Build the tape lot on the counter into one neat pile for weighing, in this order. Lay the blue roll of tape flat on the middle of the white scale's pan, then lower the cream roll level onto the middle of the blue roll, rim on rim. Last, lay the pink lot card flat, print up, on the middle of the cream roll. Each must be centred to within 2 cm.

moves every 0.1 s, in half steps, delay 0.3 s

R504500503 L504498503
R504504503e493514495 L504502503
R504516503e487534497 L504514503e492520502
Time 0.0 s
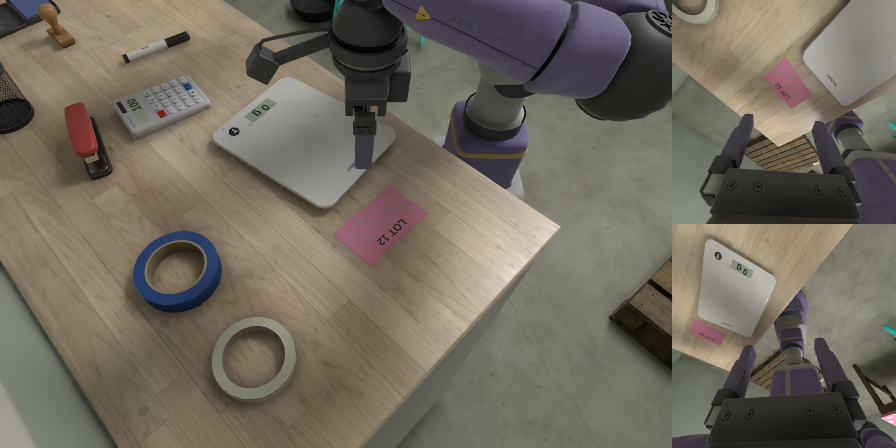C556 R487571430500600500502500600068e524534472 L509594342500600500502500600068e562561330

R504532503e484554499 L502530504e491540500
R502544504e482564500 L501544502e491548500
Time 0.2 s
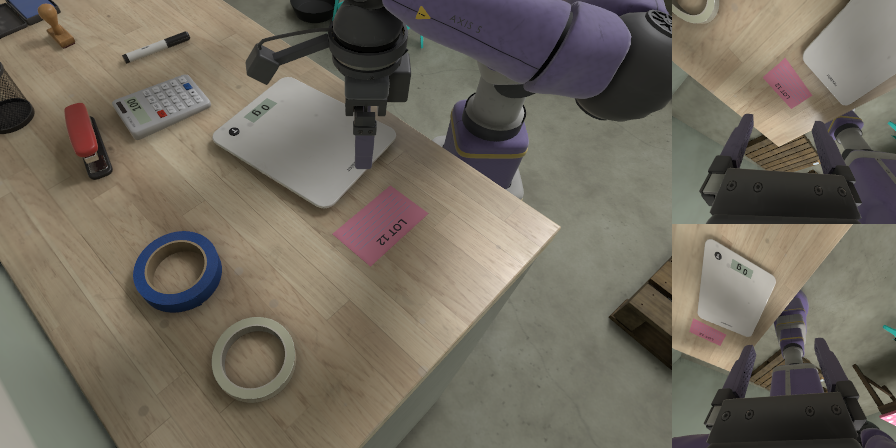C556 R487571430500600500502500600068e523534473 L509594342500600500502500600068e562561330

R502550504e483566502 L501550502e494550501
R504548503e487560500 L504546503e496548500
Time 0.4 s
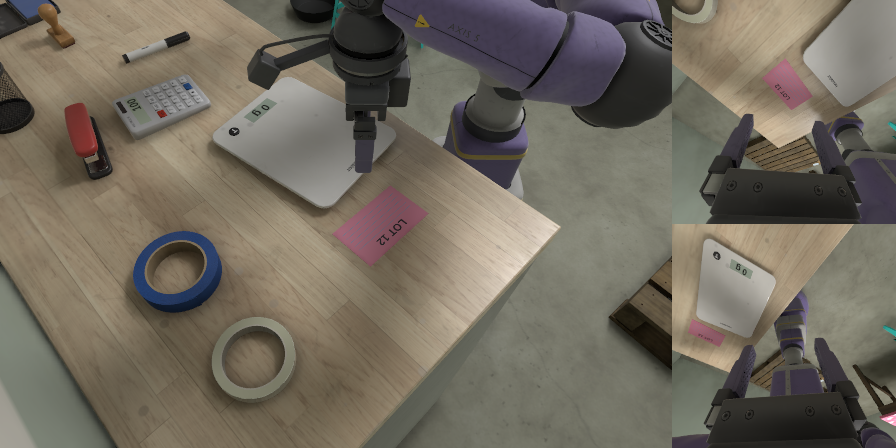C556 R487575430500600500502500600068e522540473 L509597343500600500502500600068e561565330

R506544504e487556497 L504542503e494546501
R506540504e489556496 L504540503e494546501
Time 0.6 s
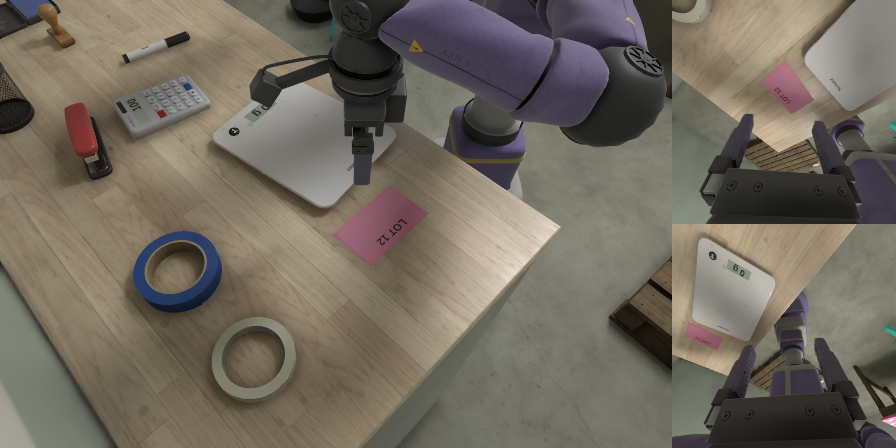C556 R487581430500600500502500600068e520547474 L508603342500600500502500600068e561571330

R504542503e488556495 L504540503e491546500
R504542503e488558495 L504542503e491546500
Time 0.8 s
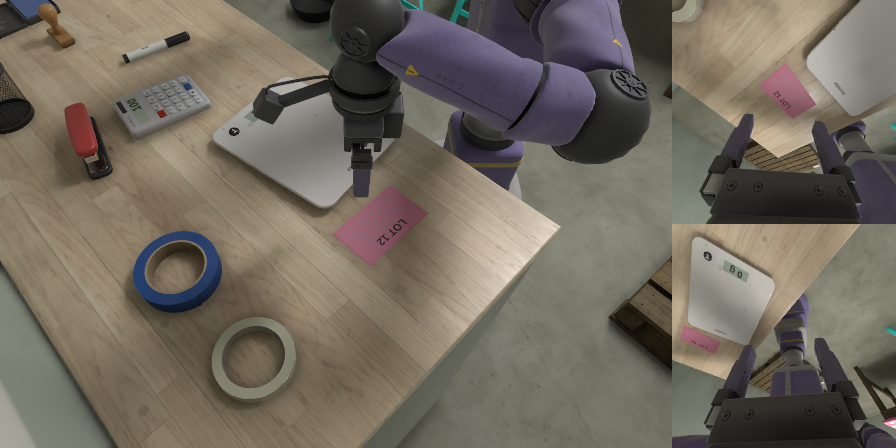C556 R487586430500600500502500600068e519553475 L508608342500600500502500600068e561576330

R504538503e488556495 L504538503e491546500
R504528503e491550491 L504528503e489546501
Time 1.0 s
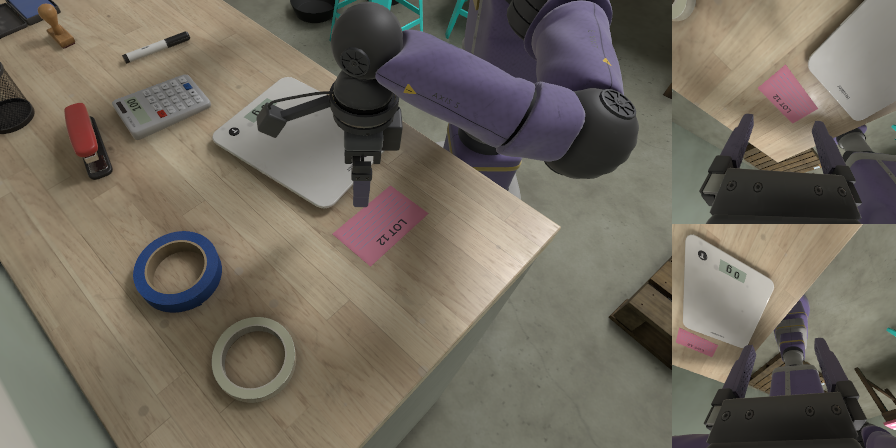C556 R487590430500600500502500600068e518559475 L509613342500600500502500600068e561582330

R505514502e493534490 L504514503e491528500
Le494508501
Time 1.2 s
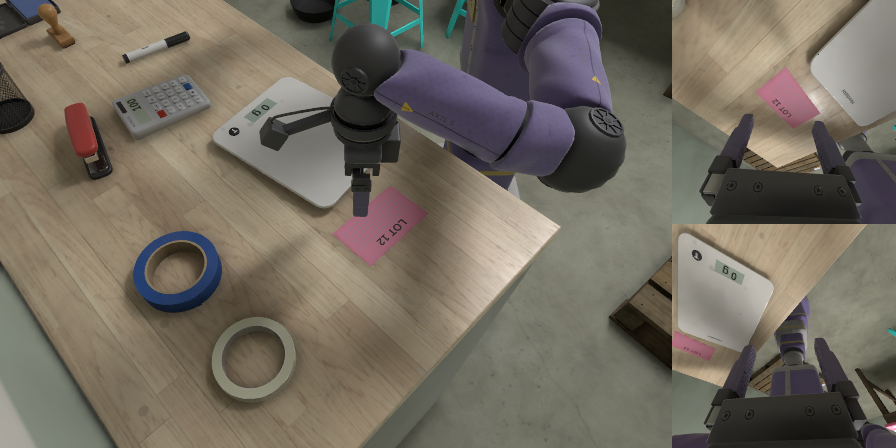C556 R487595430500600500502500600068e517565475 L509618342500600500502500600068e561587330

hold
hold
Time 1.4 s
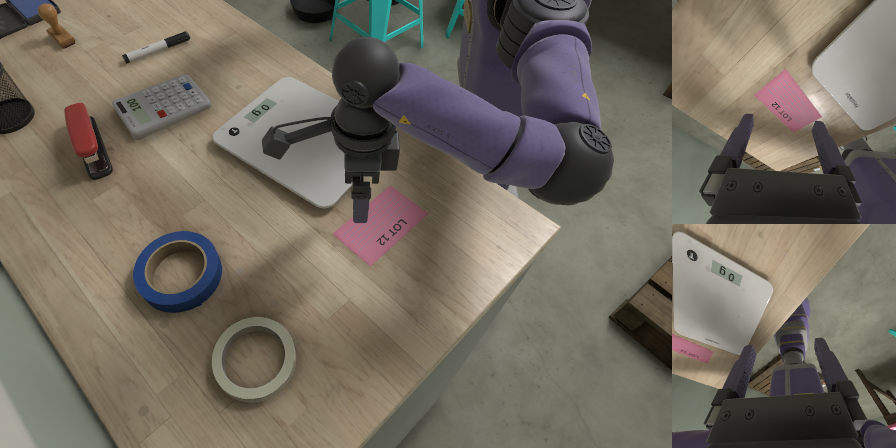C556 R487597430500600500502500600068e516569475 L509619342500600500502500600068e561591330

hold
L497500499498498501500
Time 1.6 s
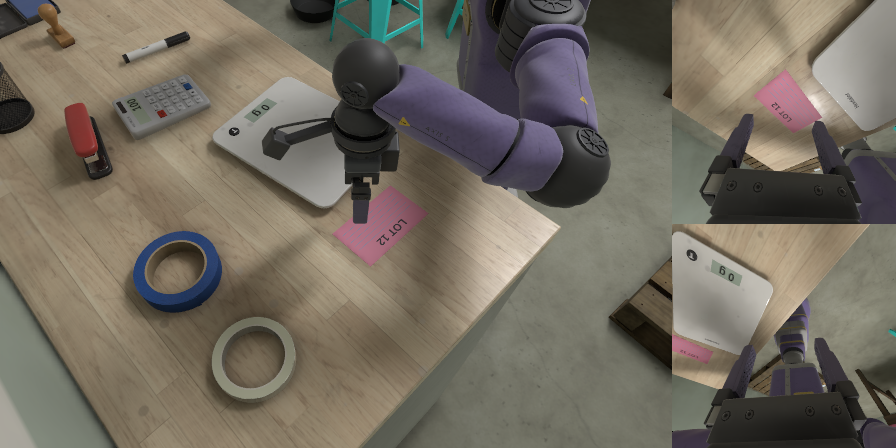C556 R487597430500600500502500600068e516569475 L509619343500600500502500600068e561590330

L480502492496492506500
L458506483496486513495
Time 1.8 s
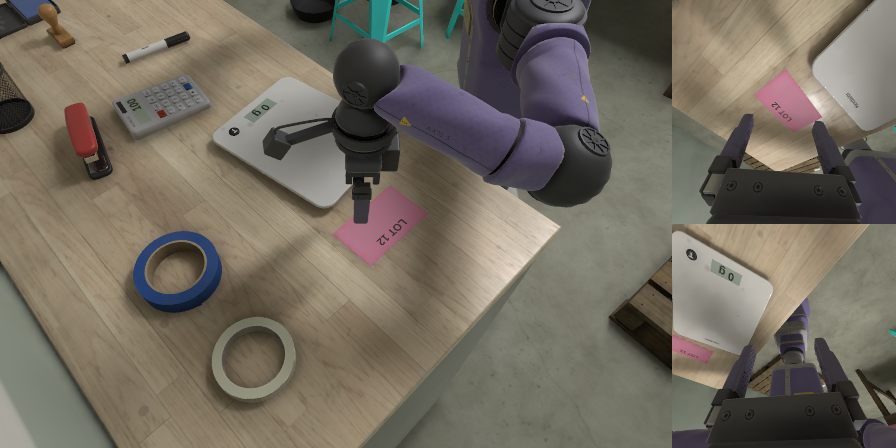C556 R487597430500600500502500600068e516569474 L509619343500600500502500600068e561590330

L437508473494480519500
L426508468494474523491
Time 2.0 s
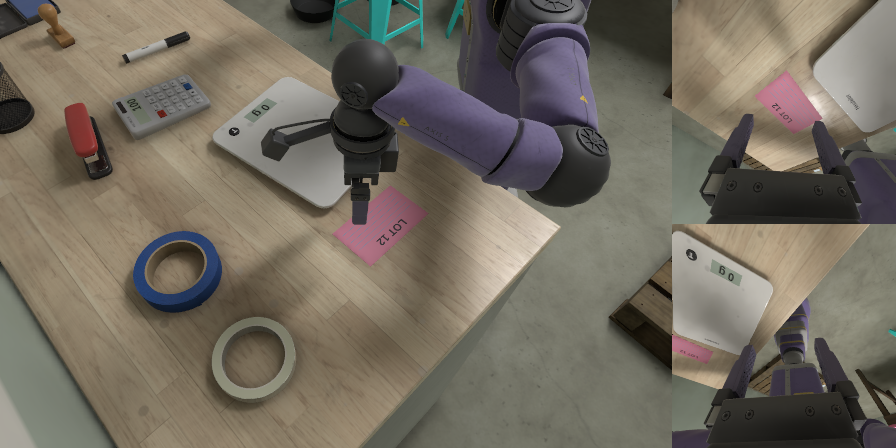C556 R487597430500600500502500600068e516569474 L507620341498600499500501600068e560590330

L420510466493472526500
L420510464490472525497
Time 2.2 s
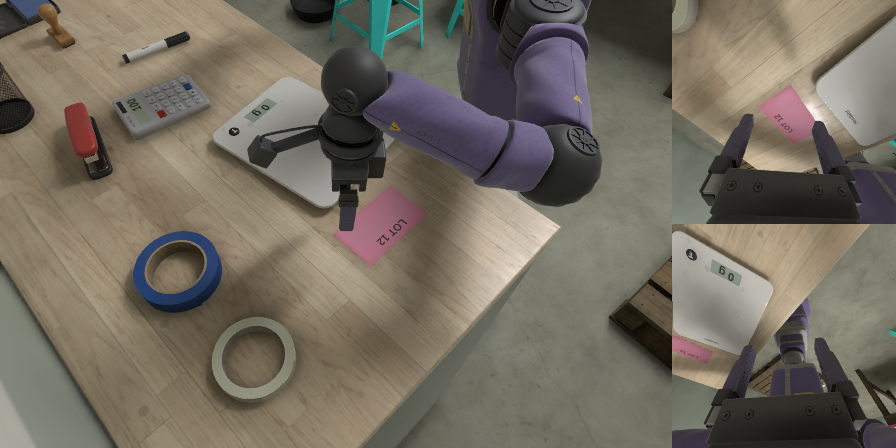C556 R487597430500600500502500600068e516569474 L500621338492600497492503600068e557591330

L420508464490472525500
L421508463491472527497
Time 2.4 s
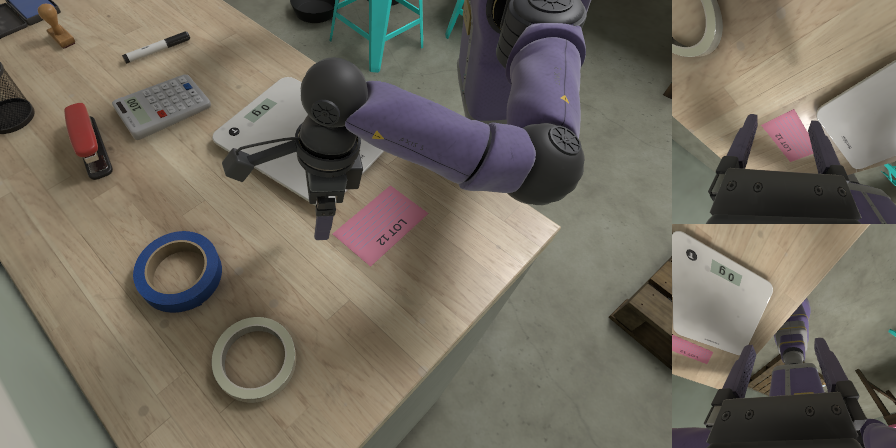C556 R487597430500600500502500600068e516569474 L491622334483598493481504598059e553591331

L421508463491474527500
L422506465491474527496
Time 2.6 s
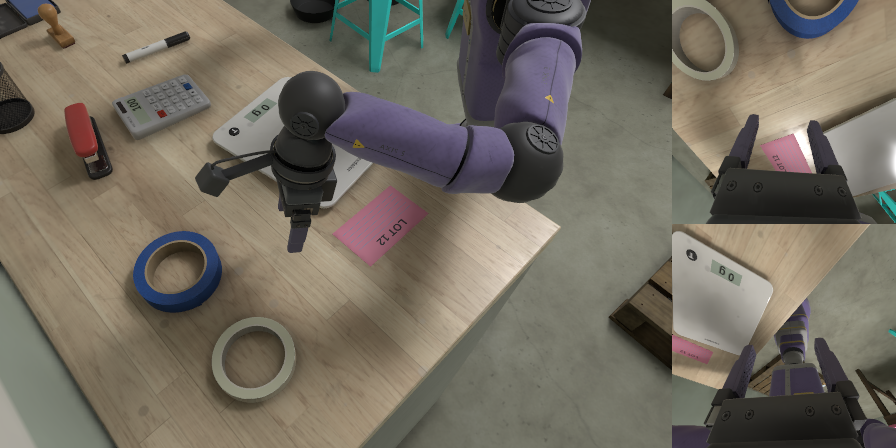C556 R487597430500600500502500600068e516569475 L482623330476596488471505595056e548592333

L422508465490472525500
L425510466492472524500
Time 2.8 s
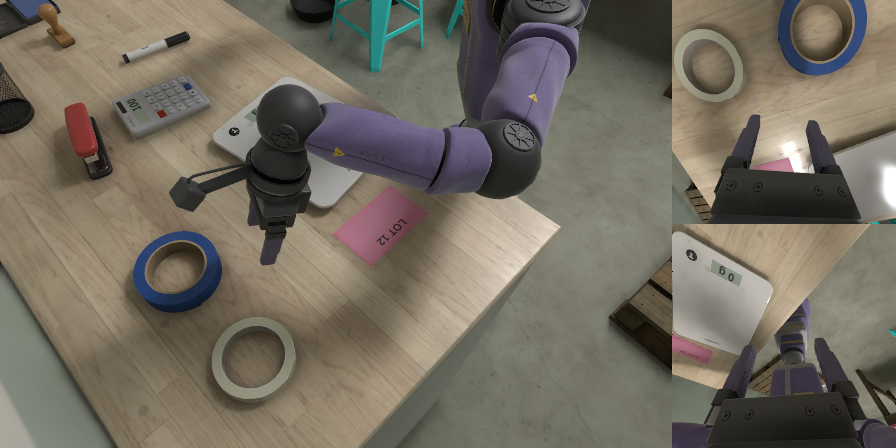C556 R487597430500600500502500600068e516569475 L473625326469593482461504592053e543592335

L445518474494480519500
L468522485494488514500
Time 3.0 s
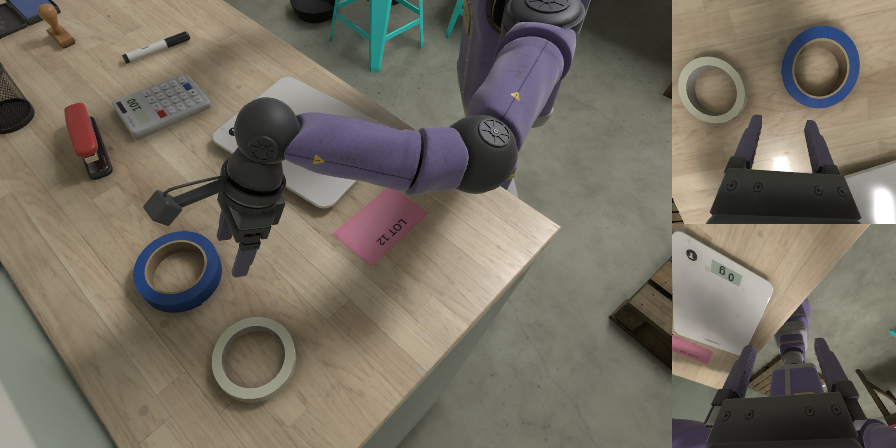C556 R487597430500600500502500600068e516569475 L464626322463590476451503587049e537593339

L486514494
hold
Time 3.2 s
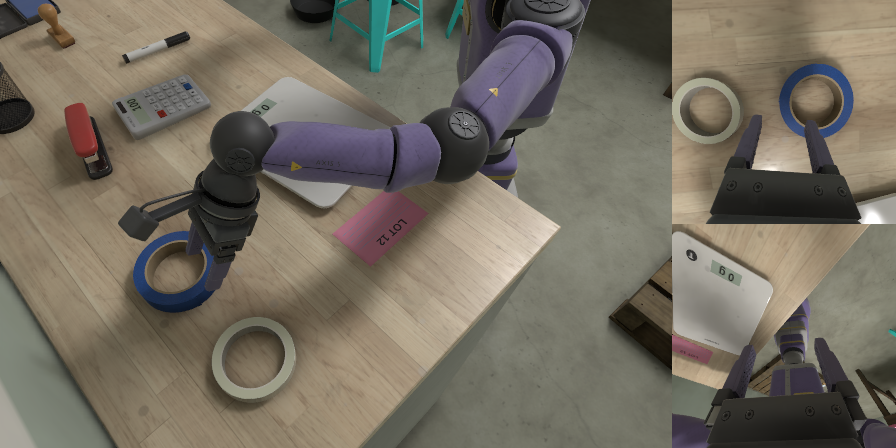C556 R487597430500600500502500600068e516569475 L457628318459587471444501583049e532594342

hold
hold
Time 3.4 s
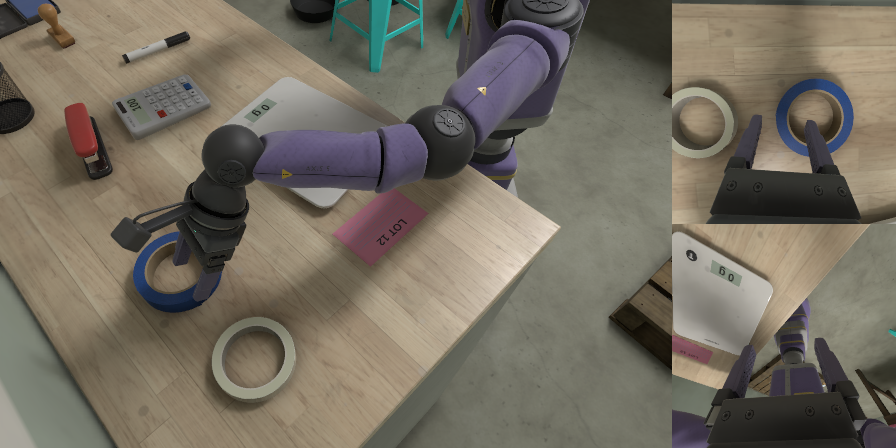C556 R487597430500600500502500600068e516569475 L454630317457585469442500581049e531595343

L504498504500498500500
L504500503
L499512498
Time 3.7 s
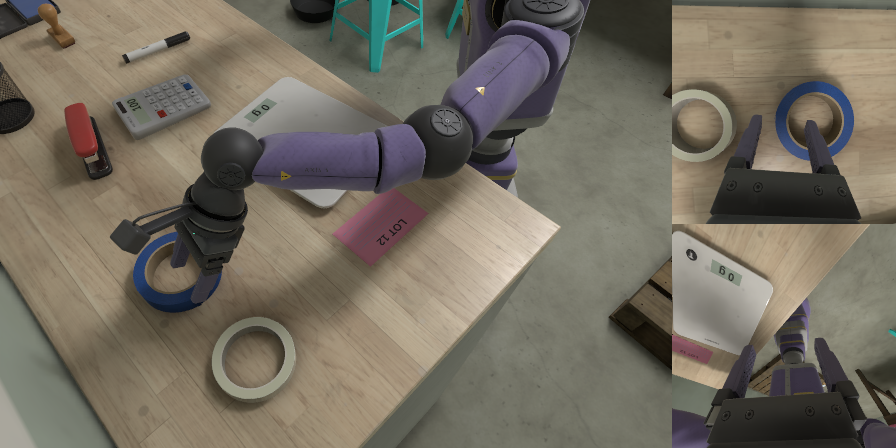C556 R487597430500600500502500600068e516569475 L454630317457585469442500581049e531595343

L495526494
L496530496
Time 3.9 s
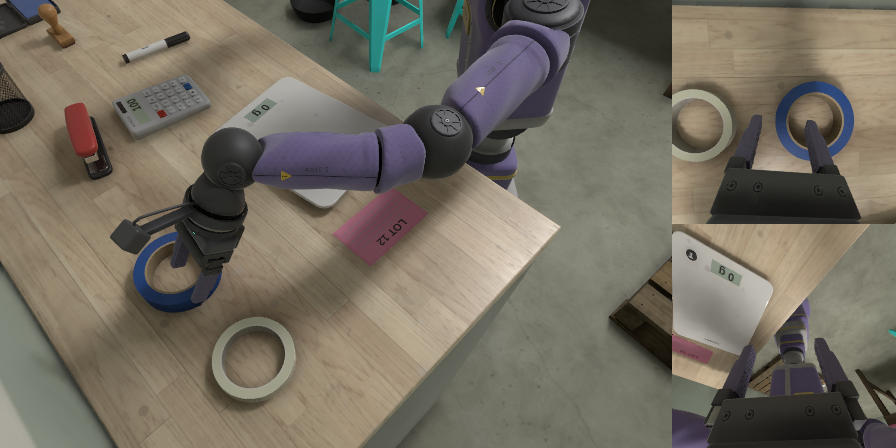C556 R487597430500600500502500600068e516569475 L454630317457585468441500581049e530595344

L500530500
L505526502
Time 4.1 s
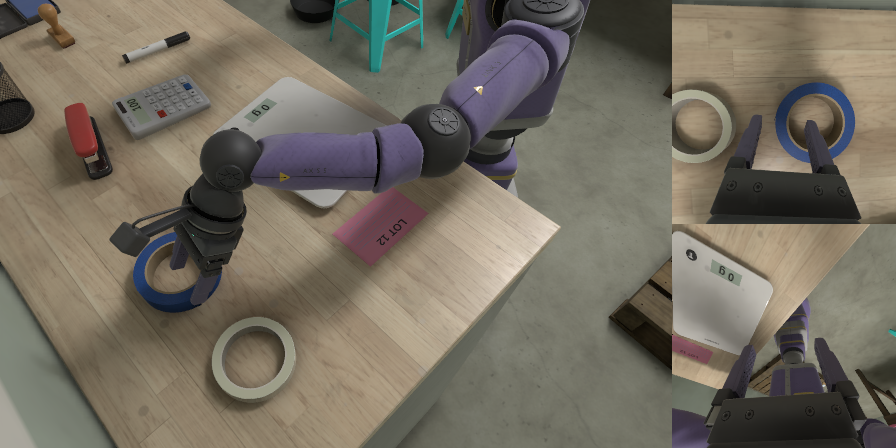C556 R487597430500600500502500600068e516569475 L453632316457585468441500581049e528596345

L507520505
L507510505
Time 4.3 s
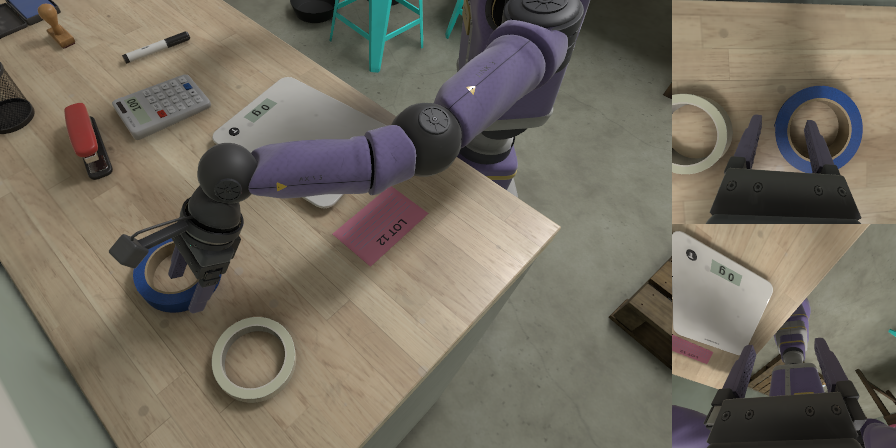C556 R487597430500600500502500600068e516569475 L452636316457585468441500581049e527598347

hold
hold
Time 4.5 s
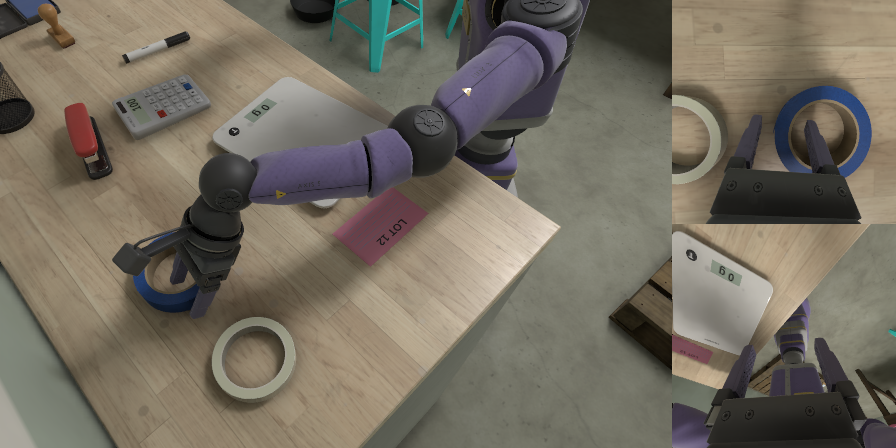C556 R487597430500600500502500600068e516569475 L452639315457585468441501581049e528599347

L506498504500500500460
L506498504500500500460
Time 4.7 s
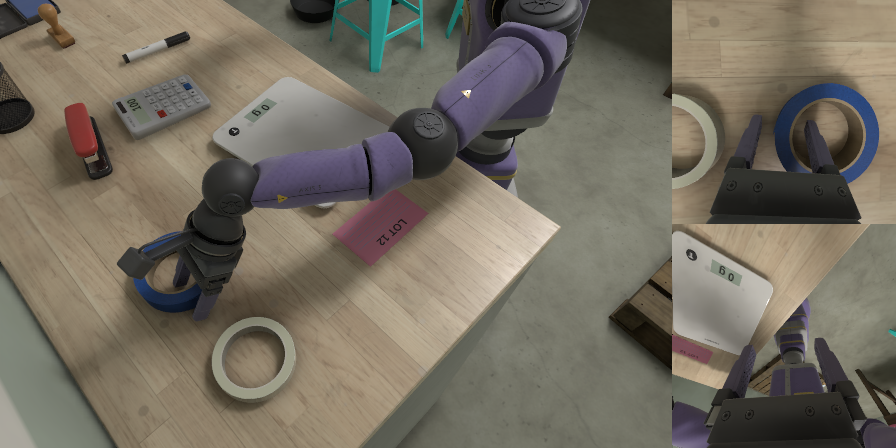C556 R487597430500600500502500600068e516569475 L452640315457585468441501581049e528599347

L504496504501500502460
L505496506501500502460
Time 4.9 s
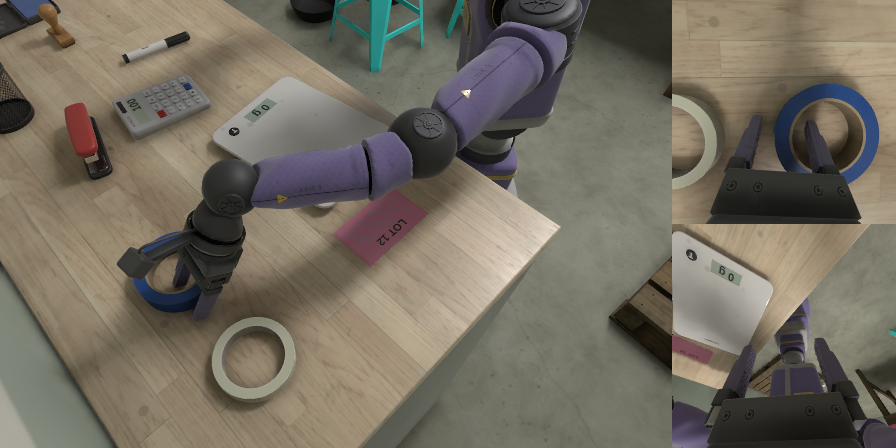C556 R487597430500600500502500600068e516569475 L452640315457585468441501581049e527599347

L507498505498500501472
hold
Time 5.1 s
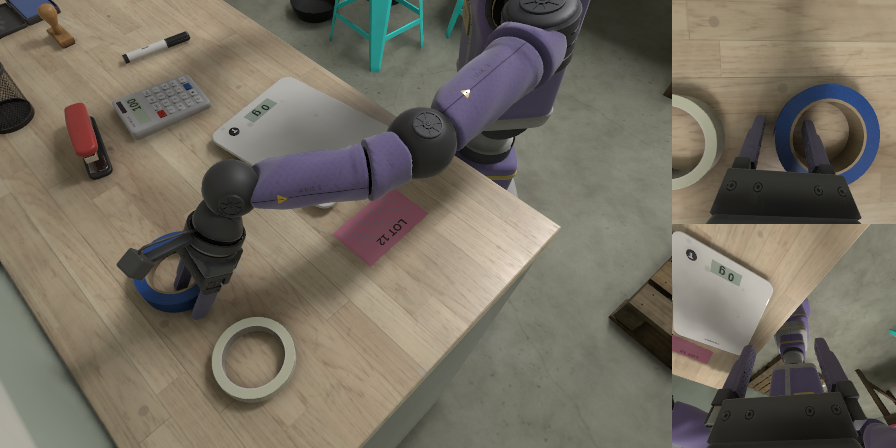C556 R487597430500600500502500600068e516569475 L452640315457585469441500581028e527599347

L506494504
L508476507
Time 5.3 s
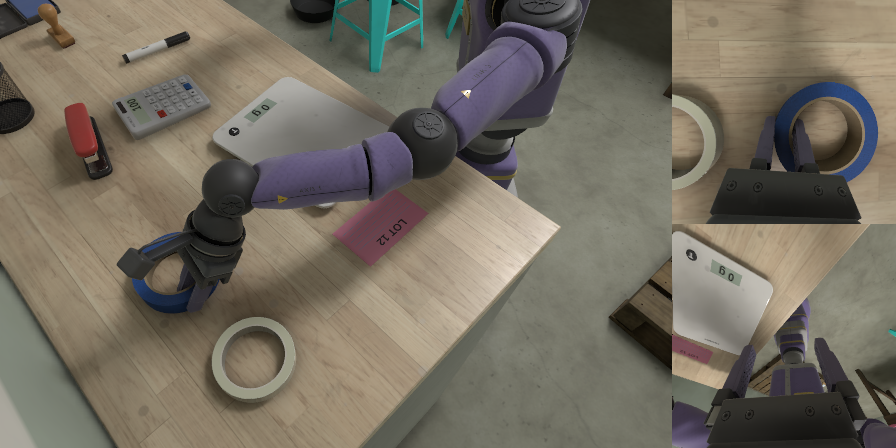C556 R487597430500600500502500600068e516569475 L452640316457584468441500581020e528599346

L510454511e500476496
L513444513
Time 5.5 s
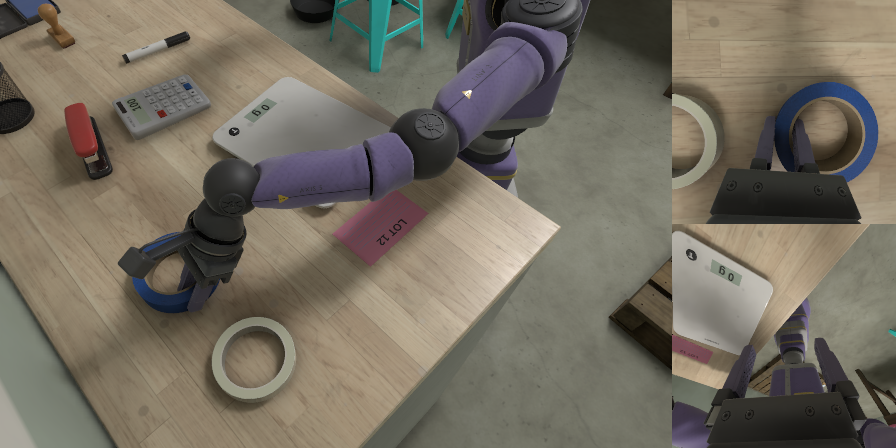C556 R487597430500600500502500600068e516569475 L452640315457584468441500581019e528599346

L515448517
L513468512
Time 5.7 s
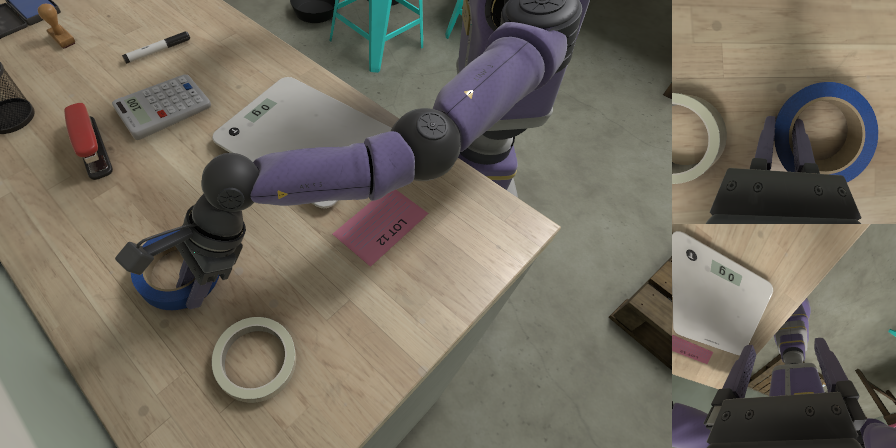C556 R487597430500600500502500600068e516569475 L453635316457584468441501581019e529597345

L507488505
hold
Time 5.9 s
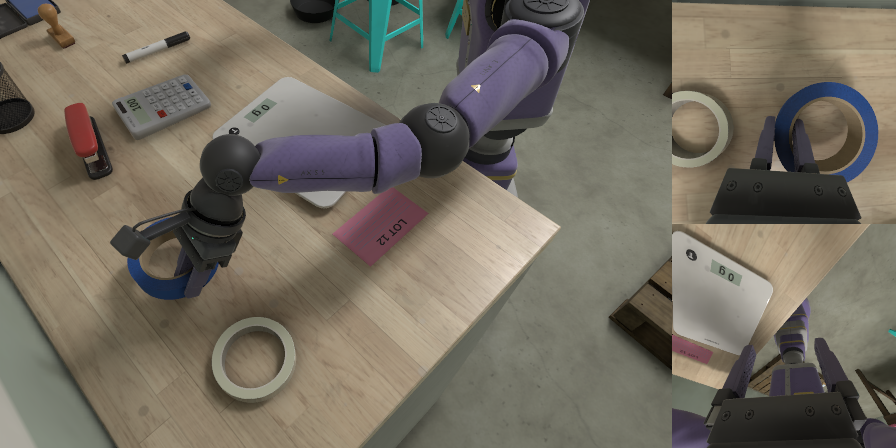C556 R487597430500600500502500600068e516569475 L454630318457584468441500581019e531594343

hold
hold
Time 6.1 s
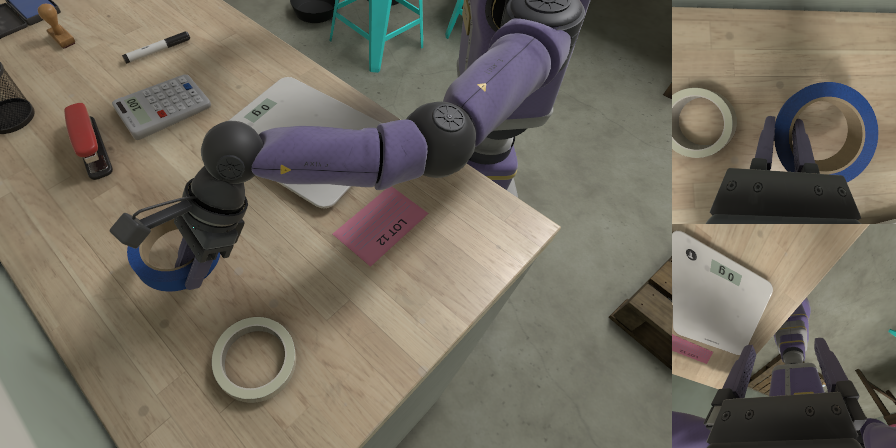C556 R487597430500600500502500600068e516569475 L454628318457584468441500581019e531594343

hold
L507496505
L508494507
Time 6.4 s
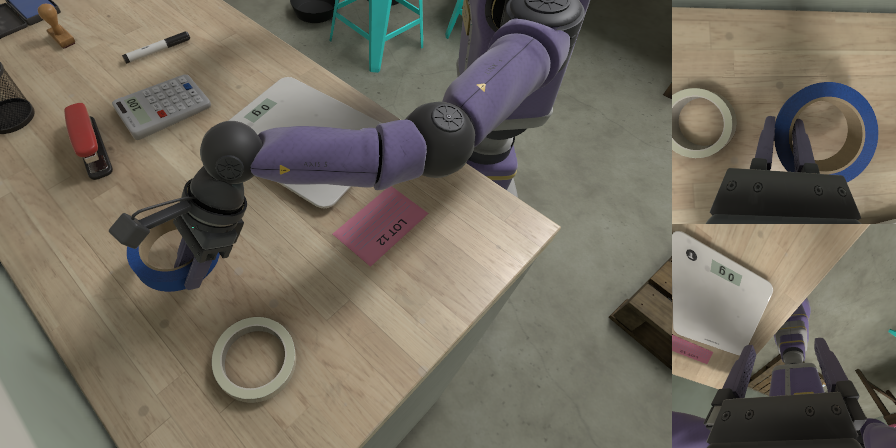C556 R487597430500600500502500600068e516569475 L454629318457584468441500581019e531594343

hold
hold
hold
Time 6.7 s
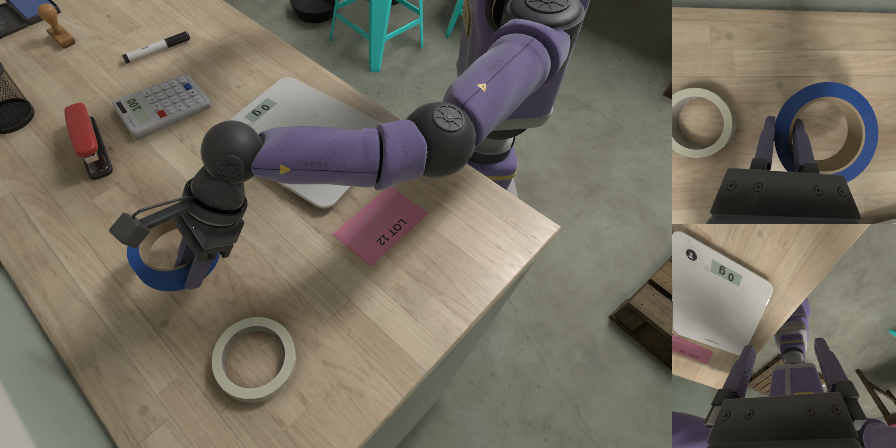C556 R487597430500600500502500600068e516569475 L455628318457584468441501581019e531594343

L518496527500510500500
L533496553500522500500
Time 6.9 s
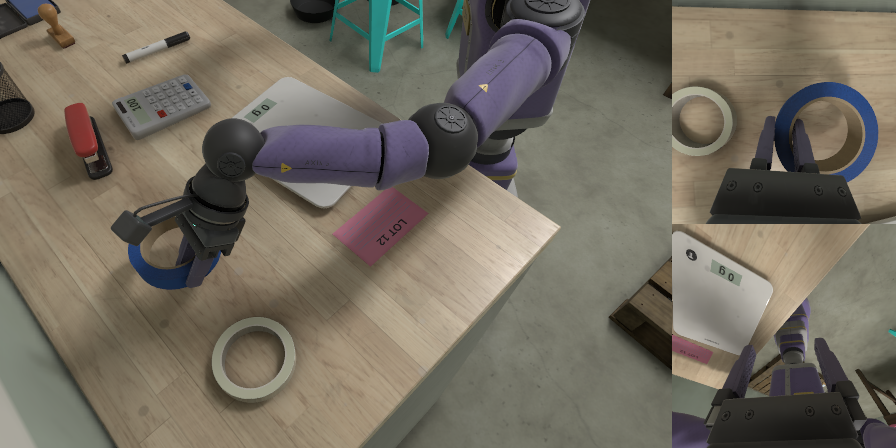C556 R487597430500600500502500600068e516569475 L455628318457584468441500581019e531594343

L544496570502530499500
L550496582502534499500
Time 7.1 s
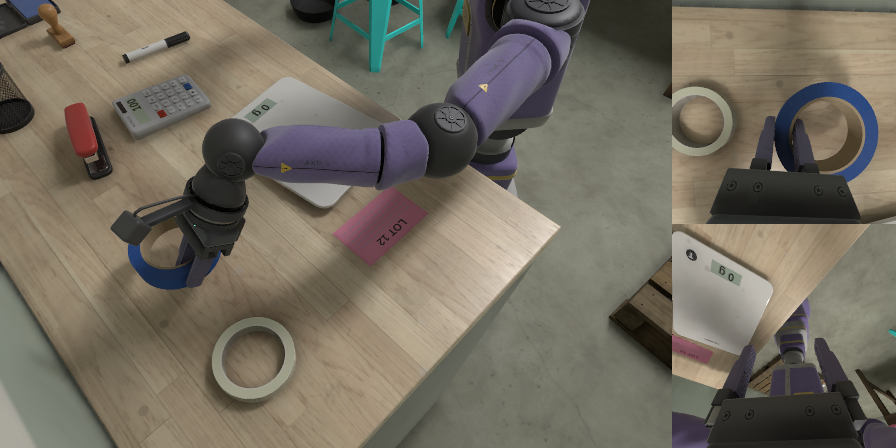C556 R487597430500600500502500600068e516569475 L456628321456584469444501583019e533594341

L554496590502536499500
L552496590502536499500
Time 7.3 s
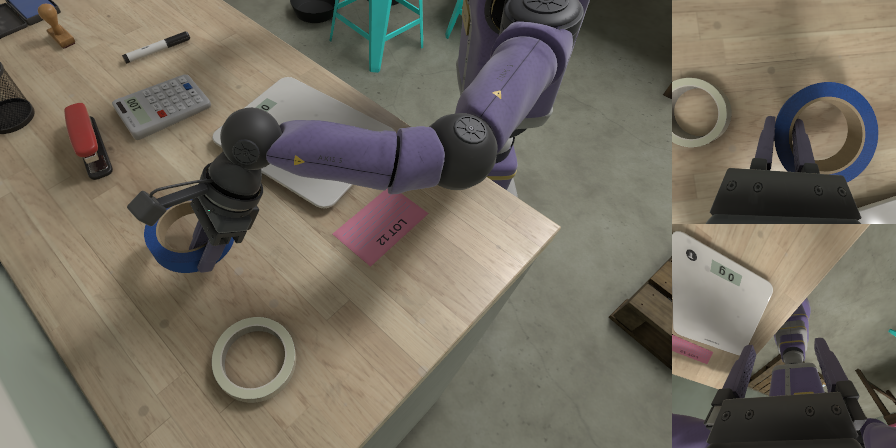C556 R487597430500600500502500600068e516569475 L460628328452584474453501588019e539595337

L551496589502536499500
L554496590502538499500
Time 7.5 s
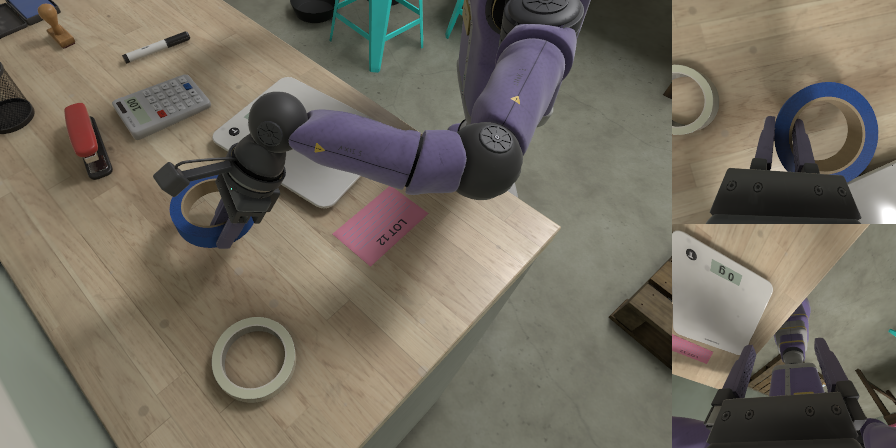C556 R487597430500600500502500600068e516569475 L466627337449584481465501594019e545594334

L554496590502538499500
L553496588502538499500
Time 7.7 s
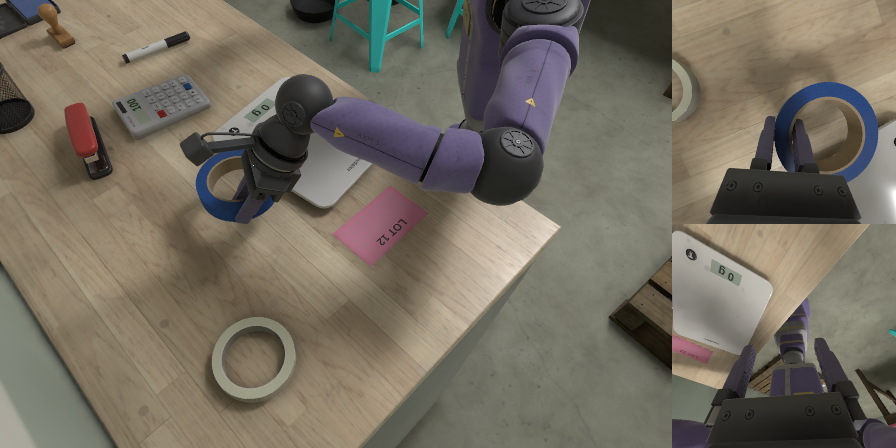C556 R487597430500600500502500600068e516569475 L471627347447584488478500598019e549594333

L553496588500538500500
L551502584500534500500
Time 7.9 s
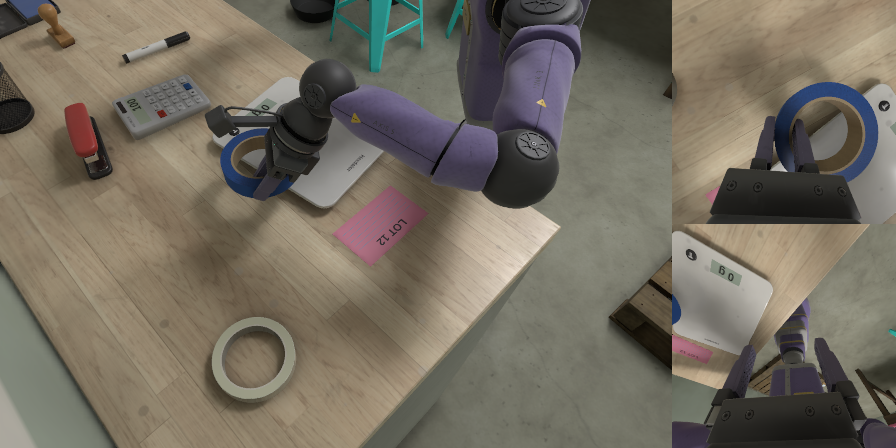C556 R487597430500600500502500600068e516569474 L476627356446584496492500600019e551594332

L539520565502526499500
L526534543502518499500
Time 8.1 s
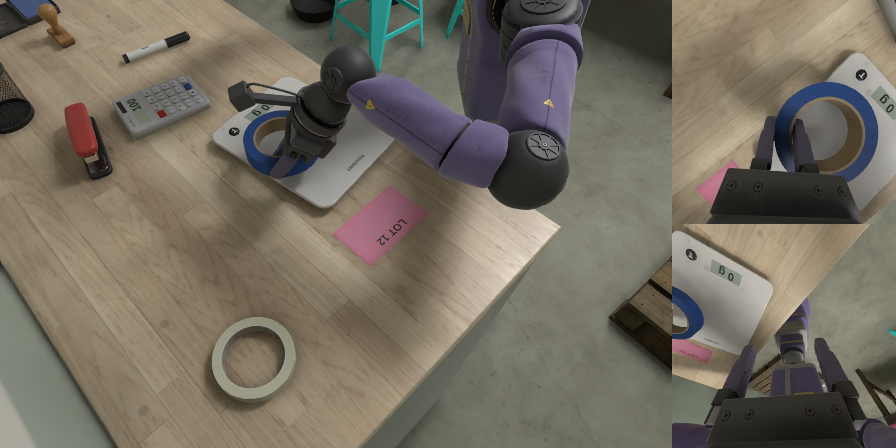C556 R487597430500600500502500600068e516569474 L482626365446584503507501600019e553594331

L515536521
L506528508
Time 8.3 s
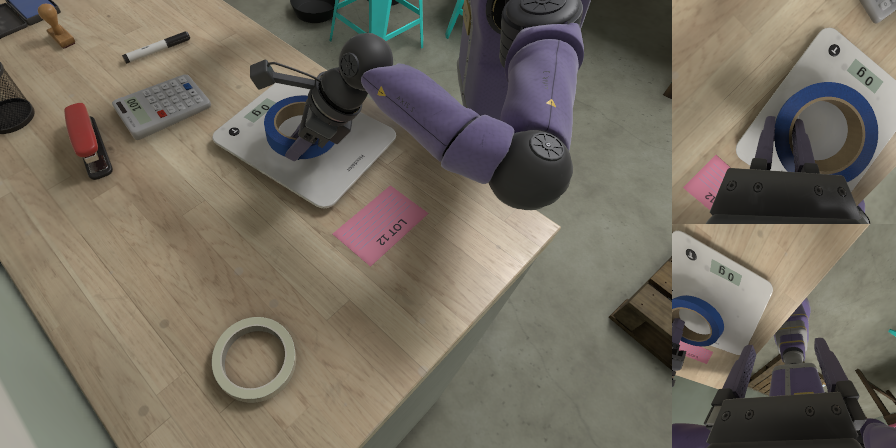C556 R487597430500600500502500600068e516569474 L486628373447584509516500599019e553594331

L504516503
L503506501499500498523
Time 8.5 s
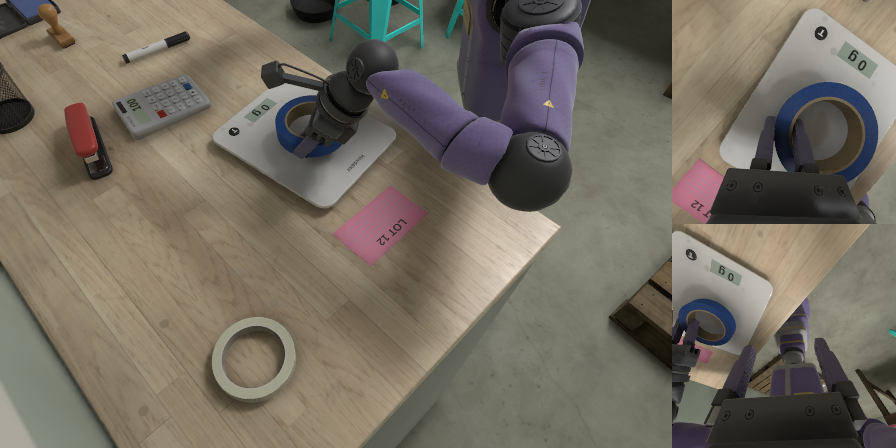C556 R487597430500600500502500600068e516569474 L488633375447584511520500598019e553595331

L503502501
hold
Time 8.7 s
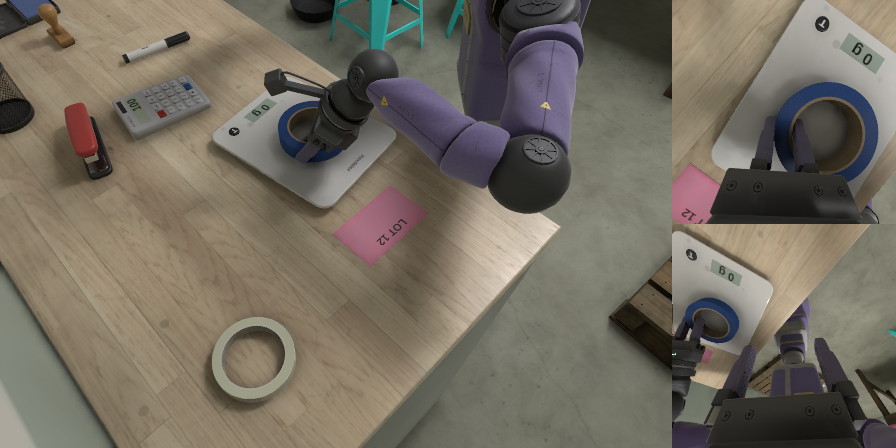C556 R487597430500600500502500600068e516569474 L488635375447584511520500598019e553595331

hold
hold
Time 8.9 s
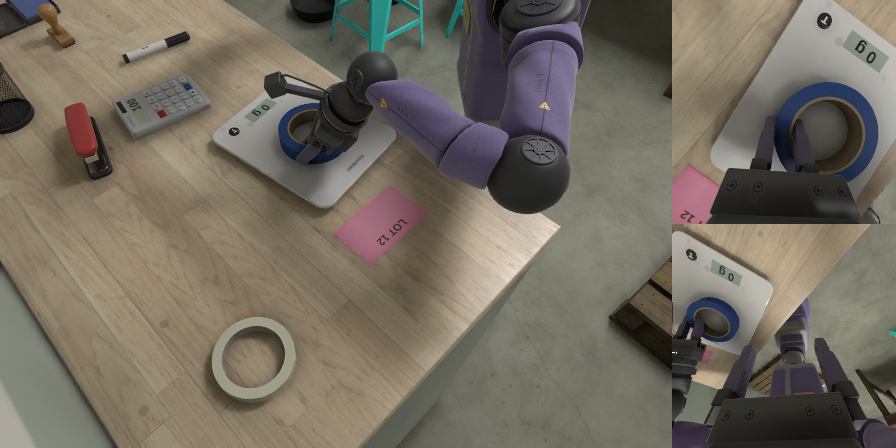C556 R487597430500600500502500600068e516569474 L488635375448585511520500598026e553595331

hold
hold
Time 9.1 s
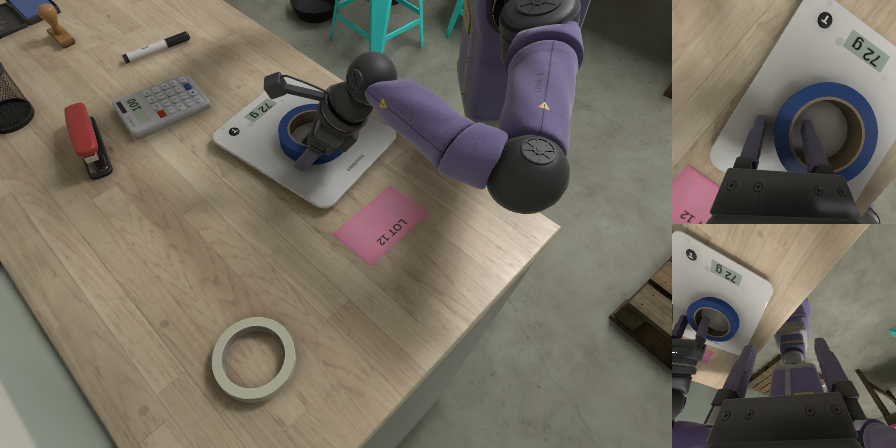C556 R487597430500600500502500600068e516569474 L488635375448585511520500598042e553595331

hold
hold
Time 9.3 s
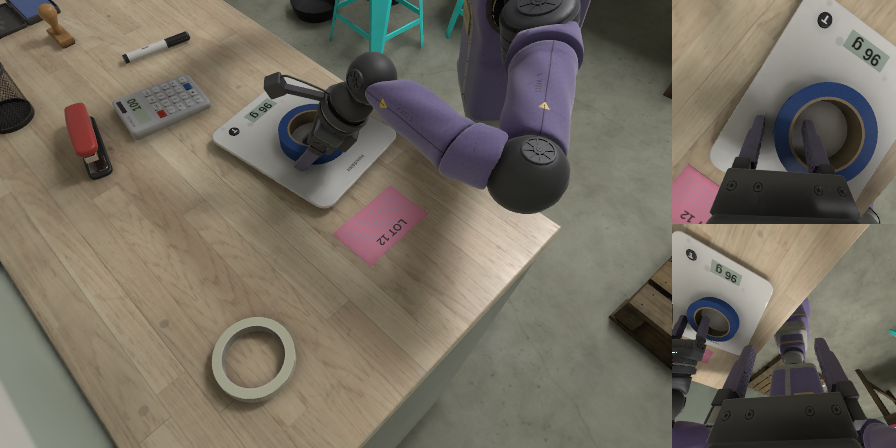C556 R487597430500600500502500600068e516569474 L488635375448585511520500598042e553595331

hold
L501498502
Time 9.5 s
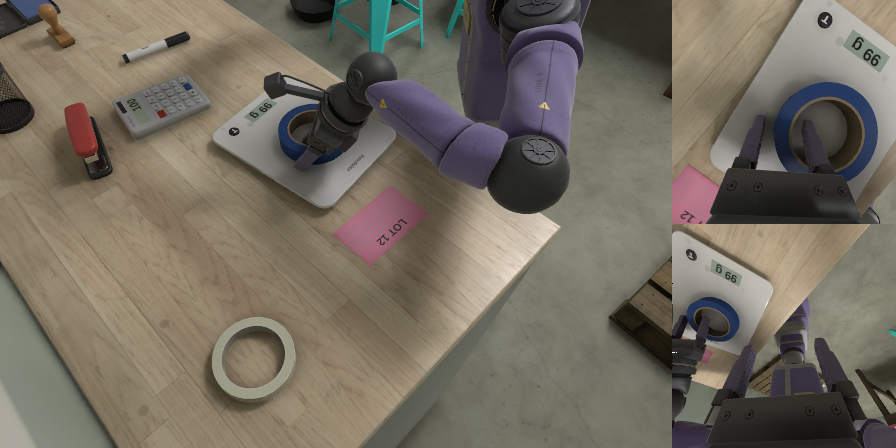C556 R487597430500600500502500600068e516569474 L488635375448585511520500598042e553595331

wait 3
L503474501
L502448499
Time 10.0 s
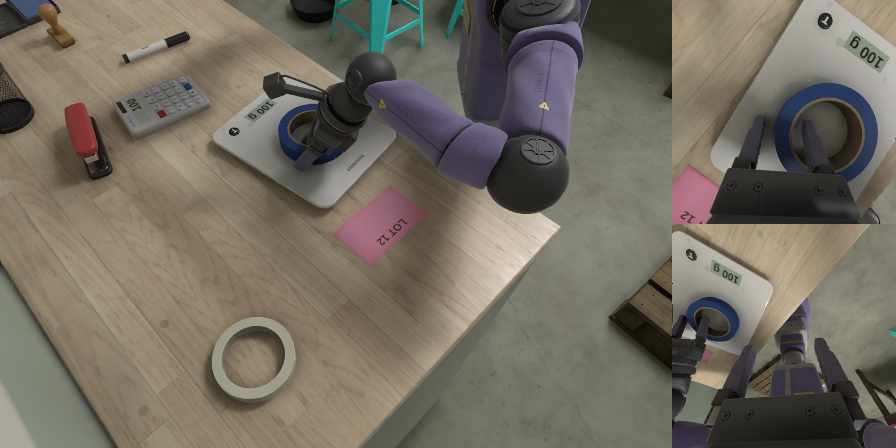C556 R487597430500600500502500600068e516569474 L487635375448585511520500598042e553596331

L497438481500498500500
L494442456499492498500
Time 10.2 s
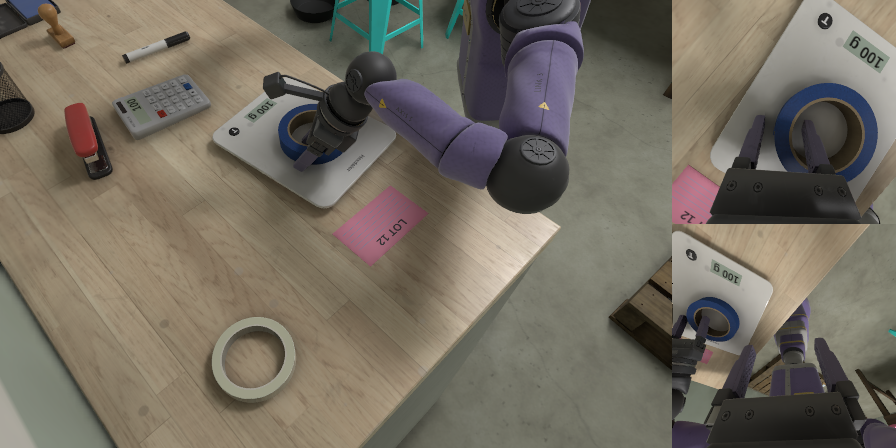C556 R487597430500600500502500600068e516569474 L487633375448585511520500598042e553595331

L488468428501486497500
L485498407500484496500
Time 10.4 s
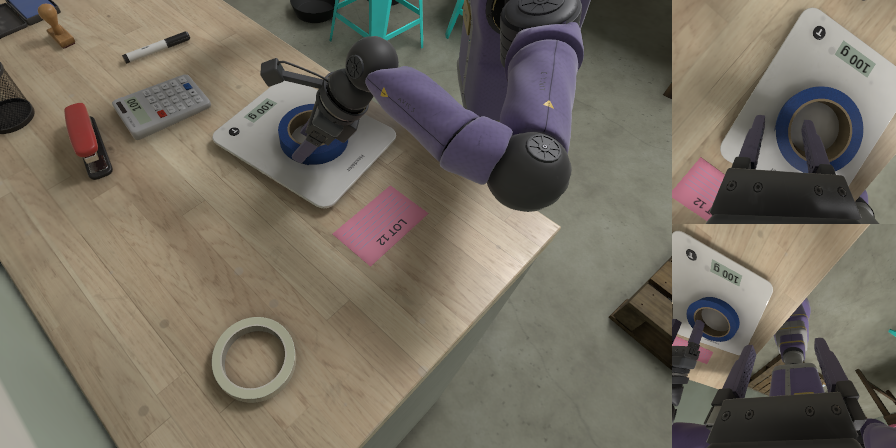C556 R487597430500600500502500600068e516569474 L487626373448585510520500598042e554594331

L482510397498482496500
L483510394498480496500
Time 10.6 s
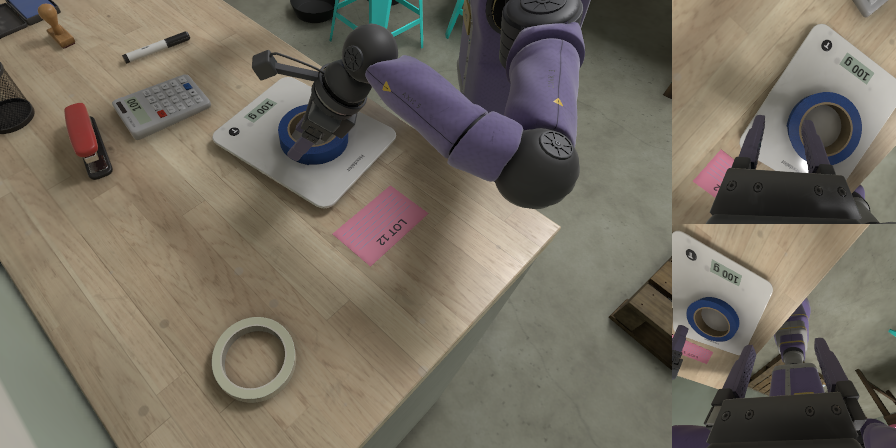C556 R487597430500600500502500600068e516569474 L486622365449585508515499599042e556592331

L484510396498480496500
L484510396497482495500
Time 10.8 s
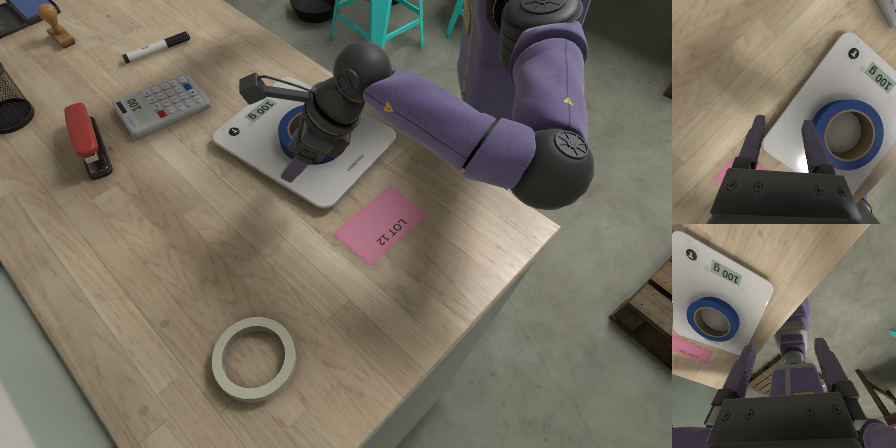C556 R487597430500600500502500600068e516569474 L483624354450586505508499600042e559592330

L484510396497482495500
L484512396497480495500
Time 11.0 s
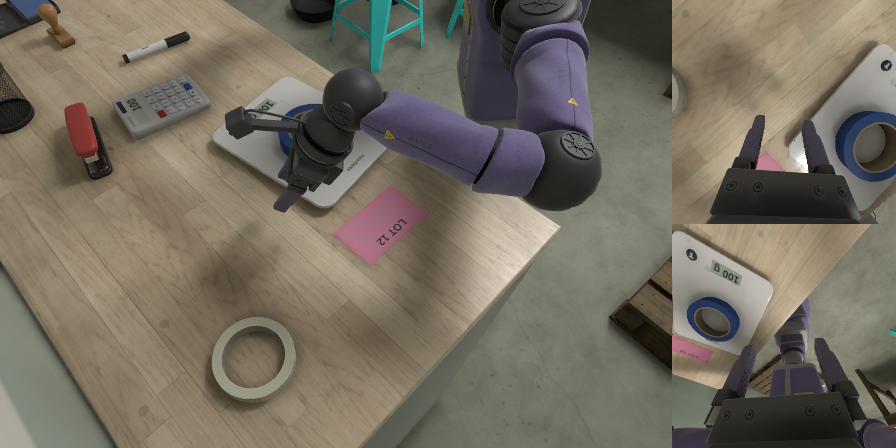C556 R487597430500600500502500600068e516569474 L481625342451587501501499600042e559592330

Re499502494 L484514396498480496500e458502510
L485514402498482496500
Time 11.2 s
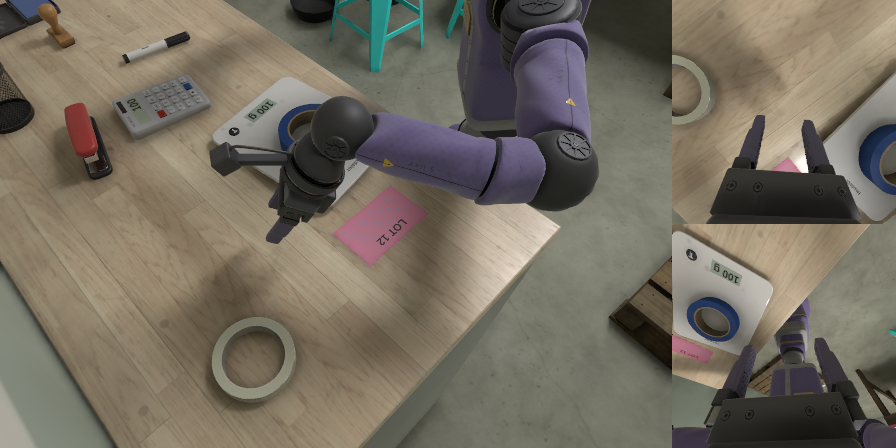C556 R487597430500600500502500600068e516569475 L479626330453588498495499600042e558593330

L491518428498486496500
L496526457496490497500
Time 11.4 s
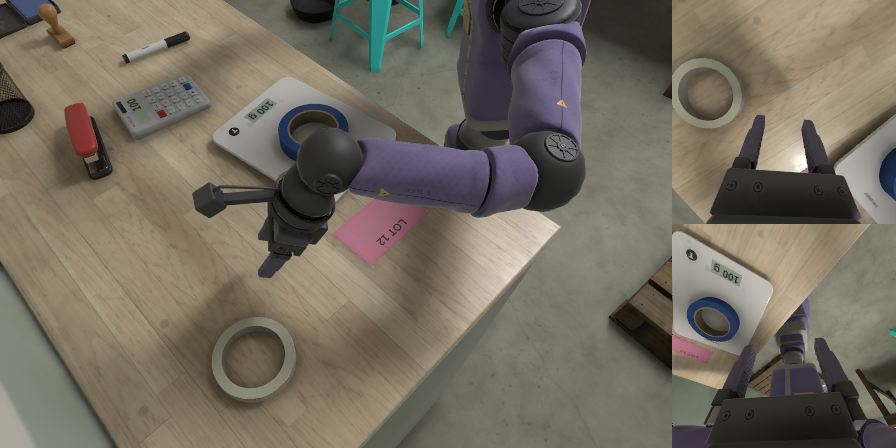C556 R487597430500600500502500600068e516569475 L477628319455589495487499599042e554593331

L499518480
L502506495
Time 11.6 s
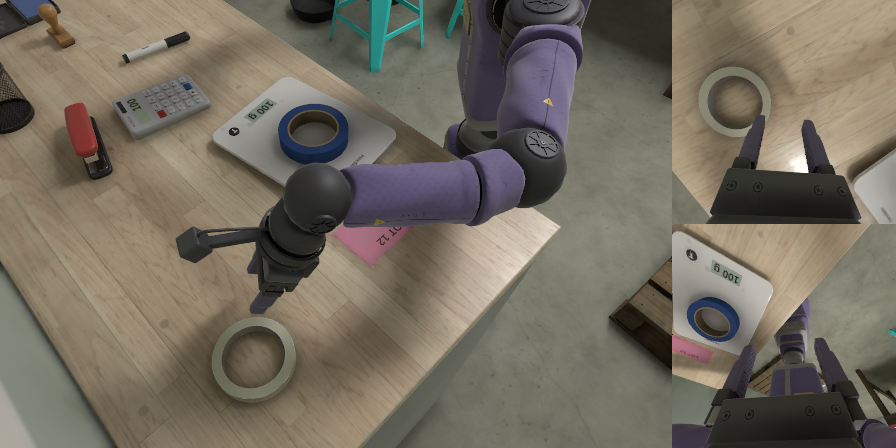C556 R487597430500600500502500600068e516569475 L476630310457590493482499598042e550593332

hold
hold
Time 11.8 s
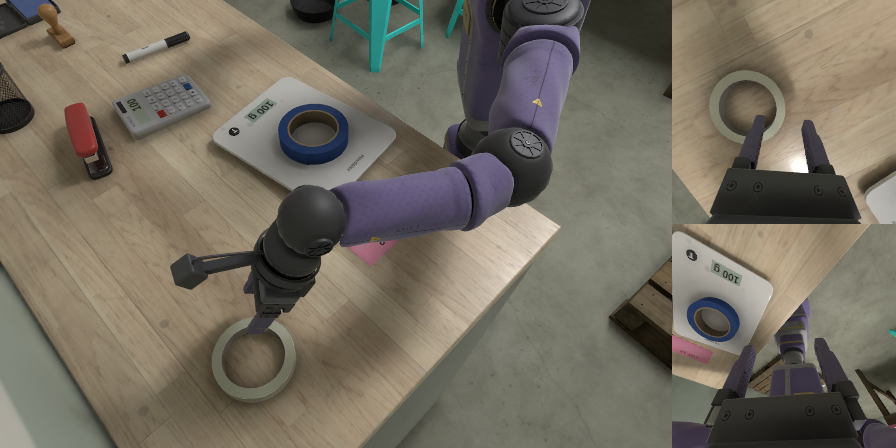C556 R487597430500600500502500600068e516569475 L475632307457590492480500598042e548594333

L496516502500500500500
L491534500
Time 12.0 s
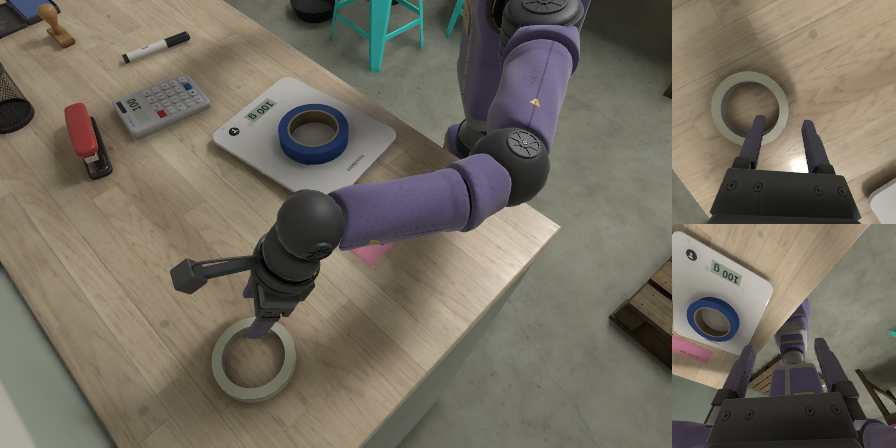C556 R487597430500600500502500600068e516569475 L475632307457590491480500598042e548594333

L494536501
L499528503
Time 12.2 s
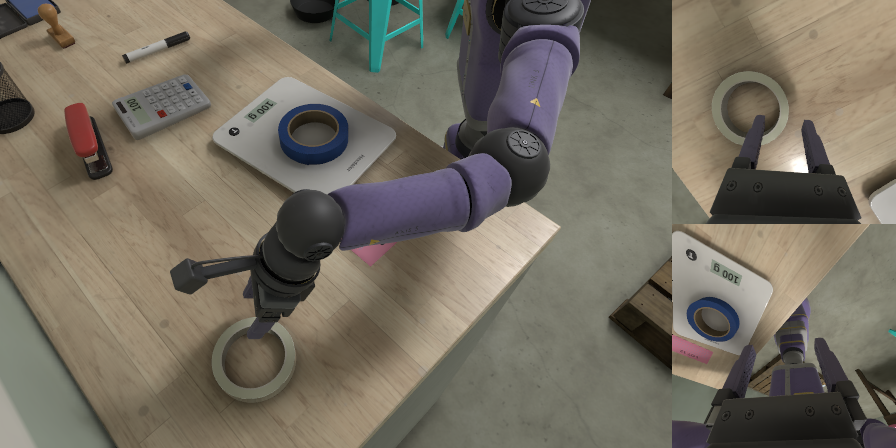C556 R487597430500600500502500600068e516569475 L474634307457590491480500598042e547594333

hold
L504502504
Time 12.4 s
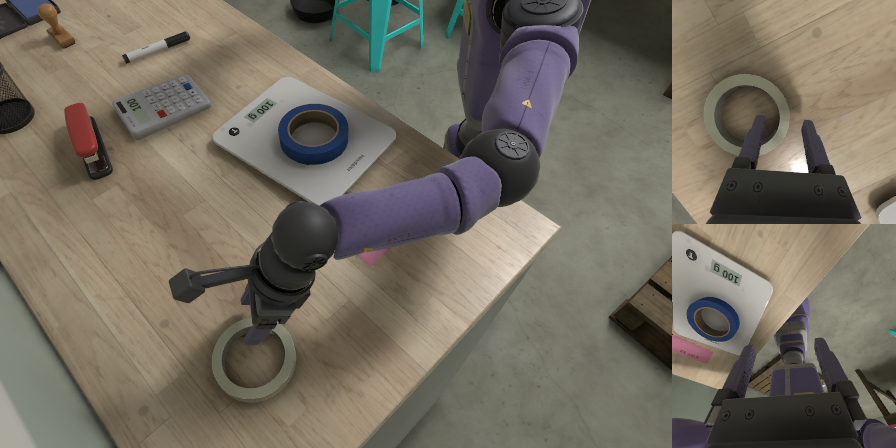C556 R487597430500600500502500600068e516569475 L473638307457590491480500598042e546596334

hold
L504498503500500500460
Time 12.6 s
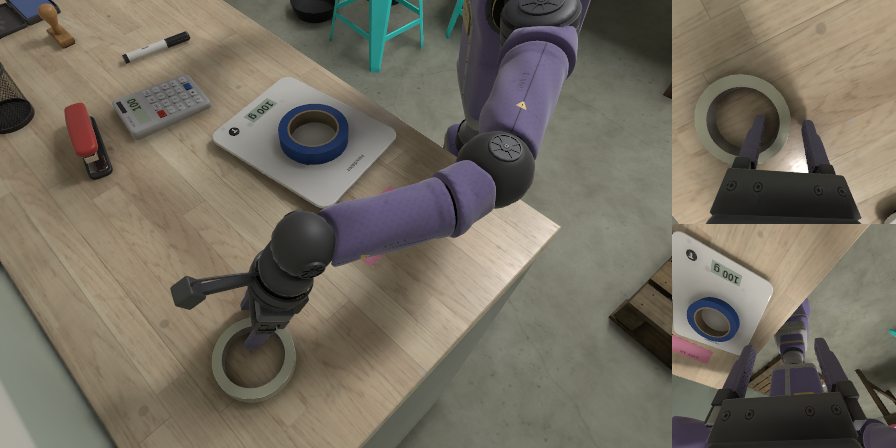C556 R487597430500600500502500600068e516569475 L473640307457590491480500598042e545596334

L504496503500500500460
L504496504500500500460
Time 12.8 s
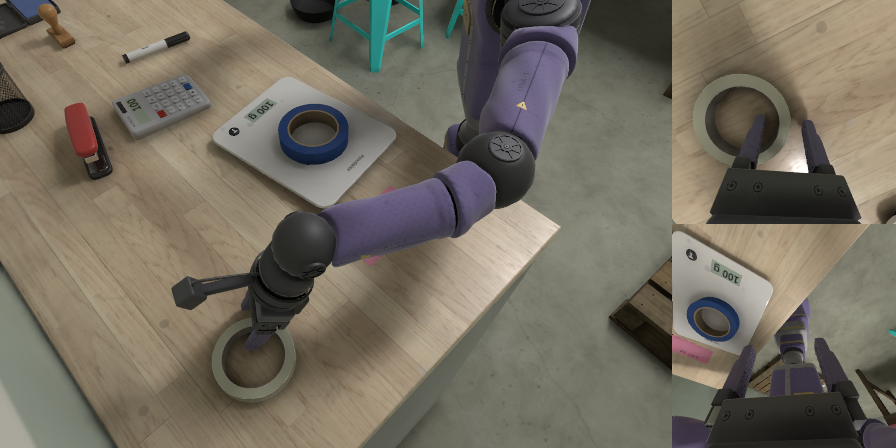C556 R487597430500600500502500600068e516569475 L473640307457590491480500598042e546597334

hold
L504498503500500500472
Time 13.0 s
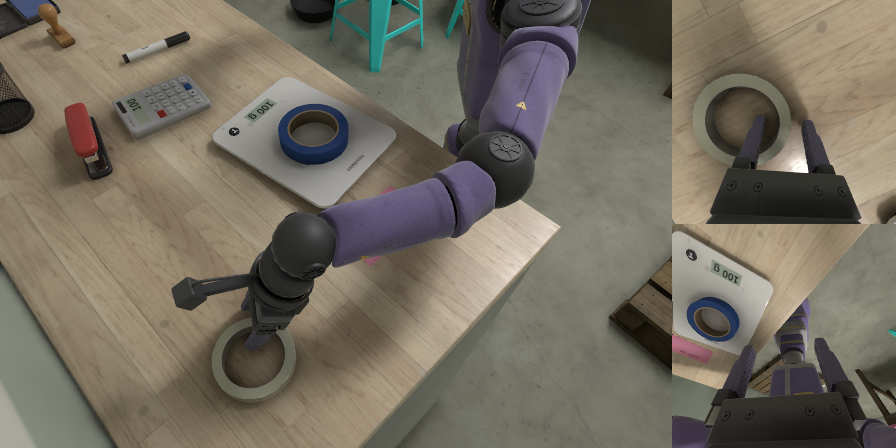C556 R487597430500600500502500600068e516569475 L473640307457590491480500598042e545597334

hold
L504494504
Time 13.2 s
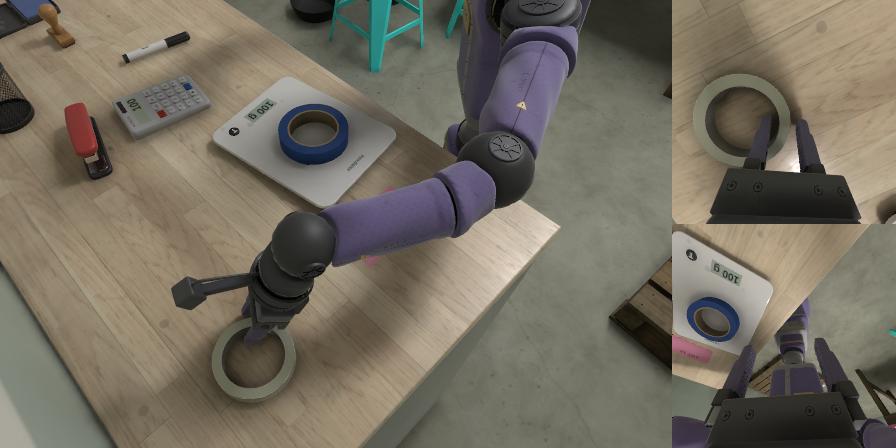C556 R487597430500600500502500600068e516569475 L473640307457590491480500598014e545596334

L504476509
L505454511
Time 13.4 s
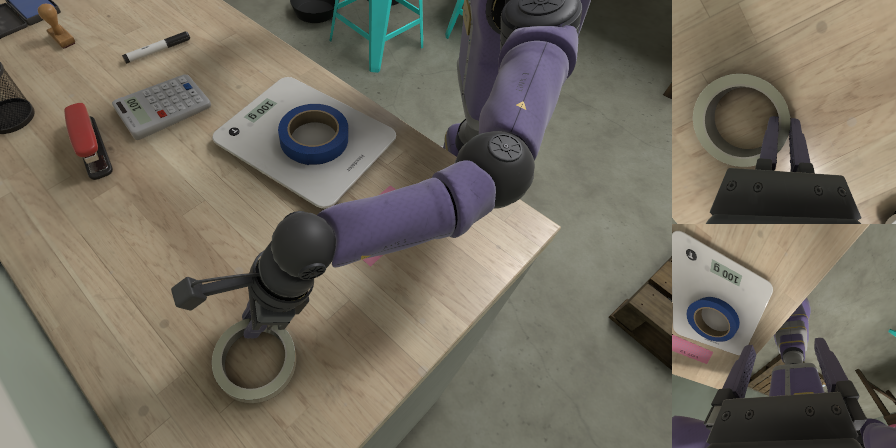C556 R487597430500600500502500600068e516569475 L473640307457590491480500598012e545597334

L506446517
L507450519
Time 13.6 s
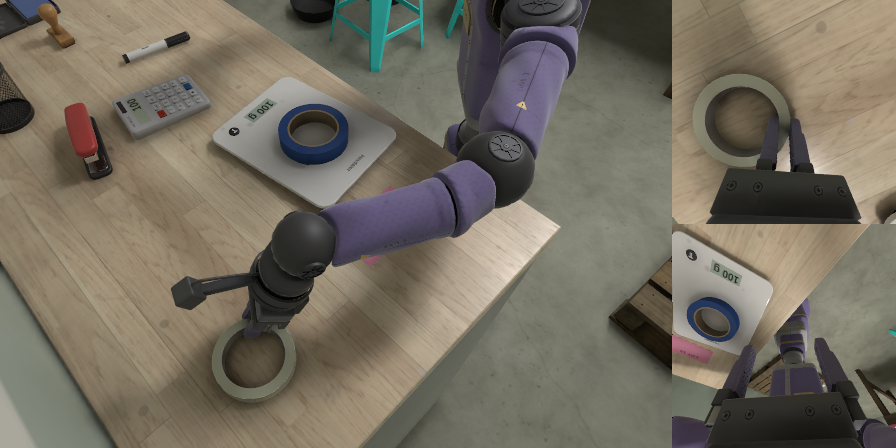C556 R487597430500600500502500600068e516569475 L473638307457590491480500598012e546596334

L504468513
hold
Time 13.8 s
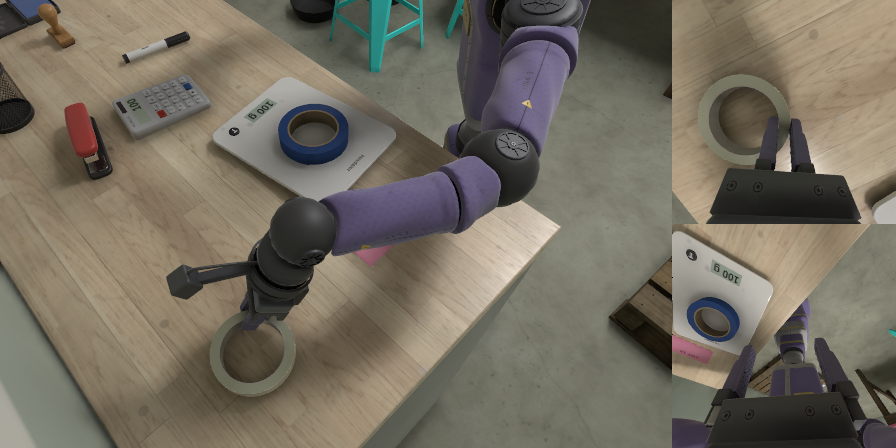C556 R487597430500600500502500600068e516569475 L473632308457590491480500598015e547594334

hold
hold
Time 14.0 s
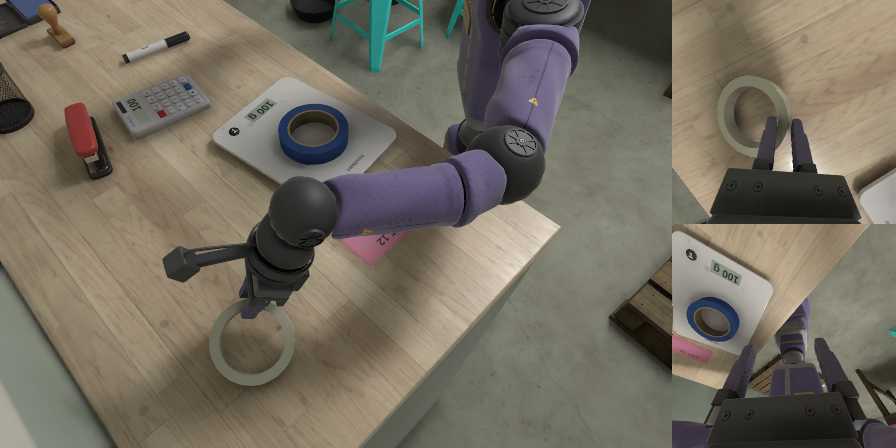C556 R487597430500600500502500600068e516569475 L474629310457590491480500598016e547593333

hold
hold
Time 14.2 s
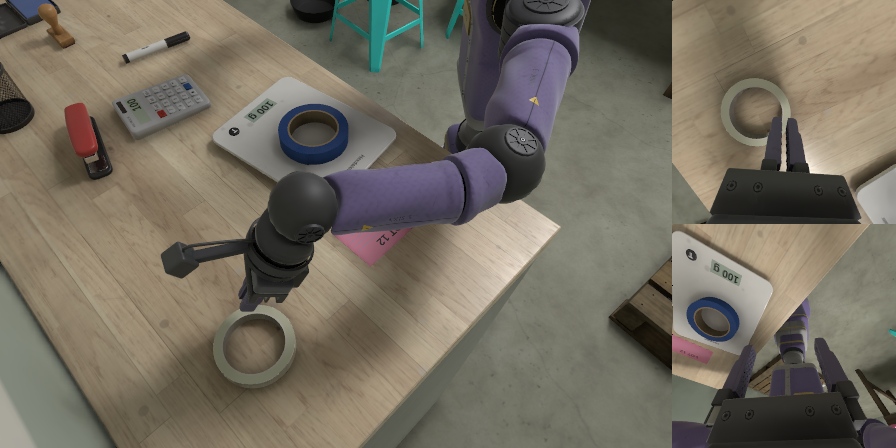C556 R487597430500600500502500600068e516569475 L474629310457590491480500598000e547593334

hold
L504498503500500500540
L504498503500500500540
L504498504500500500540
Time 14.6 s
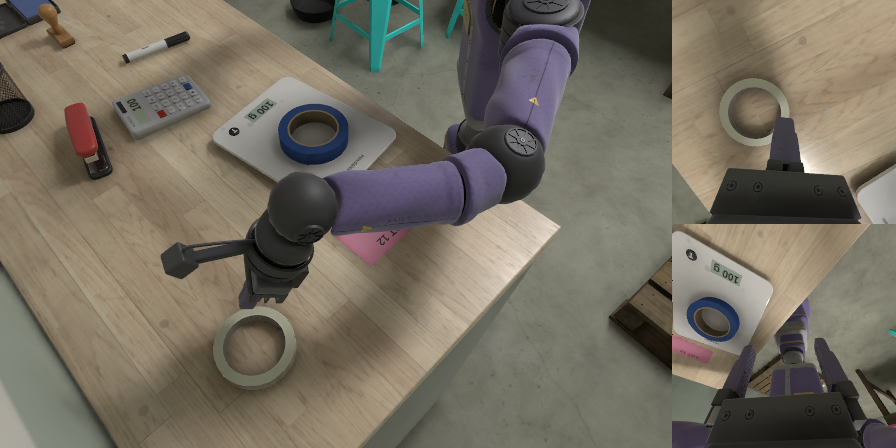C556 R487597430500600500502500600068e516569475 L474629310457590491480500598000e547593334

L504498504500500500527
hold
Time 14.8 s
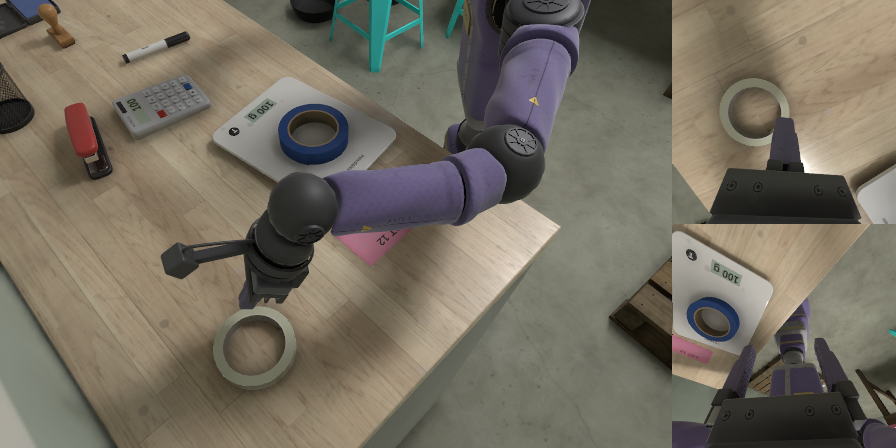C556 R487597430500600500502500600068e516569475 L474629310458590492480500598008e547593334

hold
L502506504
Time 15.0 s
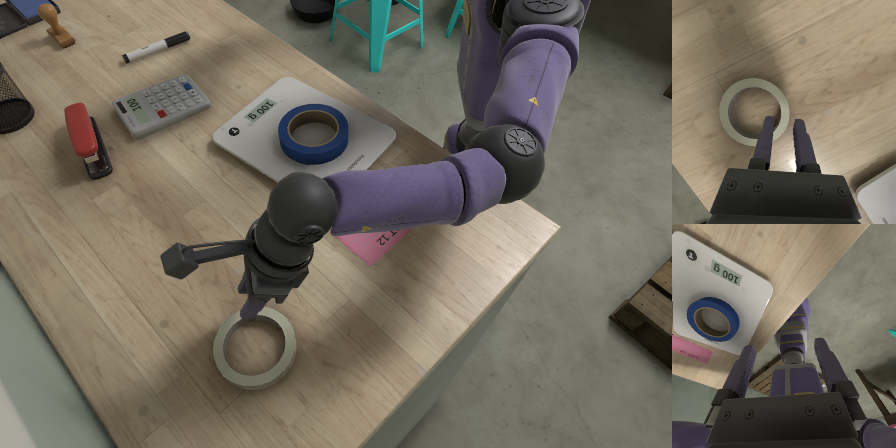C556 R487597430500600500502500600068e516569475 L474629310458590492480500598036e547593334

L500522504
L501536506498500501500
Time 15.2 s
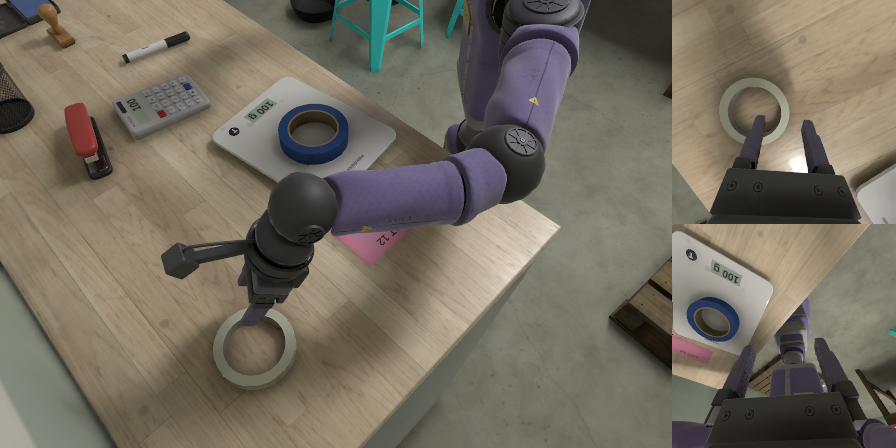C556 R487597430500600500502500600068e516569475 L474629310458590492480500598042e547593334

L501540506
L503534505
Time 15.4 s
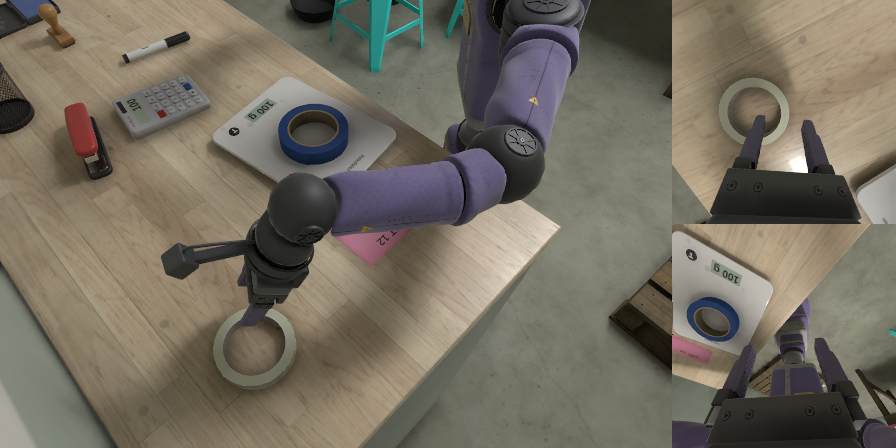C556 R487597430500600500502500600068e516569475 L473630310458590492480500598042e547594334

L503526505
L504516504
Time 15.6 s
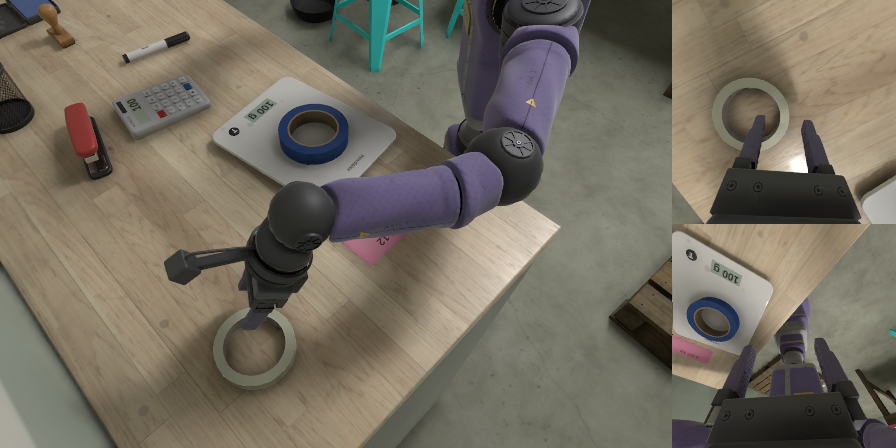C556 R487597430500600500502500600068e516569475 L473635310457590491480500598042e547595333

L504506503
hold
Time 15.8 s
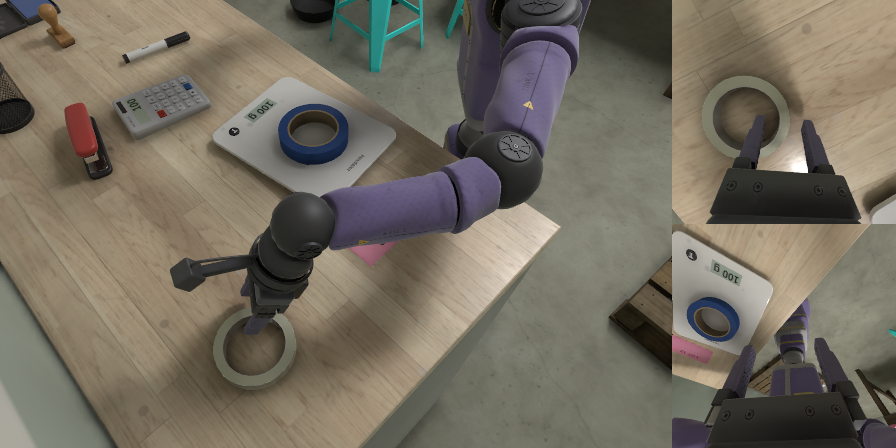C556 R487597430500600500502500600068e516569475 L473639310457590491480500598042e547596334

hold
L504496503500500500460
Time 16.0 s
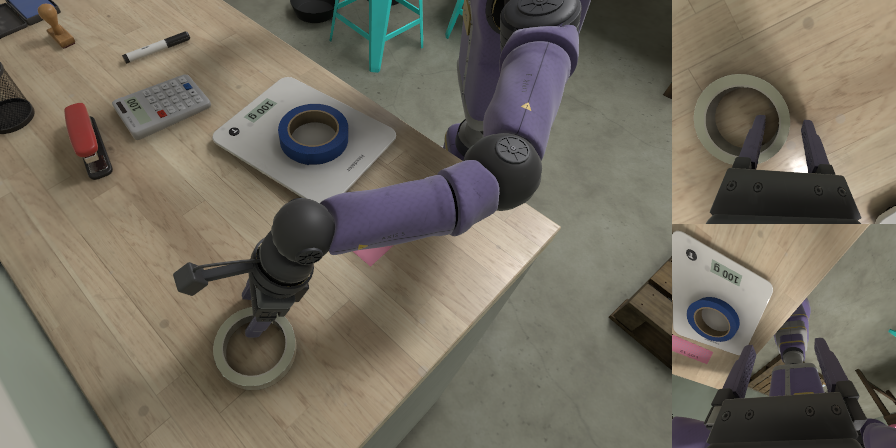C556 R487597430500600500502500600068e516569475 L473640310457590491480500598042e547597334

L504496503500500500460
L504498504500500500460
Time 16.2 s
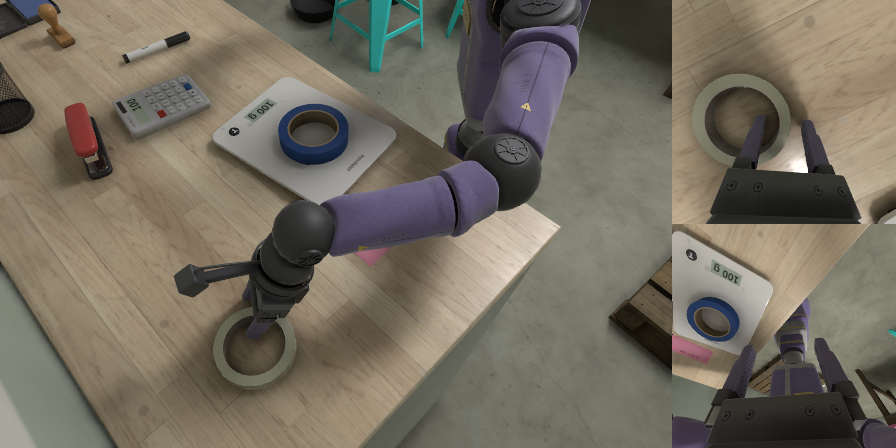C556 R487597430500600500502500600068e516569475 L473641310457590491480500598042e547597334

L504498504501500502461
hold
hold
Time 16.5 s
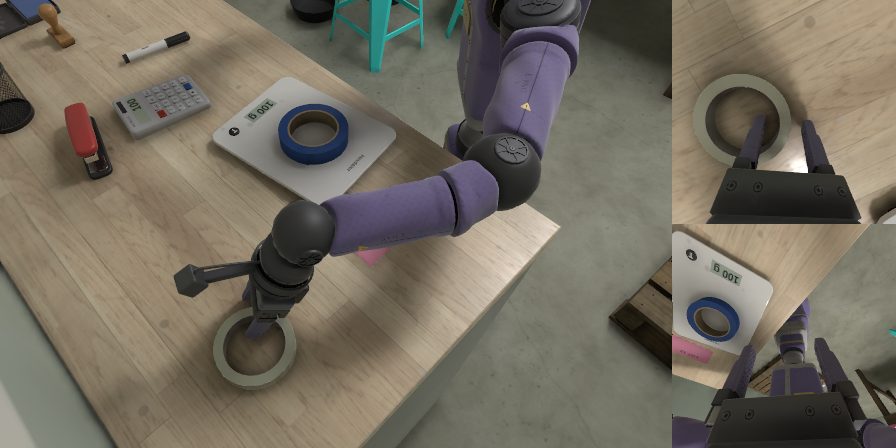C556 R487597430500600500502500600068e516569475 L473640310457590491480500598032e547597334

hold
hold
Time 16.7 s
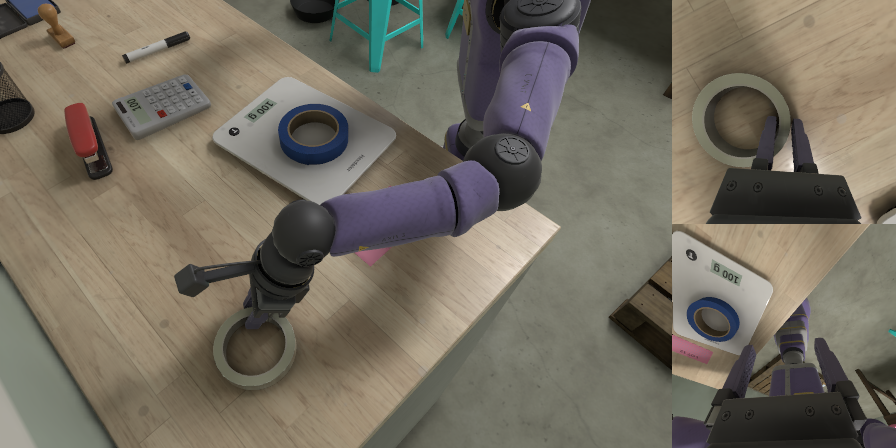C556 R487597430500600500502500600068e516569475 L473640310457590492480500598013e547597333

L503484505
L503464510
L504450513
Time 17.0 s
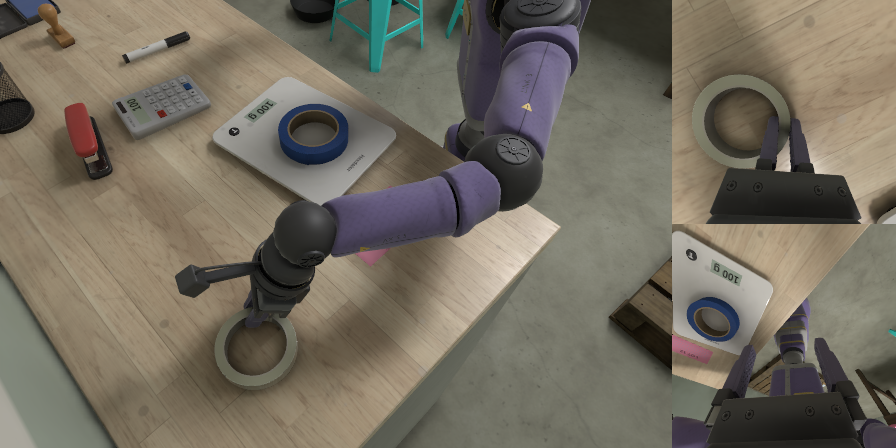C556 R487597430500600500502500600068e516569475 L473640310457590492480500598012e547597333

L506444517
L505458515
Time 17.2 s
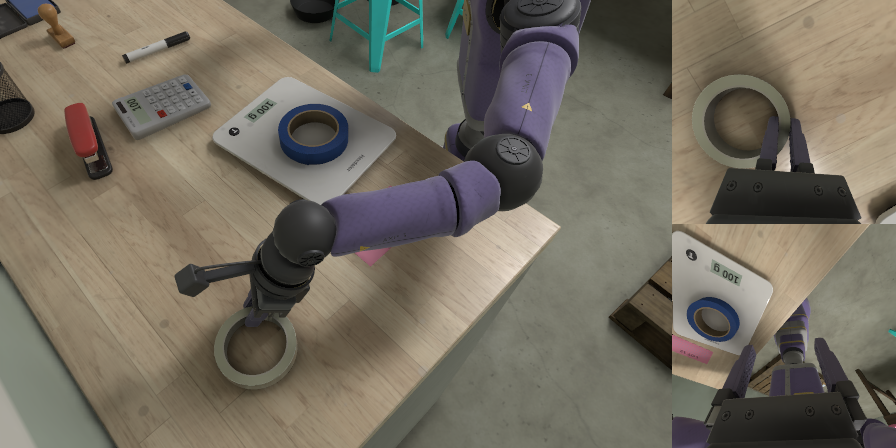C556 R487597430500600500502500600068e516569475 L473638311457590492480500598012e548596333

L504480509
hold
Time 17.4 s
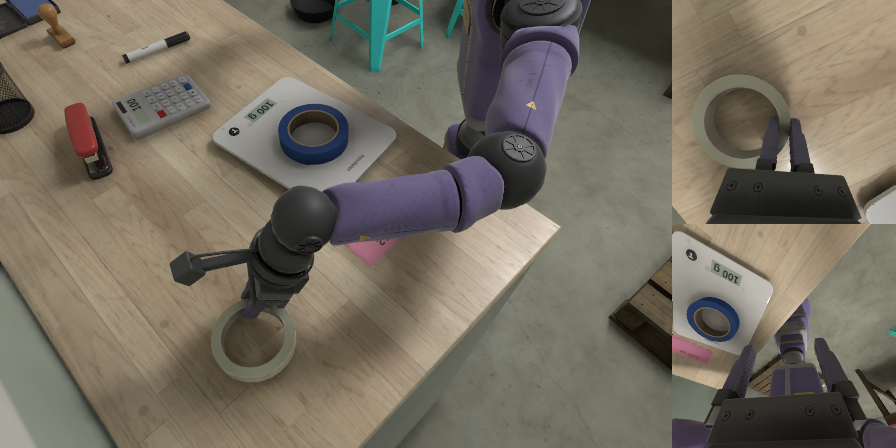C556 R487597430500600500502500600068e516569475 L473633312457590492480500598012e548594333

L504498503
hold
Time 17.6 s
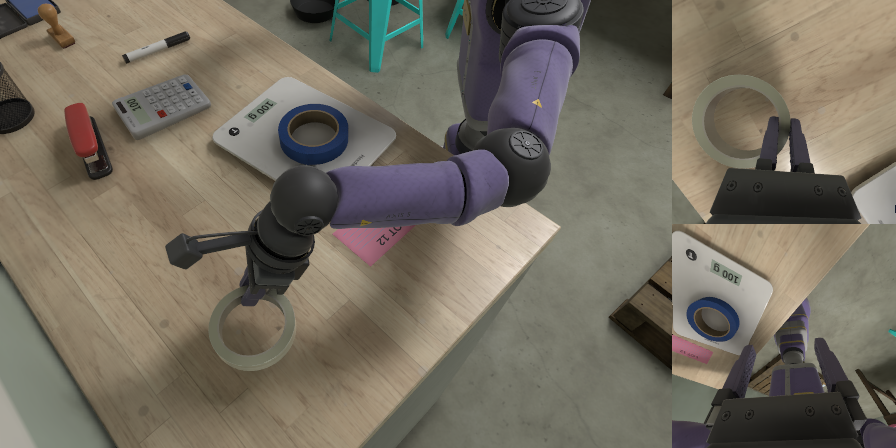C556 R487597430500600500502500600068e516569475 L473629313457590492480500598012e548594333

hold
hold
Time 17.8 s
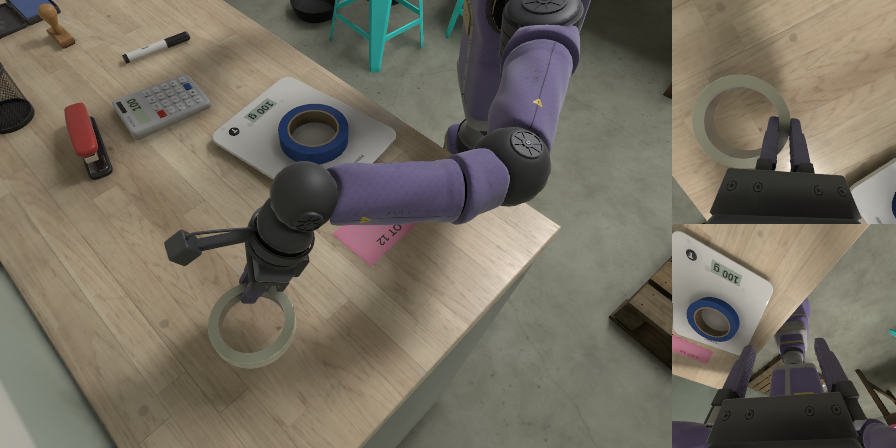C556 R487597430500600500502500600068e516569475 L474629313457590492480500598012e548594333

L503498505
hold
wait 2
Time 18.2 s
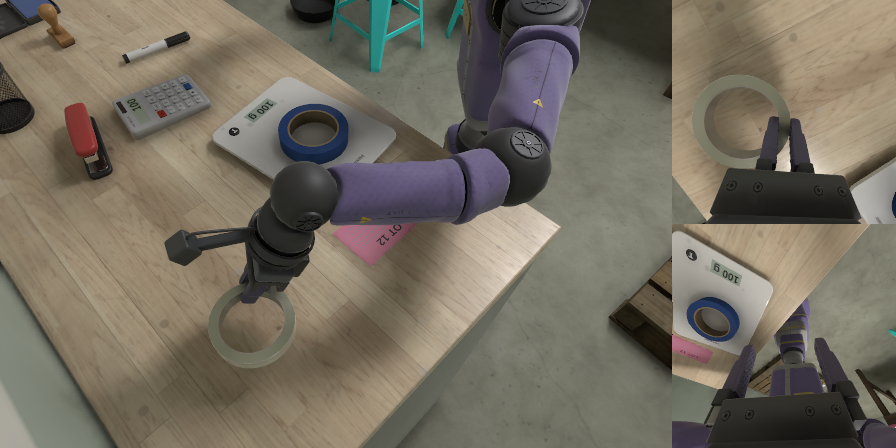C556 R487597430500600500502500600068e516569475 L473629313457590492480500598012e548594333

L510494533498498501500
L514492564497496499500
L517490588500496500500
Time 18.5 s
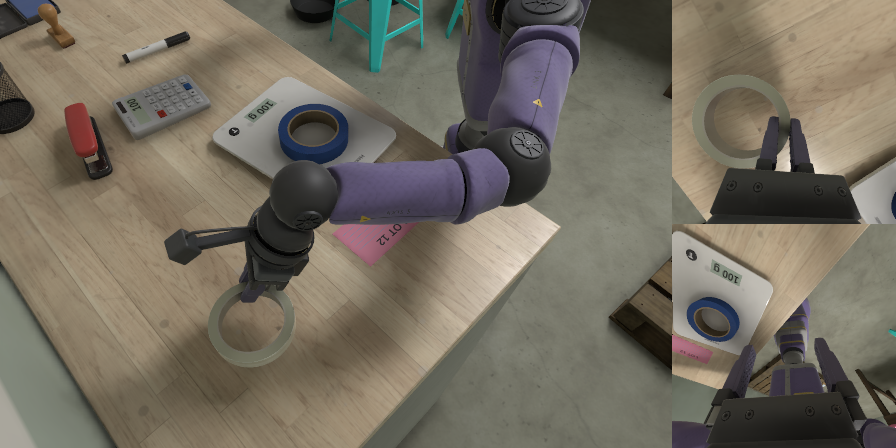C556 R487597430500600500502500600068e516569475 L473629313457590492480500598012e548594333

L518488603502496499500
L520488608502494499500
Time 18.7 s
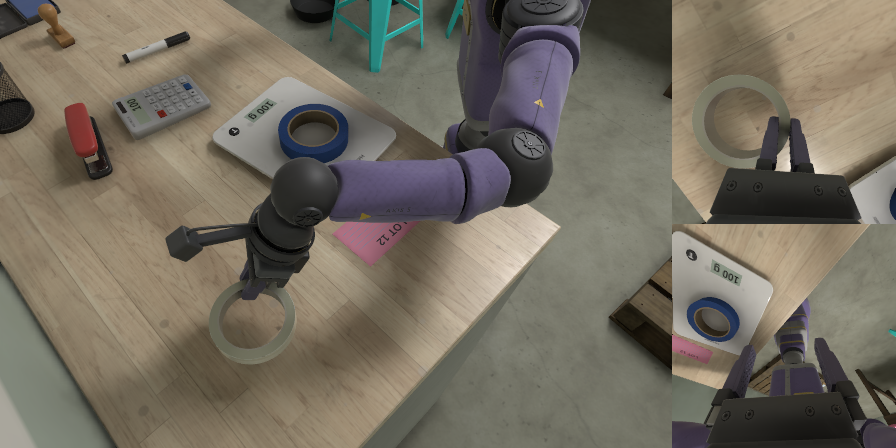C556 R487597430500600500502500600068e516569475 L474628318457590490479501598012e551594332

L519488611502494499500
L519488611502494499500
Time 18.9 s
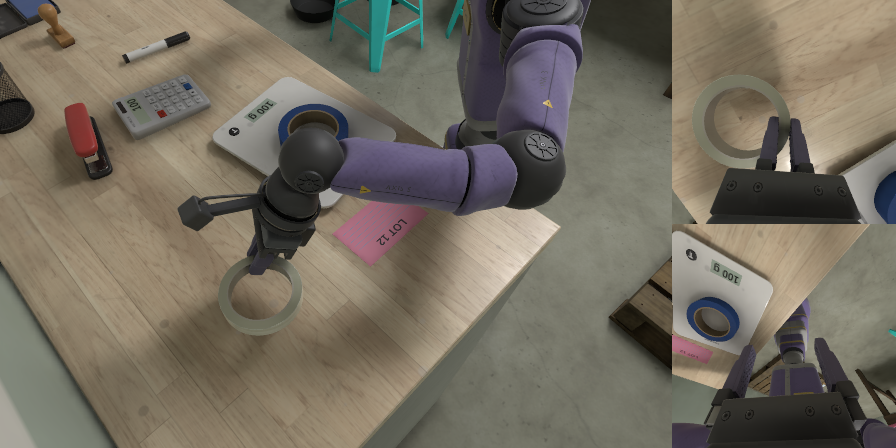C556 R487597430500600500502500600068e516569475 L476627328457590489477501597012e553593332

L519486611500494500500e463498512
L519486611500496500500
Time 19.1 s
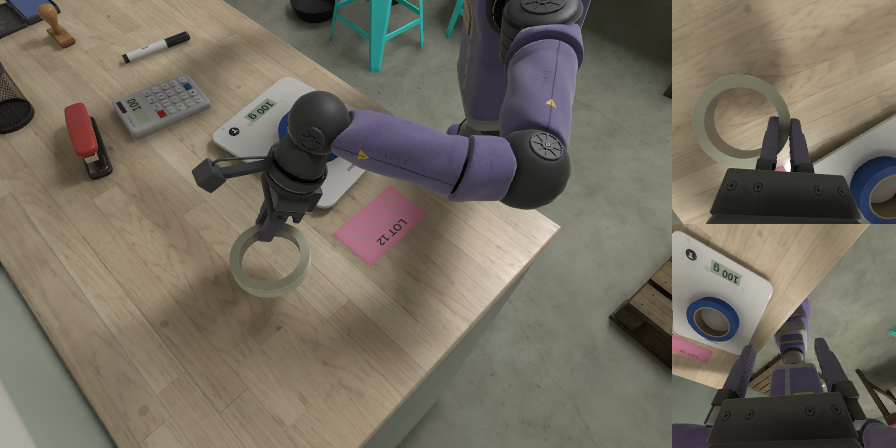C556 R487597430500600500502500600068e516569475 L478626340458590488475501597012e552593332

L519486609500496500500
L519488611502494499500
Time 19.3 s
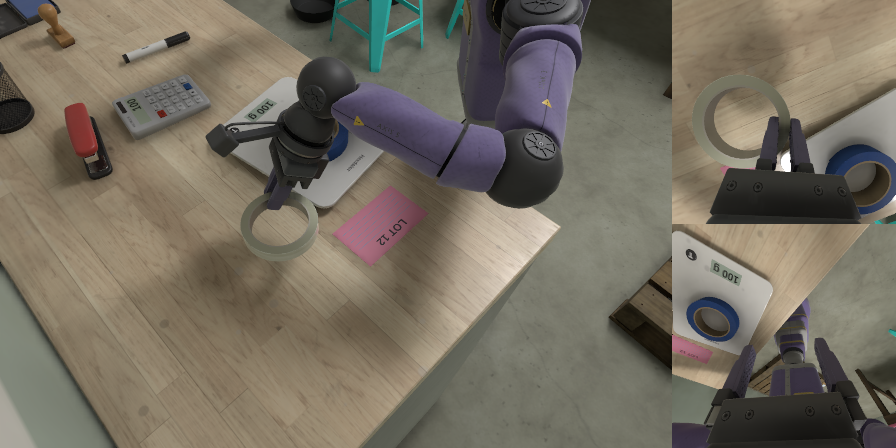C556 R487597430500600500502500600068e516569474 L480625351458590487472501596012e548593333

L521488610502494499500
L520488608501494502500
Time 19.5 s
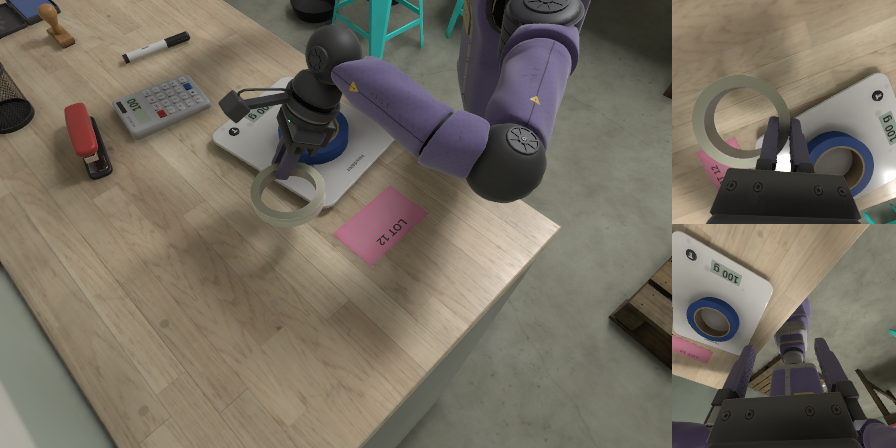C556 R487597430500600500502500600068e516569474 L482624363458590486471501596012e542593336

L519492605501494502500e431484559
L514510582e449484550
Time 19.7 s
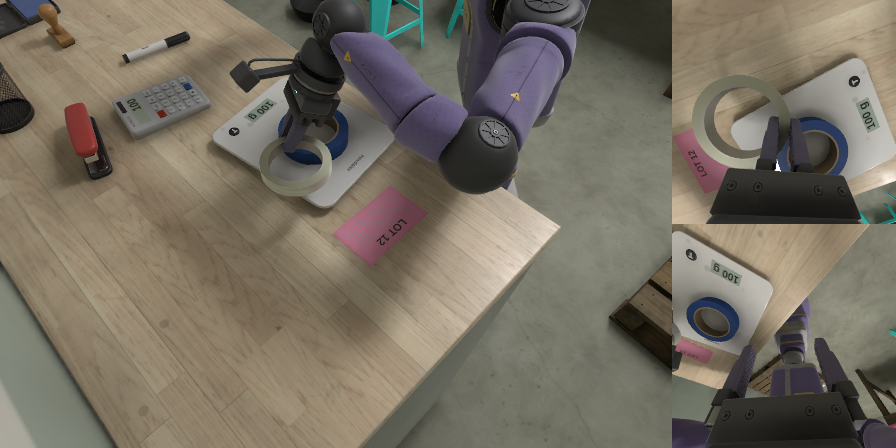C556 R487597430500600500502500600068e516569474 L484623375459590486468501595012e535593340

L512530555500498500500e467502537
L509534527
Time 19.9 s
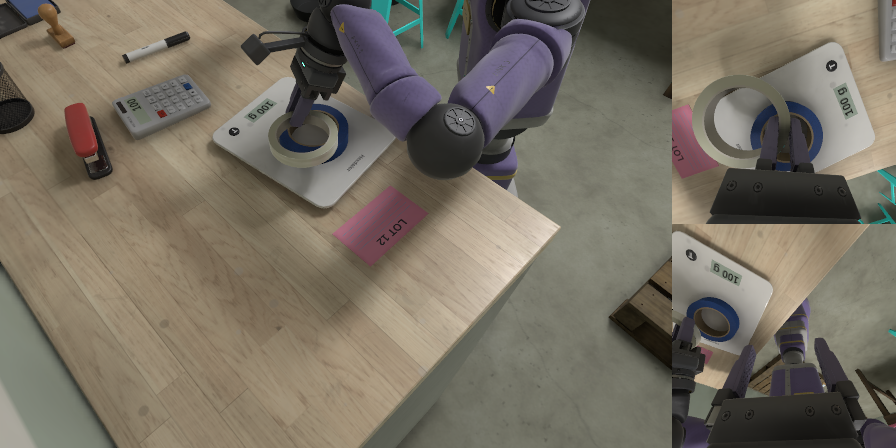C556 R487597430500600500502500600068e516569474 L486622386458590485466500594012e527592347

L504528509
L504518503
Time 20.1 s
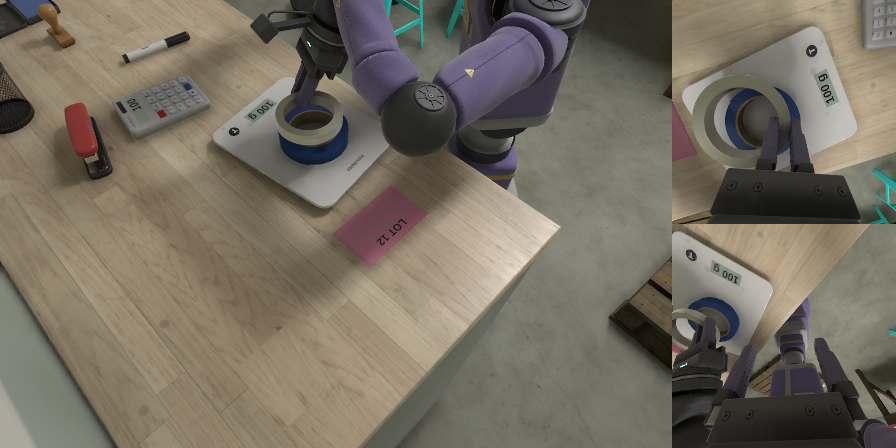C556 R487597430500600500502500600068e516570474 L487624394459590484465500594012e524592350

L504508503500500500524
hold
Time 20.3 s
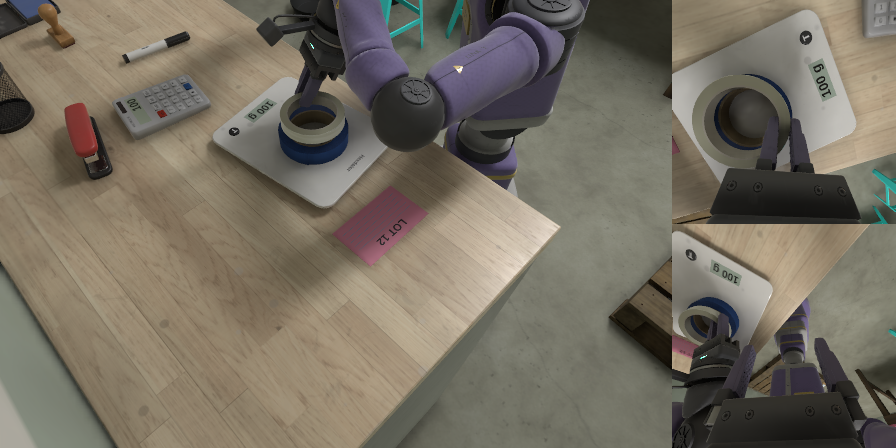C556 R487597430500600500502500600068e516569474 L487628396459590484464500593012e523594351

hold
hold
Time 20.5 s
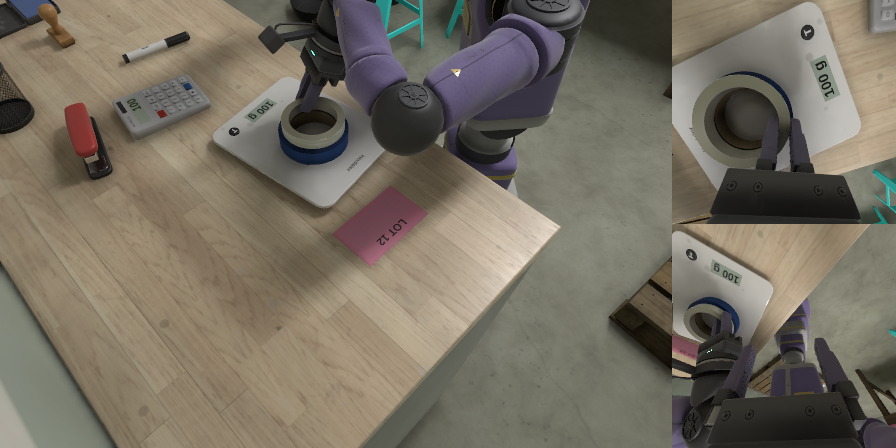C556 R487597430500600500502500600068e516569474 L487630396459590484465500593012e523594351

hold
hold
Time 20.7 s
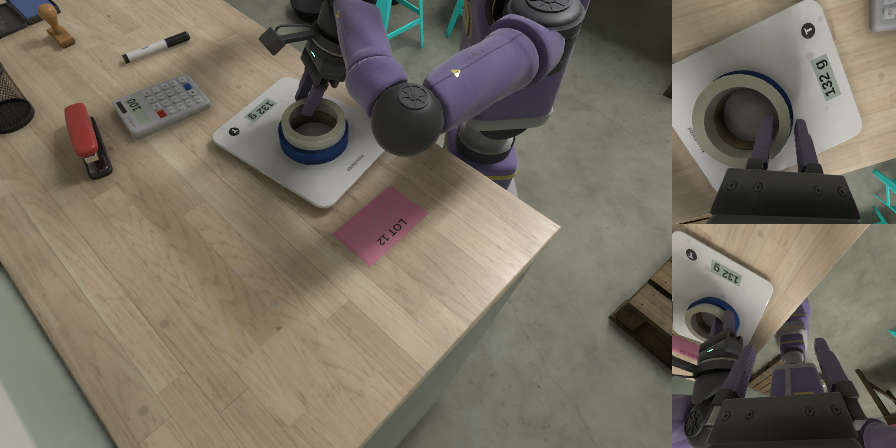C556 R487597430500600500502500600068e516569474 L487630396459590484464500593036e523594351

hold
hold
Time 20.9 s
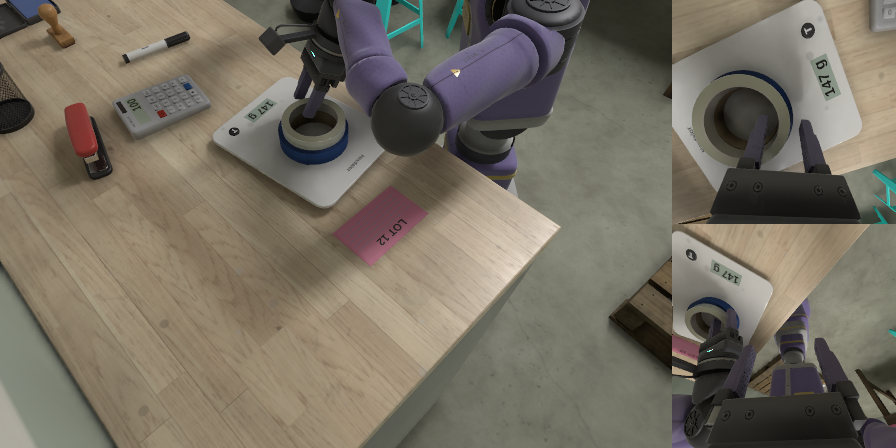C556 R487597430500600500502500600068e516569474 L487630396459590484464500593036e523594351

L502498499
hold
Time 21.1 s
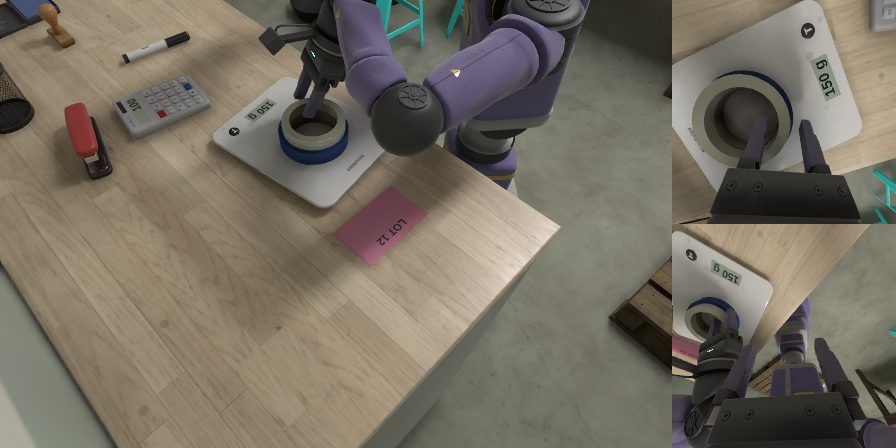C556 R487597430500600500502500600068e516569474 L487630396459590484464500593036e523594351

hold
hold
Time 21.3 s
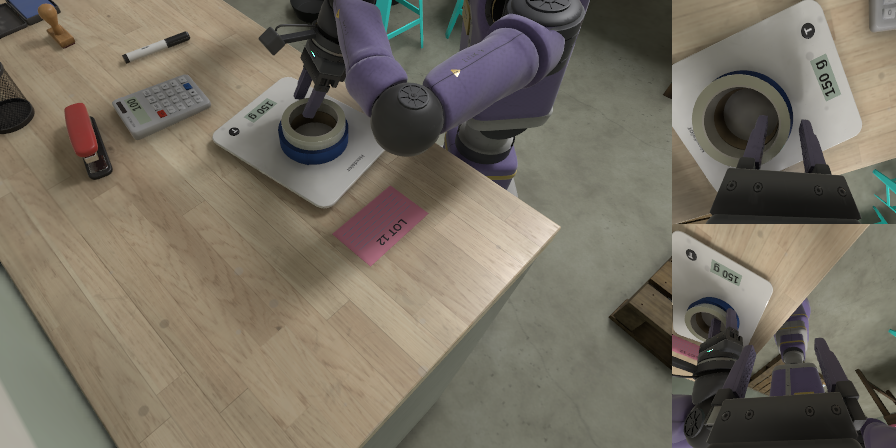C556 R487597430500600500502500600068e516569474 L487630396459590484465500593036e523594351

L502472504
L503446501502500499500
L511438490507498501500e514462484
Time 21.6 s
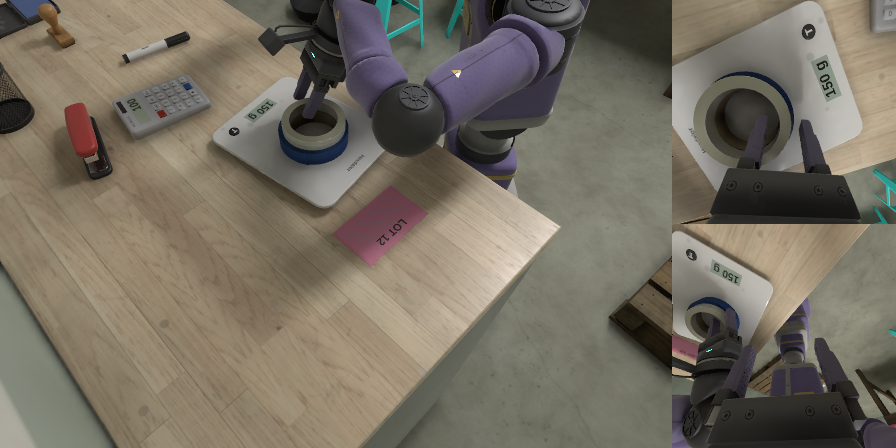C556 R487597430500600500502500600068e516569474 L487630396459590484464500593036e523594351

L519446475514494502500e530462467
L527472460521488503500
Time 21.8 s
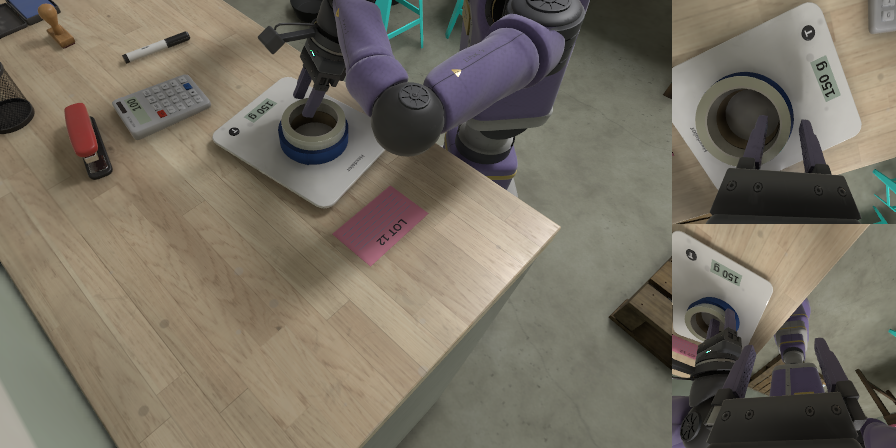C556 R487597430500600500502500600068e516569474 L487626396459590484465500593036e523592351

L532498448529486504497
L536510442533484504500
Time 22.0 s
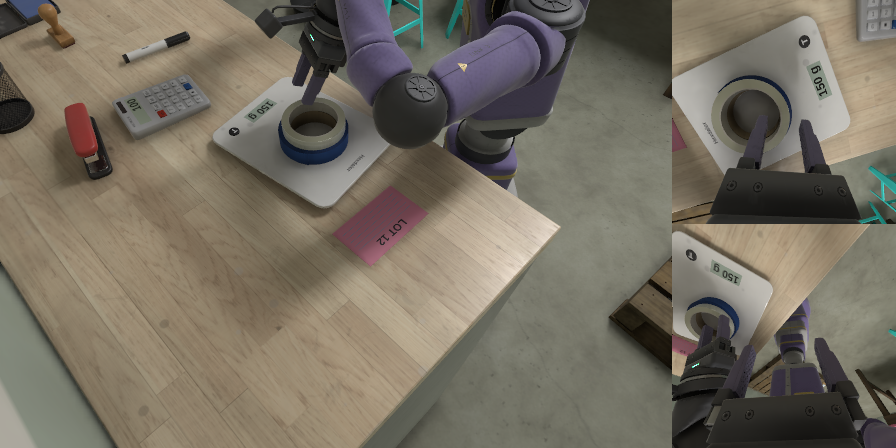C556 R487597430500600500502500600068e516569474 L488619394459590487463496593036e527587347

L538510441533484504500
L536510442531484505500
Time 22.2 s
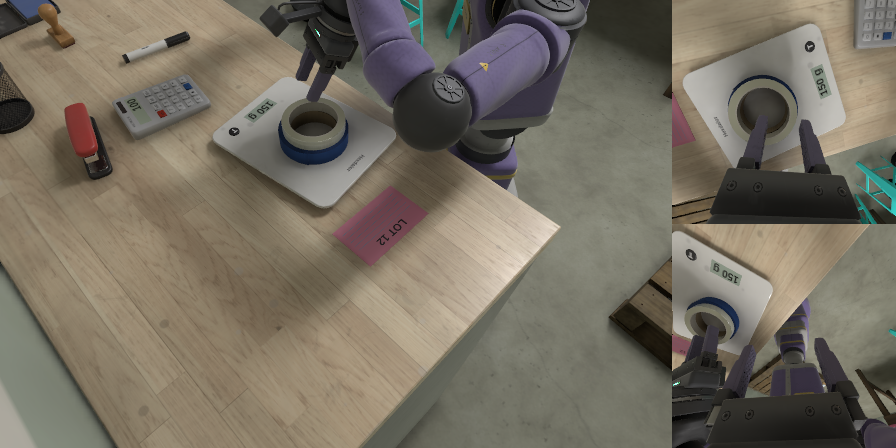C556 R487597430500600500502500600068e516569474 L491617389458591494459487590036e535588340

L534510443531484505500
L534510443532484502500
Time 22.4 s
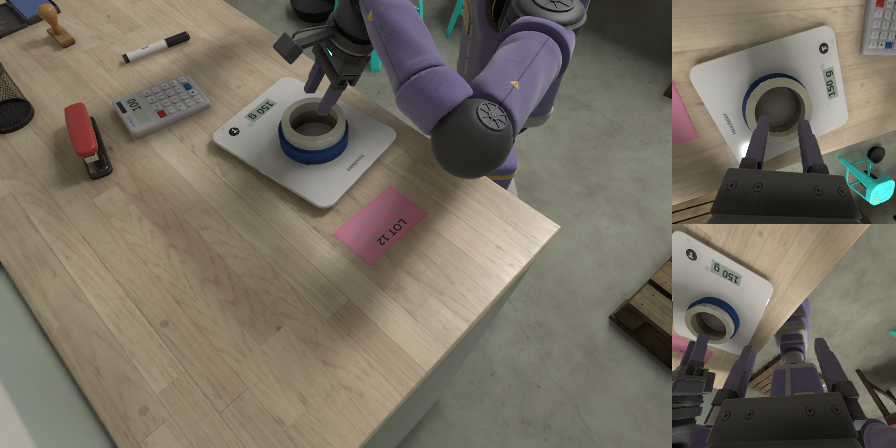C556 R487597430500600500502500600068e516569474 L495619382457590504454475585033e548590333

L536510442532484502500
L535510440531484505497
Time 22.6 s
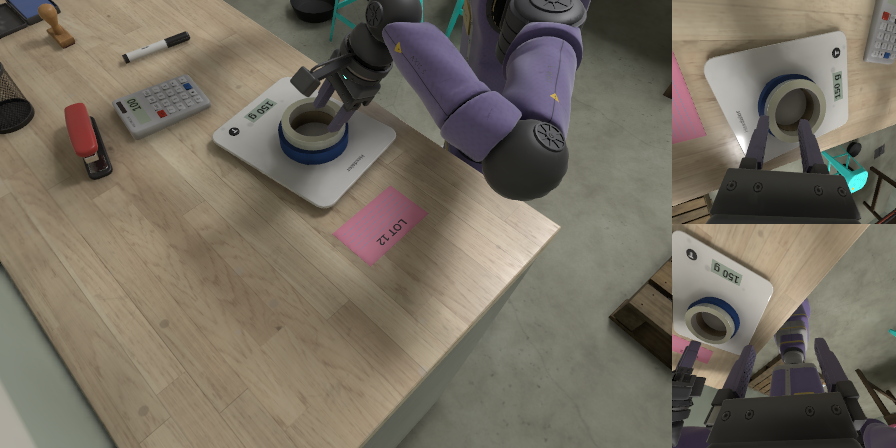C556 R487597430500600500502500600068e516569474 L499620375455588512450464579033e561591330

L535510440531486505500e586506515
L535514440531484505500
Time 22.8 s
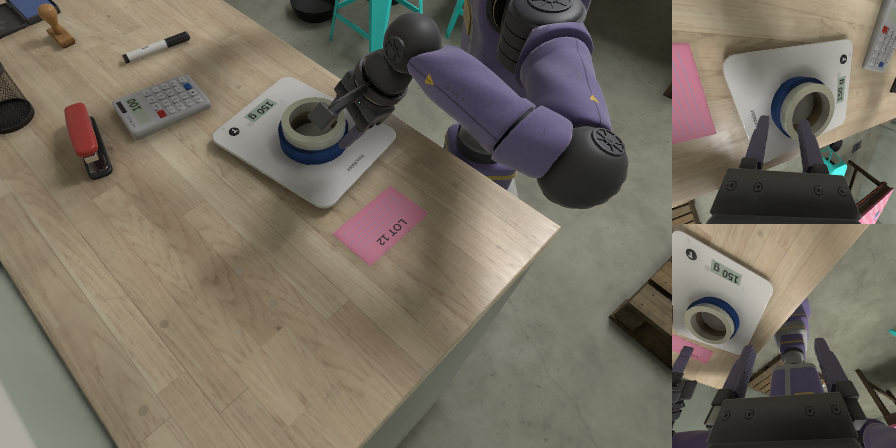C556 R487597430500600500502500600068e516570474 L502621369453586520446454570033e574590329

L533520445529484504500
L524530463521490501500
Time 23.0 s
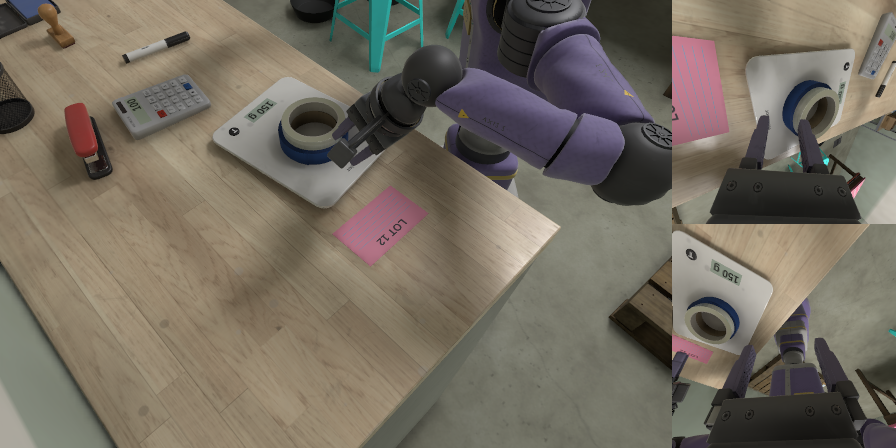C556 R487597430500600500502500600068e516570474 L506623362450582528443445561032e585590331

L513536482512496501500
L505524493
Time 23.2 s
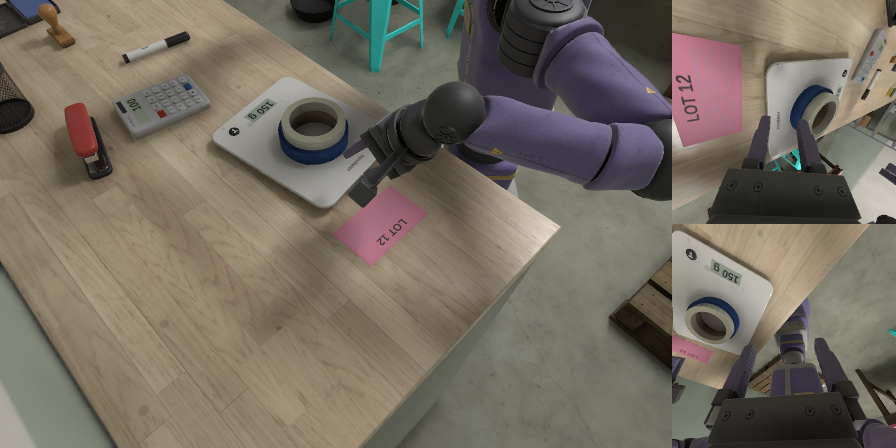C556 R487597430500600500502500600068e516570474 L510624355447577535441437550030e593591334

hold
L504500503
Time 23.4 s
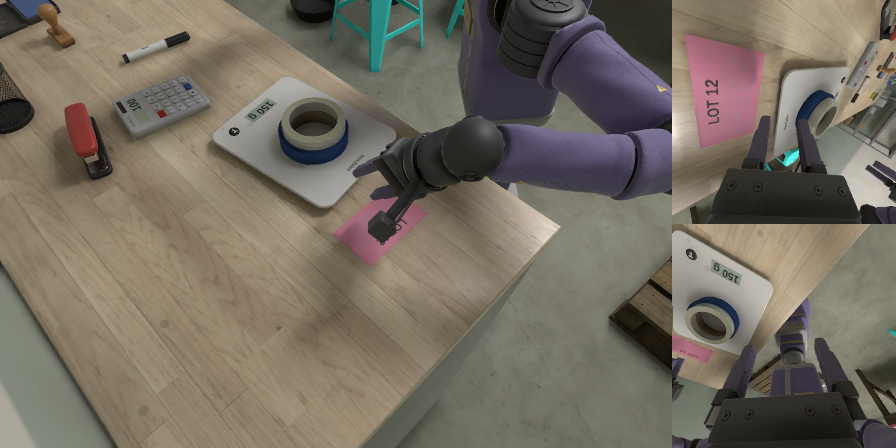C556 R487597430500600500502500600068e516570474 L512628352445574539440433543030e594592335

hold
L504502503
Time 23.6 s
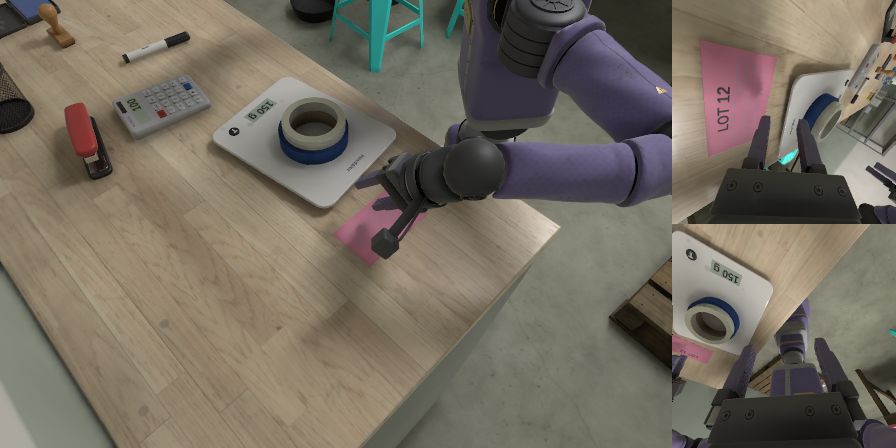C556 R487597430500600500502500600068e516570474 L512630351445574539440432542030e595592335

L502518504
L502532504
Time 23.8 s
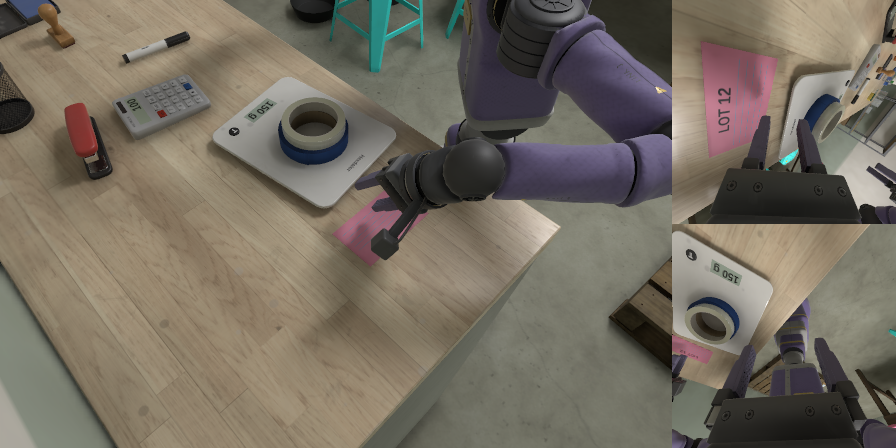C556 R487597430500600500502500600068e516570474 L512630351445574539440433543030e595592335

L503532501
L505524497
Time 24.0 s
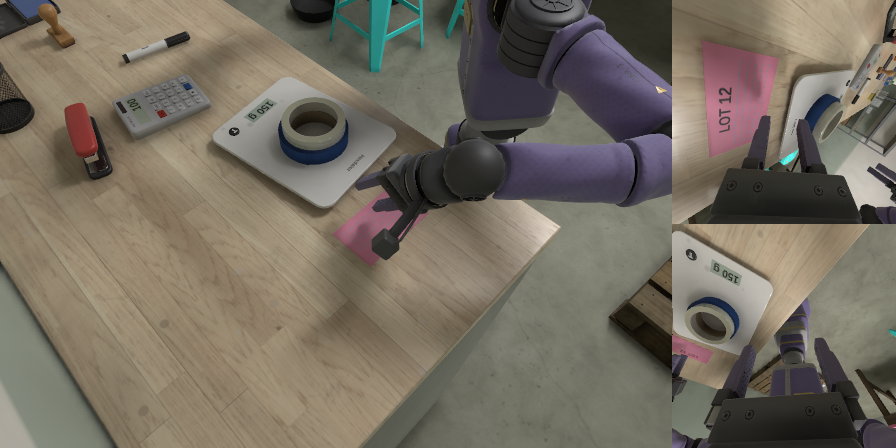C556 R487597430500600500502500600068e516570474 L512631351445574539440433543030e594592335

L516512483
L528502466
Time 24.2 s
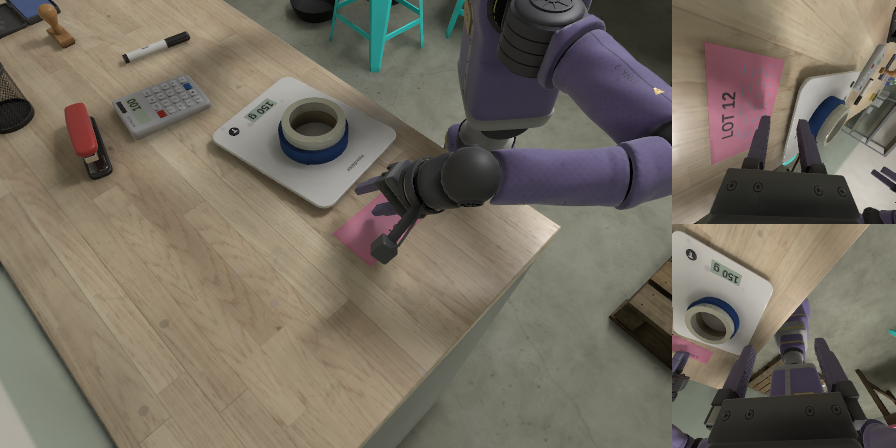C556 R487597430500600500502500600068e516570474 L512636351445574539440433543030e594592334

L534502456
L536502451
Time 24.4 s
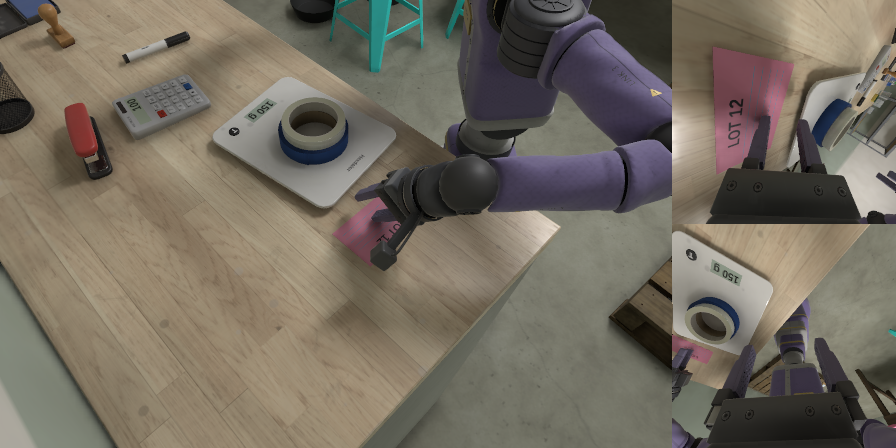C556 R487597430500600500502500600068e516570474 L512638351445574539440432543029e595593335

L536502451e515514508
L534502452
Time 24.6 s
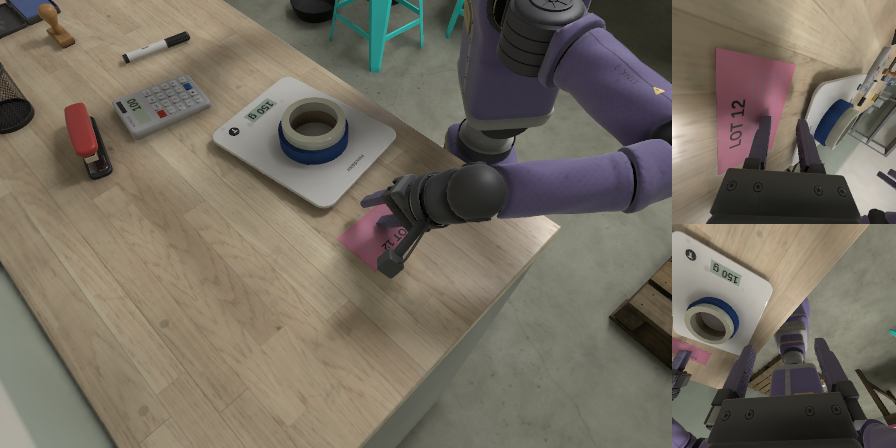C556 R487597431500600500502500600068e516570474 L516637346445574539440432543029e598593336

L535502454
L537502453
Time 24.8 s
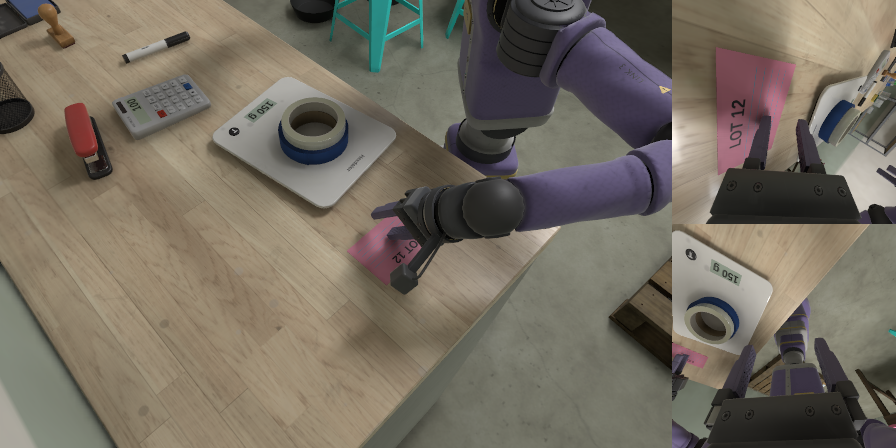C556 R487597430500600500502500600068e516569474 L519637341445574539440432543029e600595337

L537502453
L536502451
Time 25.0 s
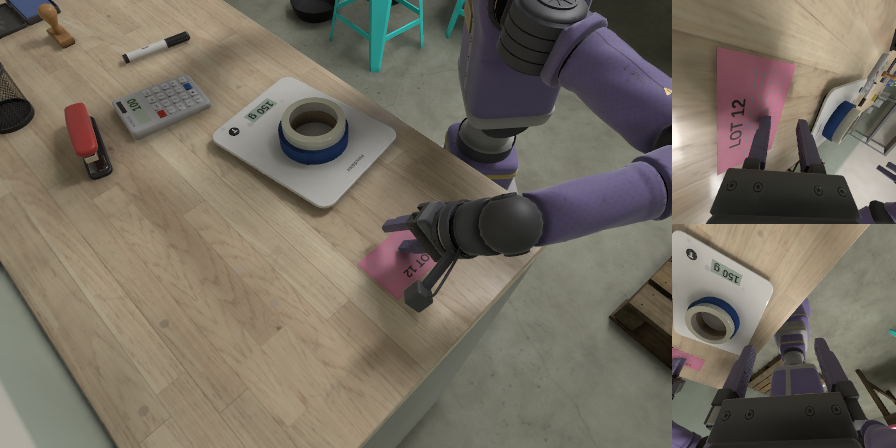C556 R487597430500600500502500600068e516569474 L523637335445574539440432543029e601596338

L536502451
L535502454
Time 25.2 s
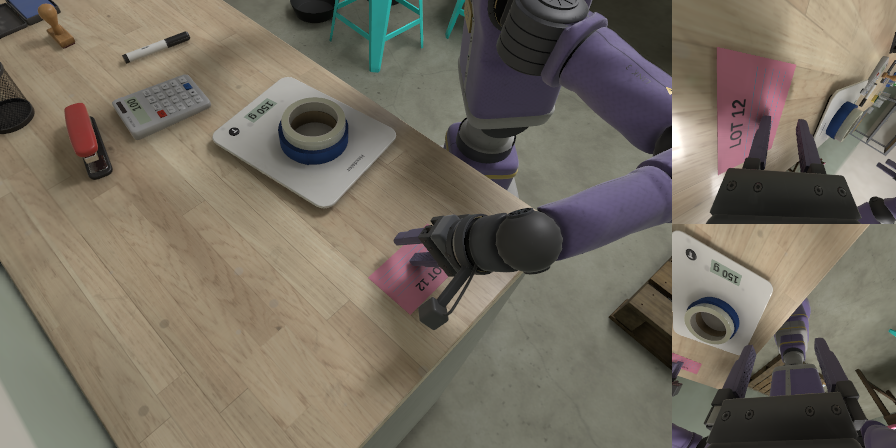C556 R487597430500600500502500600068e516569474 L527637330445574539440432543029e602596339

L533502459
L529500463
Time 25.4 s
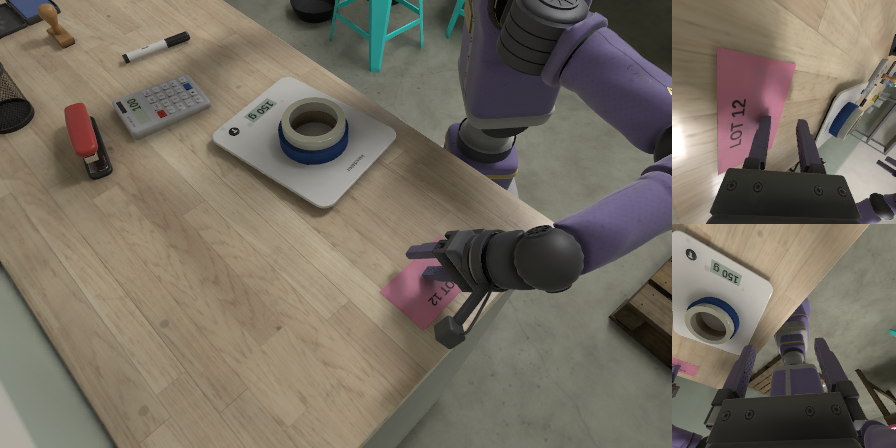C556 R487597430500600500502500600068e516569474 L530637325445574539440432543029e602596339

L526484476500500500500
L526470489502500504500
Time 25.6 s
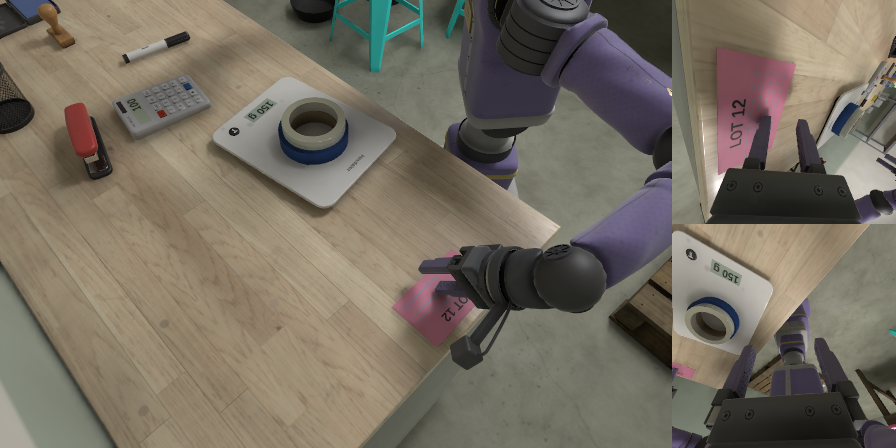C556 R487597430500600500502500600068e516569474 L534637320445574539440432543029e602597339

L537474497508500512500
L548486498513502518500
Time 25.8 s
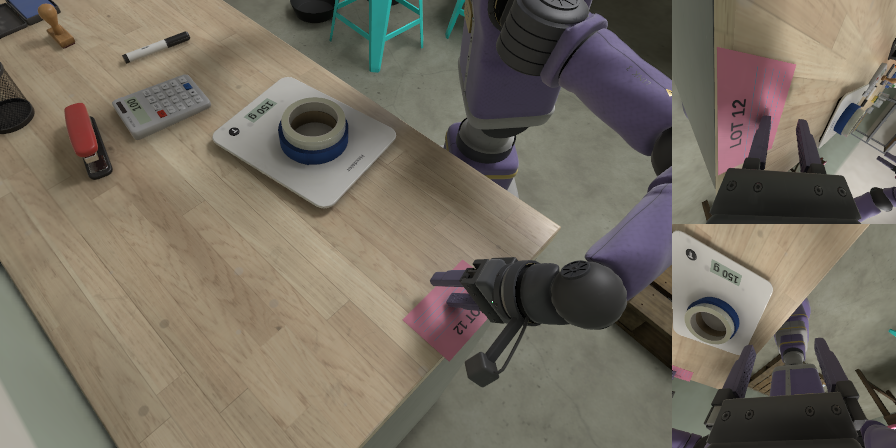C556 R487597430500600500502500600068e516569474 L537637316445574539440432543030e601596338

L553494494515504521500
L554496491515504521500
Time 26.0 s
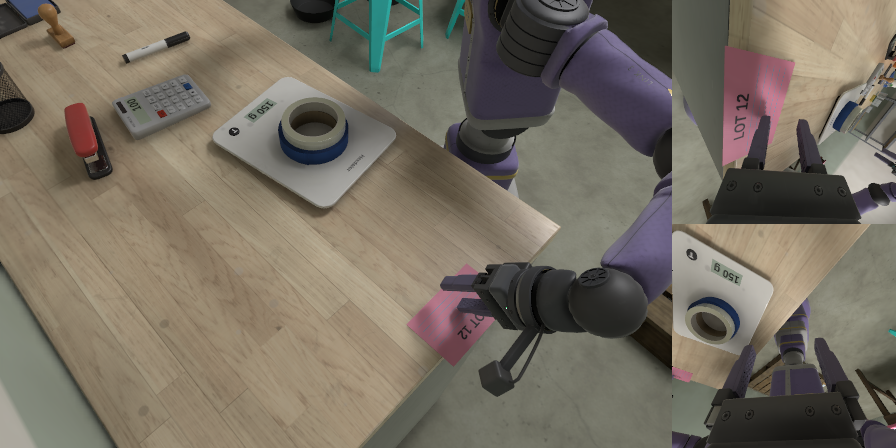C556 R487597430500600500502500600068e516569475 L540634315443572540441430541030e603597340

L553496494515502521500
L551496495515502521500
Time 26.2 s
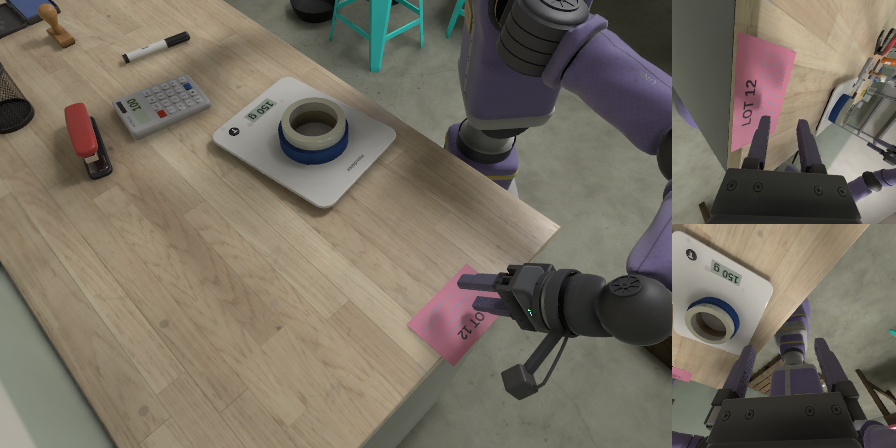C556 R487597430500600500502500600068e516569475 L544633314440567544446425539030e604598340

L545506496513504518500
L532520497511504513500
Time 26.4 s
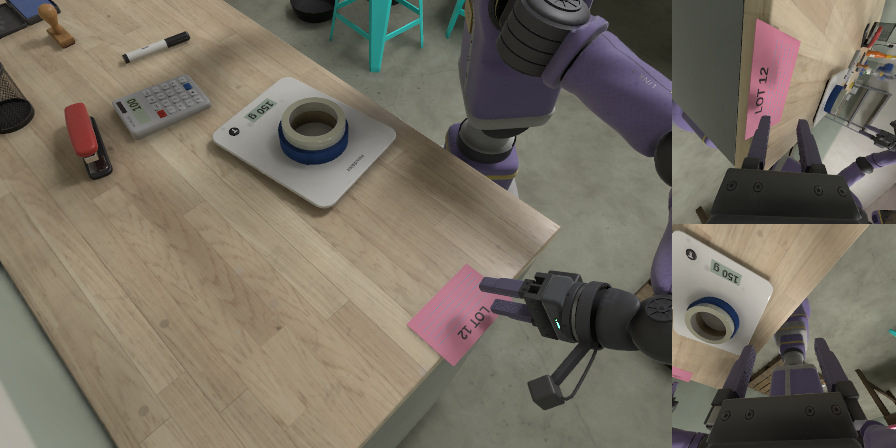C556 R487597430500600500502500600068e516569475 L551633313434557549455418534030e605601341

L518530500505502506500
L507534501
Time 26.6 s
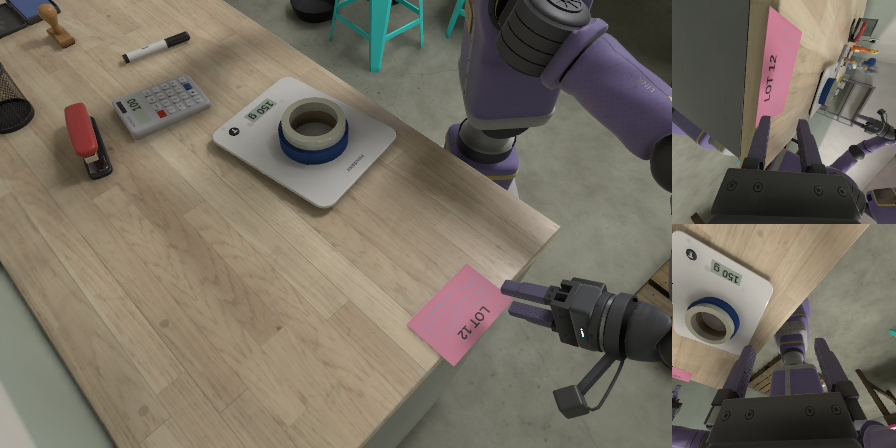C556 R487597430500600500502500600068e516569475 L556633312430548553462412529030e604603341

L504520503
L502506504
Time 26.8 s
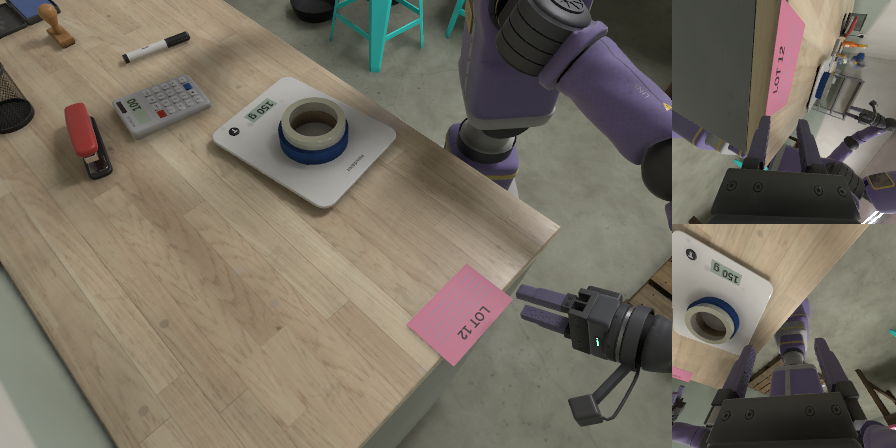C556 R487597430500600500502500600068e516569475 L559636311429543555466410526030e601606340

hold
L501498502
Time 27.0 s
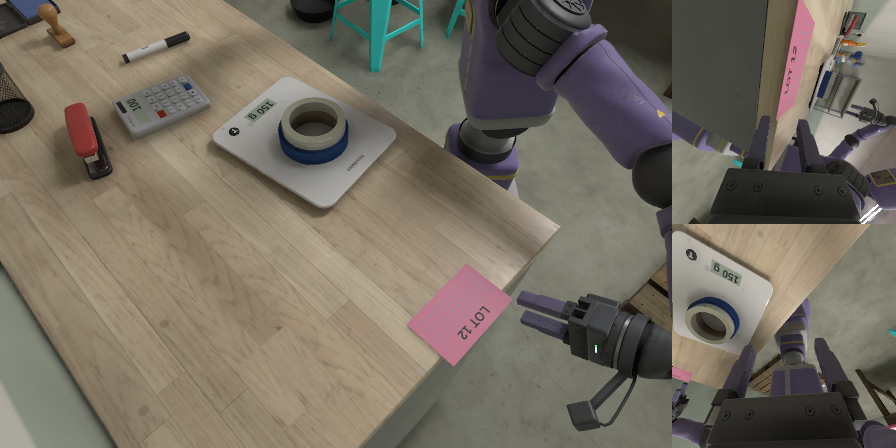C556 R487597430500600500502500600068e516569475 L560639311428543555466410526030e601607340

hold
L500498504
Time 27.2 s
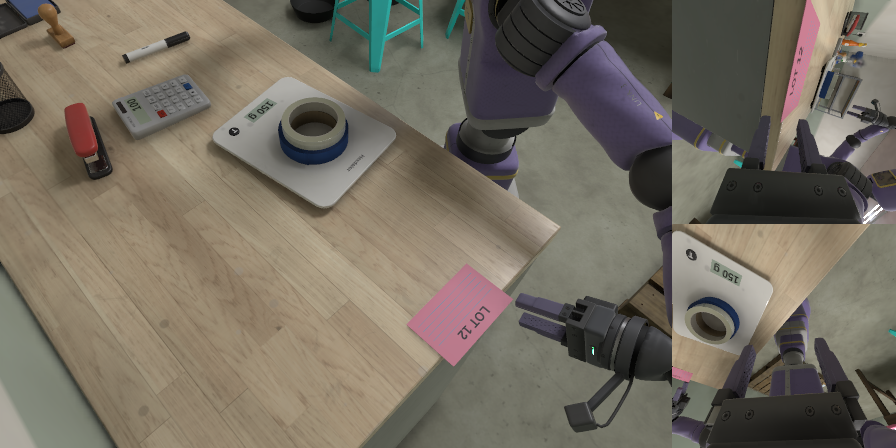C556 R487597430500600500502500600068e516569475 L560640312429543555466410527030e601607340

L492504511
L482508518
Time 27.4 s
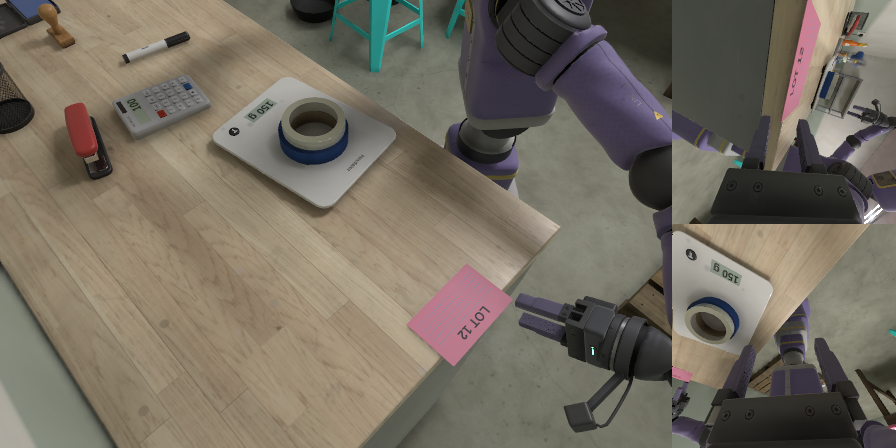C556 R487597430500600500502500600068e516569475 L560640311429543555466410527030e600607340

L479510521
L483508520
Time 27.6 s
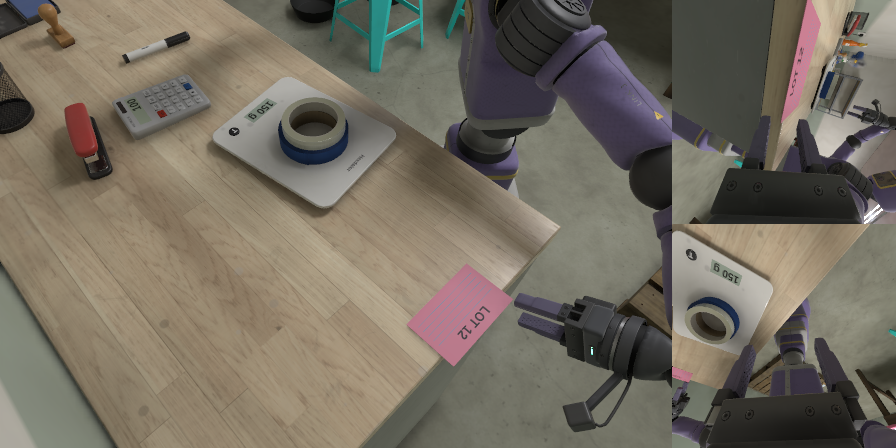C556 R487597430500600500502500600068e516569475 L559640312429543555466410527030e601607340

L490504512
hold
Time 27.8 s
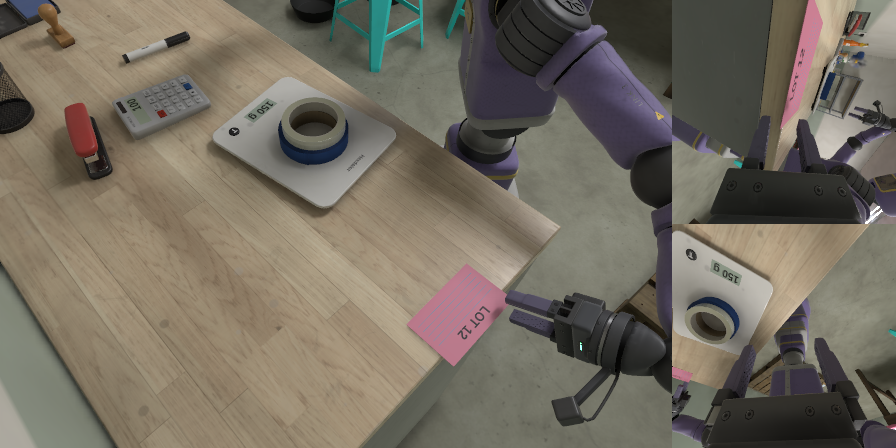C556 R487597430500600500502500600068e516569475 L556642314429544555466410527030e603608342

hold
L501498502500500500470
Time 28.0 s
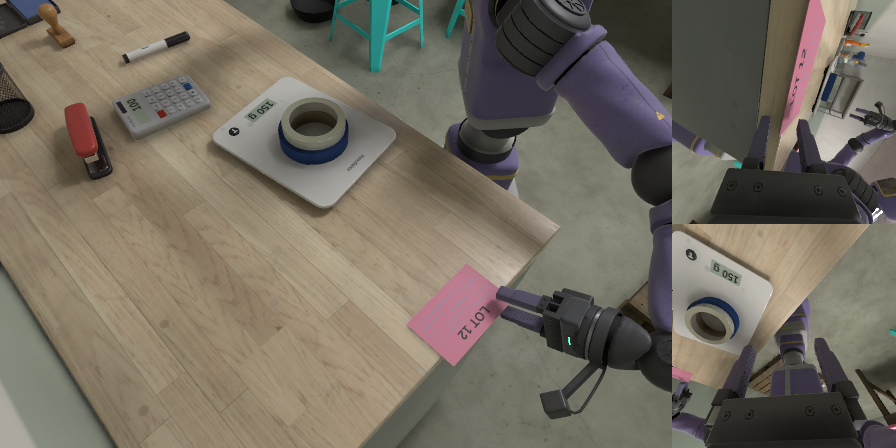C556 R487597430500600500502500600068e516569475 L555642316429544555466410527030e603609342

hold
hold
hold
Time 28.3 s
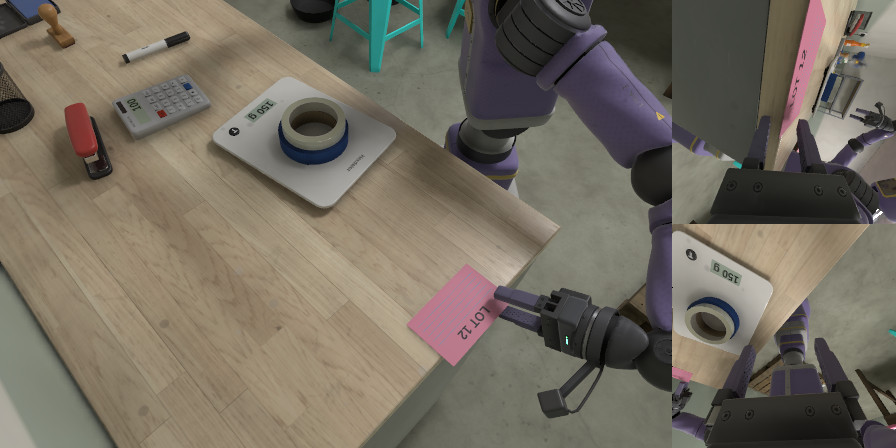C556 R487597430500600500502500600068e516569475 L554642315429543555466410527030e603609342

hold
hold
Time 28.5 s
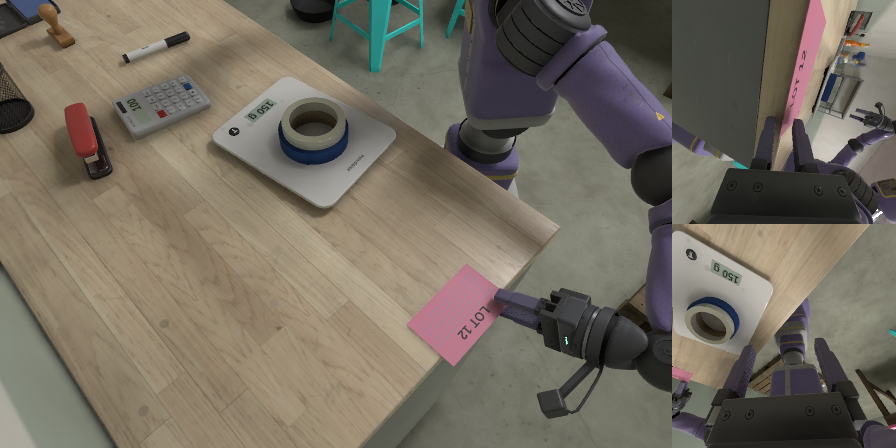C556 R487597430500600500502500600068e516569475 L554642315429544555465410526006e603609342

L504498503
L502478504
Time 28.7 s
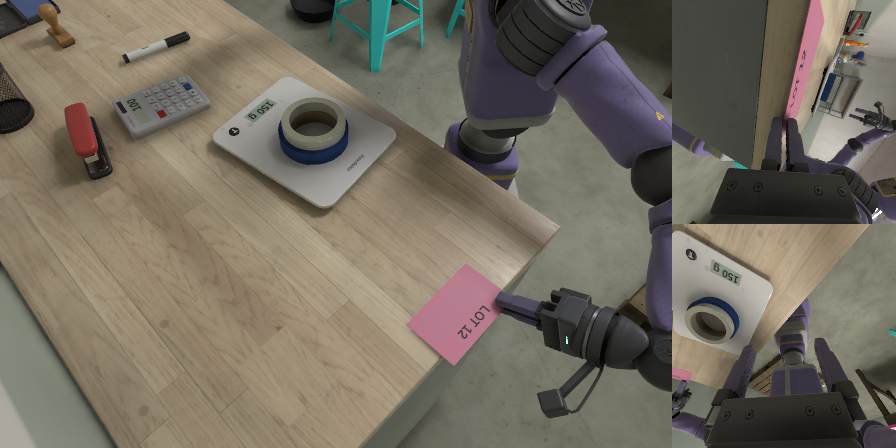C556 R487597430500600500502500600068e516569474 L554642316428543555466410526005e603609342

L498456505
L490442512
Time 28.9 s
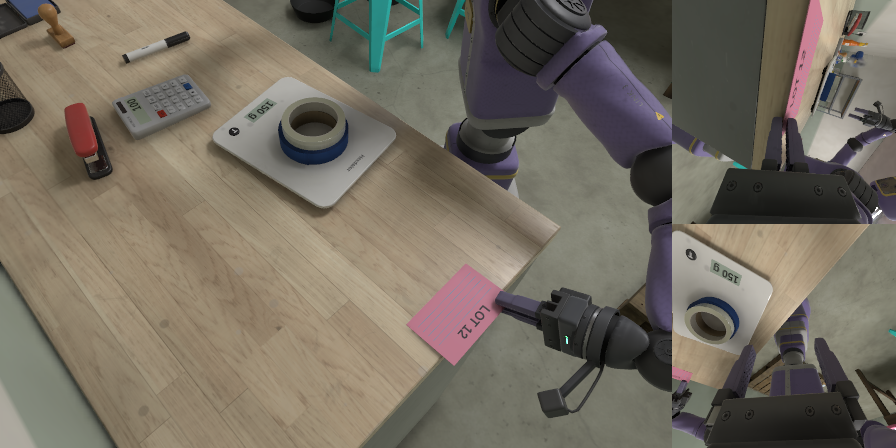C556 R487597430500600500502500600068e516569474 L554642316428542555467409526005e603609342

L483436520
L479446526
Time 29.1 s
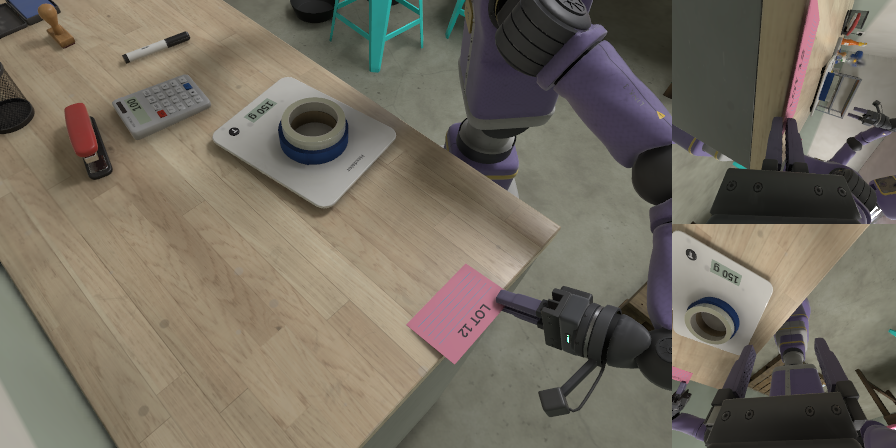C556 R487597430500600500502500600068e516569474 L554638316429543555467410527003e604607343

L480462528
L487478518
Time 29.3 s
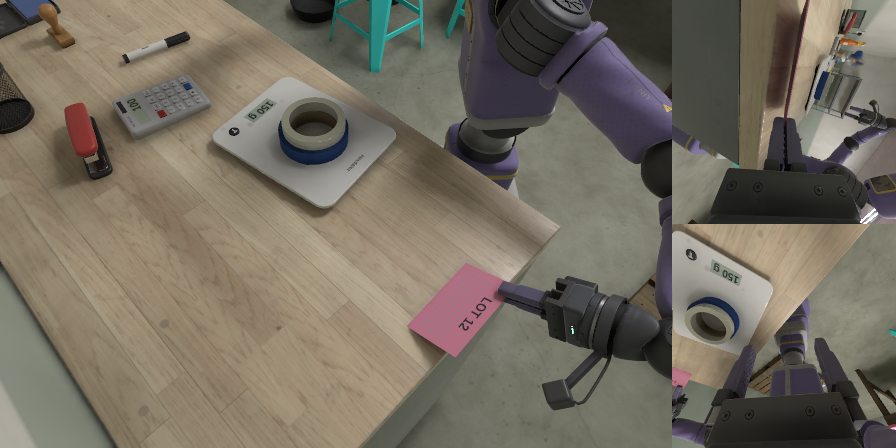C556 R487597430500600500502500600068e516569474 L552632317429544555466410527001e607604344

hold
hold
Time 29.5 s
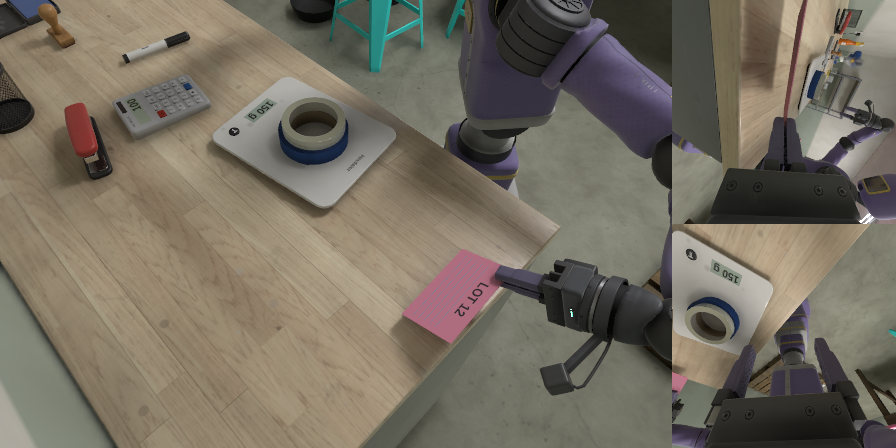C556 R487597430500600500502500600068e516569475 L550627320429544555465410527001e608603345

L504498503
L501496506501500502500
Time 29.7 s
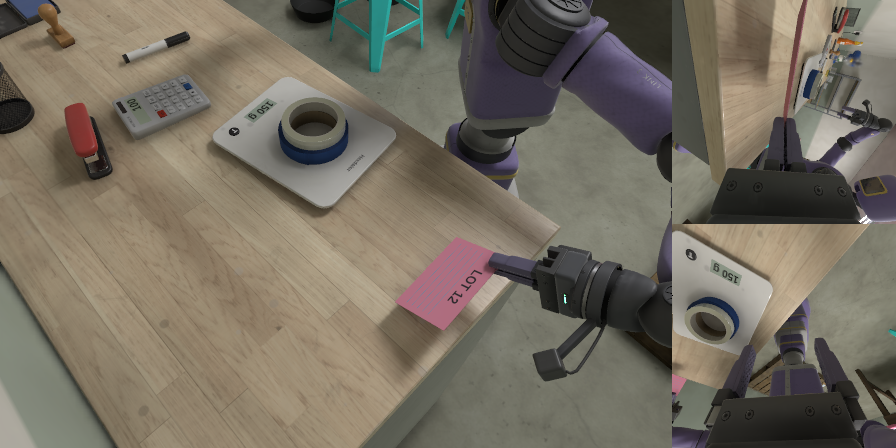C556 R487597430500600500502500600068e516569474 L549625321429544555465410527001e609603345

L489490523502502504500
L475482544504506504500
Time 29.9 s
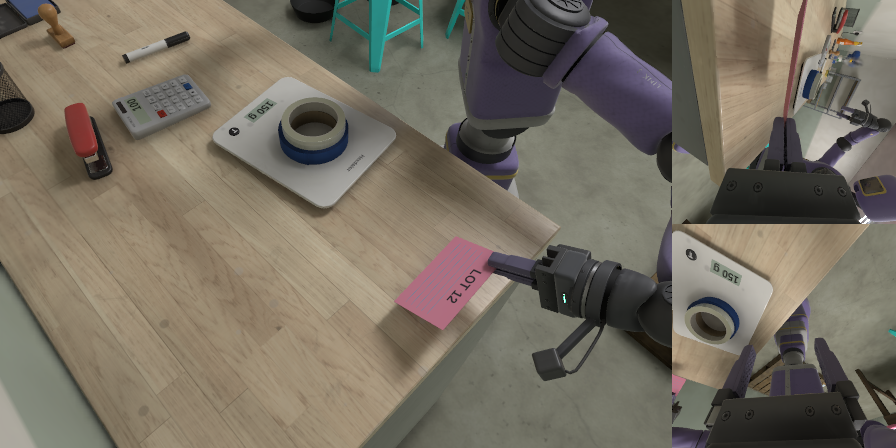C556 R487597430500600500502500600068e516569474 L549625321429544555465410526001e609603345

L462474563507510505500
L454470579508510507500
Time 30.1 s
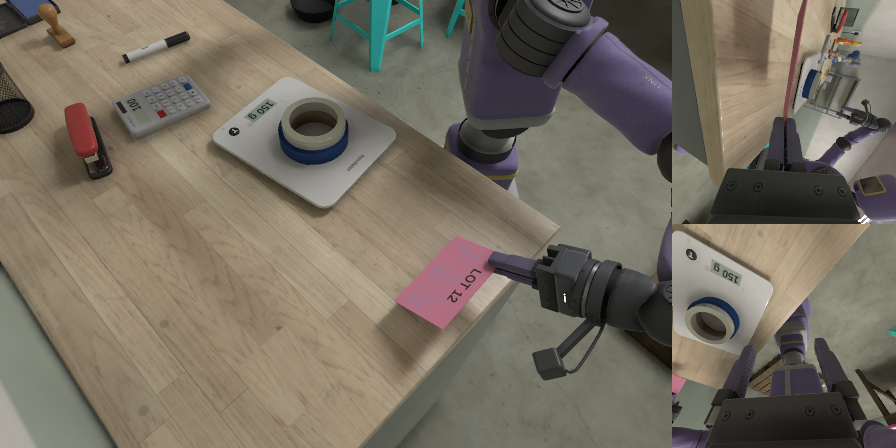C556 R487597430500600500502500600068e516569475 L548625322429543555466410526001e609603346

L450468583508512507500
L451470585509512509500
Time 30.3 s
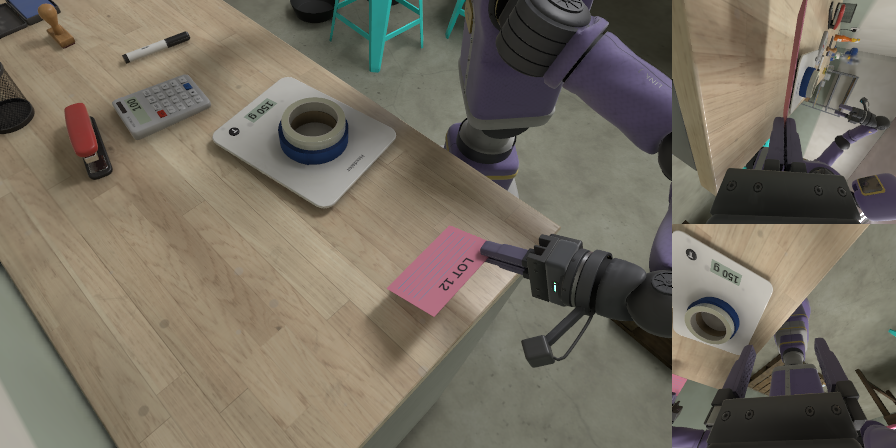C556 R487597430500600500502500600068e516569475 L544623327430541558468409525001e610603347

L451476585511512508500
L451480585511512508500
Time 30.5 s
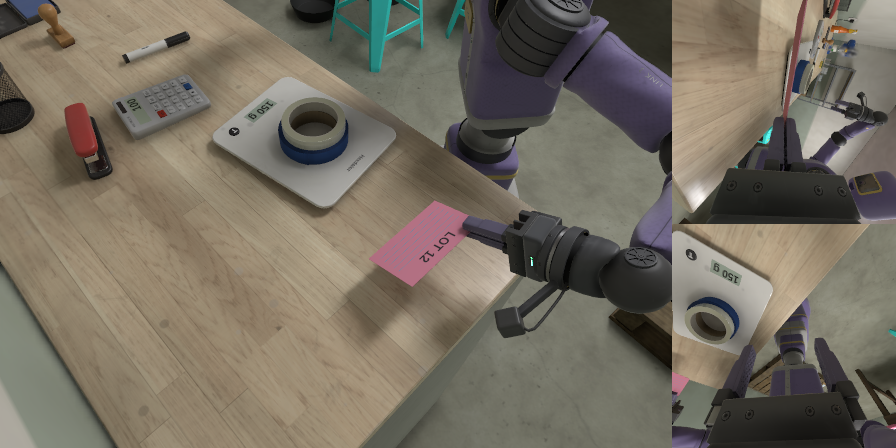C556 R487597430500600500502500600068e516569475 L539620336431537562472407524001e611604347

L449484586509512509500
L449490586509512509500
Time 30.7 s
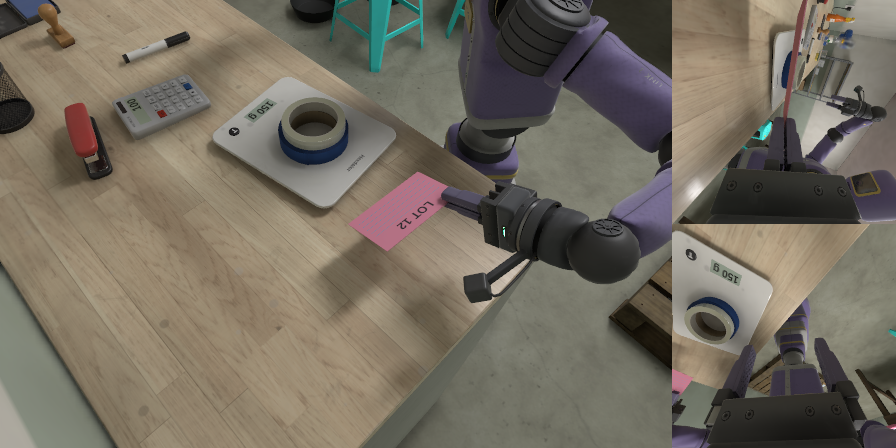C556 R487597430500600500502500600068e516569474 L533617345433533566475406522001e610605347

L449498586511514508500
L449504586511514508500
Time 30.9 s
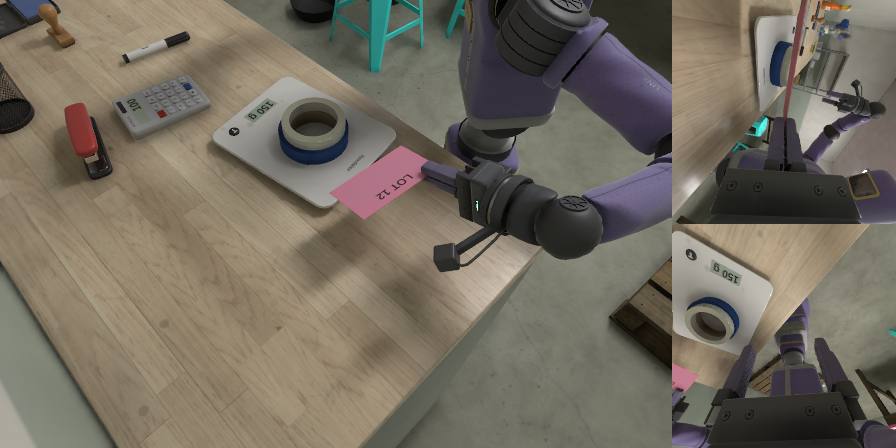C556 R487597430500600500502500600068e516569474 L527615355435529571479404519001e608605345

L449508586508512507500
L453510581508510507500
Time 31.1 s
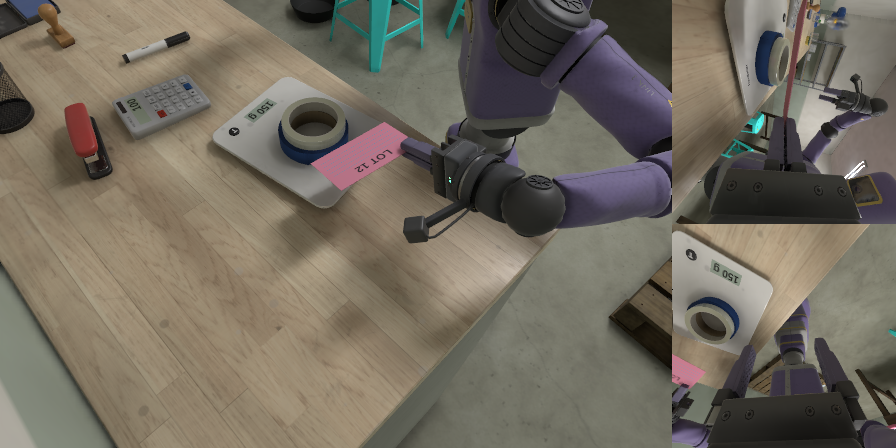C556 R487597430500600500502500600068e516569474 L521614364438524575483403517001e604606342

L465522564505508506500
L478534545504506504500
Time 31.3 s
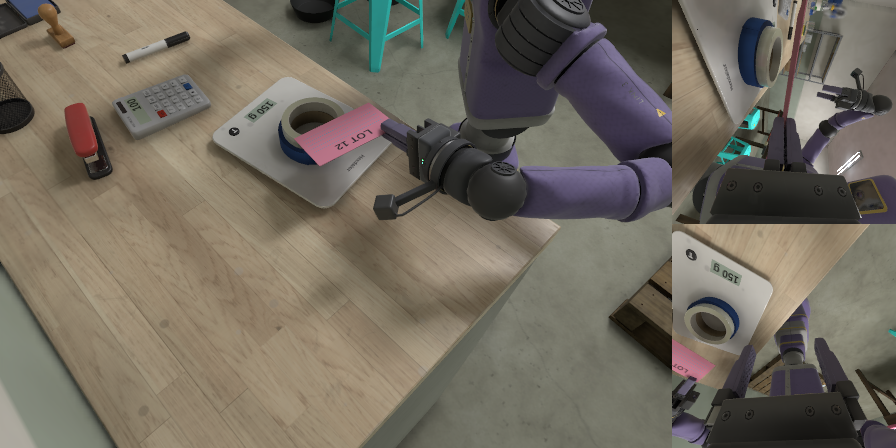C556 R487597430500600500502500600068e516569474 L515615373441519579486402514001e597607338

L489534523
L497526508
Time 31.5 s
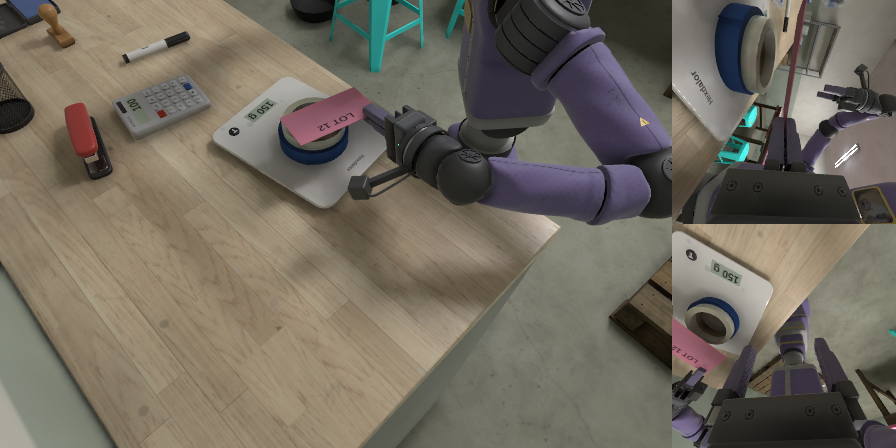C556 R487597430500600500502500600068e516569474 L510617382444516581489401511001e591608335

L503516501
L503508501498500501528
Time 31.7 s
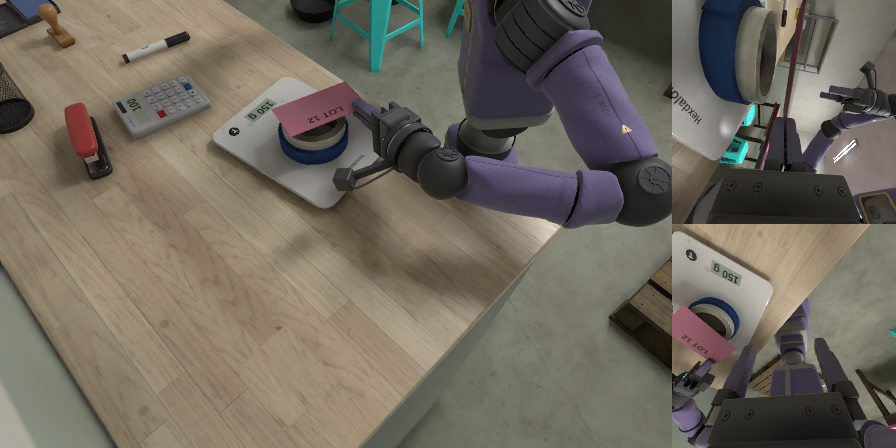C556 R487597430500600500502500600068e516569475 L508621386445513583491401510001e588609335

hold
hold
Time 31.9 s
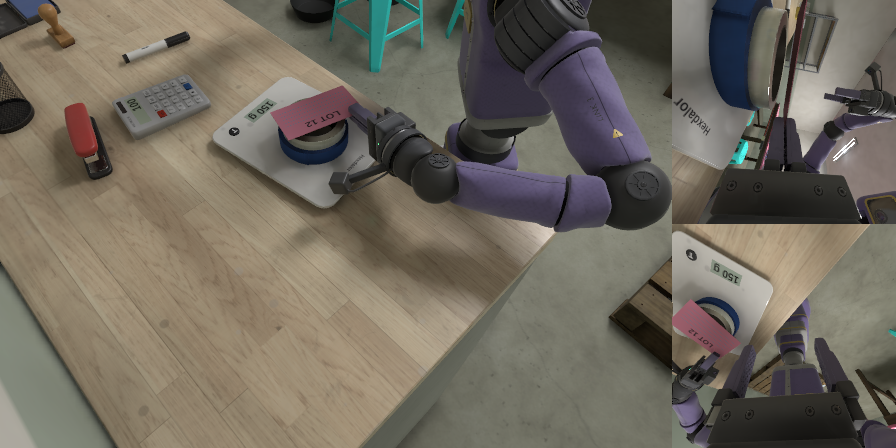C556 R487597430500600500502500600068e516569475 L507624386445513583491401510001e588609335

hold
hold
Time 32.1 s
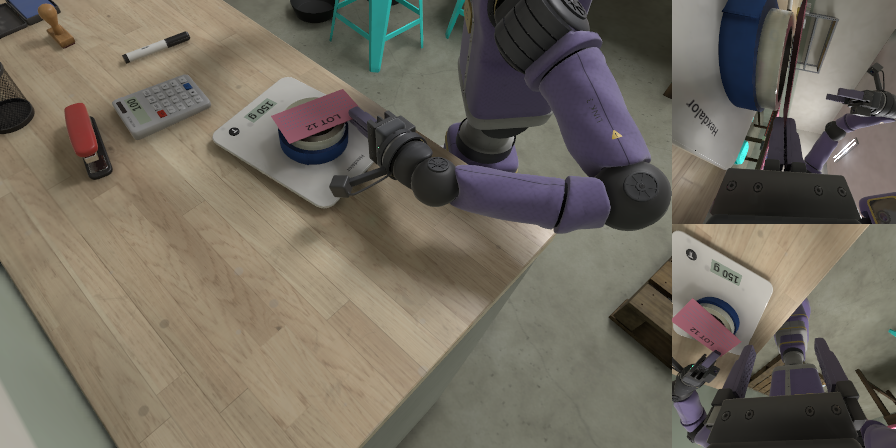C556 R487597430500600500502500600068e516569475 L507624386445514583491401510008e588610335

hold
hold
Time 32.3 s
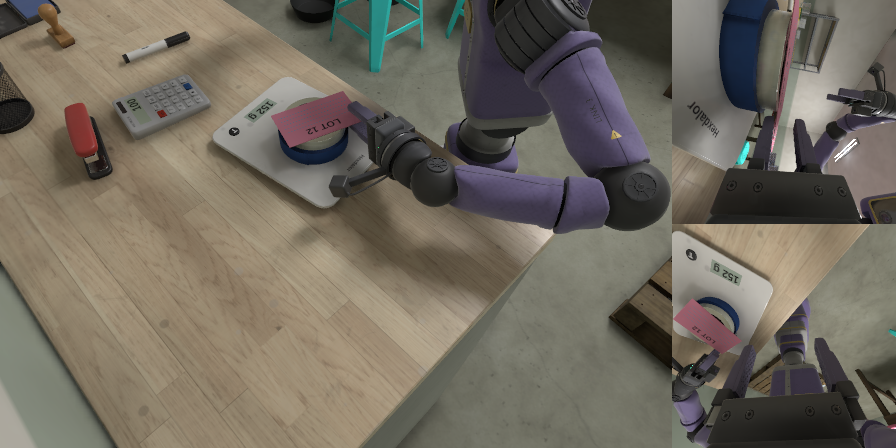C556 R487597430500600500502500600068e516569475 L507624386445514583491401511029e588610335

hold
L513498487
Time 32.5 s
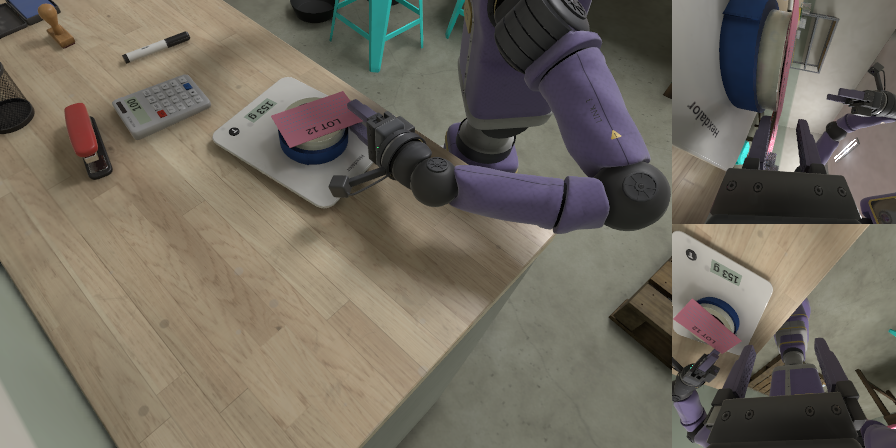C556 R487597430500600500502500600068e516569475 L507624386445514583491401511029e588610335

L523496471
L529488463
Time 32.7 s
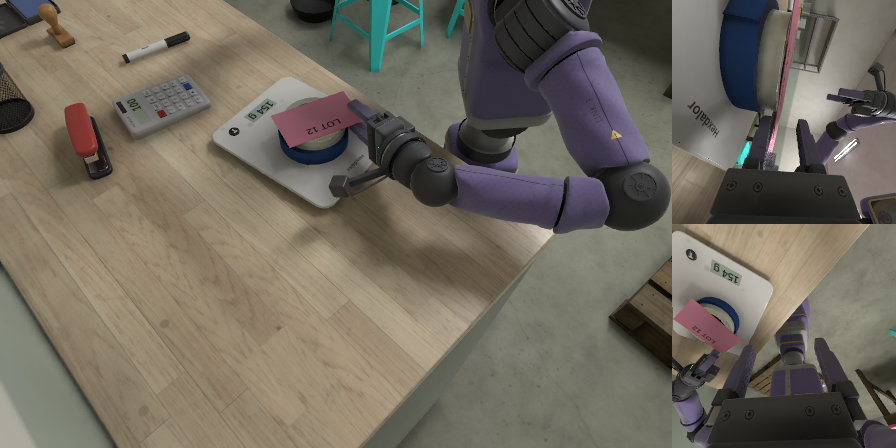C556 R487597430500600500502500600068e516569474 L507624386445514583491401511029e588610335

L531478460
L531460460
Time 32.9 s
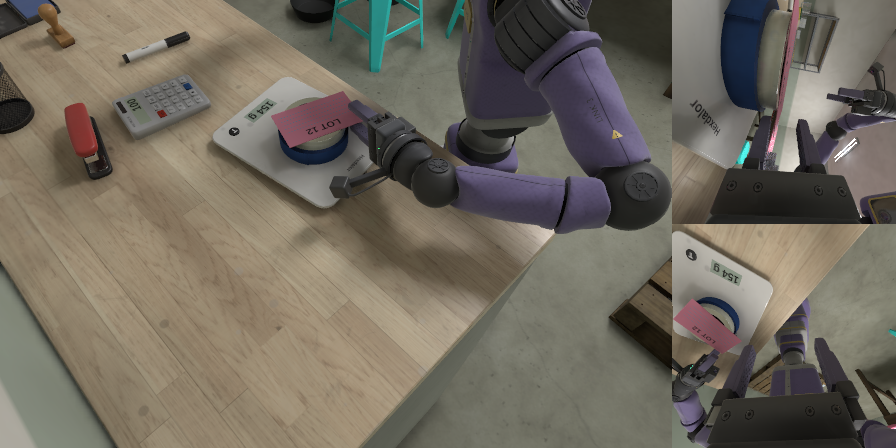C556 R487597430500600500502500600068e516569474 L509624383445514583491401511029e591610336

L528446462e517496507
L522452471
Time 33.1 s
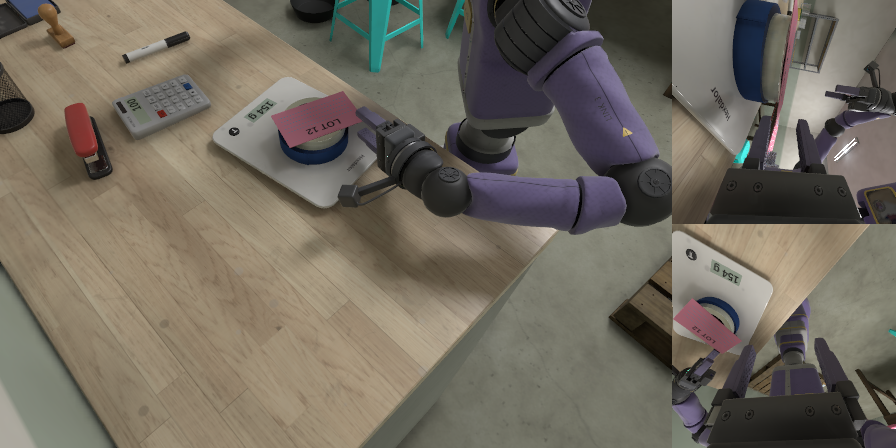C556 R487597430500600500502500600068e516569474 L512623379445514583491401511029e595609338

L515464481
L509480491
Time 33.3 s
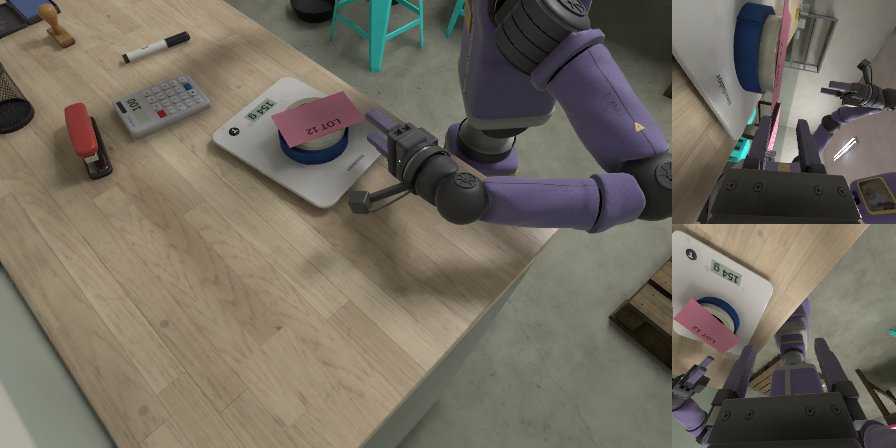C556 R487597430500600500502500600068e516569474 L515618374445514582491401511029e598609339

hold
hold
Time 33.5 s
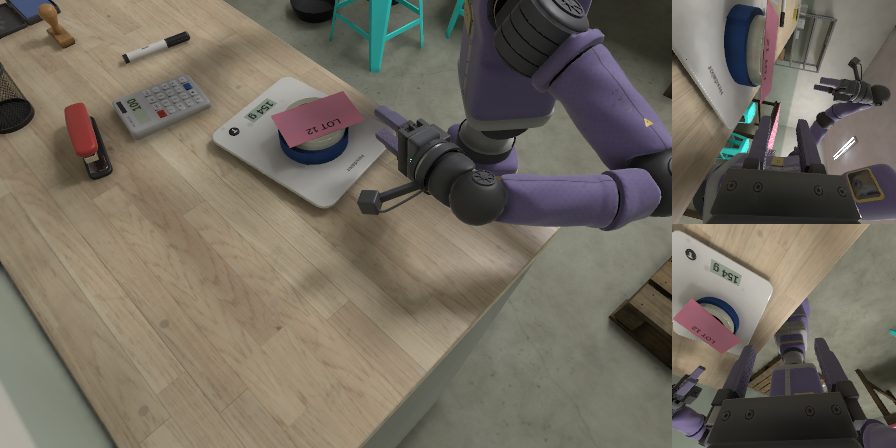C556 R487597430500600500502500600068e516570474 L517613371445514582491401511029e599608339

L504498503
hold
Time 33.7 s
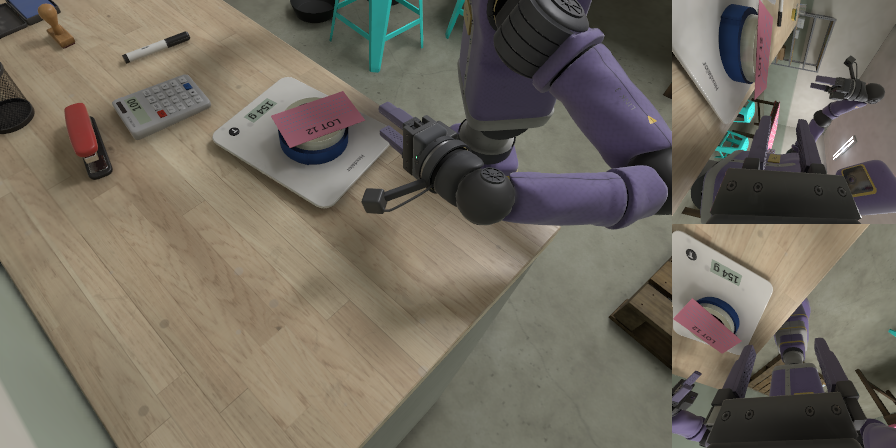C556 R487597430500600500502500600068e516570474 L518612370445514583491401511029e599608339

hold
hold
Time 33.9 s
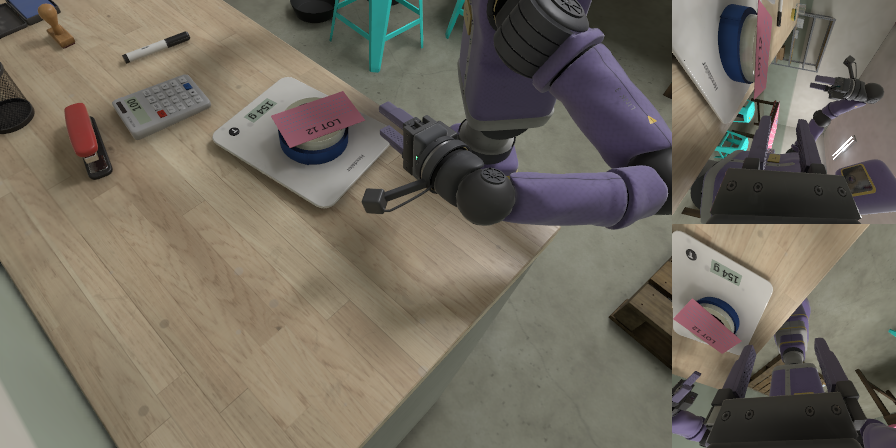C556 R487597430500600500502500600068e516570474 L518612370445514583491401511029e599608339

hold
hold
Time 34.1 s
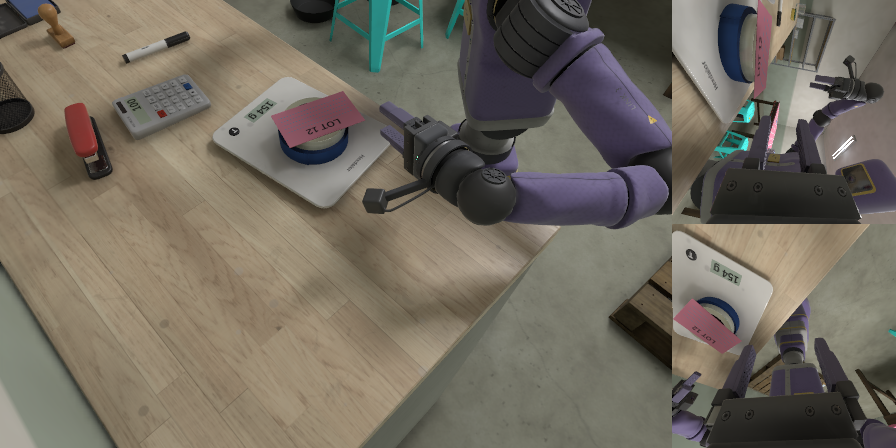C556 R487597430500600500502500600068e516570474 L518612370445514583491401511029e600608340

hold
hold
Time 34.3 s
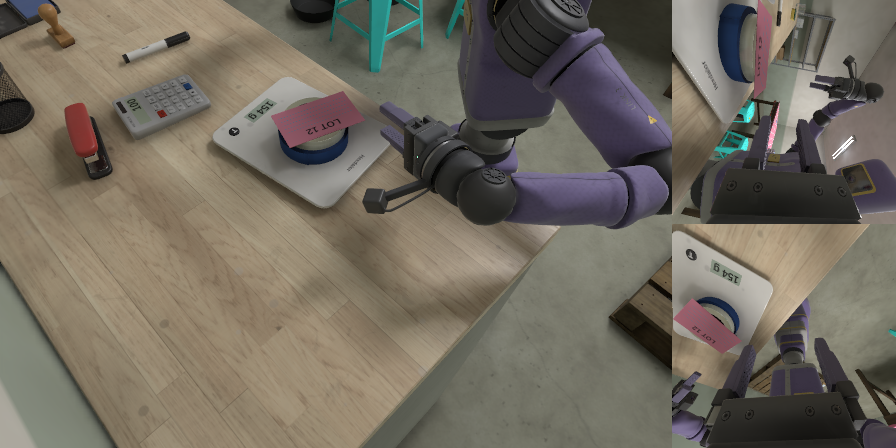C556 R487597430500600500502500600068e516570474 L518612370445514583491401511029e600608340

hold
hold
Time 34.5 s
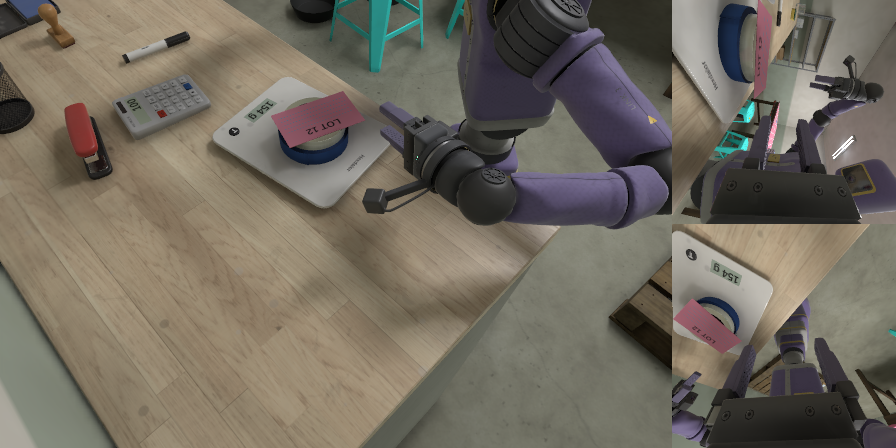C556 R487597430500600500502500600068e516570474 L518612370445514583491401511029e600608340

hold
hold
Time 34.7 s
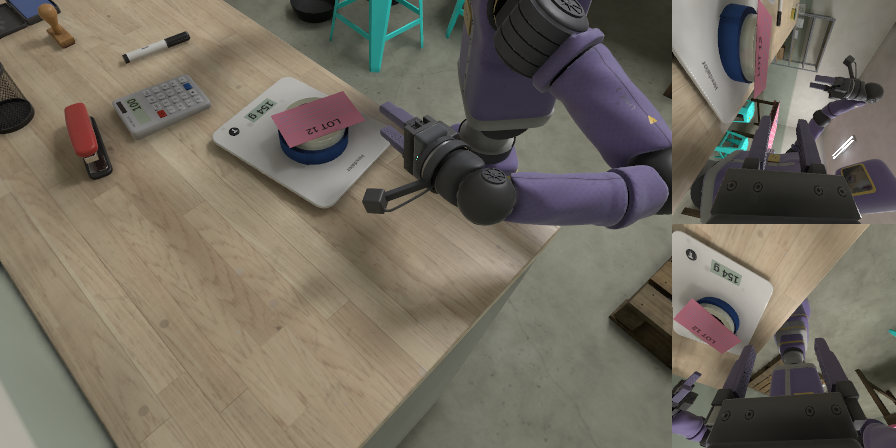C556 R487597430500600500502500600068e516570474 L518612370445514583491401511029e600608340

done
